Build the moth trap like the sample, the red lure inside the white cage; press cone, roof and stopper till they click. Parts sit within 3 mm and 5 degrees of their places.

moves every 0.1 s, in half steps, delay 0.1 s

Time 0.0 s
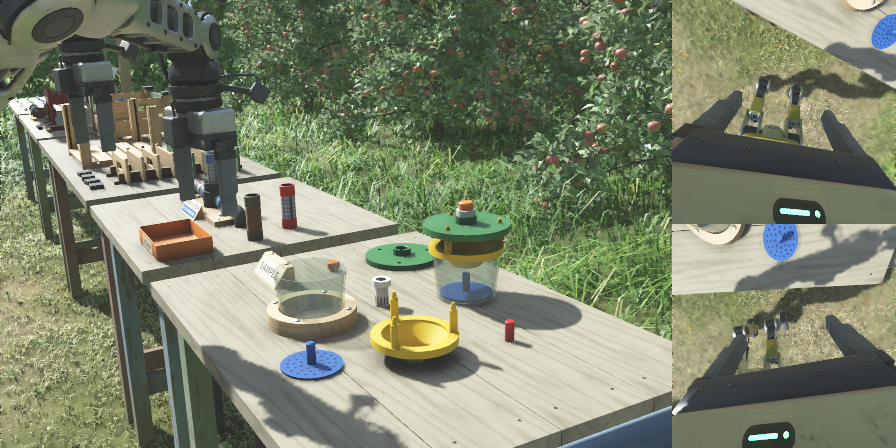C515 R454561494500600500560500420110e433492426 L401547545500600500560500420110e355509598

hold
B502500497
B506500488
B512500475
B518499463
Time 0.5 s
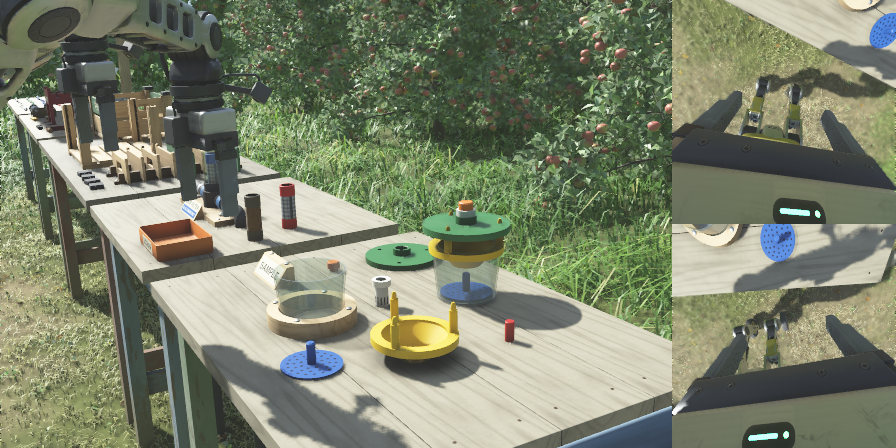C515 R455561491500600500557500418110e432492424 L405547544500600500557500418110e361509599

L503500499 B524499452
R501500498 B529499443
R501500498 B532498435
B535497430
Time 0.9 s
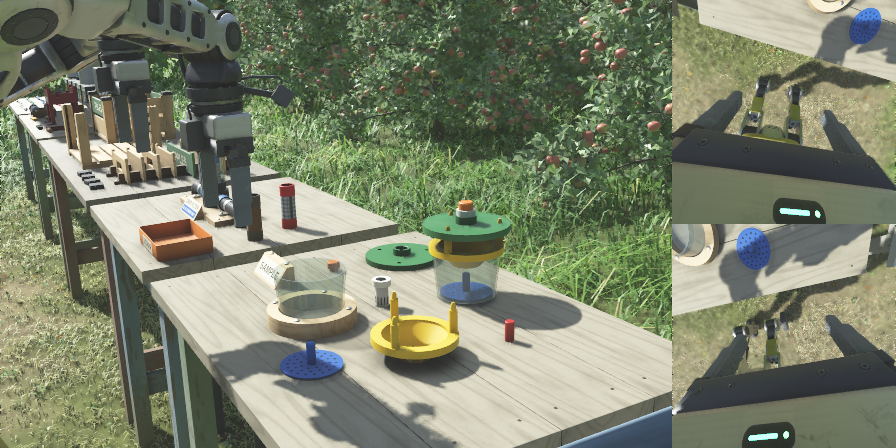C515 R464561477500600500542500409110e430492415 L424547538500600500542500409110e389509599

B536497426
R501502498 B537498424
B537498425
B536498428
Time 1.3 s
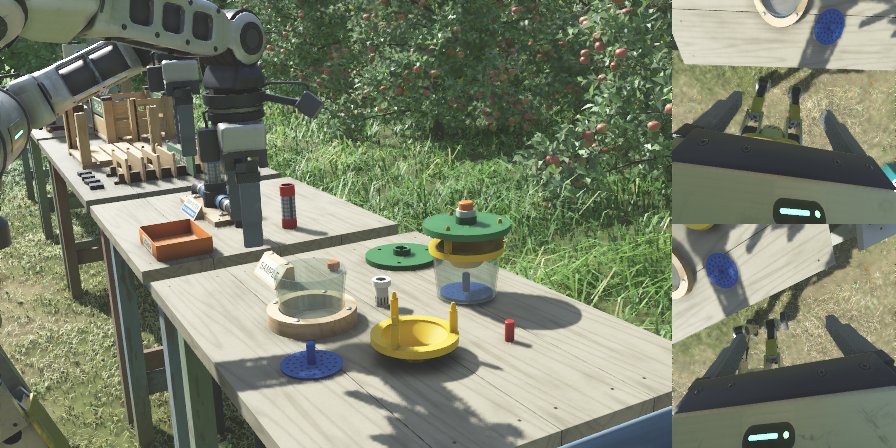C515 R472561456500600500521500402110e424492404 L446547525500600500521500402110e426509592

L501500498 B533498432
B530498439
L498500499 B526498447
B521499457
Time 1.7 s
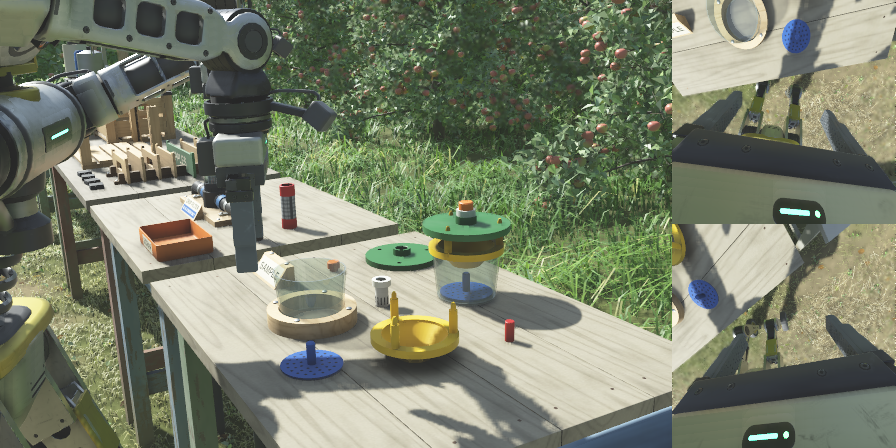C515 R474561438500600500502500400110e418492395 L463547510500600500502500400110e456509580

L499500502 B516499468
R499498502 B510500480
hold
R501498503
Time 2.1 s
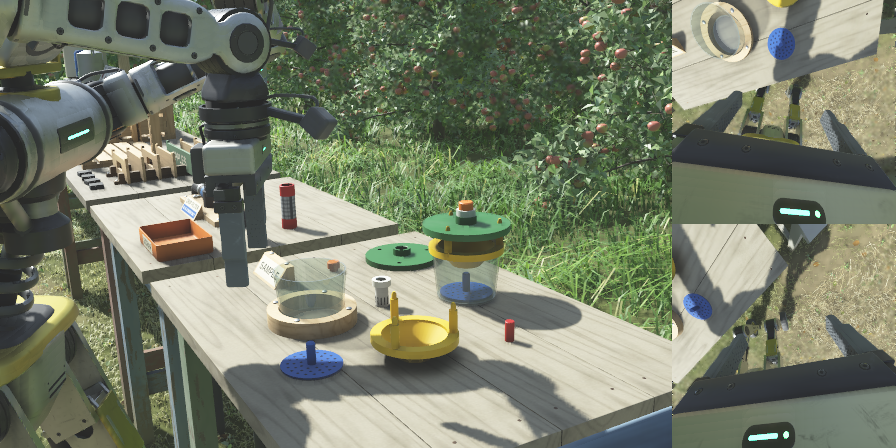C515 R475561431500600500495500400110e415492393 L468547504500600500495500400110e465509575

hold
hold
R500502500
hold
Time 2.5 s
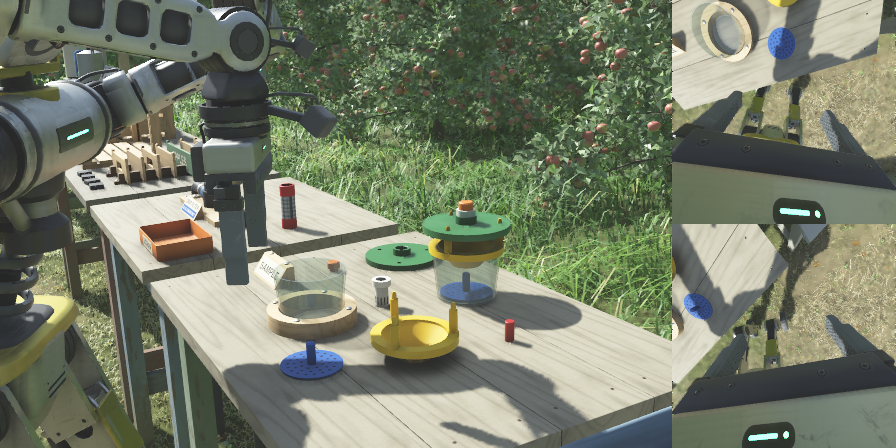C515 R475561432500600500495500400110e415492393 L467547505500600500495500400110e465509575

L499500502
hold
hold
L514520504500500500460
L525546508500500500460
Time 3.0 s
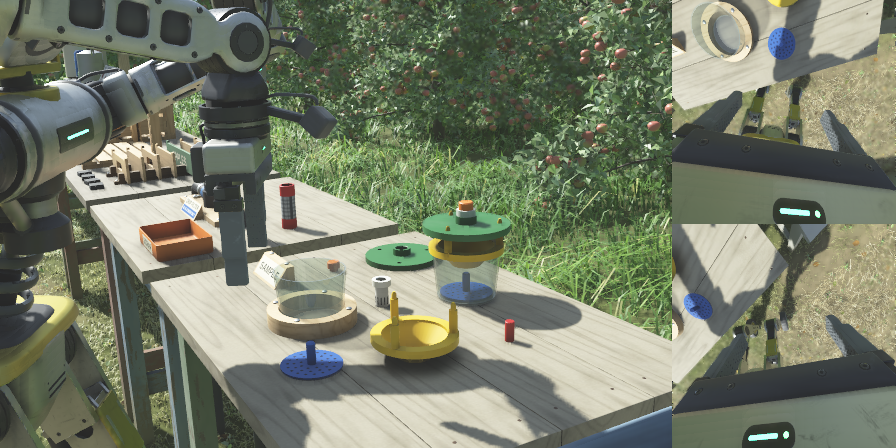C515 R474561432500600500495500400110e415492393 L467547505500600500495500400110e465509575

L533574509500500500460
L533592509500500500468
L531602508
L530604507
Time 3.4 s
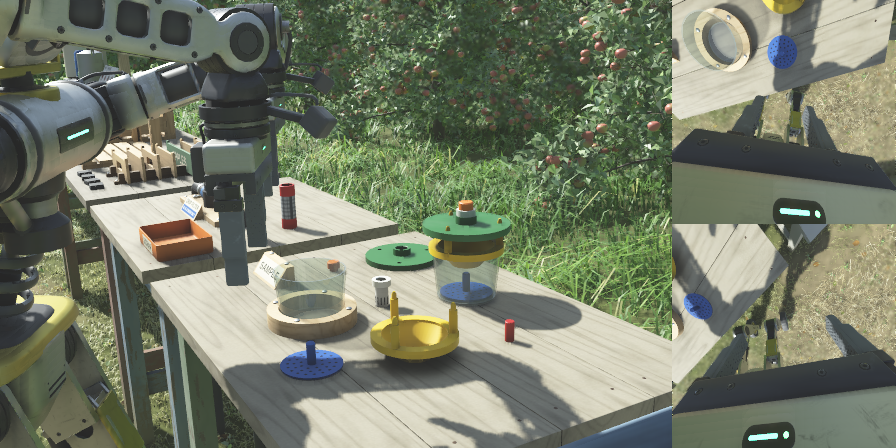C515 R474561432500600500495500400110e415492393 L475565507500600500495500400038e468521578

L527606508e506550512
L523608507e505548504
L522608506
L522606506
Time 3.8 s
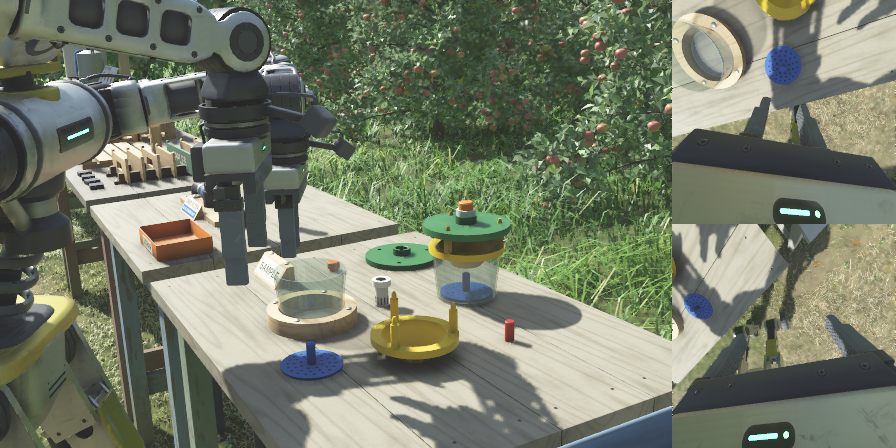C515 R474561432500600500495500400110e415492393 L480586508500600500495500400038e469529580

L520604505
L514598504
L508578502
L504554500e499524493
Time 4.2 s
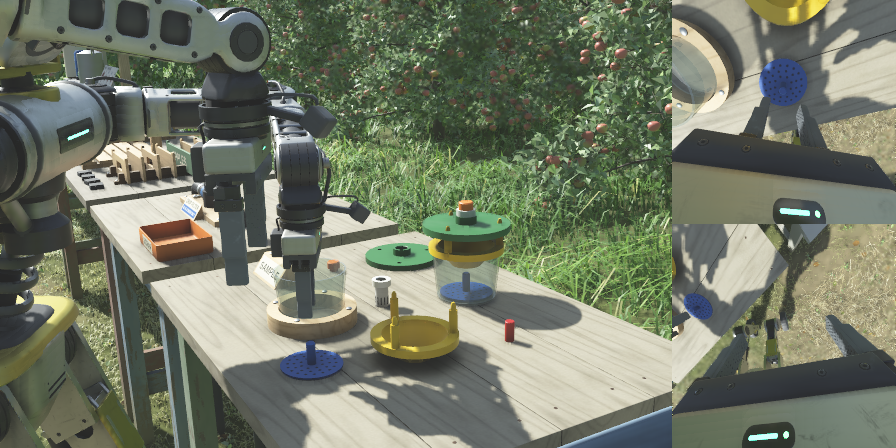C515 R475561432500600500495500400110e415492393 L484611510500600500495500400038e469544579

L502528501e500510496
hold
hold
L500498500
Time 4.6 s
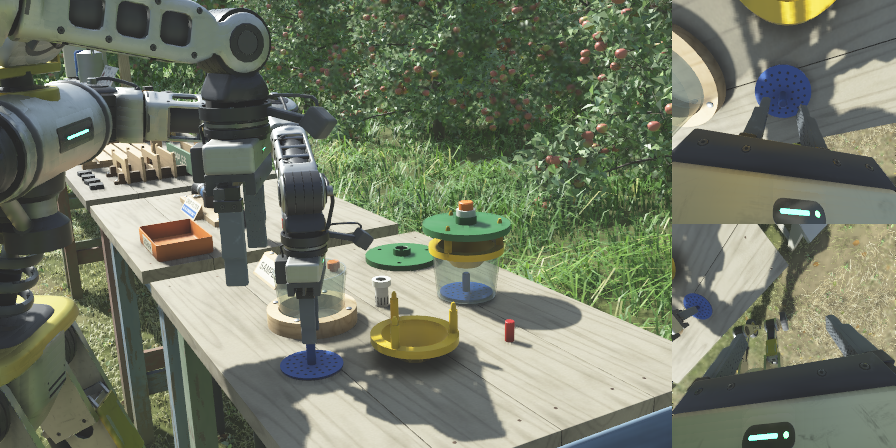C515 R474561432500600500495500400110e415492393 L484616510500600500495500400038e469545578

L500502500
L499516502
L498532504500502500500
L499536502
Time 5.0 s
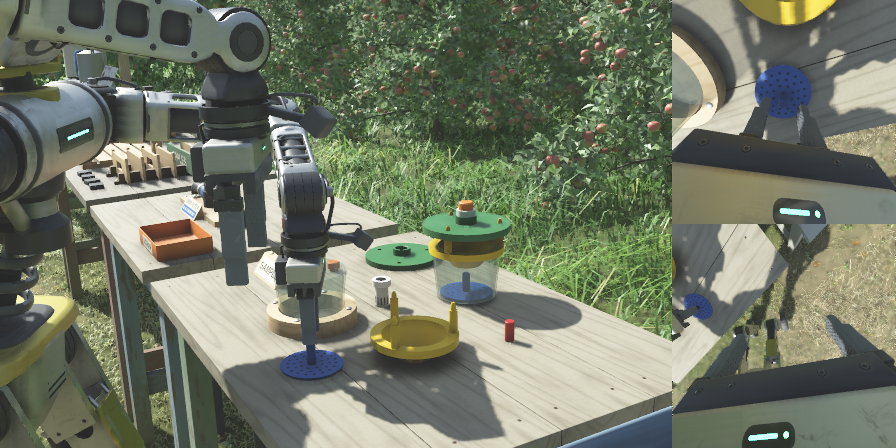C515 R474561432500600500495500400110e415492393 L484619510500600500495500400038e469547578

L500530500
L500518500
L500506500
hold
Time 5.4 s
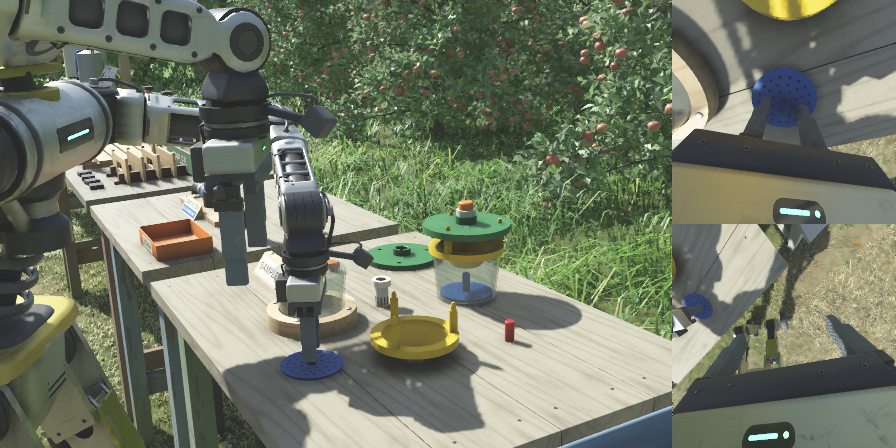C515 R474561432500600500495500400110e415492393 L484624510500600500494500400038e468550578

hold
L500500500500500500462
hold
hold
hold
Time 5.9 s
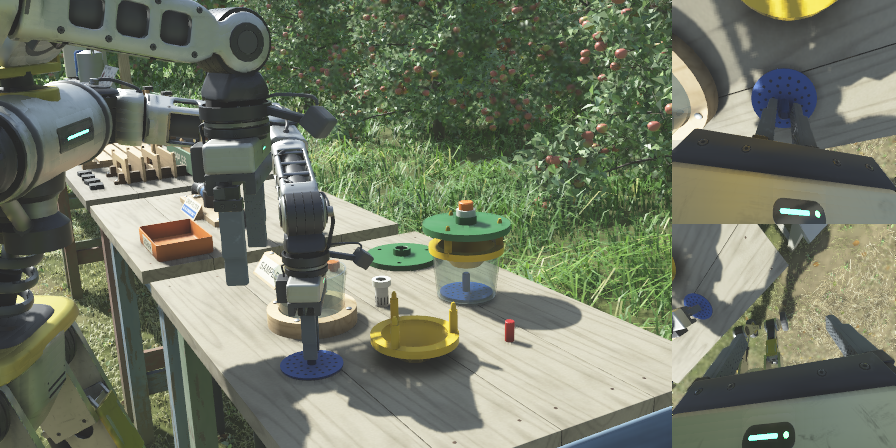C515 R474561432500600500495500400110e415492393 L484624510500600500494500400013e468550578

hold
hold
L500488500
L500468500
L500444504e502462514
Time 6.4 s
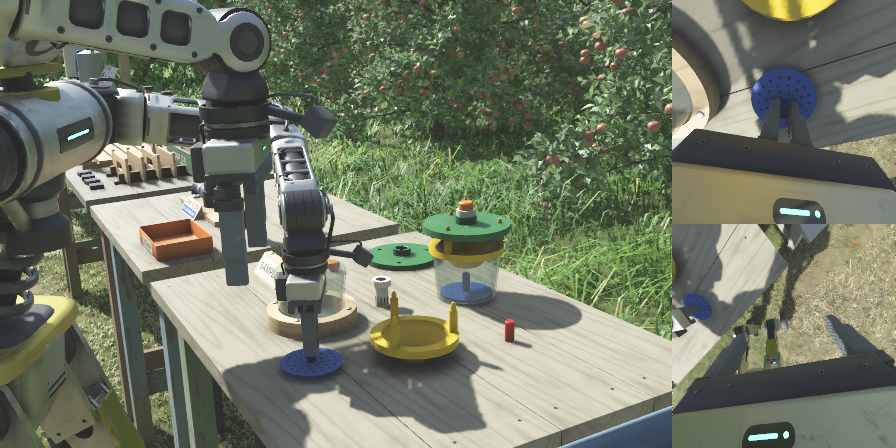C515 R475561432500600500495500400110e415492393 L484622510500600500494500400012e468549578

L499422511
L499410521
L498410537
L497418552
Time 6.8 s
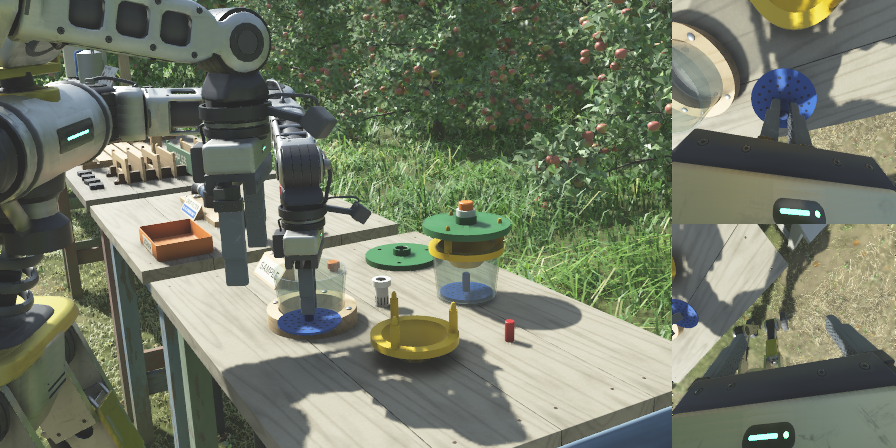C515 R474561432500600500495500400110e415492393 L484605514500600500494500400012e468540582

L498428565
L496442578
L496456587e457474572
L498472592
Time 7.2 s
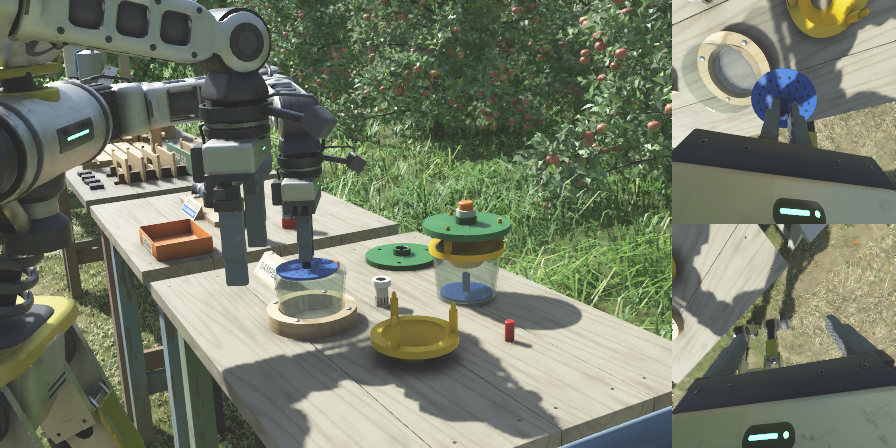C515 R474561432500600500495500400110e415492393 L483590529500600500494500400012e462533596

L497490596
L497510590500498500500
L498534574
L498546550
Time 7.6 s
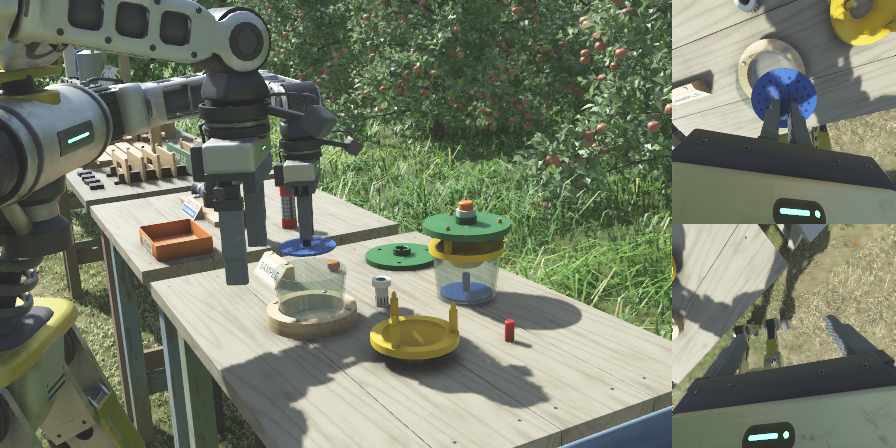C515 R474561432500600500495500400110e415493393 L483591551500600499495499400012e448533614

L500548524
L499534506
L500514500
hold
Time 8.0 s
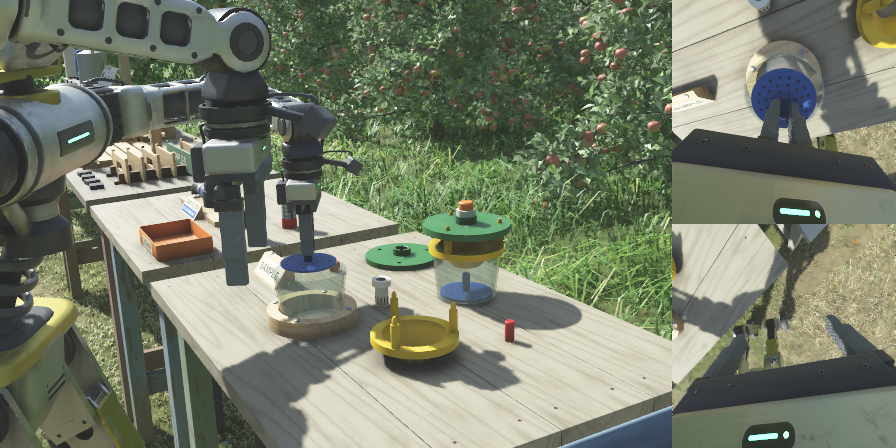C515 R475561432500600500495500400110e415493393 L483598554500600500495500400012e446536616

L500500500
hold
L500512500
L501532498
L501552498
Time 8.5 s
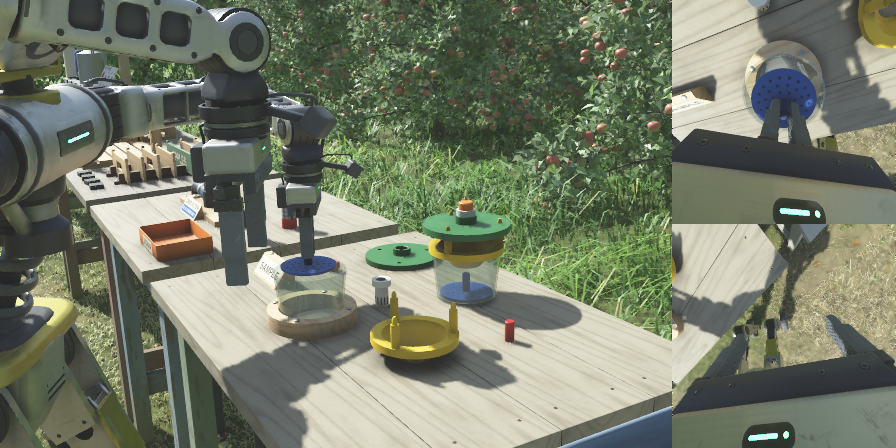C515 R474561432500600500495500400110e415493393 L483602554500600500495500400012e447538616

L500570500
L502574501501500498500
L500570500
L500556500
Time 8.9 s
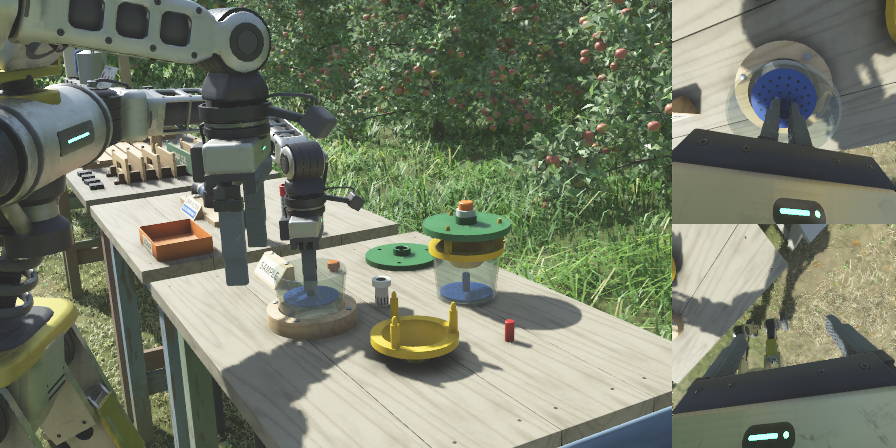C515 R475561432500600500495500400110e415493393 L483617554501600500495500400012e448544614

L500540500
L500524500
L500510500
hold
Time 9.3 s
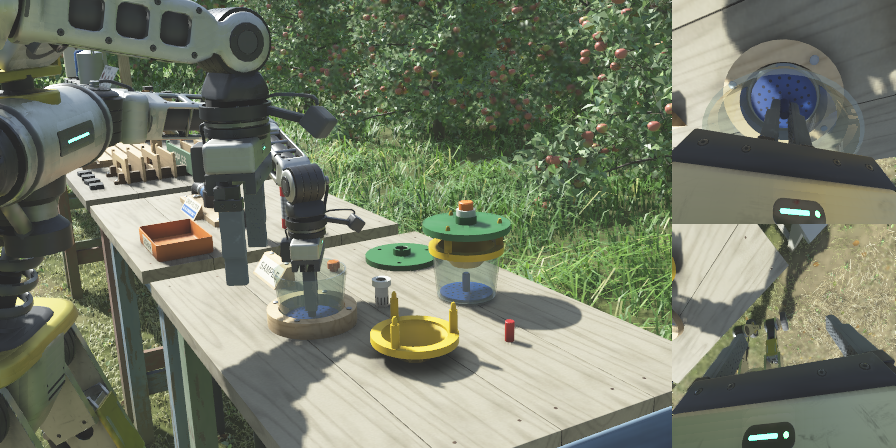C515 R474561432500600500495500400110e415493393 L483623554501600500495500400012e448547613

hold
L500500500500500500526
hold
hold
hold
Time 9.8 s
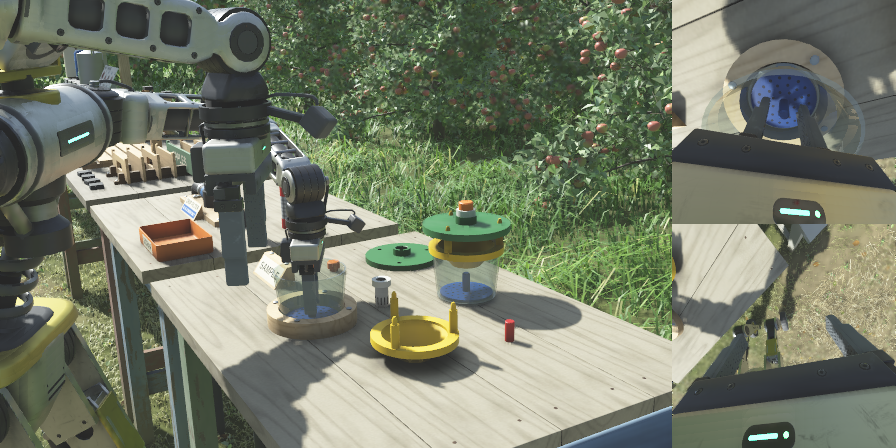C515 R474561432500600500495500400110e415493393 L483623554501600500495500400038e448547613

L500488500e502486501
L500466500
L500440500
L500420500
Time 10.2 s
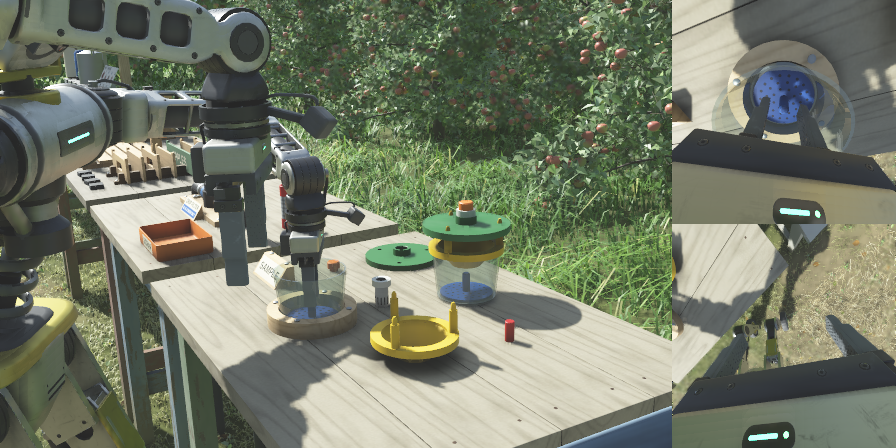C515 R474561432500600500495500400110e415493393 L483616554501600500495500400038e448543614

L504420497
L510434494
L527450480501500498500
L553462463500500496500
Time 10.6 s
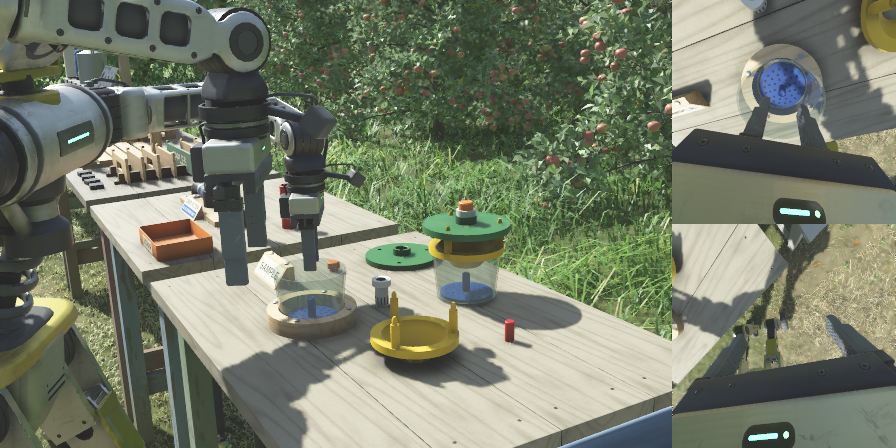C515 R474561432500600500495500400110e415493393 L486601552502600500495500400038e449538613

L572474450501500494500
L582482444499500493500e553488435
L586486439499500493500e552488427
L589490438500500491500
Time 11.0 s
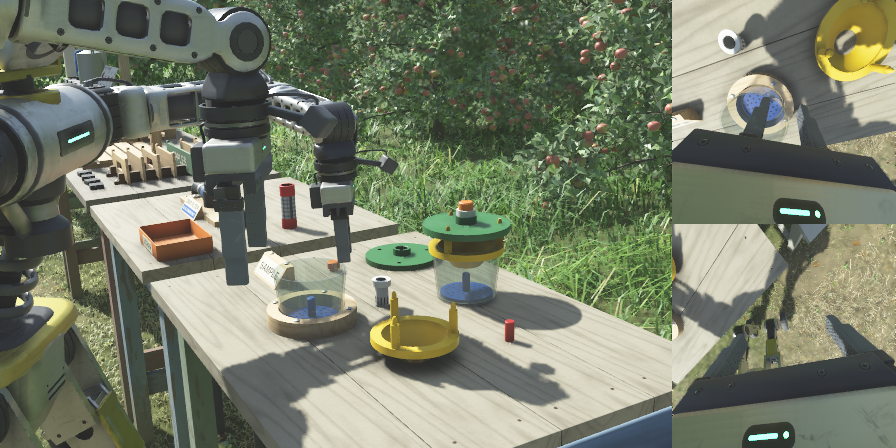C515 R475561432500600500495500400110e415493394 L501596541506600500495500400038e457536604

L589494438500502491500
L589500438500502491500
L589504438498500490500
L589508438498500490500
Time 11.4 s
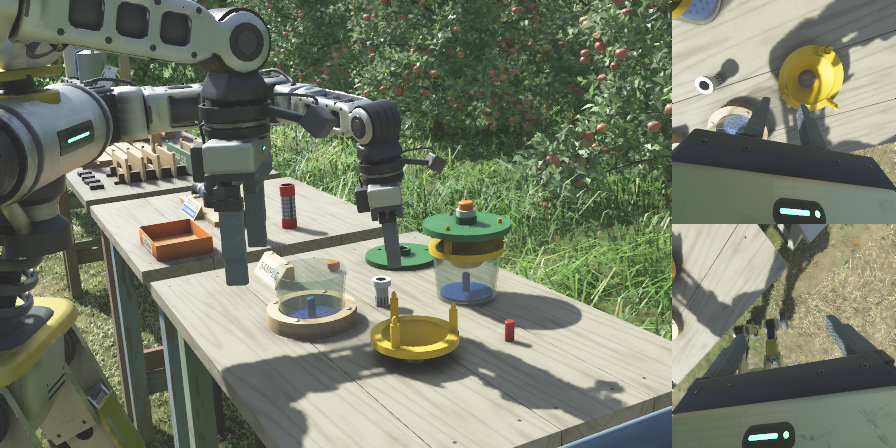C515 R474561432500600500495500400110e415493393 L522596526512599499494500400038e469537581

L582516444500500491500
L572524452499500493500
L551532467499500493500
L527538484
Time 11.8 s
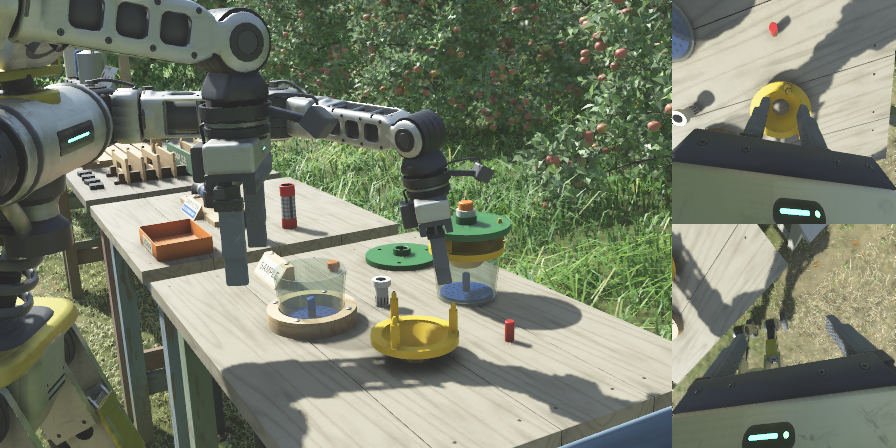C515 R475561432500600500495500400110e415493393 L537600515516599499494500400038e472541561

L513530495
L504516500
hold
hold
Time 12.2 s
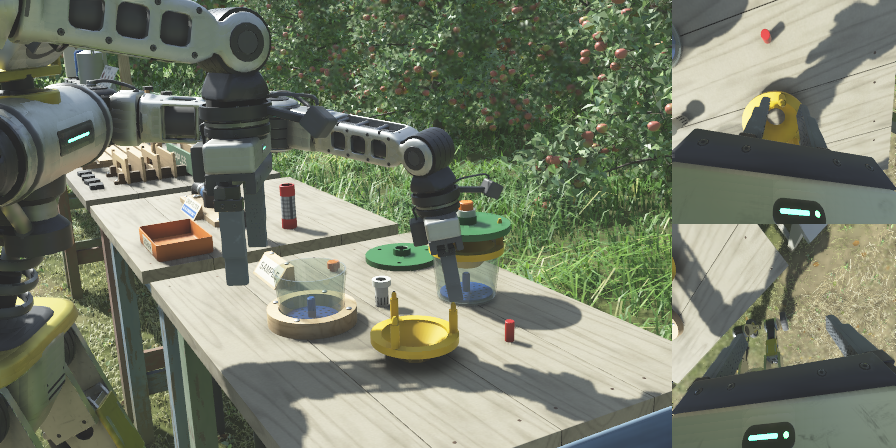C515 R475561432500600500495500400110e415493393 L539604515517599499494500400038e471543558

hold
L500518500
L500536500500502500500e497510496
L500546500
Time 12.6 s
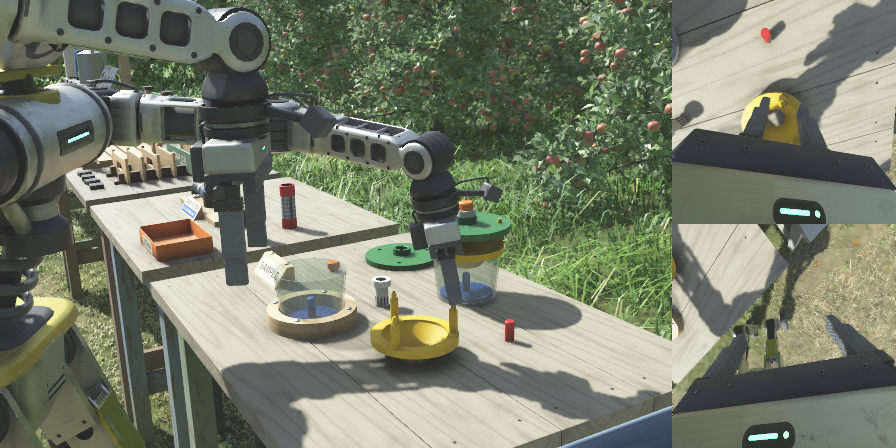C515 R474561432500600500495500400110e415493393 L539608515517598499494500400038e471545558

L499546502
L499544502
L500536500
L501520498
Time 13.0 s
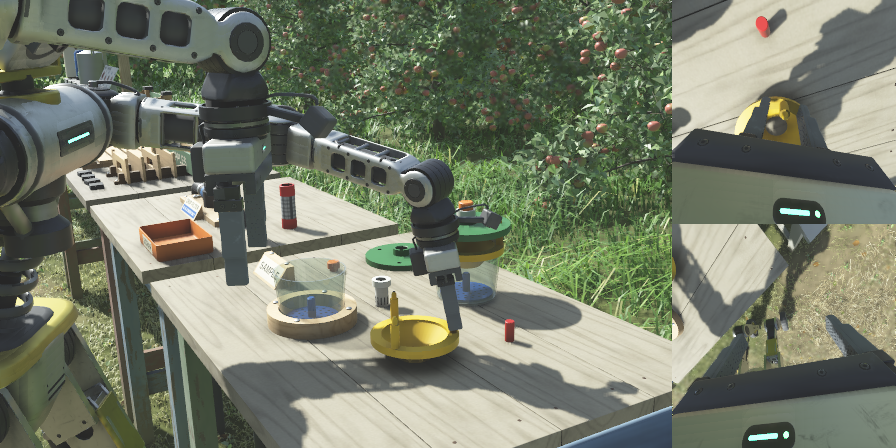C515 R475561432500600500495500400110e415493393 L539617515517598499494500400038e471549556

hold
hold
hold
L500500500500500500462
hold
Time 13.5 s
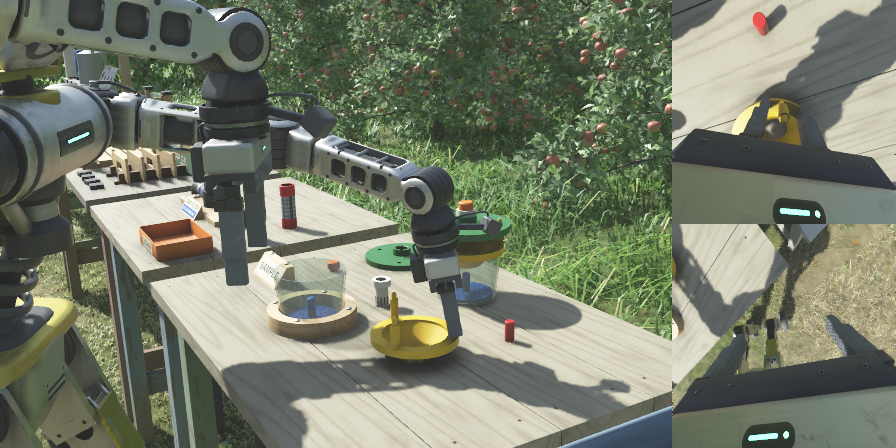C515 R474561432500600500495500400110e415493393 L539618515517598499493500400036e471550555

hold
hold
L499488502
L499468502
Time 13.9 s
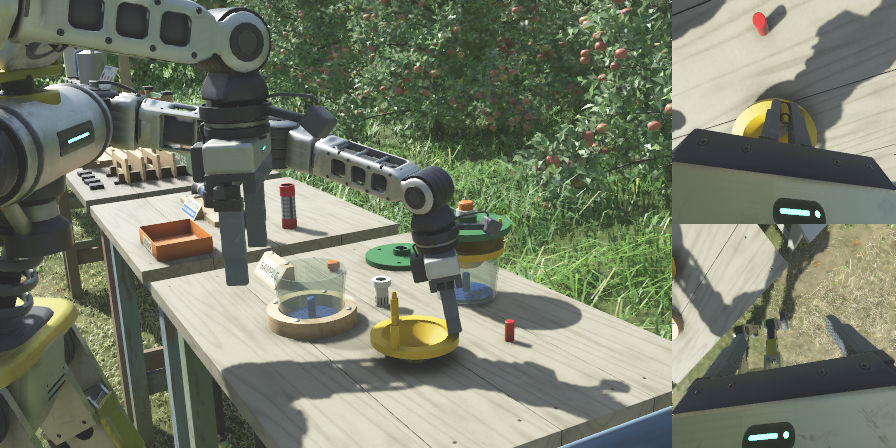C515 R475561432500600500495500400110e415493393 L539618515517598499493500400012e471549556

L494444508500498500500
L481426517502496501500
L470418530502496501500
L456424541500496500500e495448584
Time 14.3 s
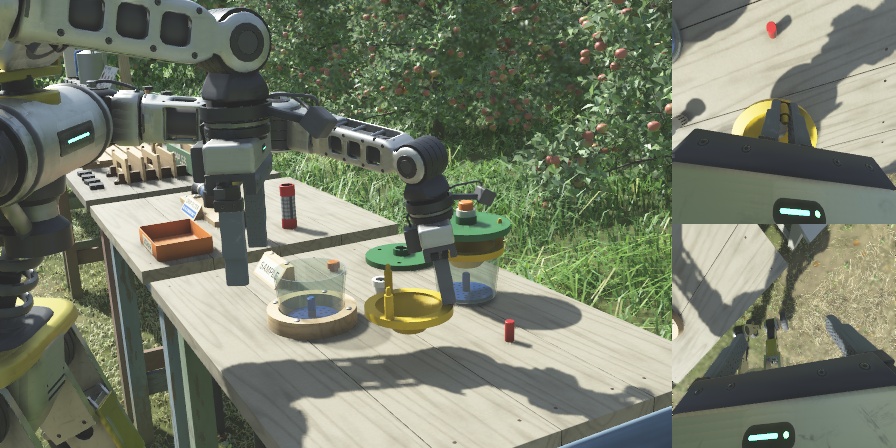C515 R475561432500600500495500400110e415493393 L535603518518598500496501400012e471542566

L445434551499496502500
L439444559499496502500
L435454562501496503500
L431464565501496503500
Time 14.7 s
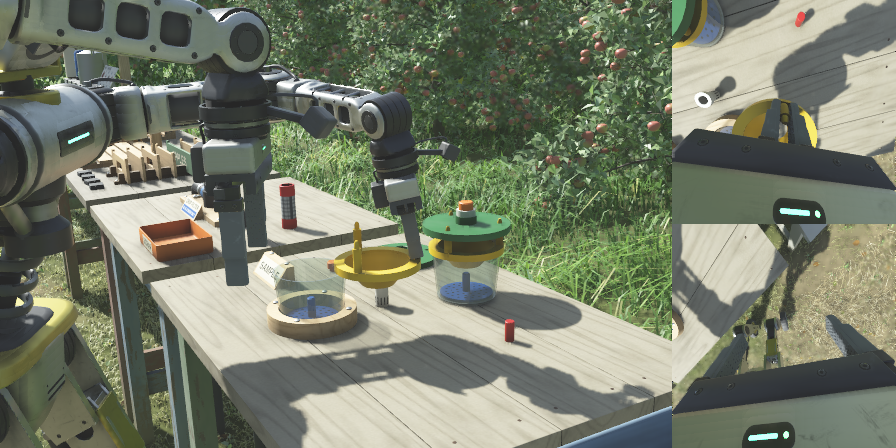C515 R474561432500600500495500400110e415493393 L522590531518598500499500400012e467533587

L430474568
L427482569499496502500
L428494568
L431510567501496503500e443498573
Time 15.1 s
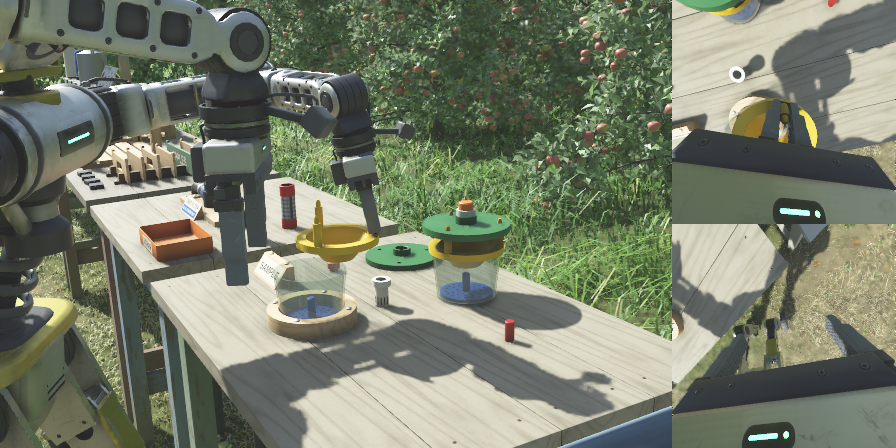C515 R474561432500600500495500400110e415493393 L507586546518598500501500400012e456532605

L443530555501496503500
L463546536
L481554517502498501500
L493550506
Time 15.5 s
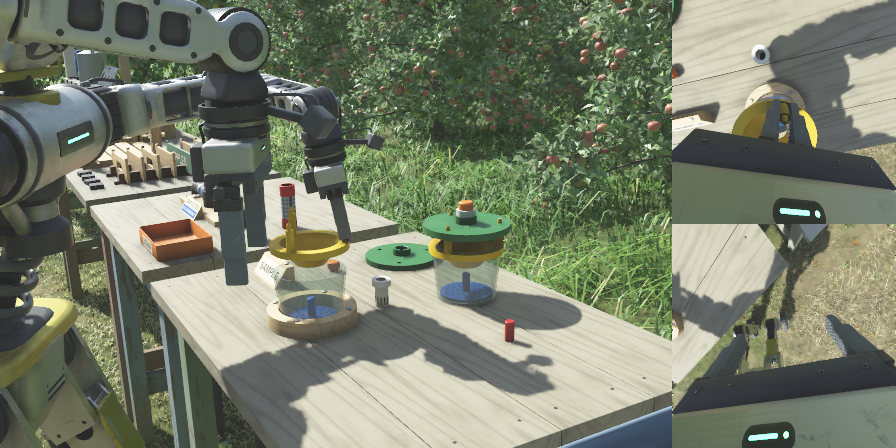C515 R474561432500600500495500400110e415493393 L498594554518598501503501400012e449535613

L499534502
L502514501
hold
hold
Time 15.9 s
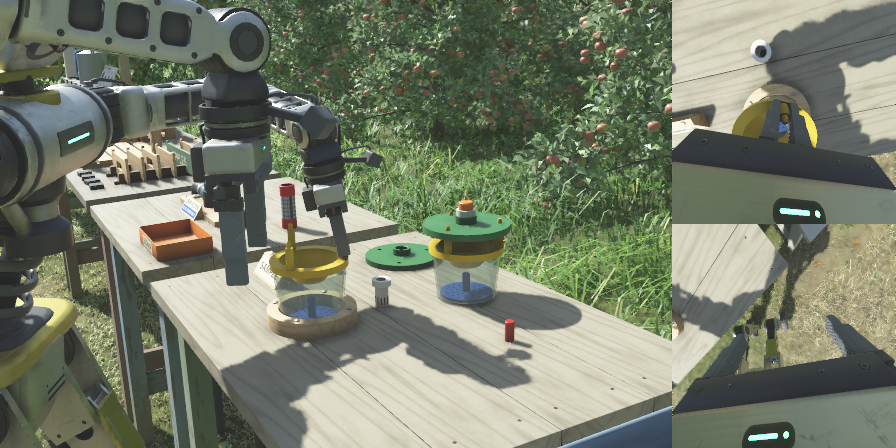C515 R474561432500600500495500400110e415493393 L498599554518598502503501400012e449537613

L499506497497500501500
L499512497
L500516500497500501500
L500516500
hold
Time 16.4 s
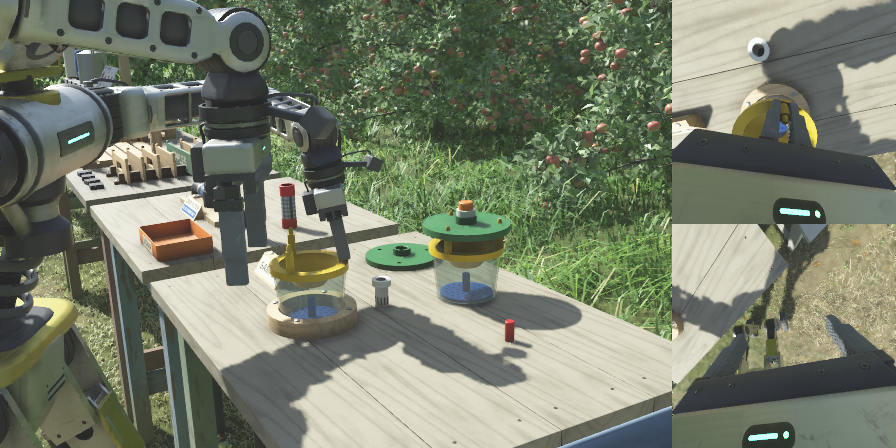C515 R474561432500600500495500400110e415493393 L498601554517599500503499400012e449538614

L500502500
hold
hold
L500500500500500500540
L500500500500500500540
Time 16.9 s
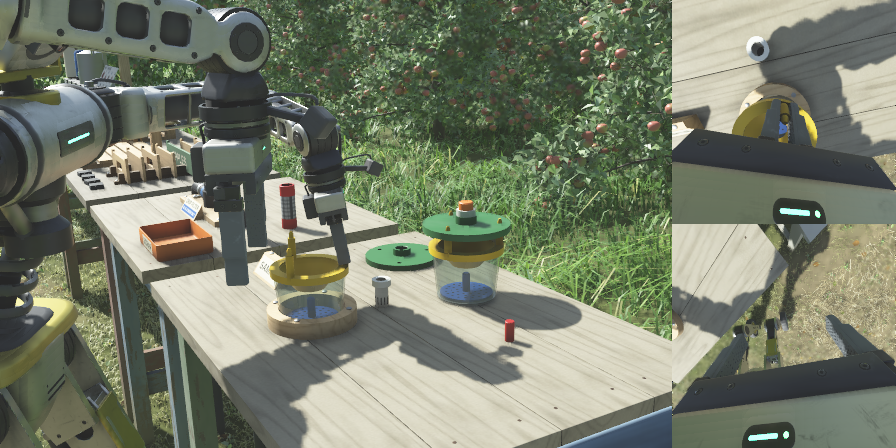C515 R474561432500600500495500400110e415493393 L498603554517599500503499400014e449538614

L500500500500500500540
L500500500500500500540
L500500500500500500540
L500500500500500500526
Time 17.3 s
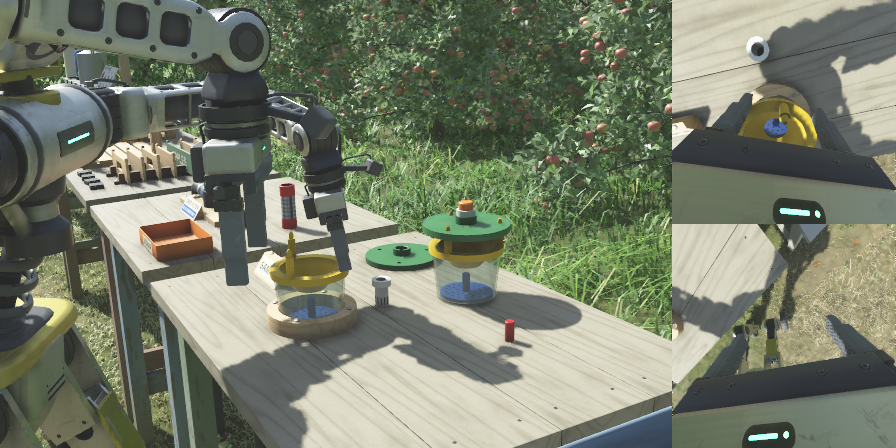C515 R474561432500600500495500400110e415493393 L498603554517599500503499400094e449538614

hold
hold
L487498500501500503500
L465496499499500511500
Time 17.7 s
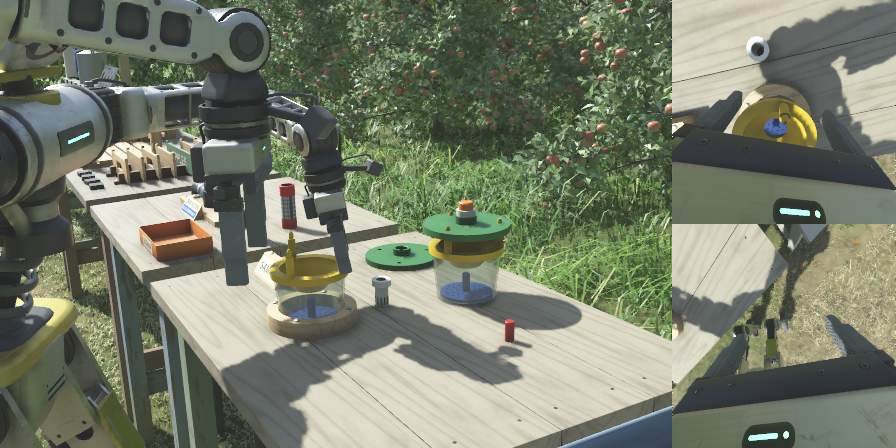C515 R475561432500600500495500400110e415493393 L497602554516599500503499400110e449538614

L445494498500500518500
L433492497500500522500
L442498497500500518500e496494505
L467512500501500512500
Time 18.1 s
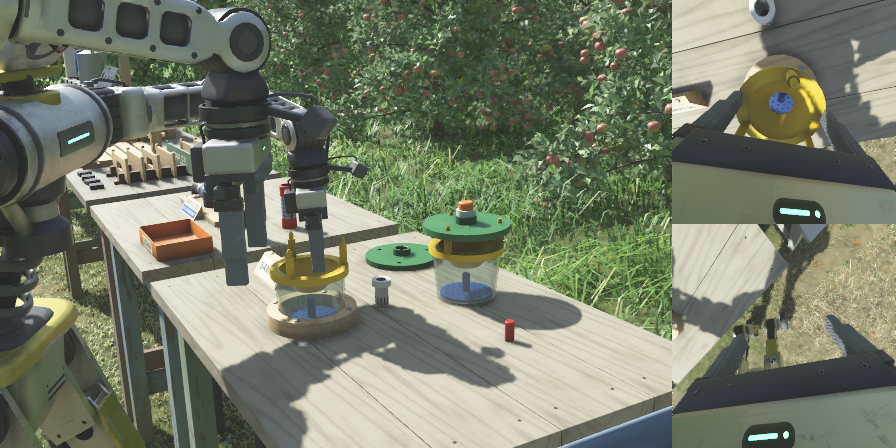C515 R474561432500600500495500400110e415493393 L484601553503600500503500400110e447537615

L487524500
L496528500
L500528500
L500538500
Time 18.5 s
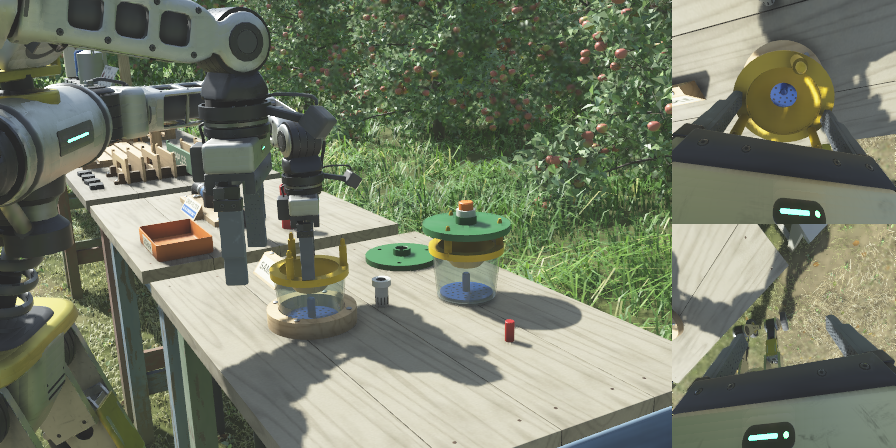C515 R474561432500600500495500400110e415493393 L483604553501600500503500400110e447539615

L500544500
hold
L499544502
hold
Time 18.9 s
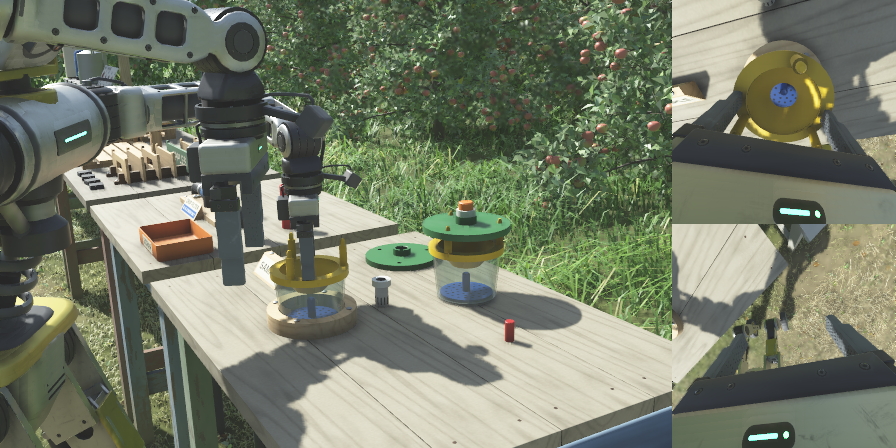C515 R474561432500600500495500400110e415493393 L483604553501600500503500400110e447539615

hold
L499520502
L500494500
L500456500
L502418501e493462506
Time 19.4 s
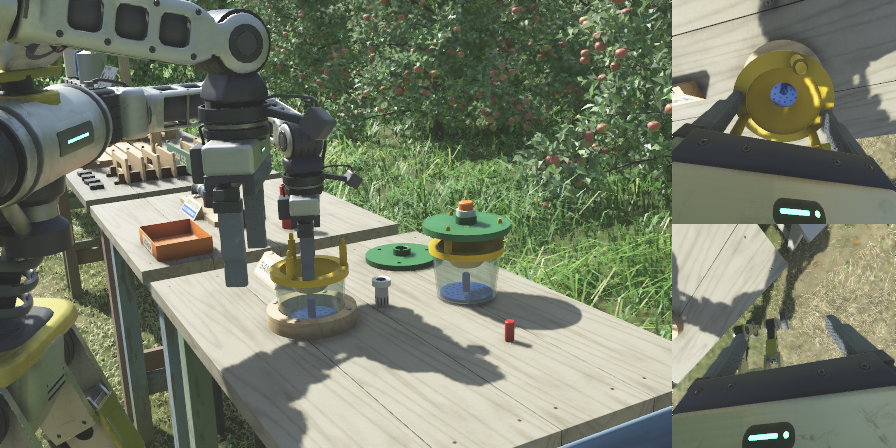C515 R475562432500600500495500400110e415493393 L483603553500600500503500400110e447538615

L504418511499498497500
L515436525502494496500
L530460550503492495500
L543478573502490492500
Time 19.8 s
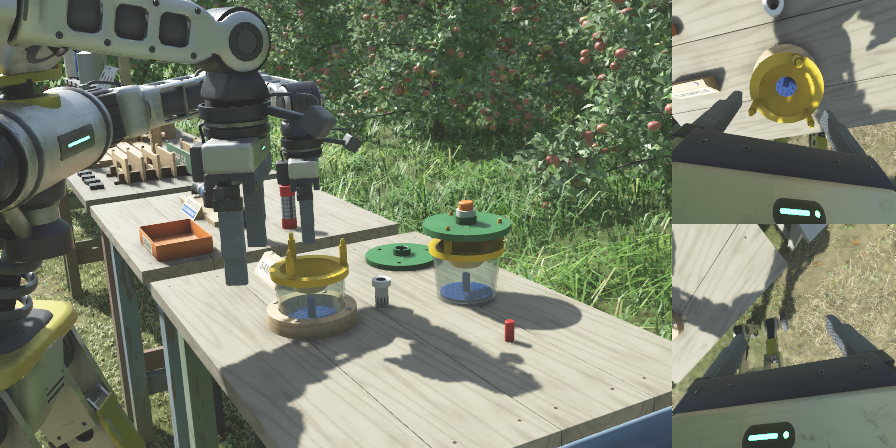C515 R474561432500600500495500400110e415494394 L484588556502600501506500400110e445532617

L551494588502488492500
L555506593502486490500
L555514593502486490500e474506518
L553518594502486490500e478500514
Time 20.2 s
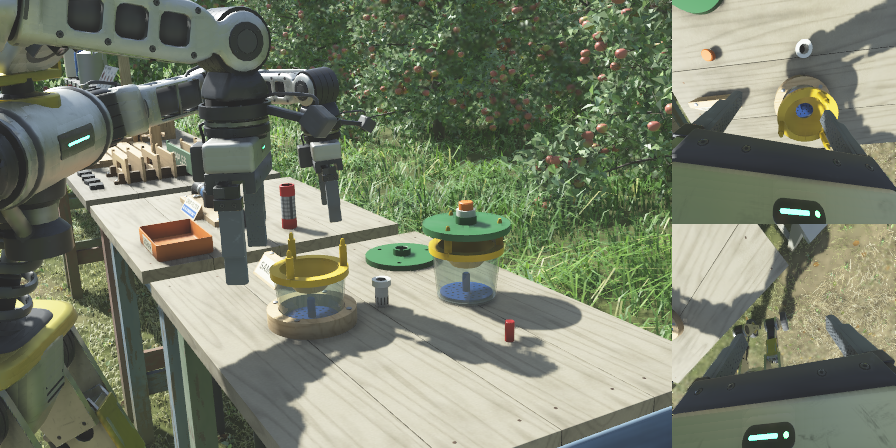C515 R475561432500600500495500400110e415493394 L496586577509600502516501401110e436534623

L553524594504486491500
L554526592504488491500
L555530590502488490500
L552532591503486488500
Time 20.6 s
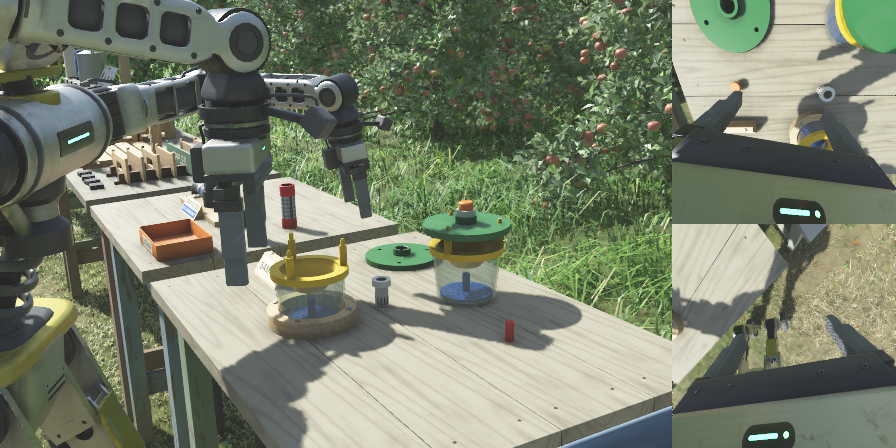C515 R474561432500600500495500400110e415493393 L508591597515599506526502403110e434535624

L551536588503486488500
L552540587502488490500
L551546584502488490500
L548552580502486490500
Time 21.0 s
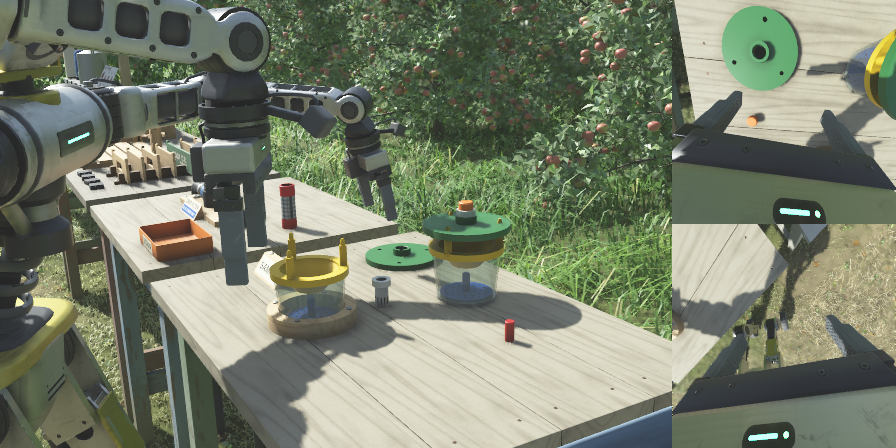C515 R474561432500600500495500400110e415493393 L519599617521597509535501406110e437539623

L543558572502486490500e533522478
L538564560502488490500e532524475
L525560536503492493500
L511548514503496495500
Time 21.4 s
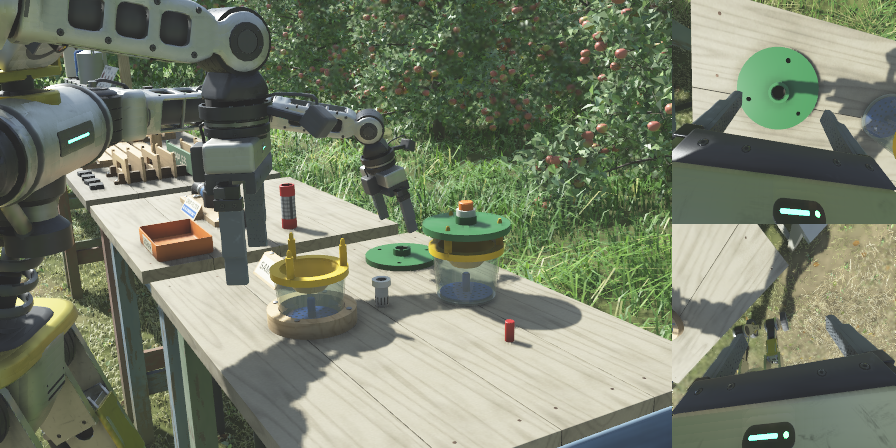C515 R475561432500600500495500400110e415493393 L528612632526596513544500410110e444544618

L504526500
L501510498
hold
hold
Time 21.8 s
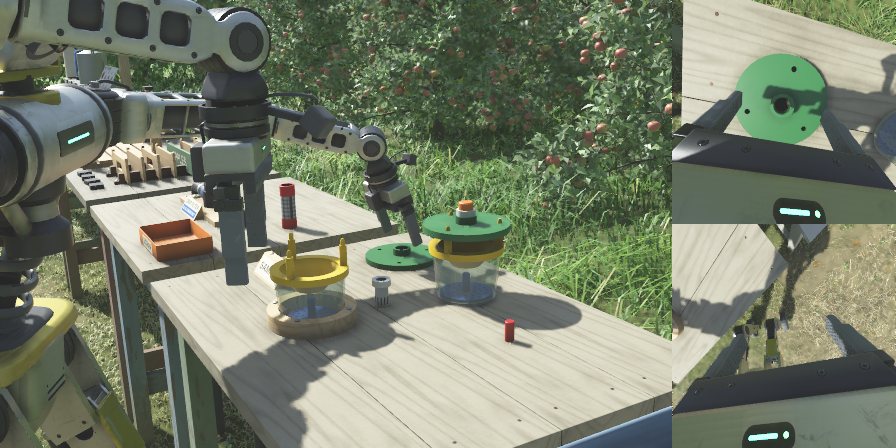C515 R474561432500600500495500400110e415493393 L528617633528595514545500411110e444546617

L501516498499498502460
L503530499499498502460
L503534499500500500467
L501530498
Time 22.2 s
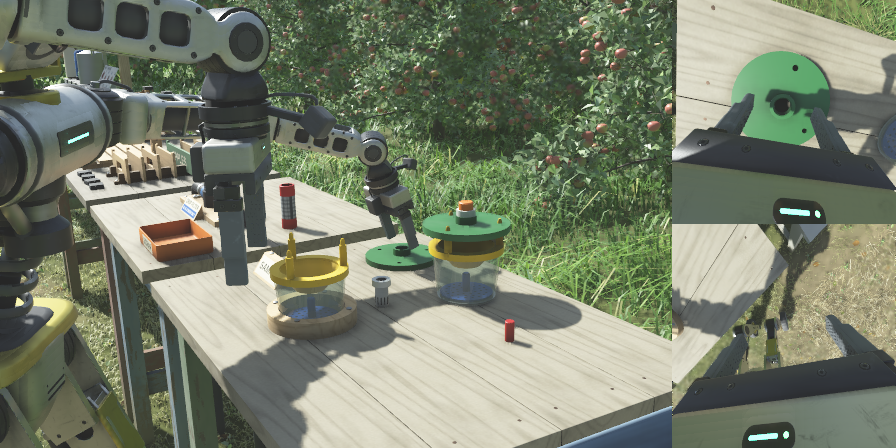C515 R475561432500600500495500400110e415493393 L529621633527595514546500411062e446548615

L500518500
hold
hold
hold
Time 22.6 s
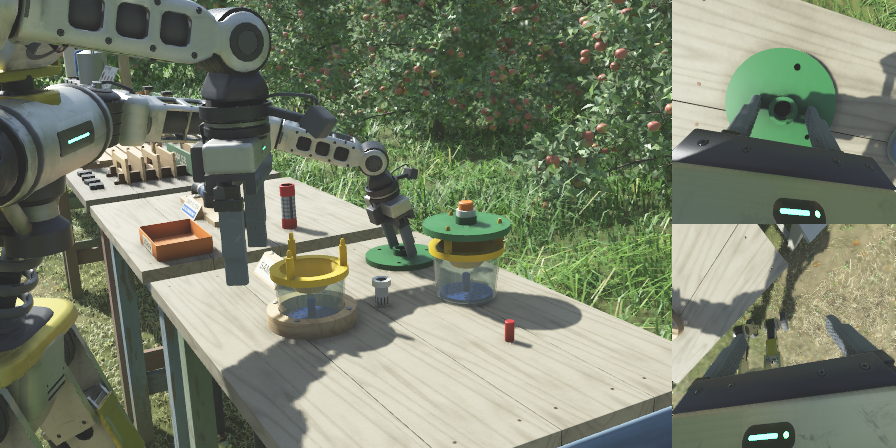C515 R474561432500600500495500400110e415493393 L529625633527595514546500411062e446550615

L501500498500500500460
L500500500500500500460
L500500500500500500460
L500500500500500500490
L498486499500500500490
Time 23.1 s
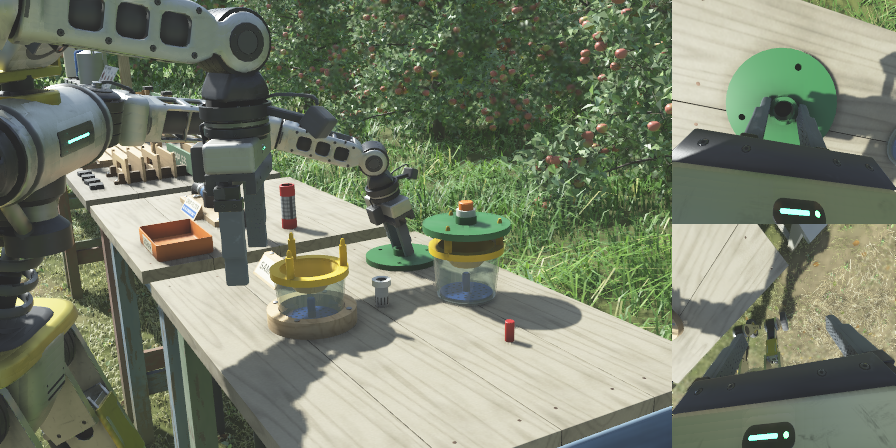C515 R474561432500600500495500400110e415493393 L529625633527595514546500411037e446550615

L497464496500502500490
L493438488500504500500
L483420470500506500500
L472416451500508500500e460456534
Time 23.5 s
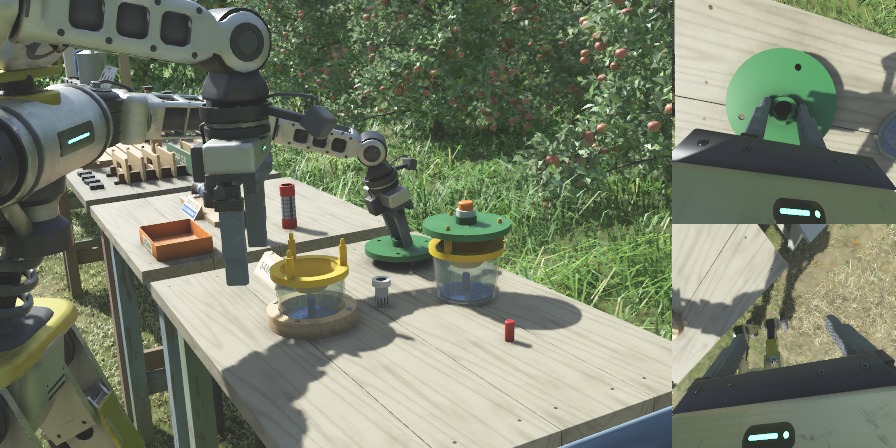C515 R475561432500600500495500400110e415493393 L528615630528595513544500410037e441544620

L463422438500510500500e459460531
L459432427499510502500
L456440421499510502500
L455444419499510502500
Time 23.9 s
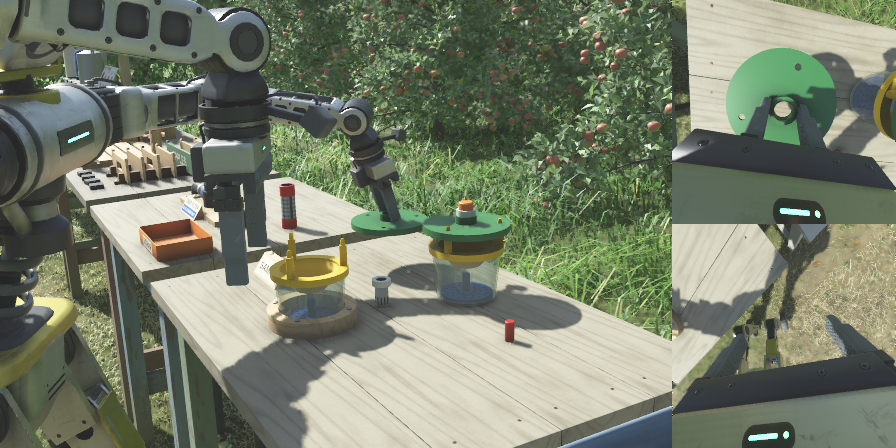C515 R474561432500600500495500400110e415493393 L521600618529595512538500407037e435538624

L451450417499510502500
L451454412500510500500
L451458412500510500500
L450462410499510502500
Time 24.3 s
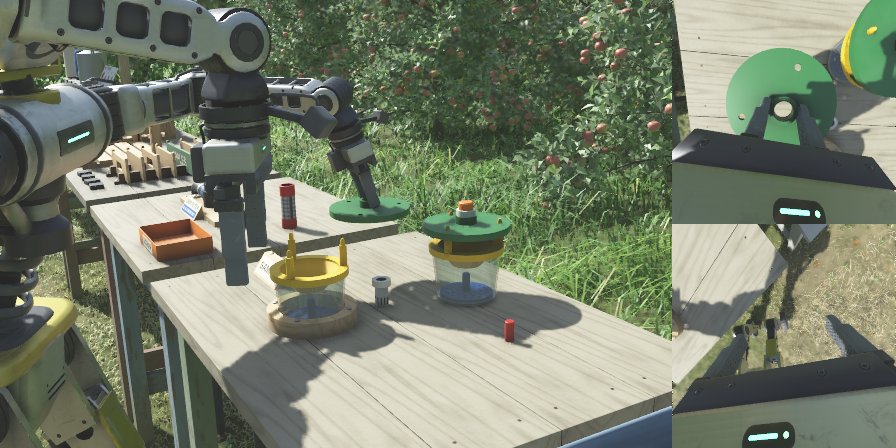C515 R474561432500600500495500400110e415493393 L509588598530595510530500405037e429535627

L448466409499510502500e506486496
L449470407499510502500e515482492
L447474406499510502500e520484490
L447480406499510502500e531486482
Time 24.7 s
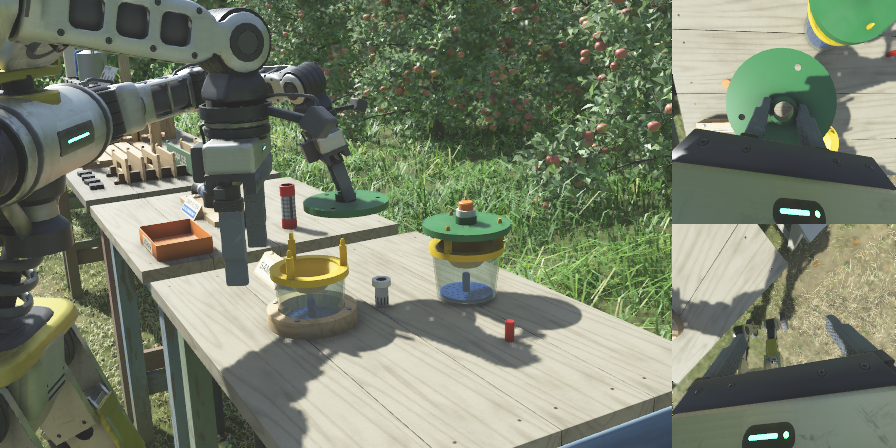C515 R474561432500600500495500400110e415493393 L497580578530595508523501403037e432532626

L447488406499510502500e537488478
L451502412500508500500e541492475
L458516425498508499500e536494475
L471530449497506501500e526502483
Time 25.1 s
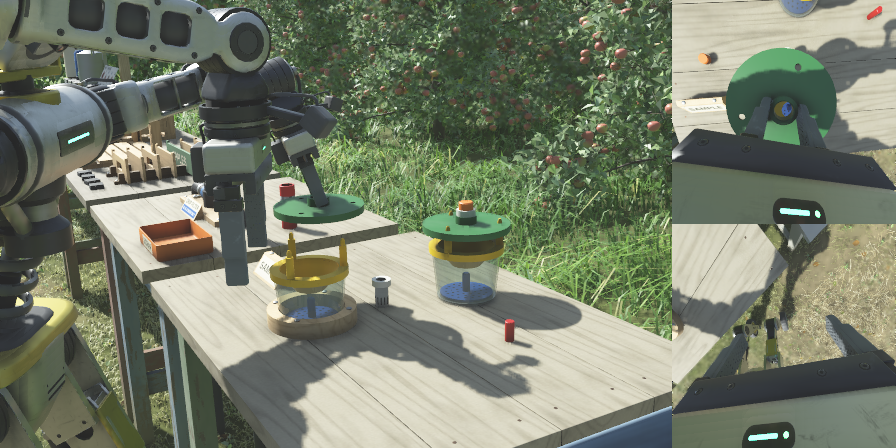C515 R475561432500600500495500400110e415493394 L486579559531595506516501401037e440530620

L487540476499504502500e516514490
L494534493
L498516499
hold
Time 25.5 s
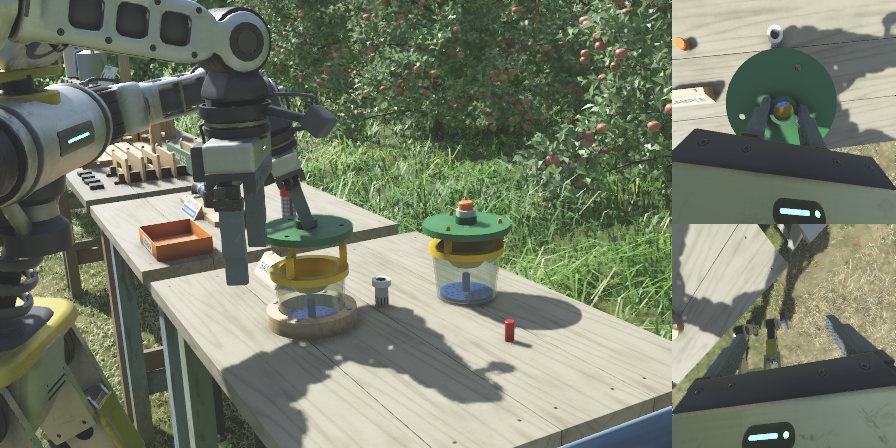C515 R475561432500600500495500400110e415493394 L483586554530595505514500401037e442532619

L500500500
hold
L502508501
L502520501
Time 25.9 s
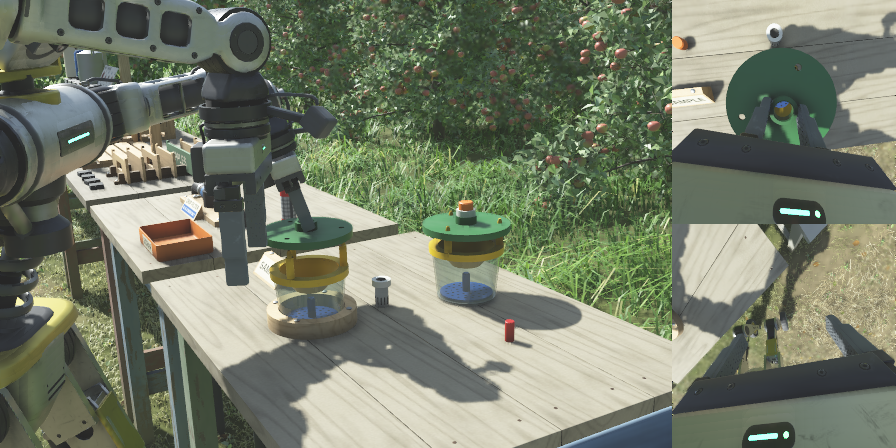C515 R474561432500600500495500400110e415493393 L484587554530595504514500401037e442532619

L502530501
L502530501
L500522500
L500510500
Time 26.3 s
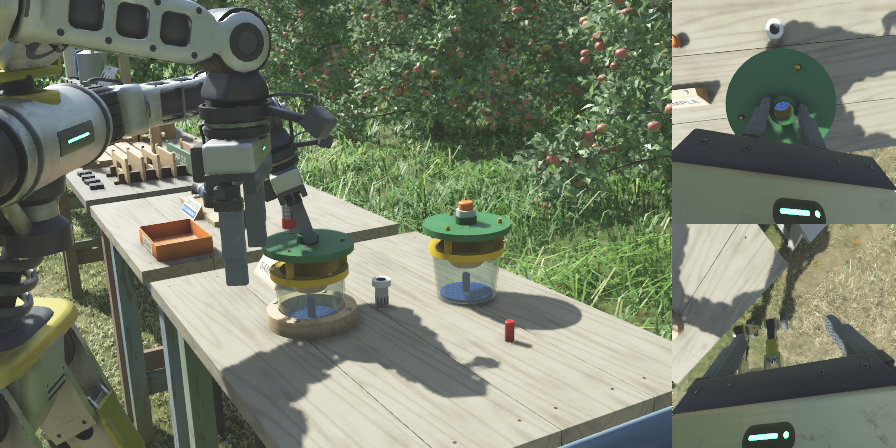C515 R474561432500600500495500400110e415493393 L484592554530595504514500401037e443535619

L498504499500500500500
hold
hold
L500514500
L502526501
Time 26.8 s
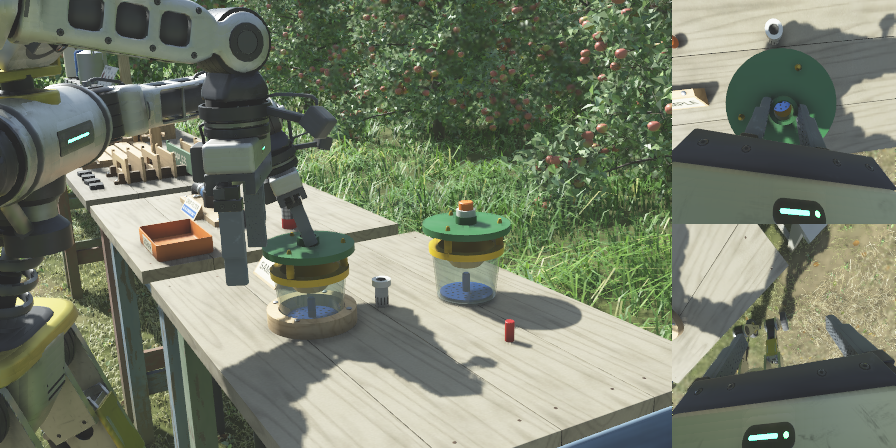C515 R474561432500600500495500400110e415493393 L484593554531595504514500401037e442535619

L502536501
L504544502
L504544502
L502536501
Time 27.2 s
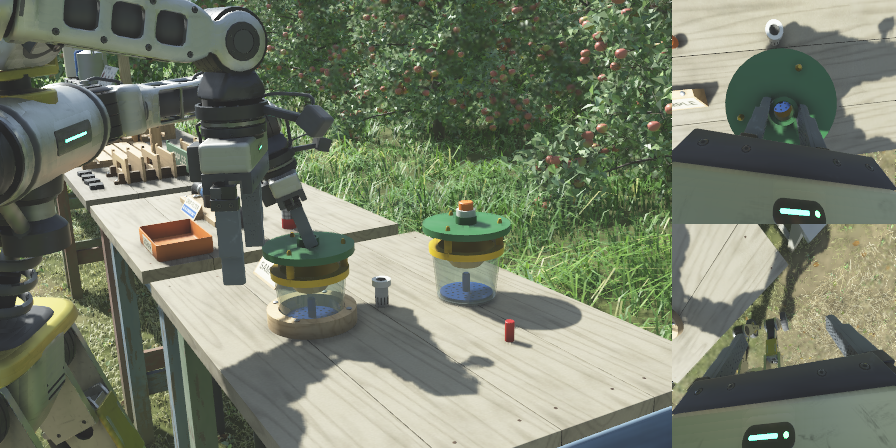C515 R474561432500600500495500400110e415493393 L484593554533594505515500401037e443536619

L500514500
L498492499
L498484499
L500482500
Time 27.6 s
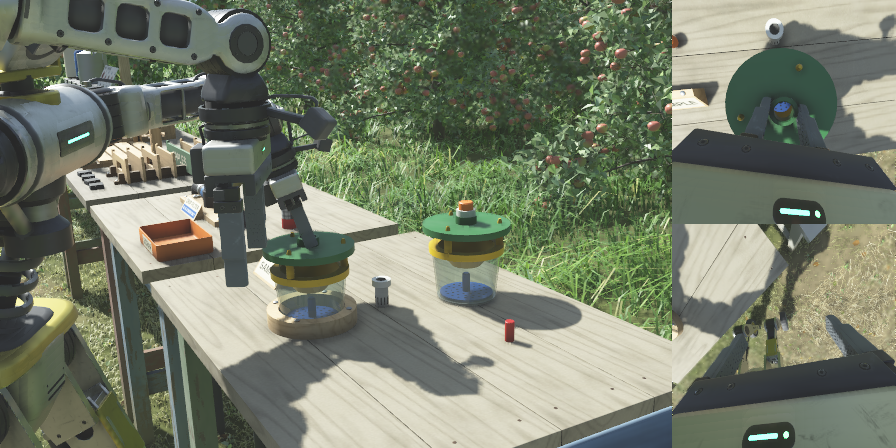C515 R475562432500600500495500400110e415493393 L484593554530595504514500401036e443535619

L500490500
hold
hold
hold
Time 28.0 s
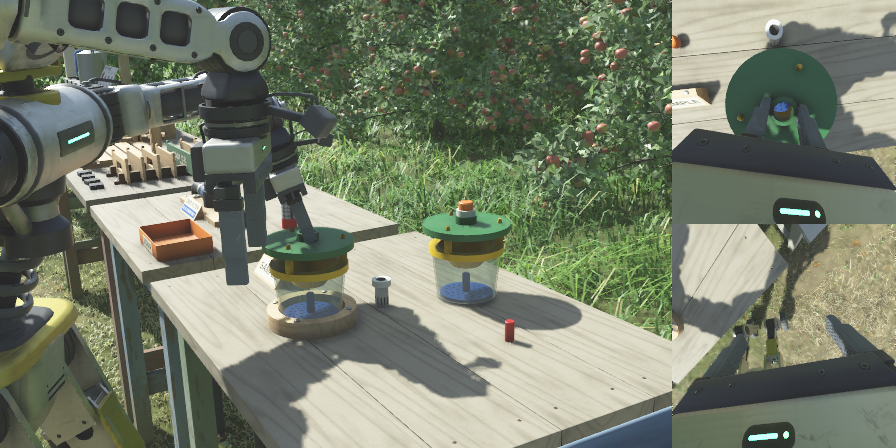C515 R475561432500600500495500400110e415493393 L484591554530595504514500401036e442535619

L498504499
L500510500
L500510500
L500508500
L500506500e500494500
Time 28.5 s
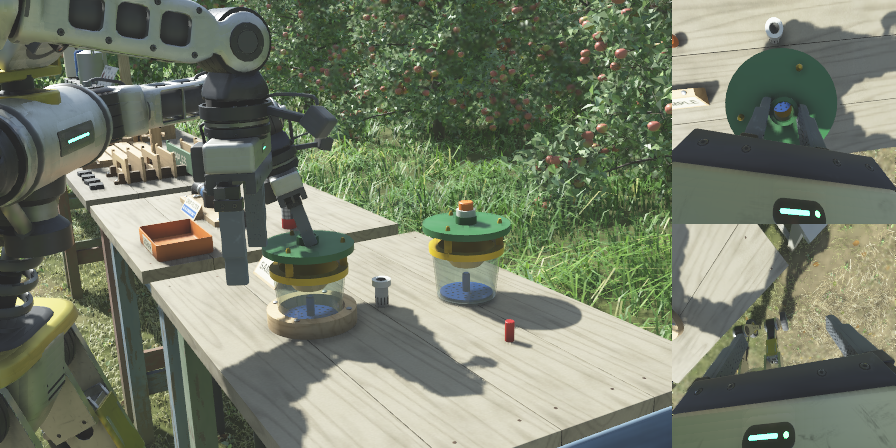C515 R475561432500600500495500400110e415493393 L484593554530595504514500401036e443536619

hold
hold
hold
L500502500500498500520
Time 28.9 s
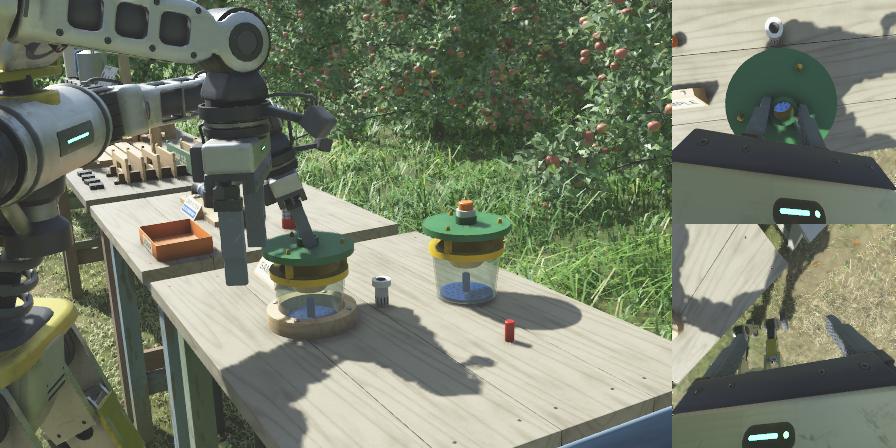C515 R474561432500600500495500400110e415493393 L484593554531595504514500401036e443535619

hold
hold
hold
L500492500
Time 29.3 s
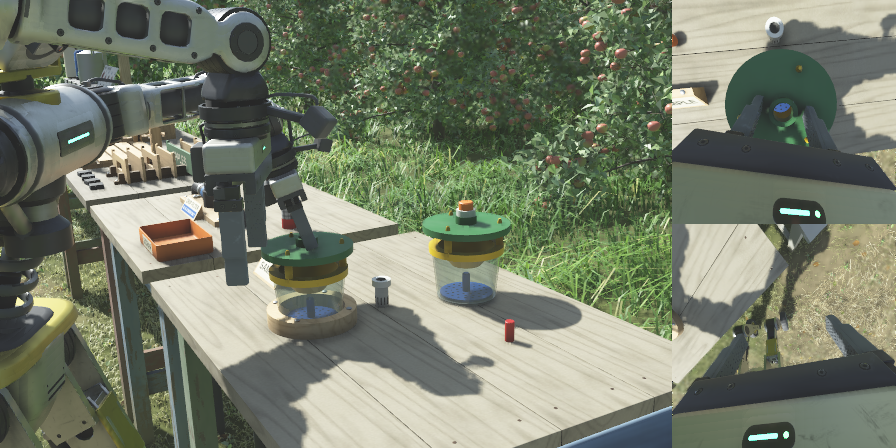C515 R474561432500600500495500400110e415493393 L484593554531595505515500401056e443535619

L502472501499500502500
L513460506498502504500
L529460514498502508500
L551470524499500511500
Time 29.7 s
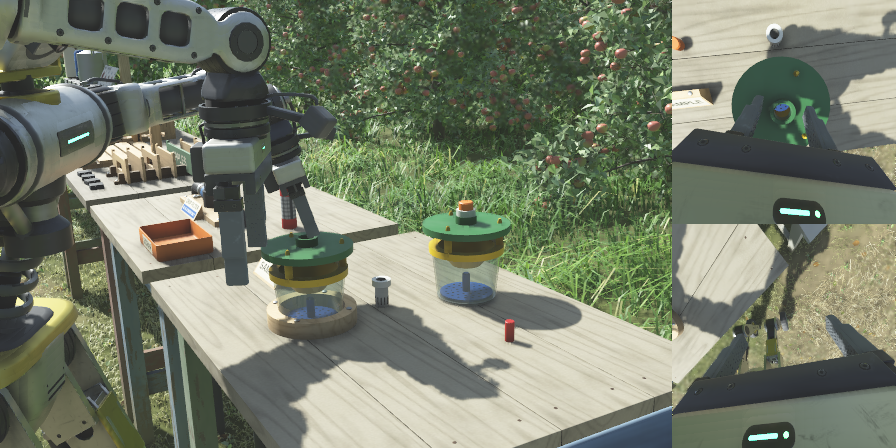C515 R474561432500600500495500400110e415493393 L486587555529596504514500401056e442533619

L572480534499500515500
L583498540499502517500
L583520540497502516500
L572546534498500514500
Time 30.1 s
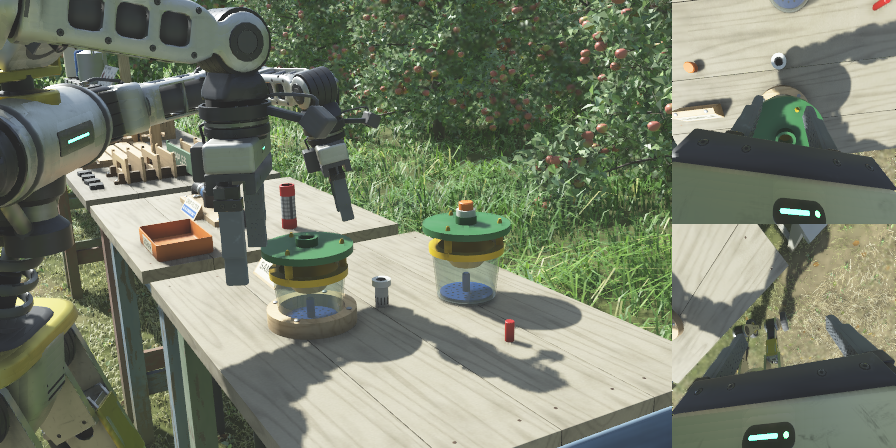C515 R474561432500600500495500400110e415493393 L504586563516599502513500401056e447533615

L560568528499500515500e532518471
L542584520499502515500
L523590511498502514500
L511582505498502513500
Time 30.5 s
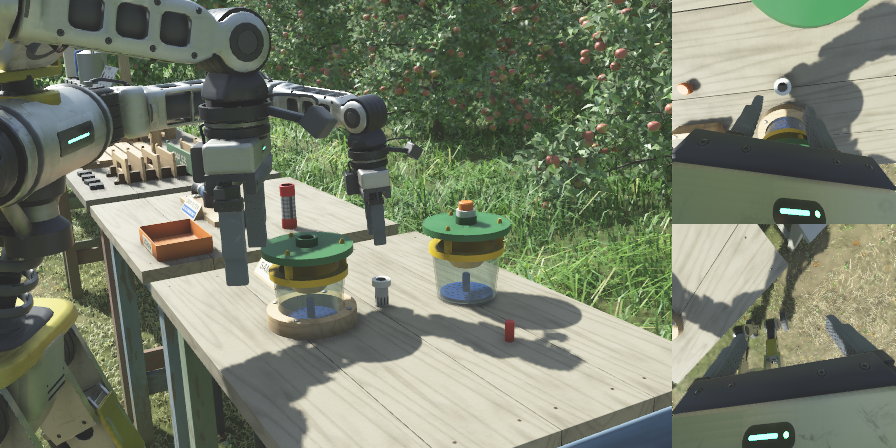C515 R475561432500600500495500400110e415493393 L513600567505600501512500401056e452536611

L504562502499500506500
L500538500
L499516502500500500500
hold
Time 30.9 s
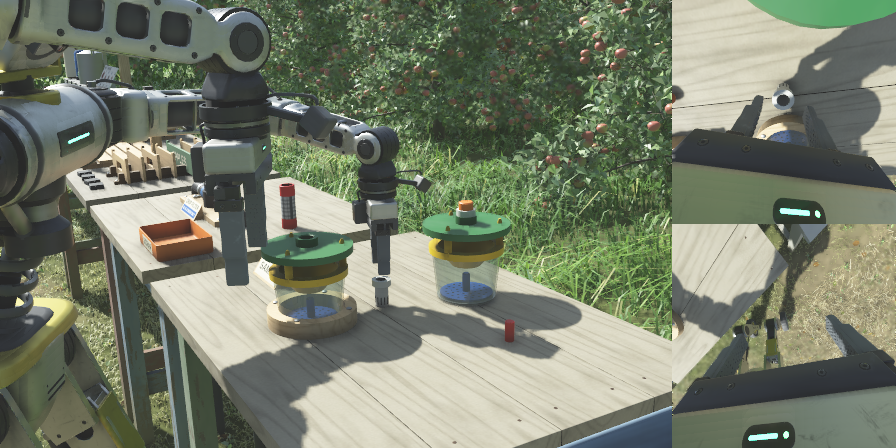C515 R474561432500600500495500400110e415493393 L514611568500600500512500401056e455543607

hold
hold
L497516501
L499530502
L499534502502500501500
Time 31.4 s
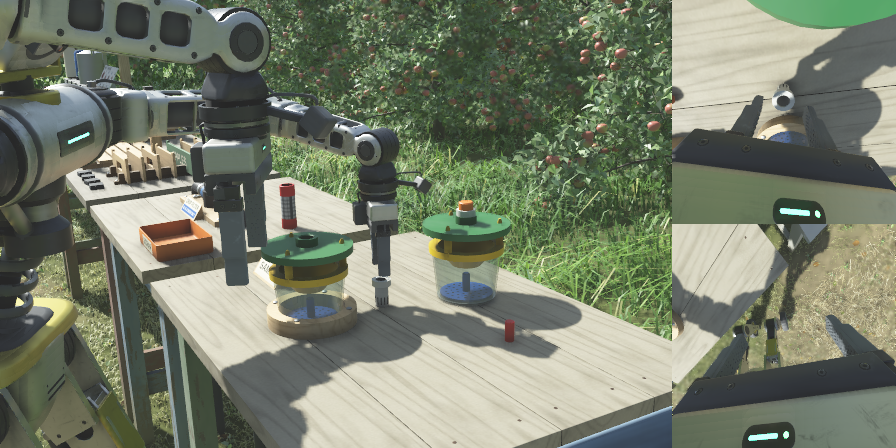C515 R474561432500600500495500400110e415493393 L513614568500600500512500401056e455544607

L500530500
L500518500
hold
L501500498
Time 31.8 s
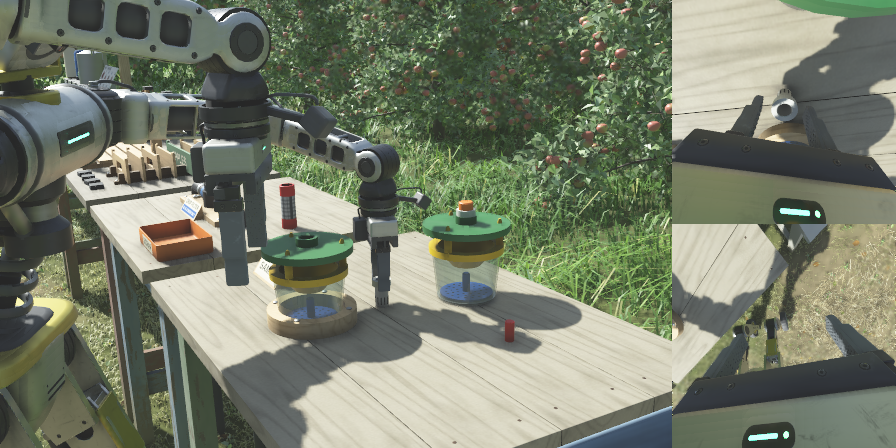C515 R475561432500600500495500400110e415493393 L514619568500600500512500401056e455546606

hold
L500500500500500500471
hold
hold
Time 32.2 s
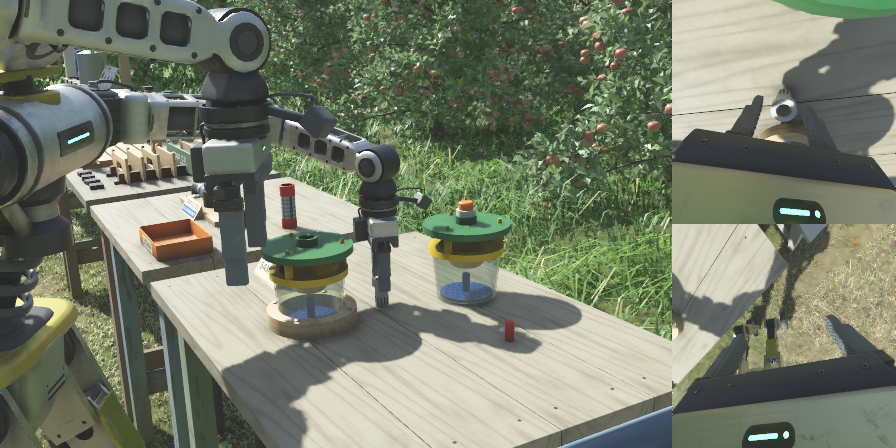C515 R474561432500600500495500400110e415493393 L514619568500600500512500401035e455546606

hold
L500496500
L500478500500500500494e498484504
L498454499e497476507
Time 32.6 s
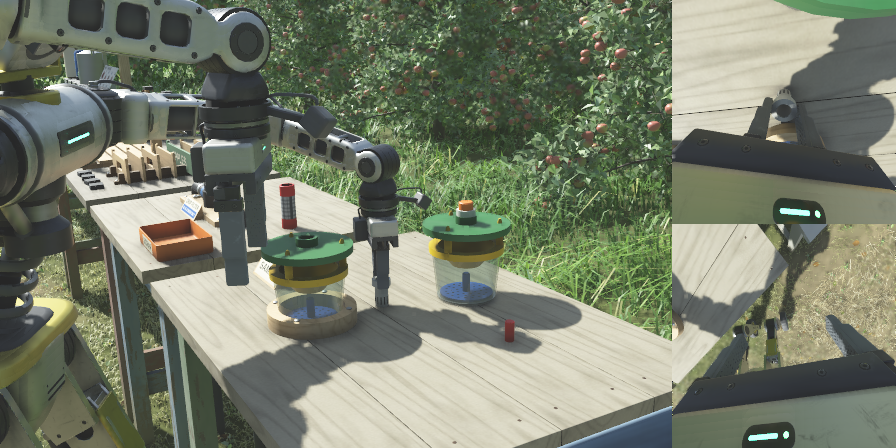C515 R475561432500600500495500400110e415493393 L514618568500600500512500401032e455545606

L498428499e492468512
L496412498e492464512
L495402497e494460508
L493398497e496460505
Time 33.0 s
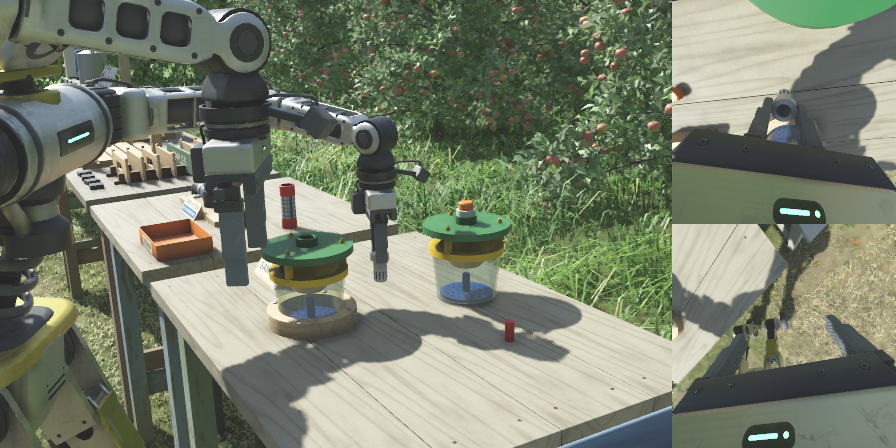C515 R474561432500600500495500400110e415493393 L513602568500600500512500401032e454537609

L487398494e493460506
L482402491e490464506
L473402487e491462505
L464410483e488464506
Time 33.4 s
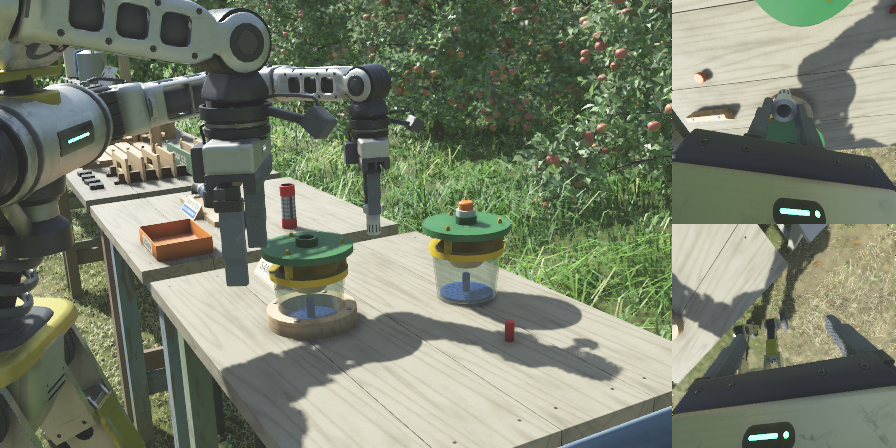C515 R475561432500600500495500400110e415493393 L510579566500600500512500401032e452528610

L448422475e484470510
L433442468e483476512
L424478464
L419514461
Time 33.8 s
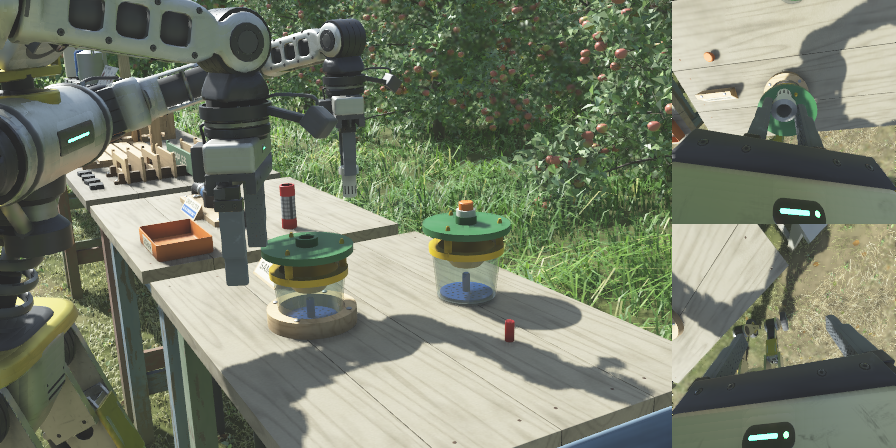C515 R474561432500600500495500400110e415493393 L497564560501600501512501401032e448523612

L428542466
L444558473
L467560485
L488548492497500501500
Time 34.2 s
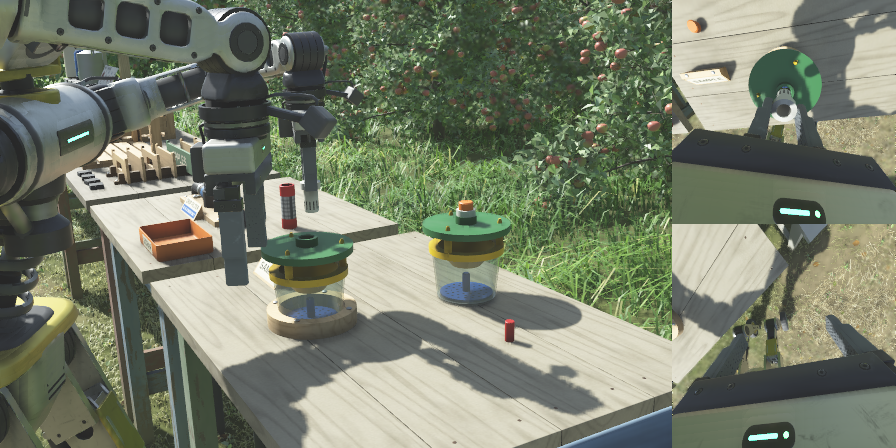C515 R474561432500600500495500400110e415493393 L483574554500600501512501401032e446528615

L499526497
hold
L500500500
hold
L500502500
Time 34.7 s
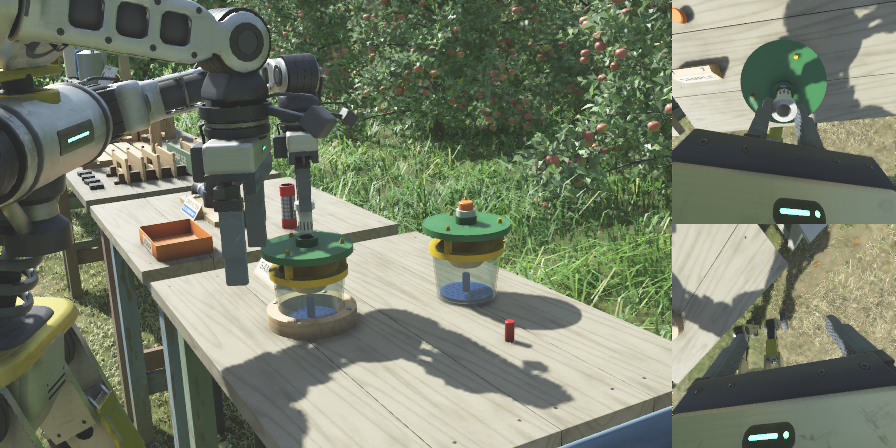C515 R474561432500600500495500400110e415493393 L482578553500600500512500401032e446529616

L500510500503500499500
L501522503
L502536501
L500542500e499508502
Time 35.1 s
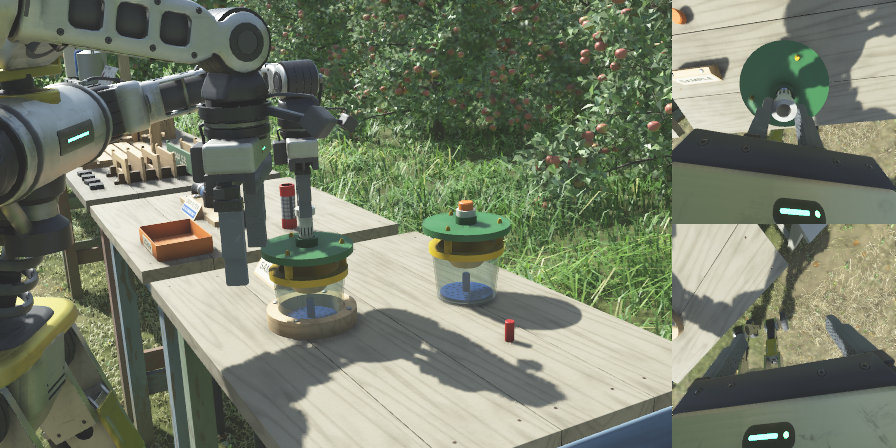C515 R474561432500600500495500400110e415493393 L482583553500600501512501401032e446531616

L500542500
L500534500
L500520500
L500506500
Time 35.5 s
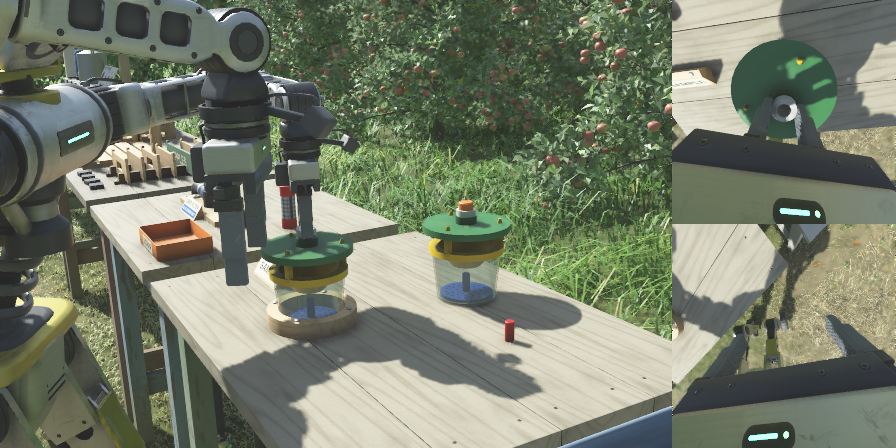C515 R474561432500600500495500400110e415493393 L482590553500600501512501401032e446532616

hold
hold
L500500500500500500517
hold
hold
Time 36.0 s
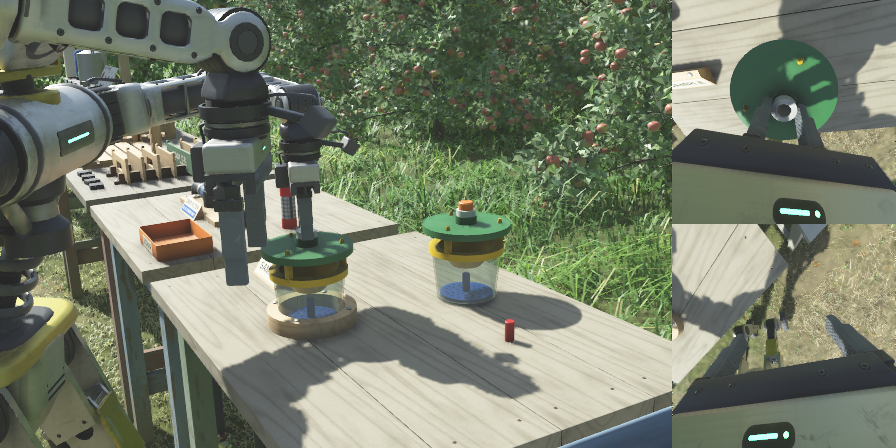C515 R474561432500600500495500400110e415493393 L482590553500600501512501401049e446533616

hold
L502490501
L503472499501500498500
L519466493501500494500
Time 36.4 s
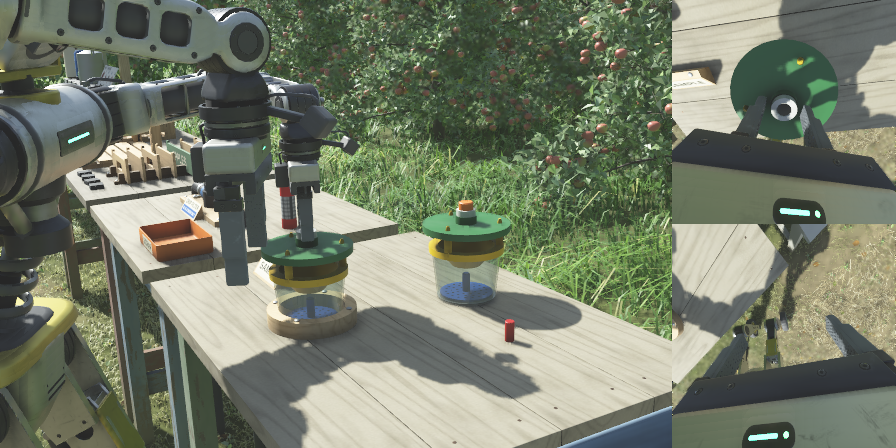C515 R475561432500600500495500400110e415493393 L483589553500600501512501401049e446532616

L540476486500502491500
L564490477500504487500
L587500471501506480500
L599508465501506479500
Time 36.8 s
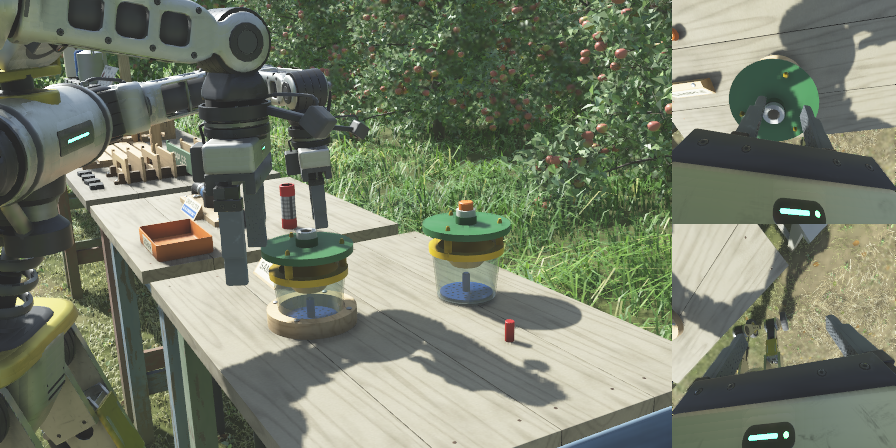C515 R474561432500600500495500400110e415493393 L493584550509600501510500401049e452531610

L601514464501506479500e542502449
L603518465500506478500e537502451
L603522465500506476500
L601526464500506476500
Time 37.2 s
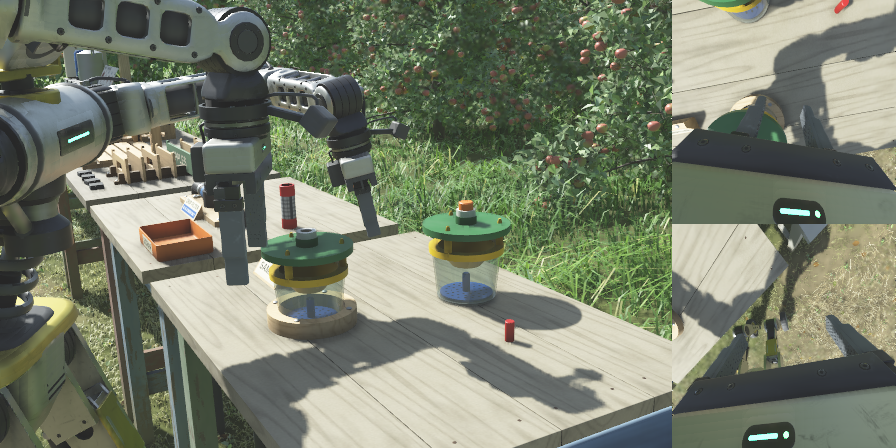C515 R474561432500600500495500400110e415493393 L513587543523597501506499400049e459531601

L601530464500506476500
L600532466500506476500
L599534465500506476500e525520439
L597538464500506476500
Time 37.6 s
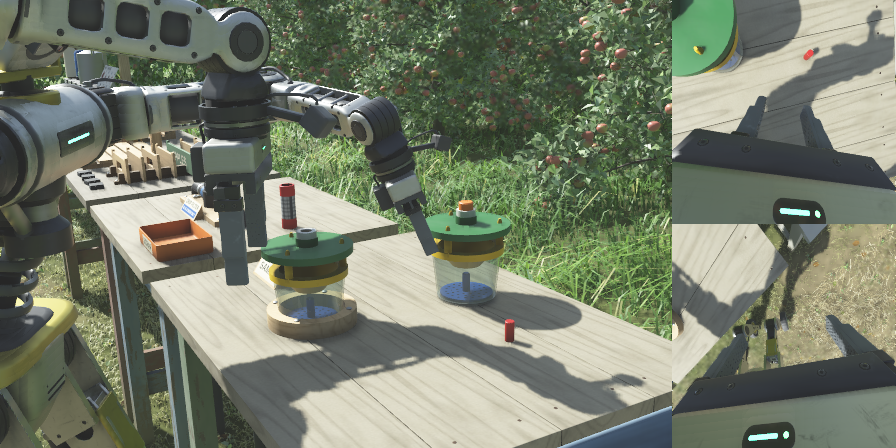C515 R474561432500600500495500400110e415493394 L535593535539592500502499400049e466536589

L596544466500506476500
L587554471500506478500
L575560473500506478500
L553558481501504480500
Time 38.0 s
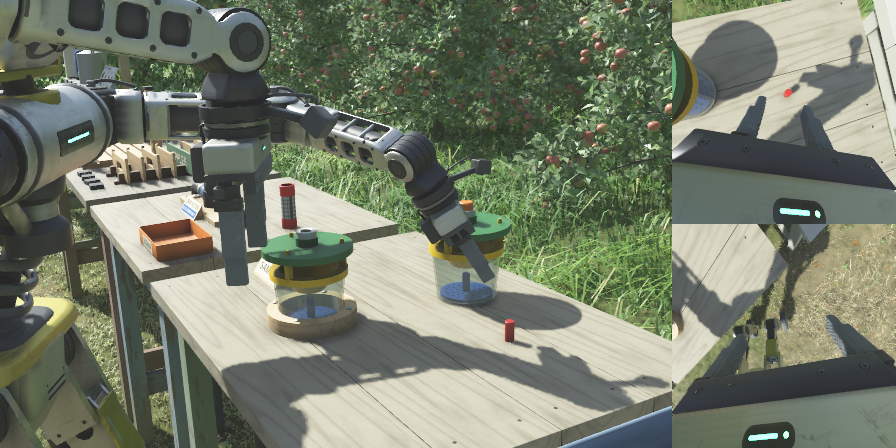C515 R475561432500600500495500400110e415493393 L557604527555583498497500400049e471547569

L528552491500504487500
L511536496
L503516499
hold
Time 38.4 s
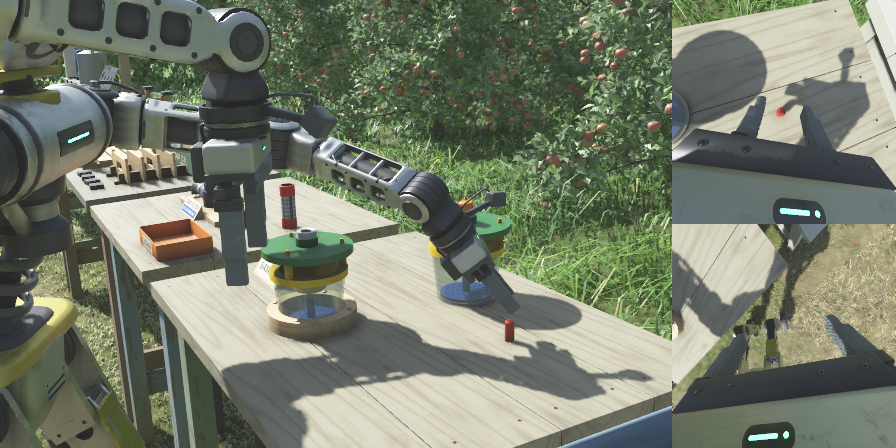C515 R475561432500600500495500400110e415493393 L563614525561579496494500400049e470552564

hold
L499518502500498500489
L500532500
L501536498
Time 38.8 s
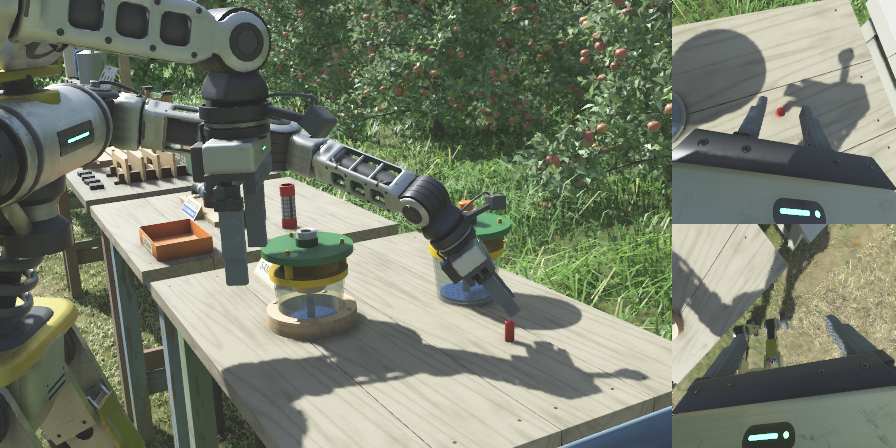C515 R474561432500600500495500400110e415493393 L563617525561579497495500400038e470554563

L500530500
L499520502
hold
hold
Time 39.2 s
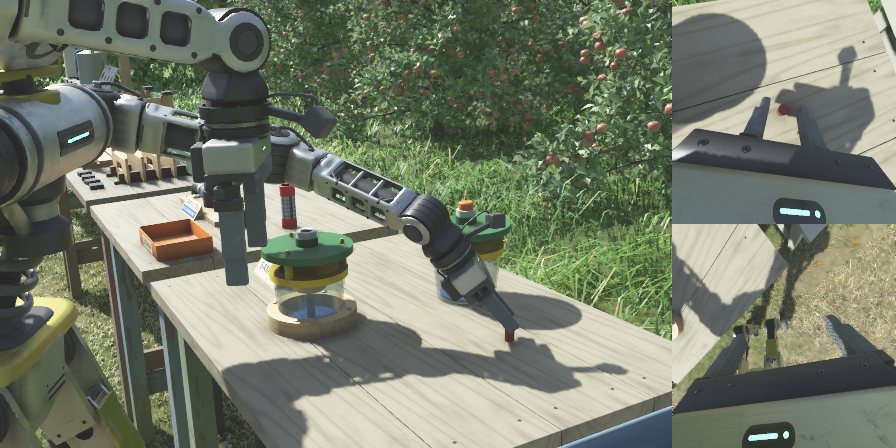C515 R474561432500600500495500400110e415493393 L563622525561579497495500400038e469557561

hold
L500498500500500500472
hold
L500500500
hold
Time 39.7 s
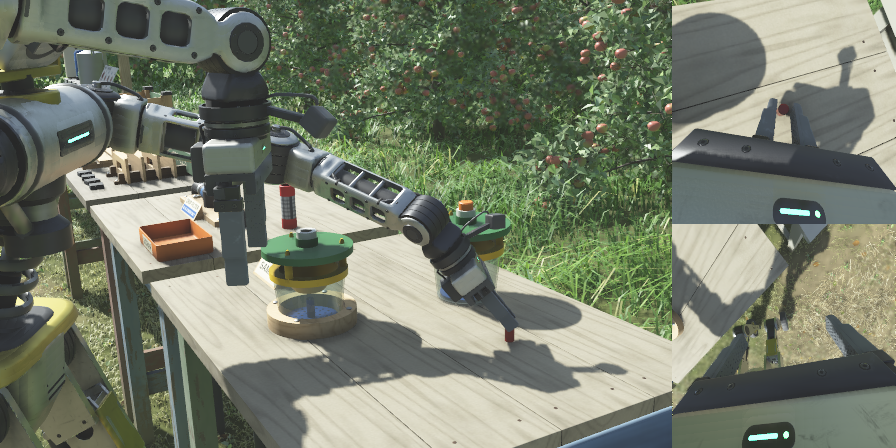C515 R474561432500600500495500400110e415493393 L563622525561579497495500400014e469557561

L497490501
L495470502500498500496e505474522
L480450508501494498504
L456442517500490500500
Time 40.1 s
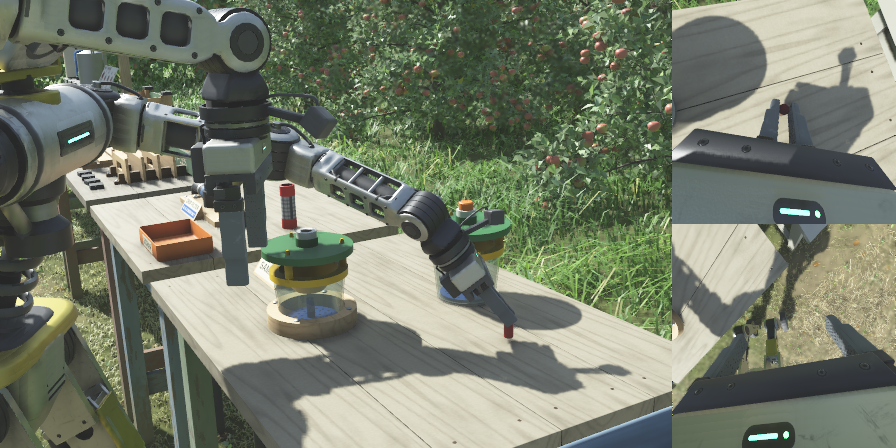C515 R475561432500600500495500400110e415493393 L562617525562579498496500400014e470552566

L437442525500486500500
L425442528500484500500
L420442528499484502500
L417444529499484502500e481458564
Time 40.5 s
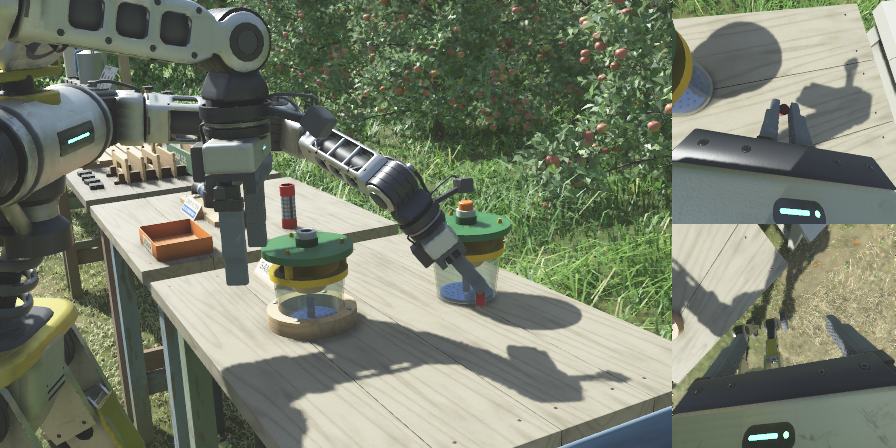C515 R475561432500600500495500400110e415493393 L547604531562578504507500400014e468543584

L415448530500484500500e480460555
L415450530502484501500
L414452532501484503500
L414452532499484502500
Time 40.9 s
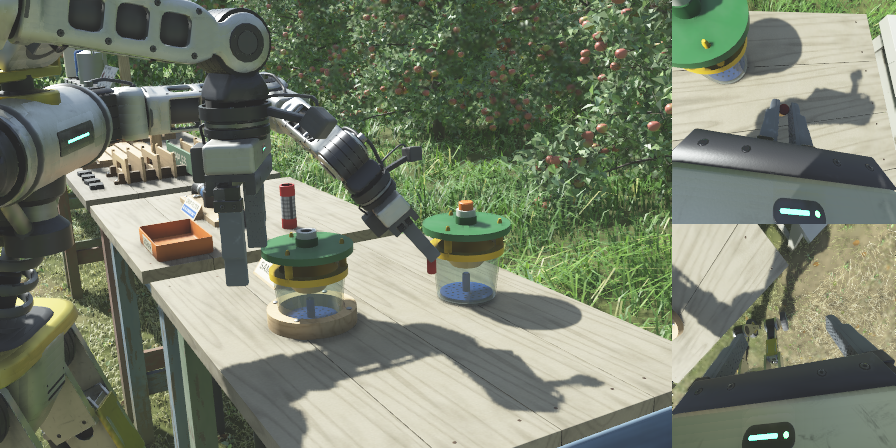C515 R474561432500600500495500400110e415493393 L529593537561578511518500402014e462536596

L412454531499482502500e476472537
L412454531502482501500
L411456533502484501500
L409458534499484502500
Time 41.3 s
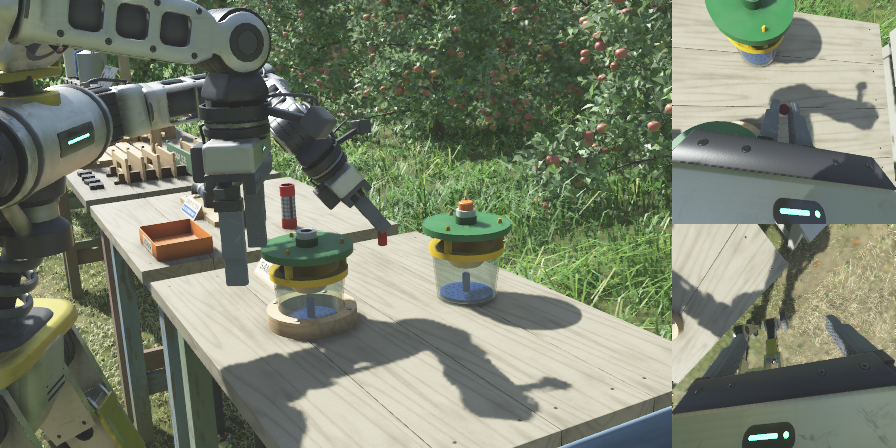C515 R474561432500600500495500400110e415493394 L510583544560578519530500405014e457531604

L409464532499484502500
L412468531502484501500e480478519
L423478527502486501500
L439490522501488503500
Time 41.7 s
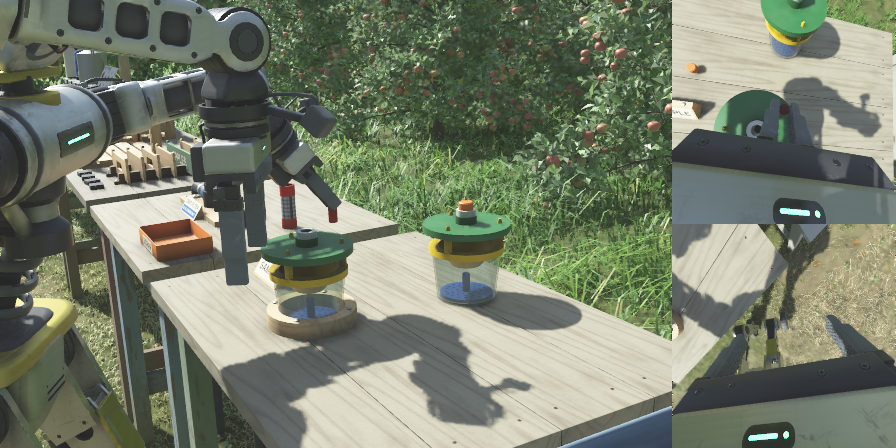C515 R475561432500600500495500400110e415493393 L490575551557578525541499409014e452527610

L460508514499492502500
L481524507500496500500
L495526502
L500514500
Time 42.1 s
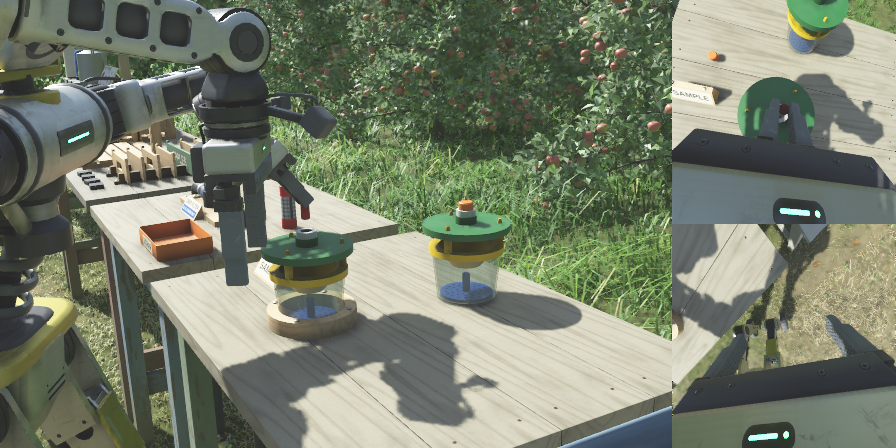C515 R474561432500600500495500400110e415493393 L483577554556578528545500411014e451529610

hold
hold
L503508499499500502500
L503518499
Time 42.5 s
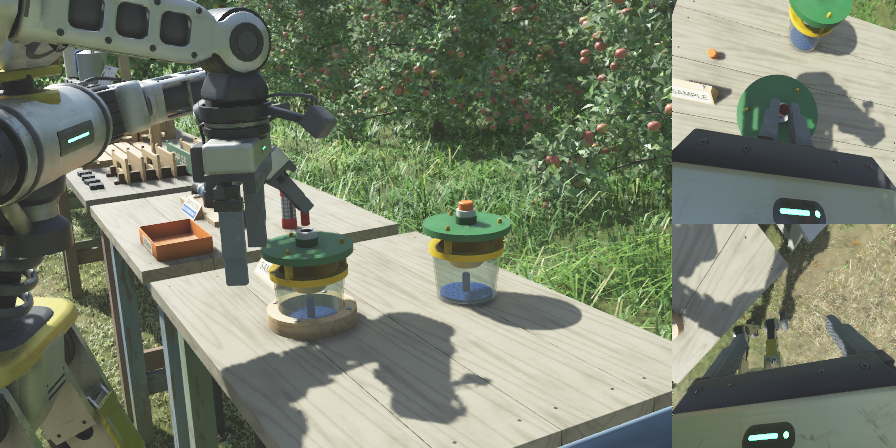C515 R474561432500600500495500400110e415493393 L483579554555579528545500411014e451530611

L503524499499500502500
L501524498
L500526500
L500524500
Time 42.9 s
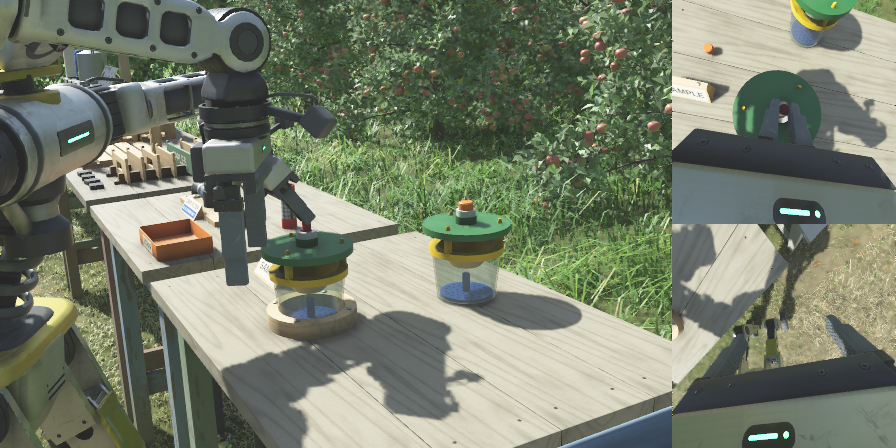C515 R474561432500600500495500400110e415493393 L484584554555579527545500411014e452532610

L500514500
hold
hold
L500500500500500500535
hold
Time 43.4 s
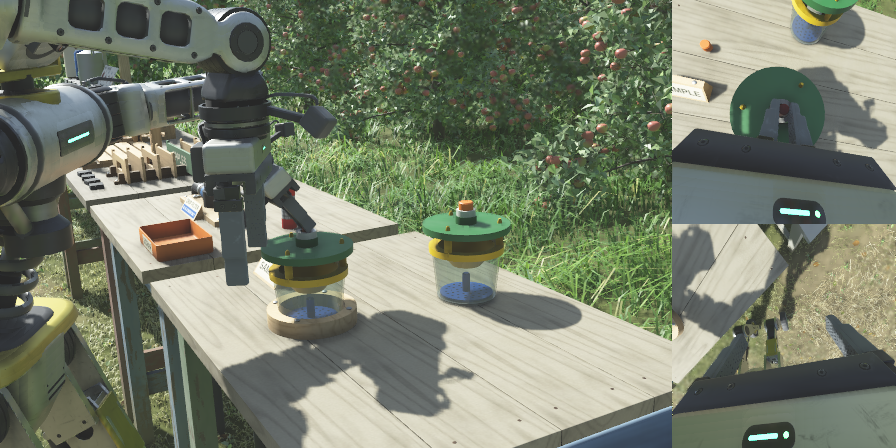C515 R474561432500600500495500400110e415493393 L484586554555579527545500411014e452534610

hold
hold
L499498502
L501486507498500504500
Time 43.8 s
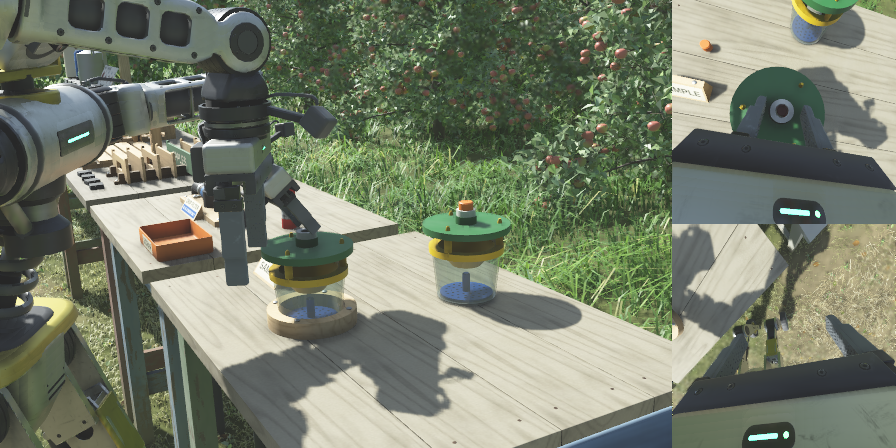C515 R474561432500600500495500400110e415493393 L484586554555579527545500411049e452534610

L502474519497500505500
L505478545493500510500
L509490569490500515500
L513504588491500518500
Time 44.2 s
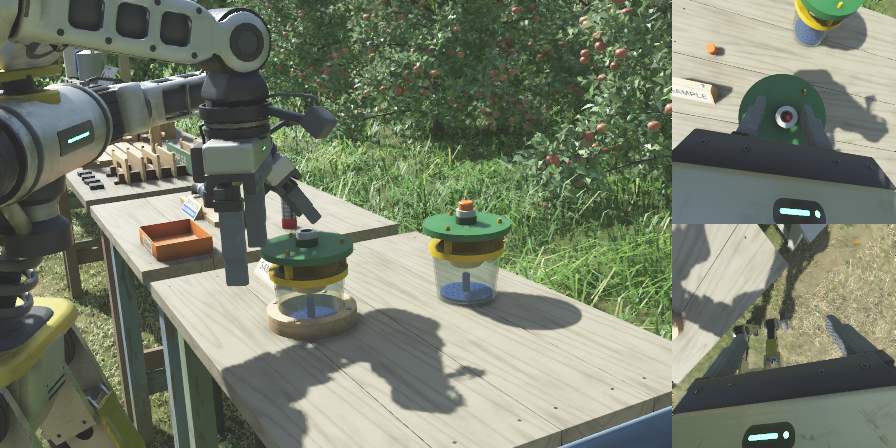C515 R475561432500600500495500400110e415493393 L484582561550583524545499411049e441532620

L514514597491500520500
L514522597490500522500
L512528596490500522500
L513534595490500522500
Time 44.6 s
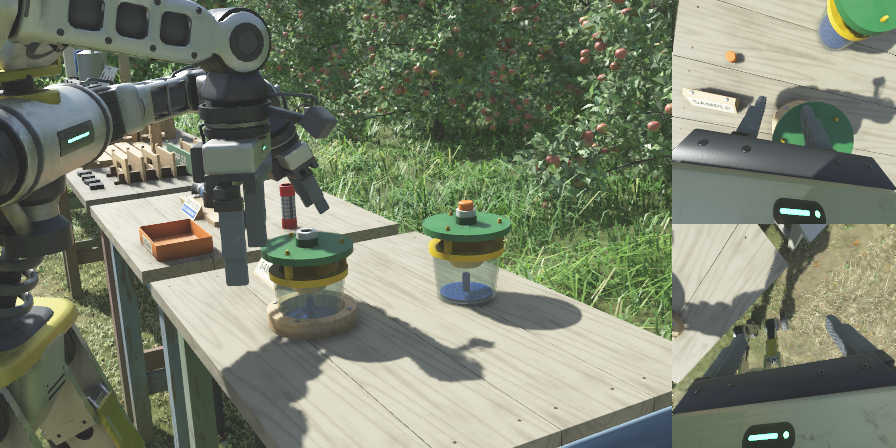C515 R474561432500600500495500400110e415493393 L487586582536592518545500411049e422535630

L513538595491500520500
L512544592491500520500
L510550587490500522500
L509560579490500522500
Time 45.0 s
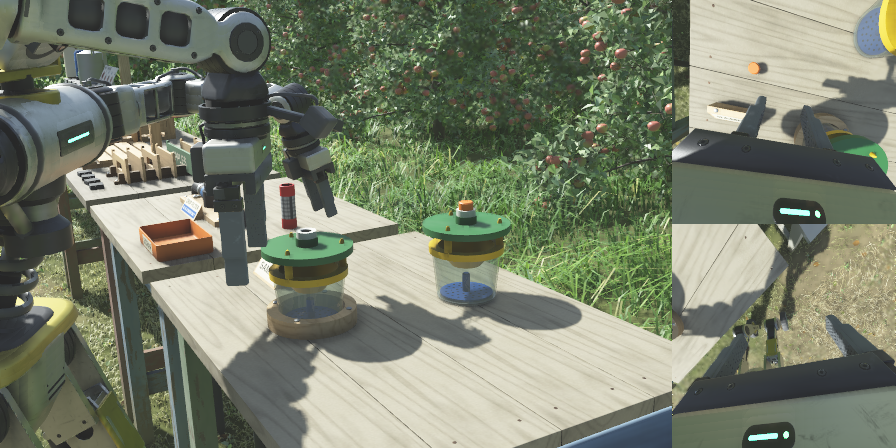C515 R474561432500600500495500400110e415493393 L490595602520597510546499411049e416537632

L507568574491502520500e515502496
L506576558491502520500e528504493
L504580542491500518500e536508490
L502568523494500513500
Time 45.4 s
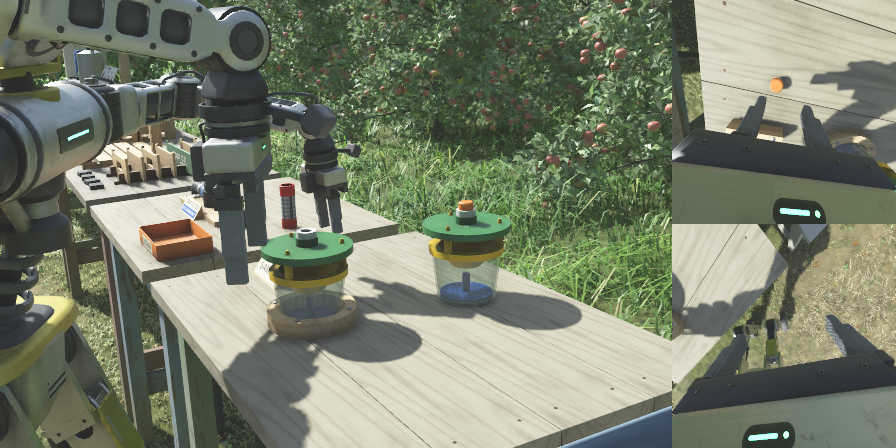C515 R474561432500600500495500400110e415492393 L491608616506600503545499411049e419538631

L501548507497500505500
L497526501
hold
L500500500
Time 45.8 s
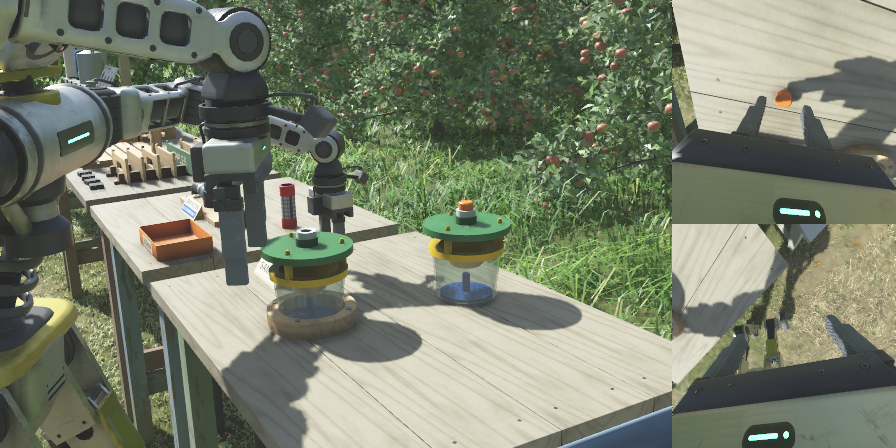C515 R474561432500600500495500400110e415493393 L492619619500600500545500411049e424540629

hold
L501502498
L500514500
L500528500
L500534500501500503500
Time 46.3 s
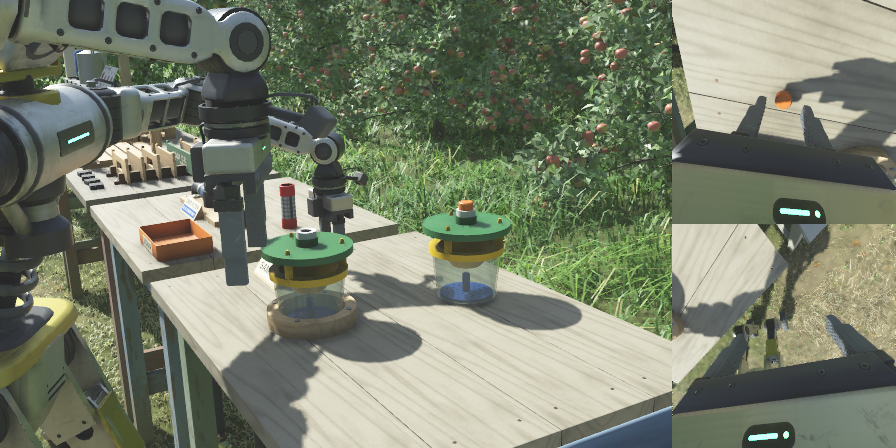C515 R474561432500600500495500400110e415493393 L492622619500600500545500411049e425541629

L500530500
L500516500
hold
L502500501
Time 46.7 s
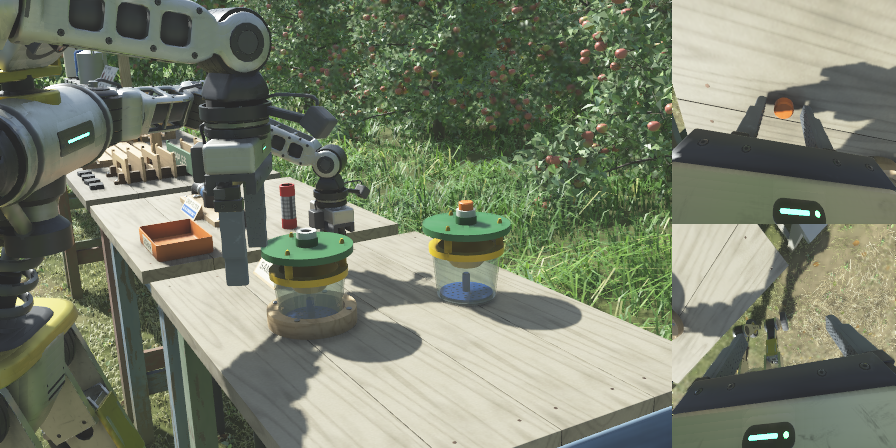C515 R475561432500600500495500400110e415493394 L492627618499600500545501411049e427542628

hold
L500500500500500500460
L500500500500500500460
L500500500500500500463
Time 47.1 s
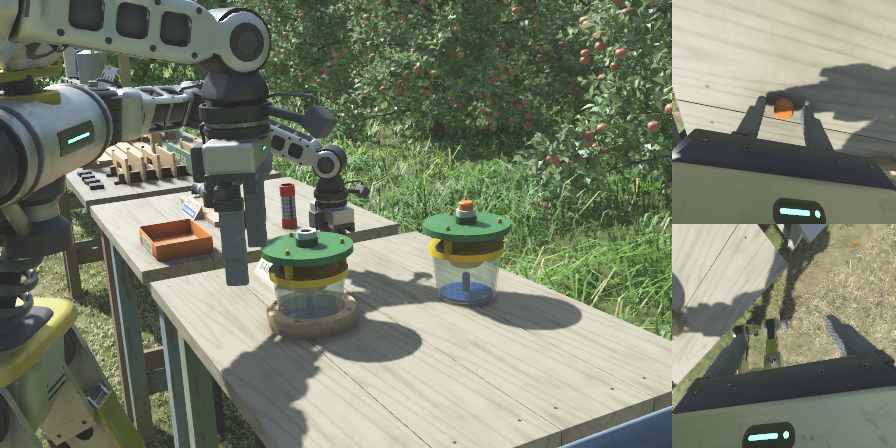C515 R475561432500600500495500400110e415493393 L492627619499600500545501411037e427542628

hold
L500496500
L500478500
L500454496
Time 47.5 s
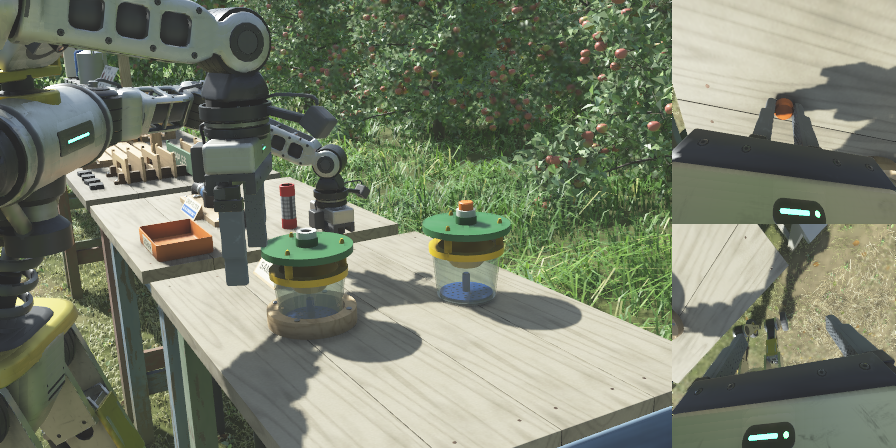C515 R475561432500600500495500400110e415493393 L492625619499600500545500411024e426542628

L497432483
L495420469
L494418453500498500500
L492422438
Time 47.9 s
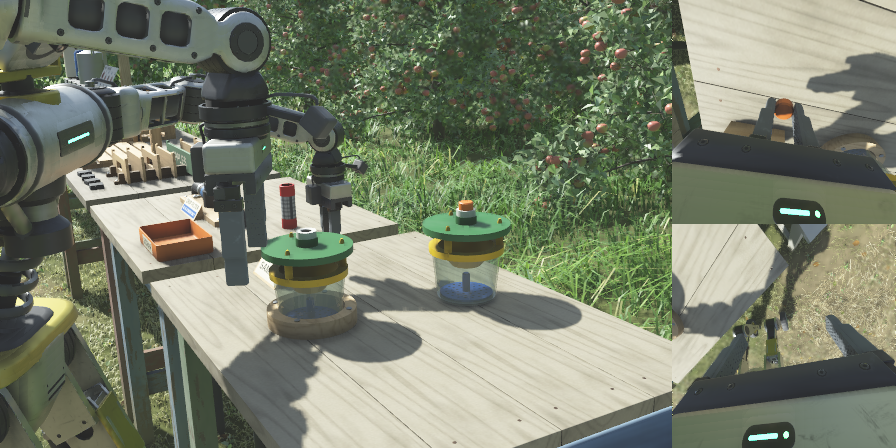C515 R474561432500600500495500400110e415493393 L491608612500600500546500411024e423538630

L489428430
L489434426e510482494
L489440420e520478492
L489444415
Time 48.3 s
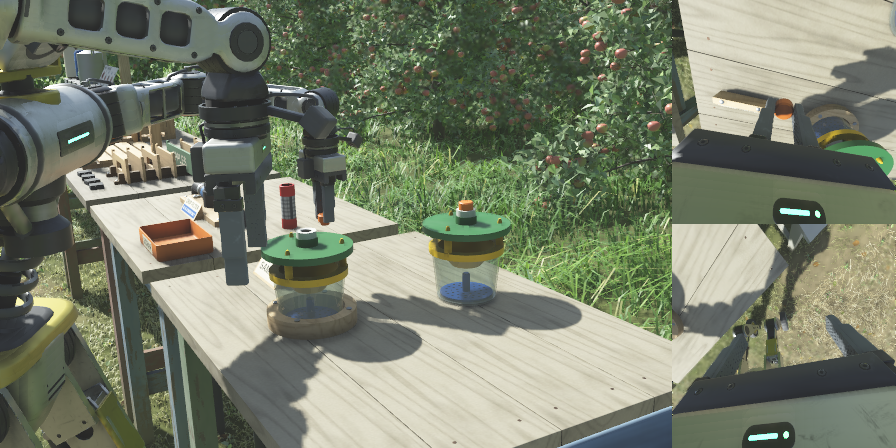C515 R474561432500600500495500400110e415493394 L488593596500600501546500411024e425535629

L488450413
L489454411498500499500
L488456410
L487460407
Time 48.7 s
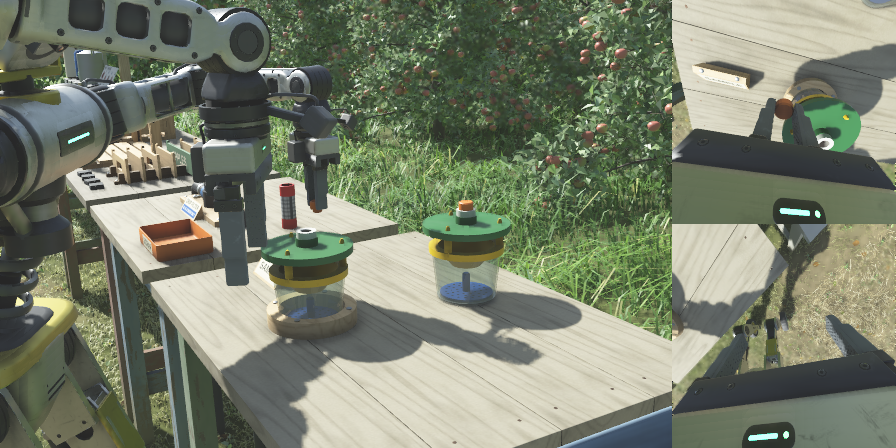C515 R474561432500600500495500400110e415493394 L486583576501600500546500411024e432531625

L487468407
L489476411e551476462
L491492427
L493506446
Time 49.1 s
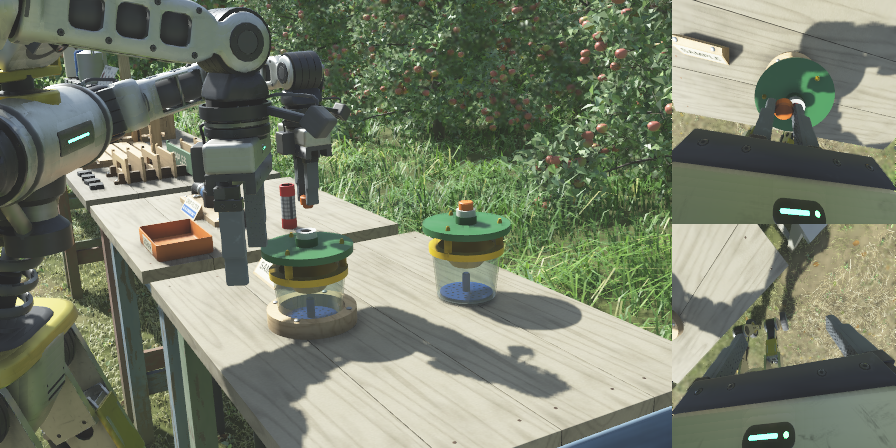C515 R474561432500600500495500400110e415493394 L483578557501600500546500411024e443527618

L495522469
L499528488
L500520500
hold
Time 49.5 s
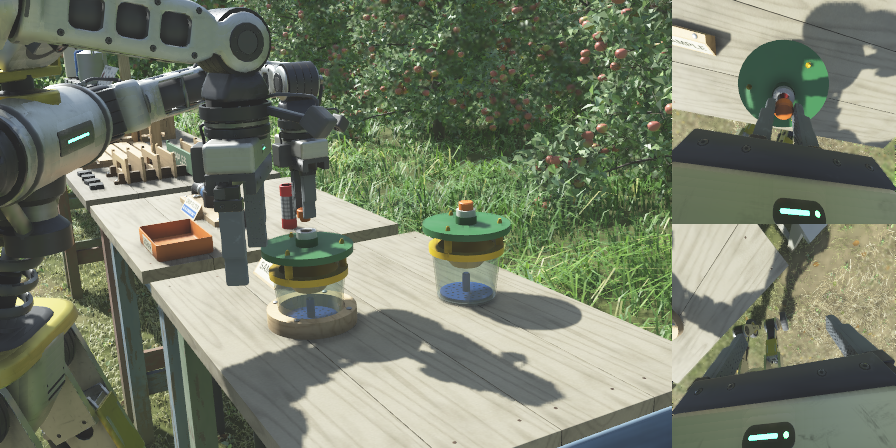C515 R475561432500600500495500400110e415493394 L482582553500600500546500411024e446528616

L500502500
hold
hold
L500510500
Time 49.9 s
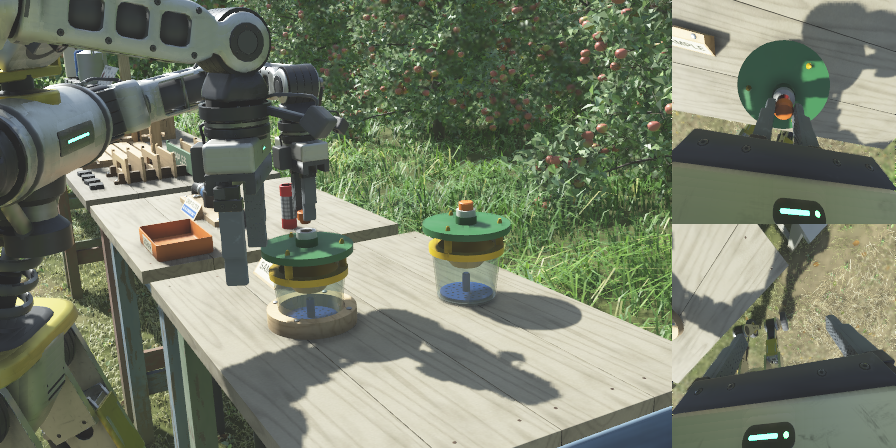C515 R474561432500600500495500400110e415493393 L482582553500600500546500411024e446528616

L502520501501500503500
L501524503
L500520500
L500512500
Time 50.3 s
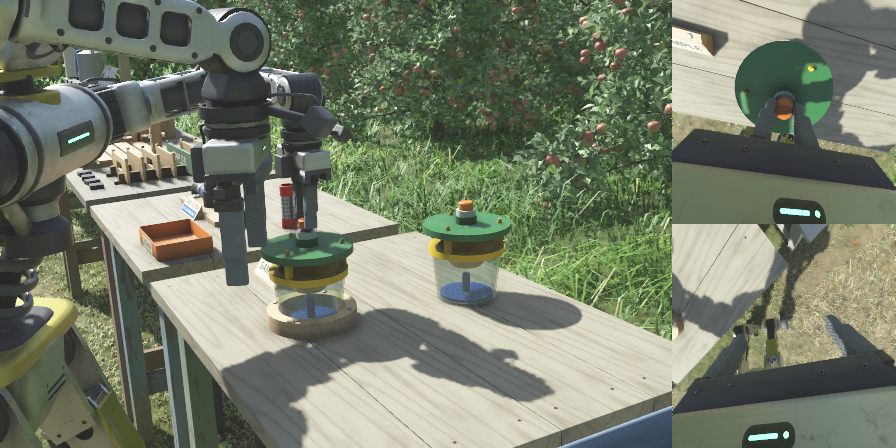C515 R475561432500600500495500400110e415493393 L483586554499600500546501411024e446530615

hold
hold
L500510500
L500518500
L499526502
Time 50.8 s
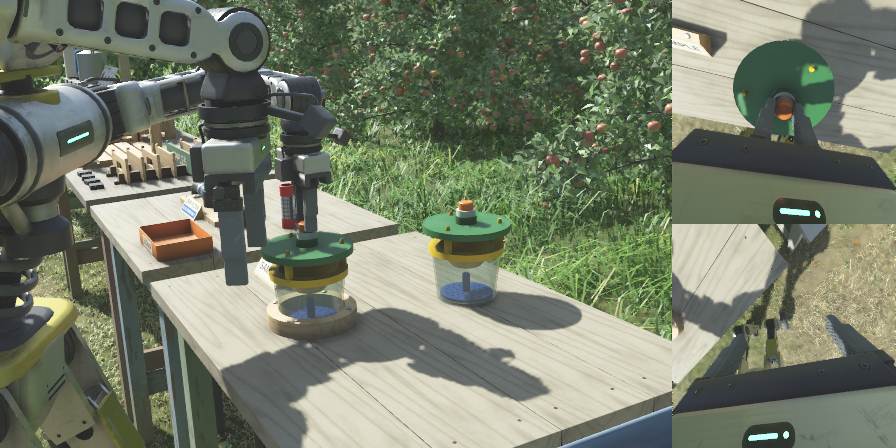C515 R474561432500600500495500400110e415493393 L483587553500600500546500411024e446530615

L499532502
L499532502
L499530502
L499512502
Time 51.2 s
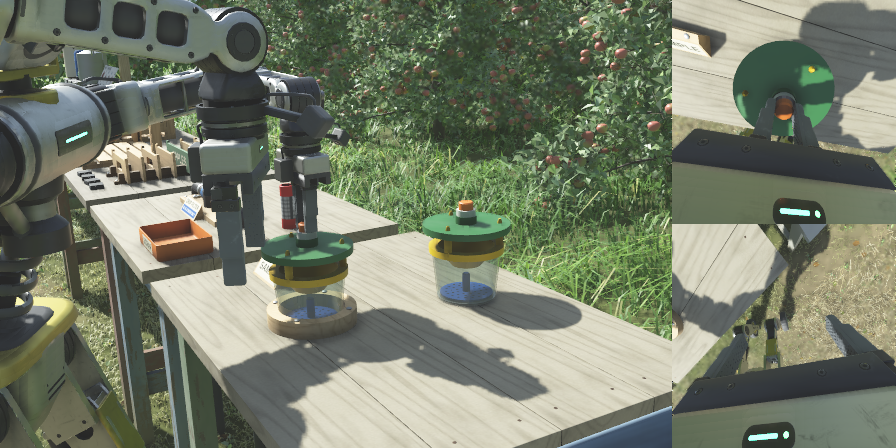C515 R474561432500600500495500400110e415493393 L483588553500600500546500411024e446531616

L499492502
L500486500
L498486499
hold
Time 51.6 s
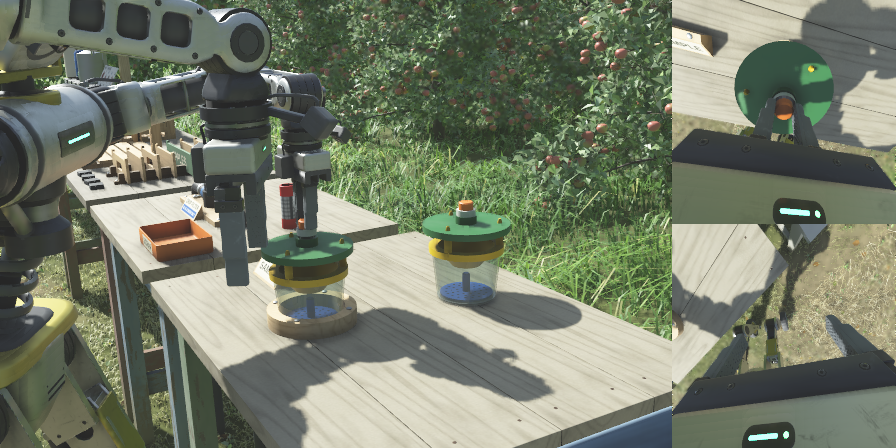C515 R474561432500600500495500400110e415493393 L482586554499600500546501411024e446530616

hold
L502500501
hold
hold
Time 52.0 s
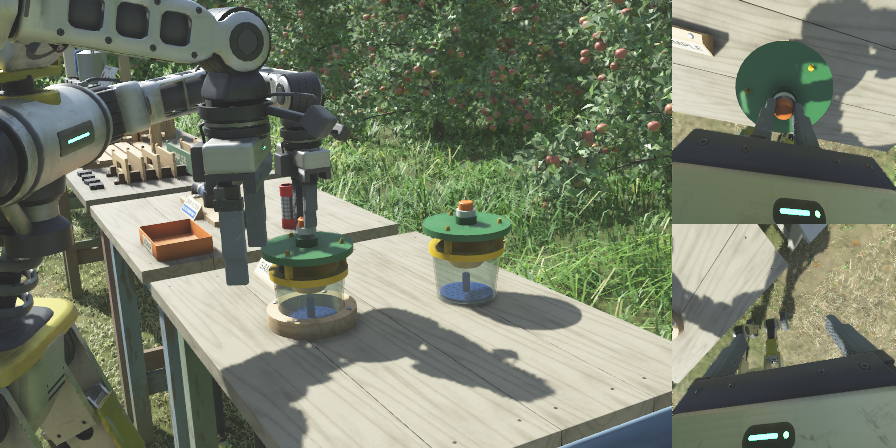C515 R474561432500600500495500400110e415493393 L483585554499600500546501411024e446530616

hold
L500506500
L500510500e501496498
L500512500
L500510500
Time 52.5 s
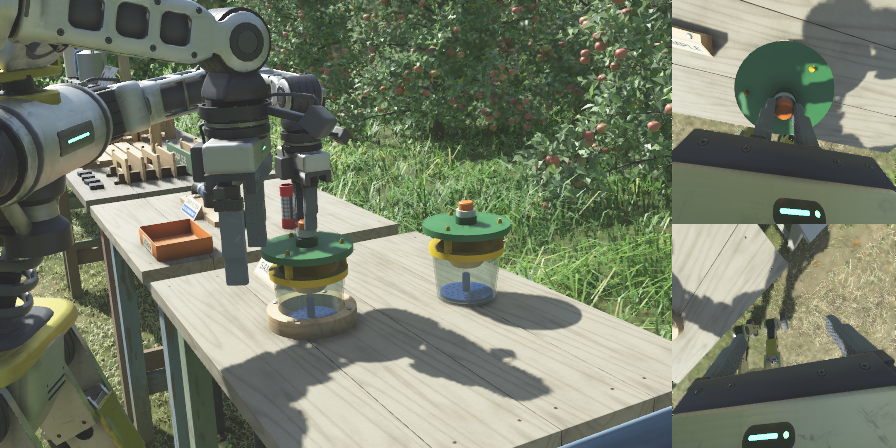C515 R474561432500600500495500400110e415493393 L483587554499600500546501411024e446530615

hold
L500504500
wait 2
L500504500500500500540
L500504500500500500540
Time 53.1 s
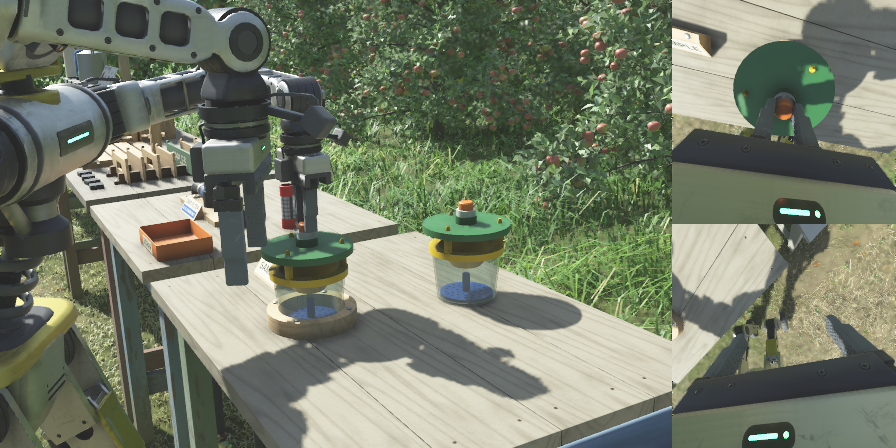C515 R474561432500600500495500400110e415493393 L483588554500600500546500411027e446530616

L500502500500500500528
hold
hold
hold
L499490502
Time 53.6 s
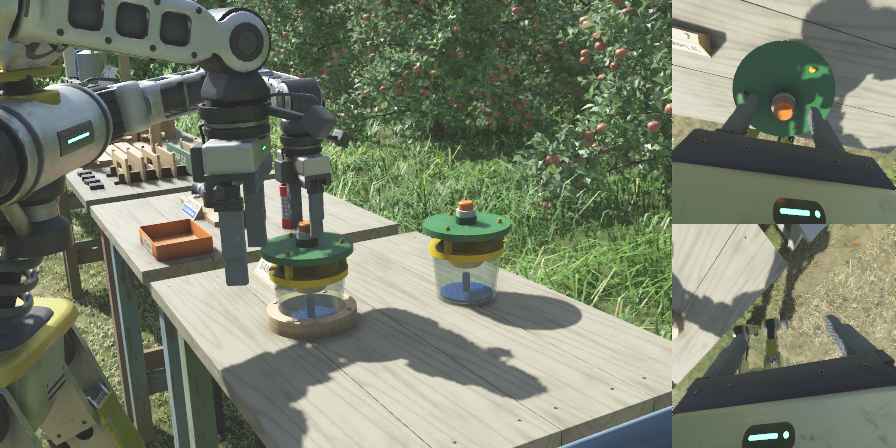C515 R474561432500600500495500400110e415493393 L483588554500600500546500411070e446530616

L499470502
L497458516
L494454541502500496500
L487456565503500495500
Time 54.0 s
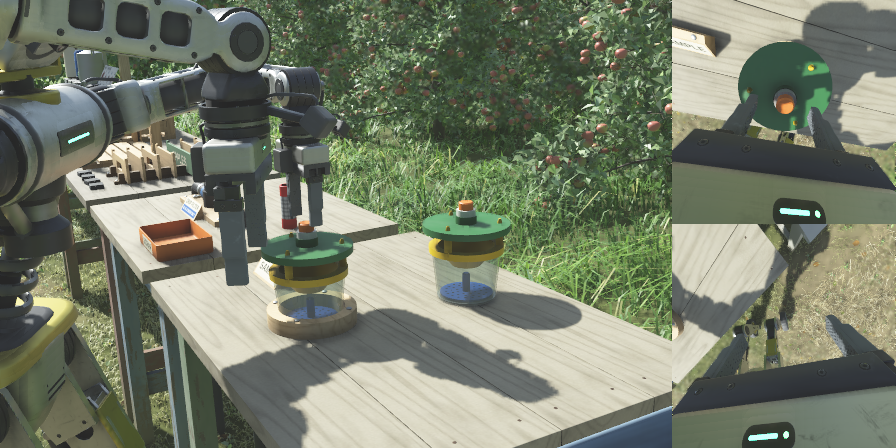C515 R475561432500600500495500400110e415493393 L482581556500600500546500411070e442528618

L485456583503500495500
L482462593503500493500
L482470593503500493500
L485482579504500495500
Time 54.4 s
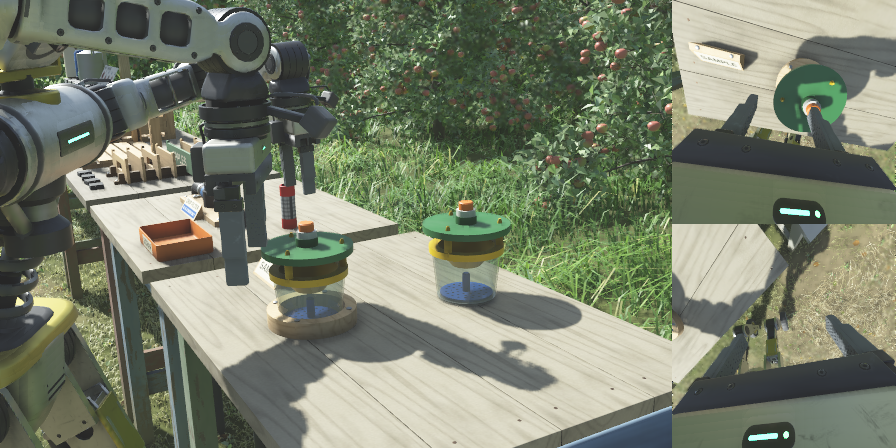C515 R474561432500600500495500400110e415493393 L479572575506600502546500411070e426530628

L490498557504500497500
L495506533
hold
hold
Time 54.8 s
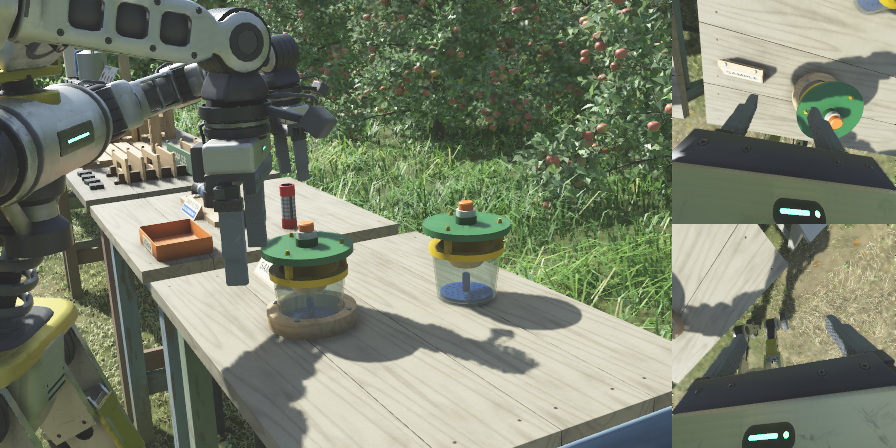C515 R474561432500600500495500400110e415493393 L477572586508600504546500411070e420532631

hold
hold
hold
hold
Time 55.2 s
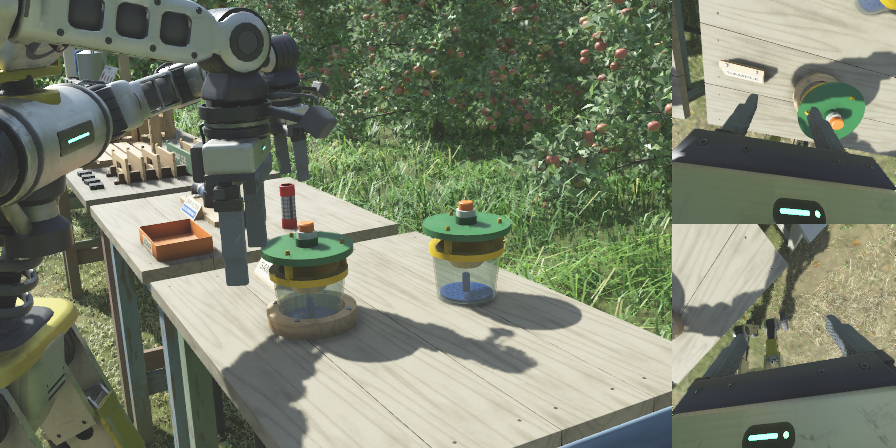C515 R474561432500600500495500400110e415493393 L477572586508600504546500411070e420532631

hold
hold
hold
hold
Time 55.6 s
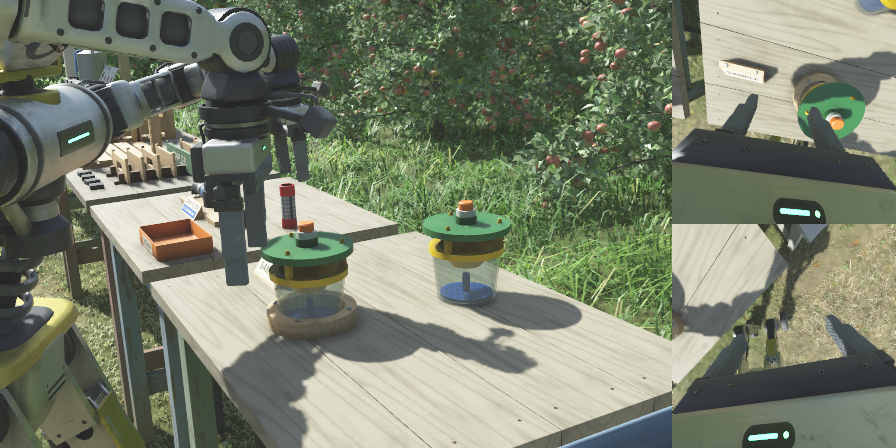C515 R474561432500600500495500400110e415493393 L477572586507600504546500411070e420532631

hold
hold
hold
hold
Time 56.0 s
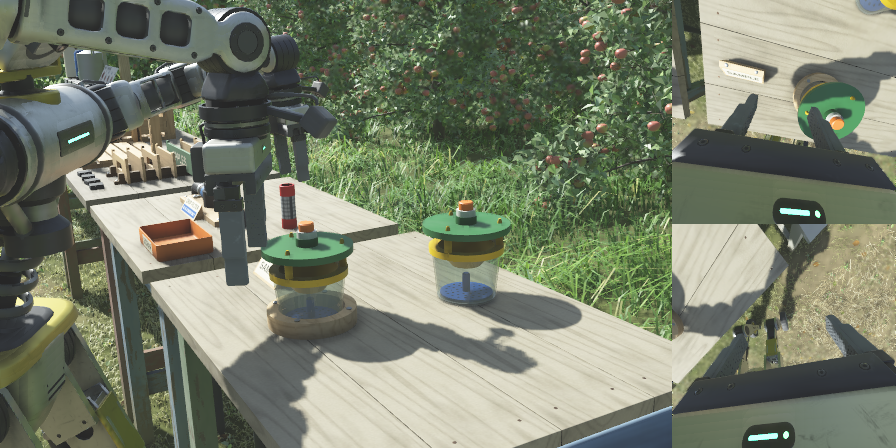C515 R474561432500600500495500400110e415493393 L477572586507600504546500411070e420532631

done
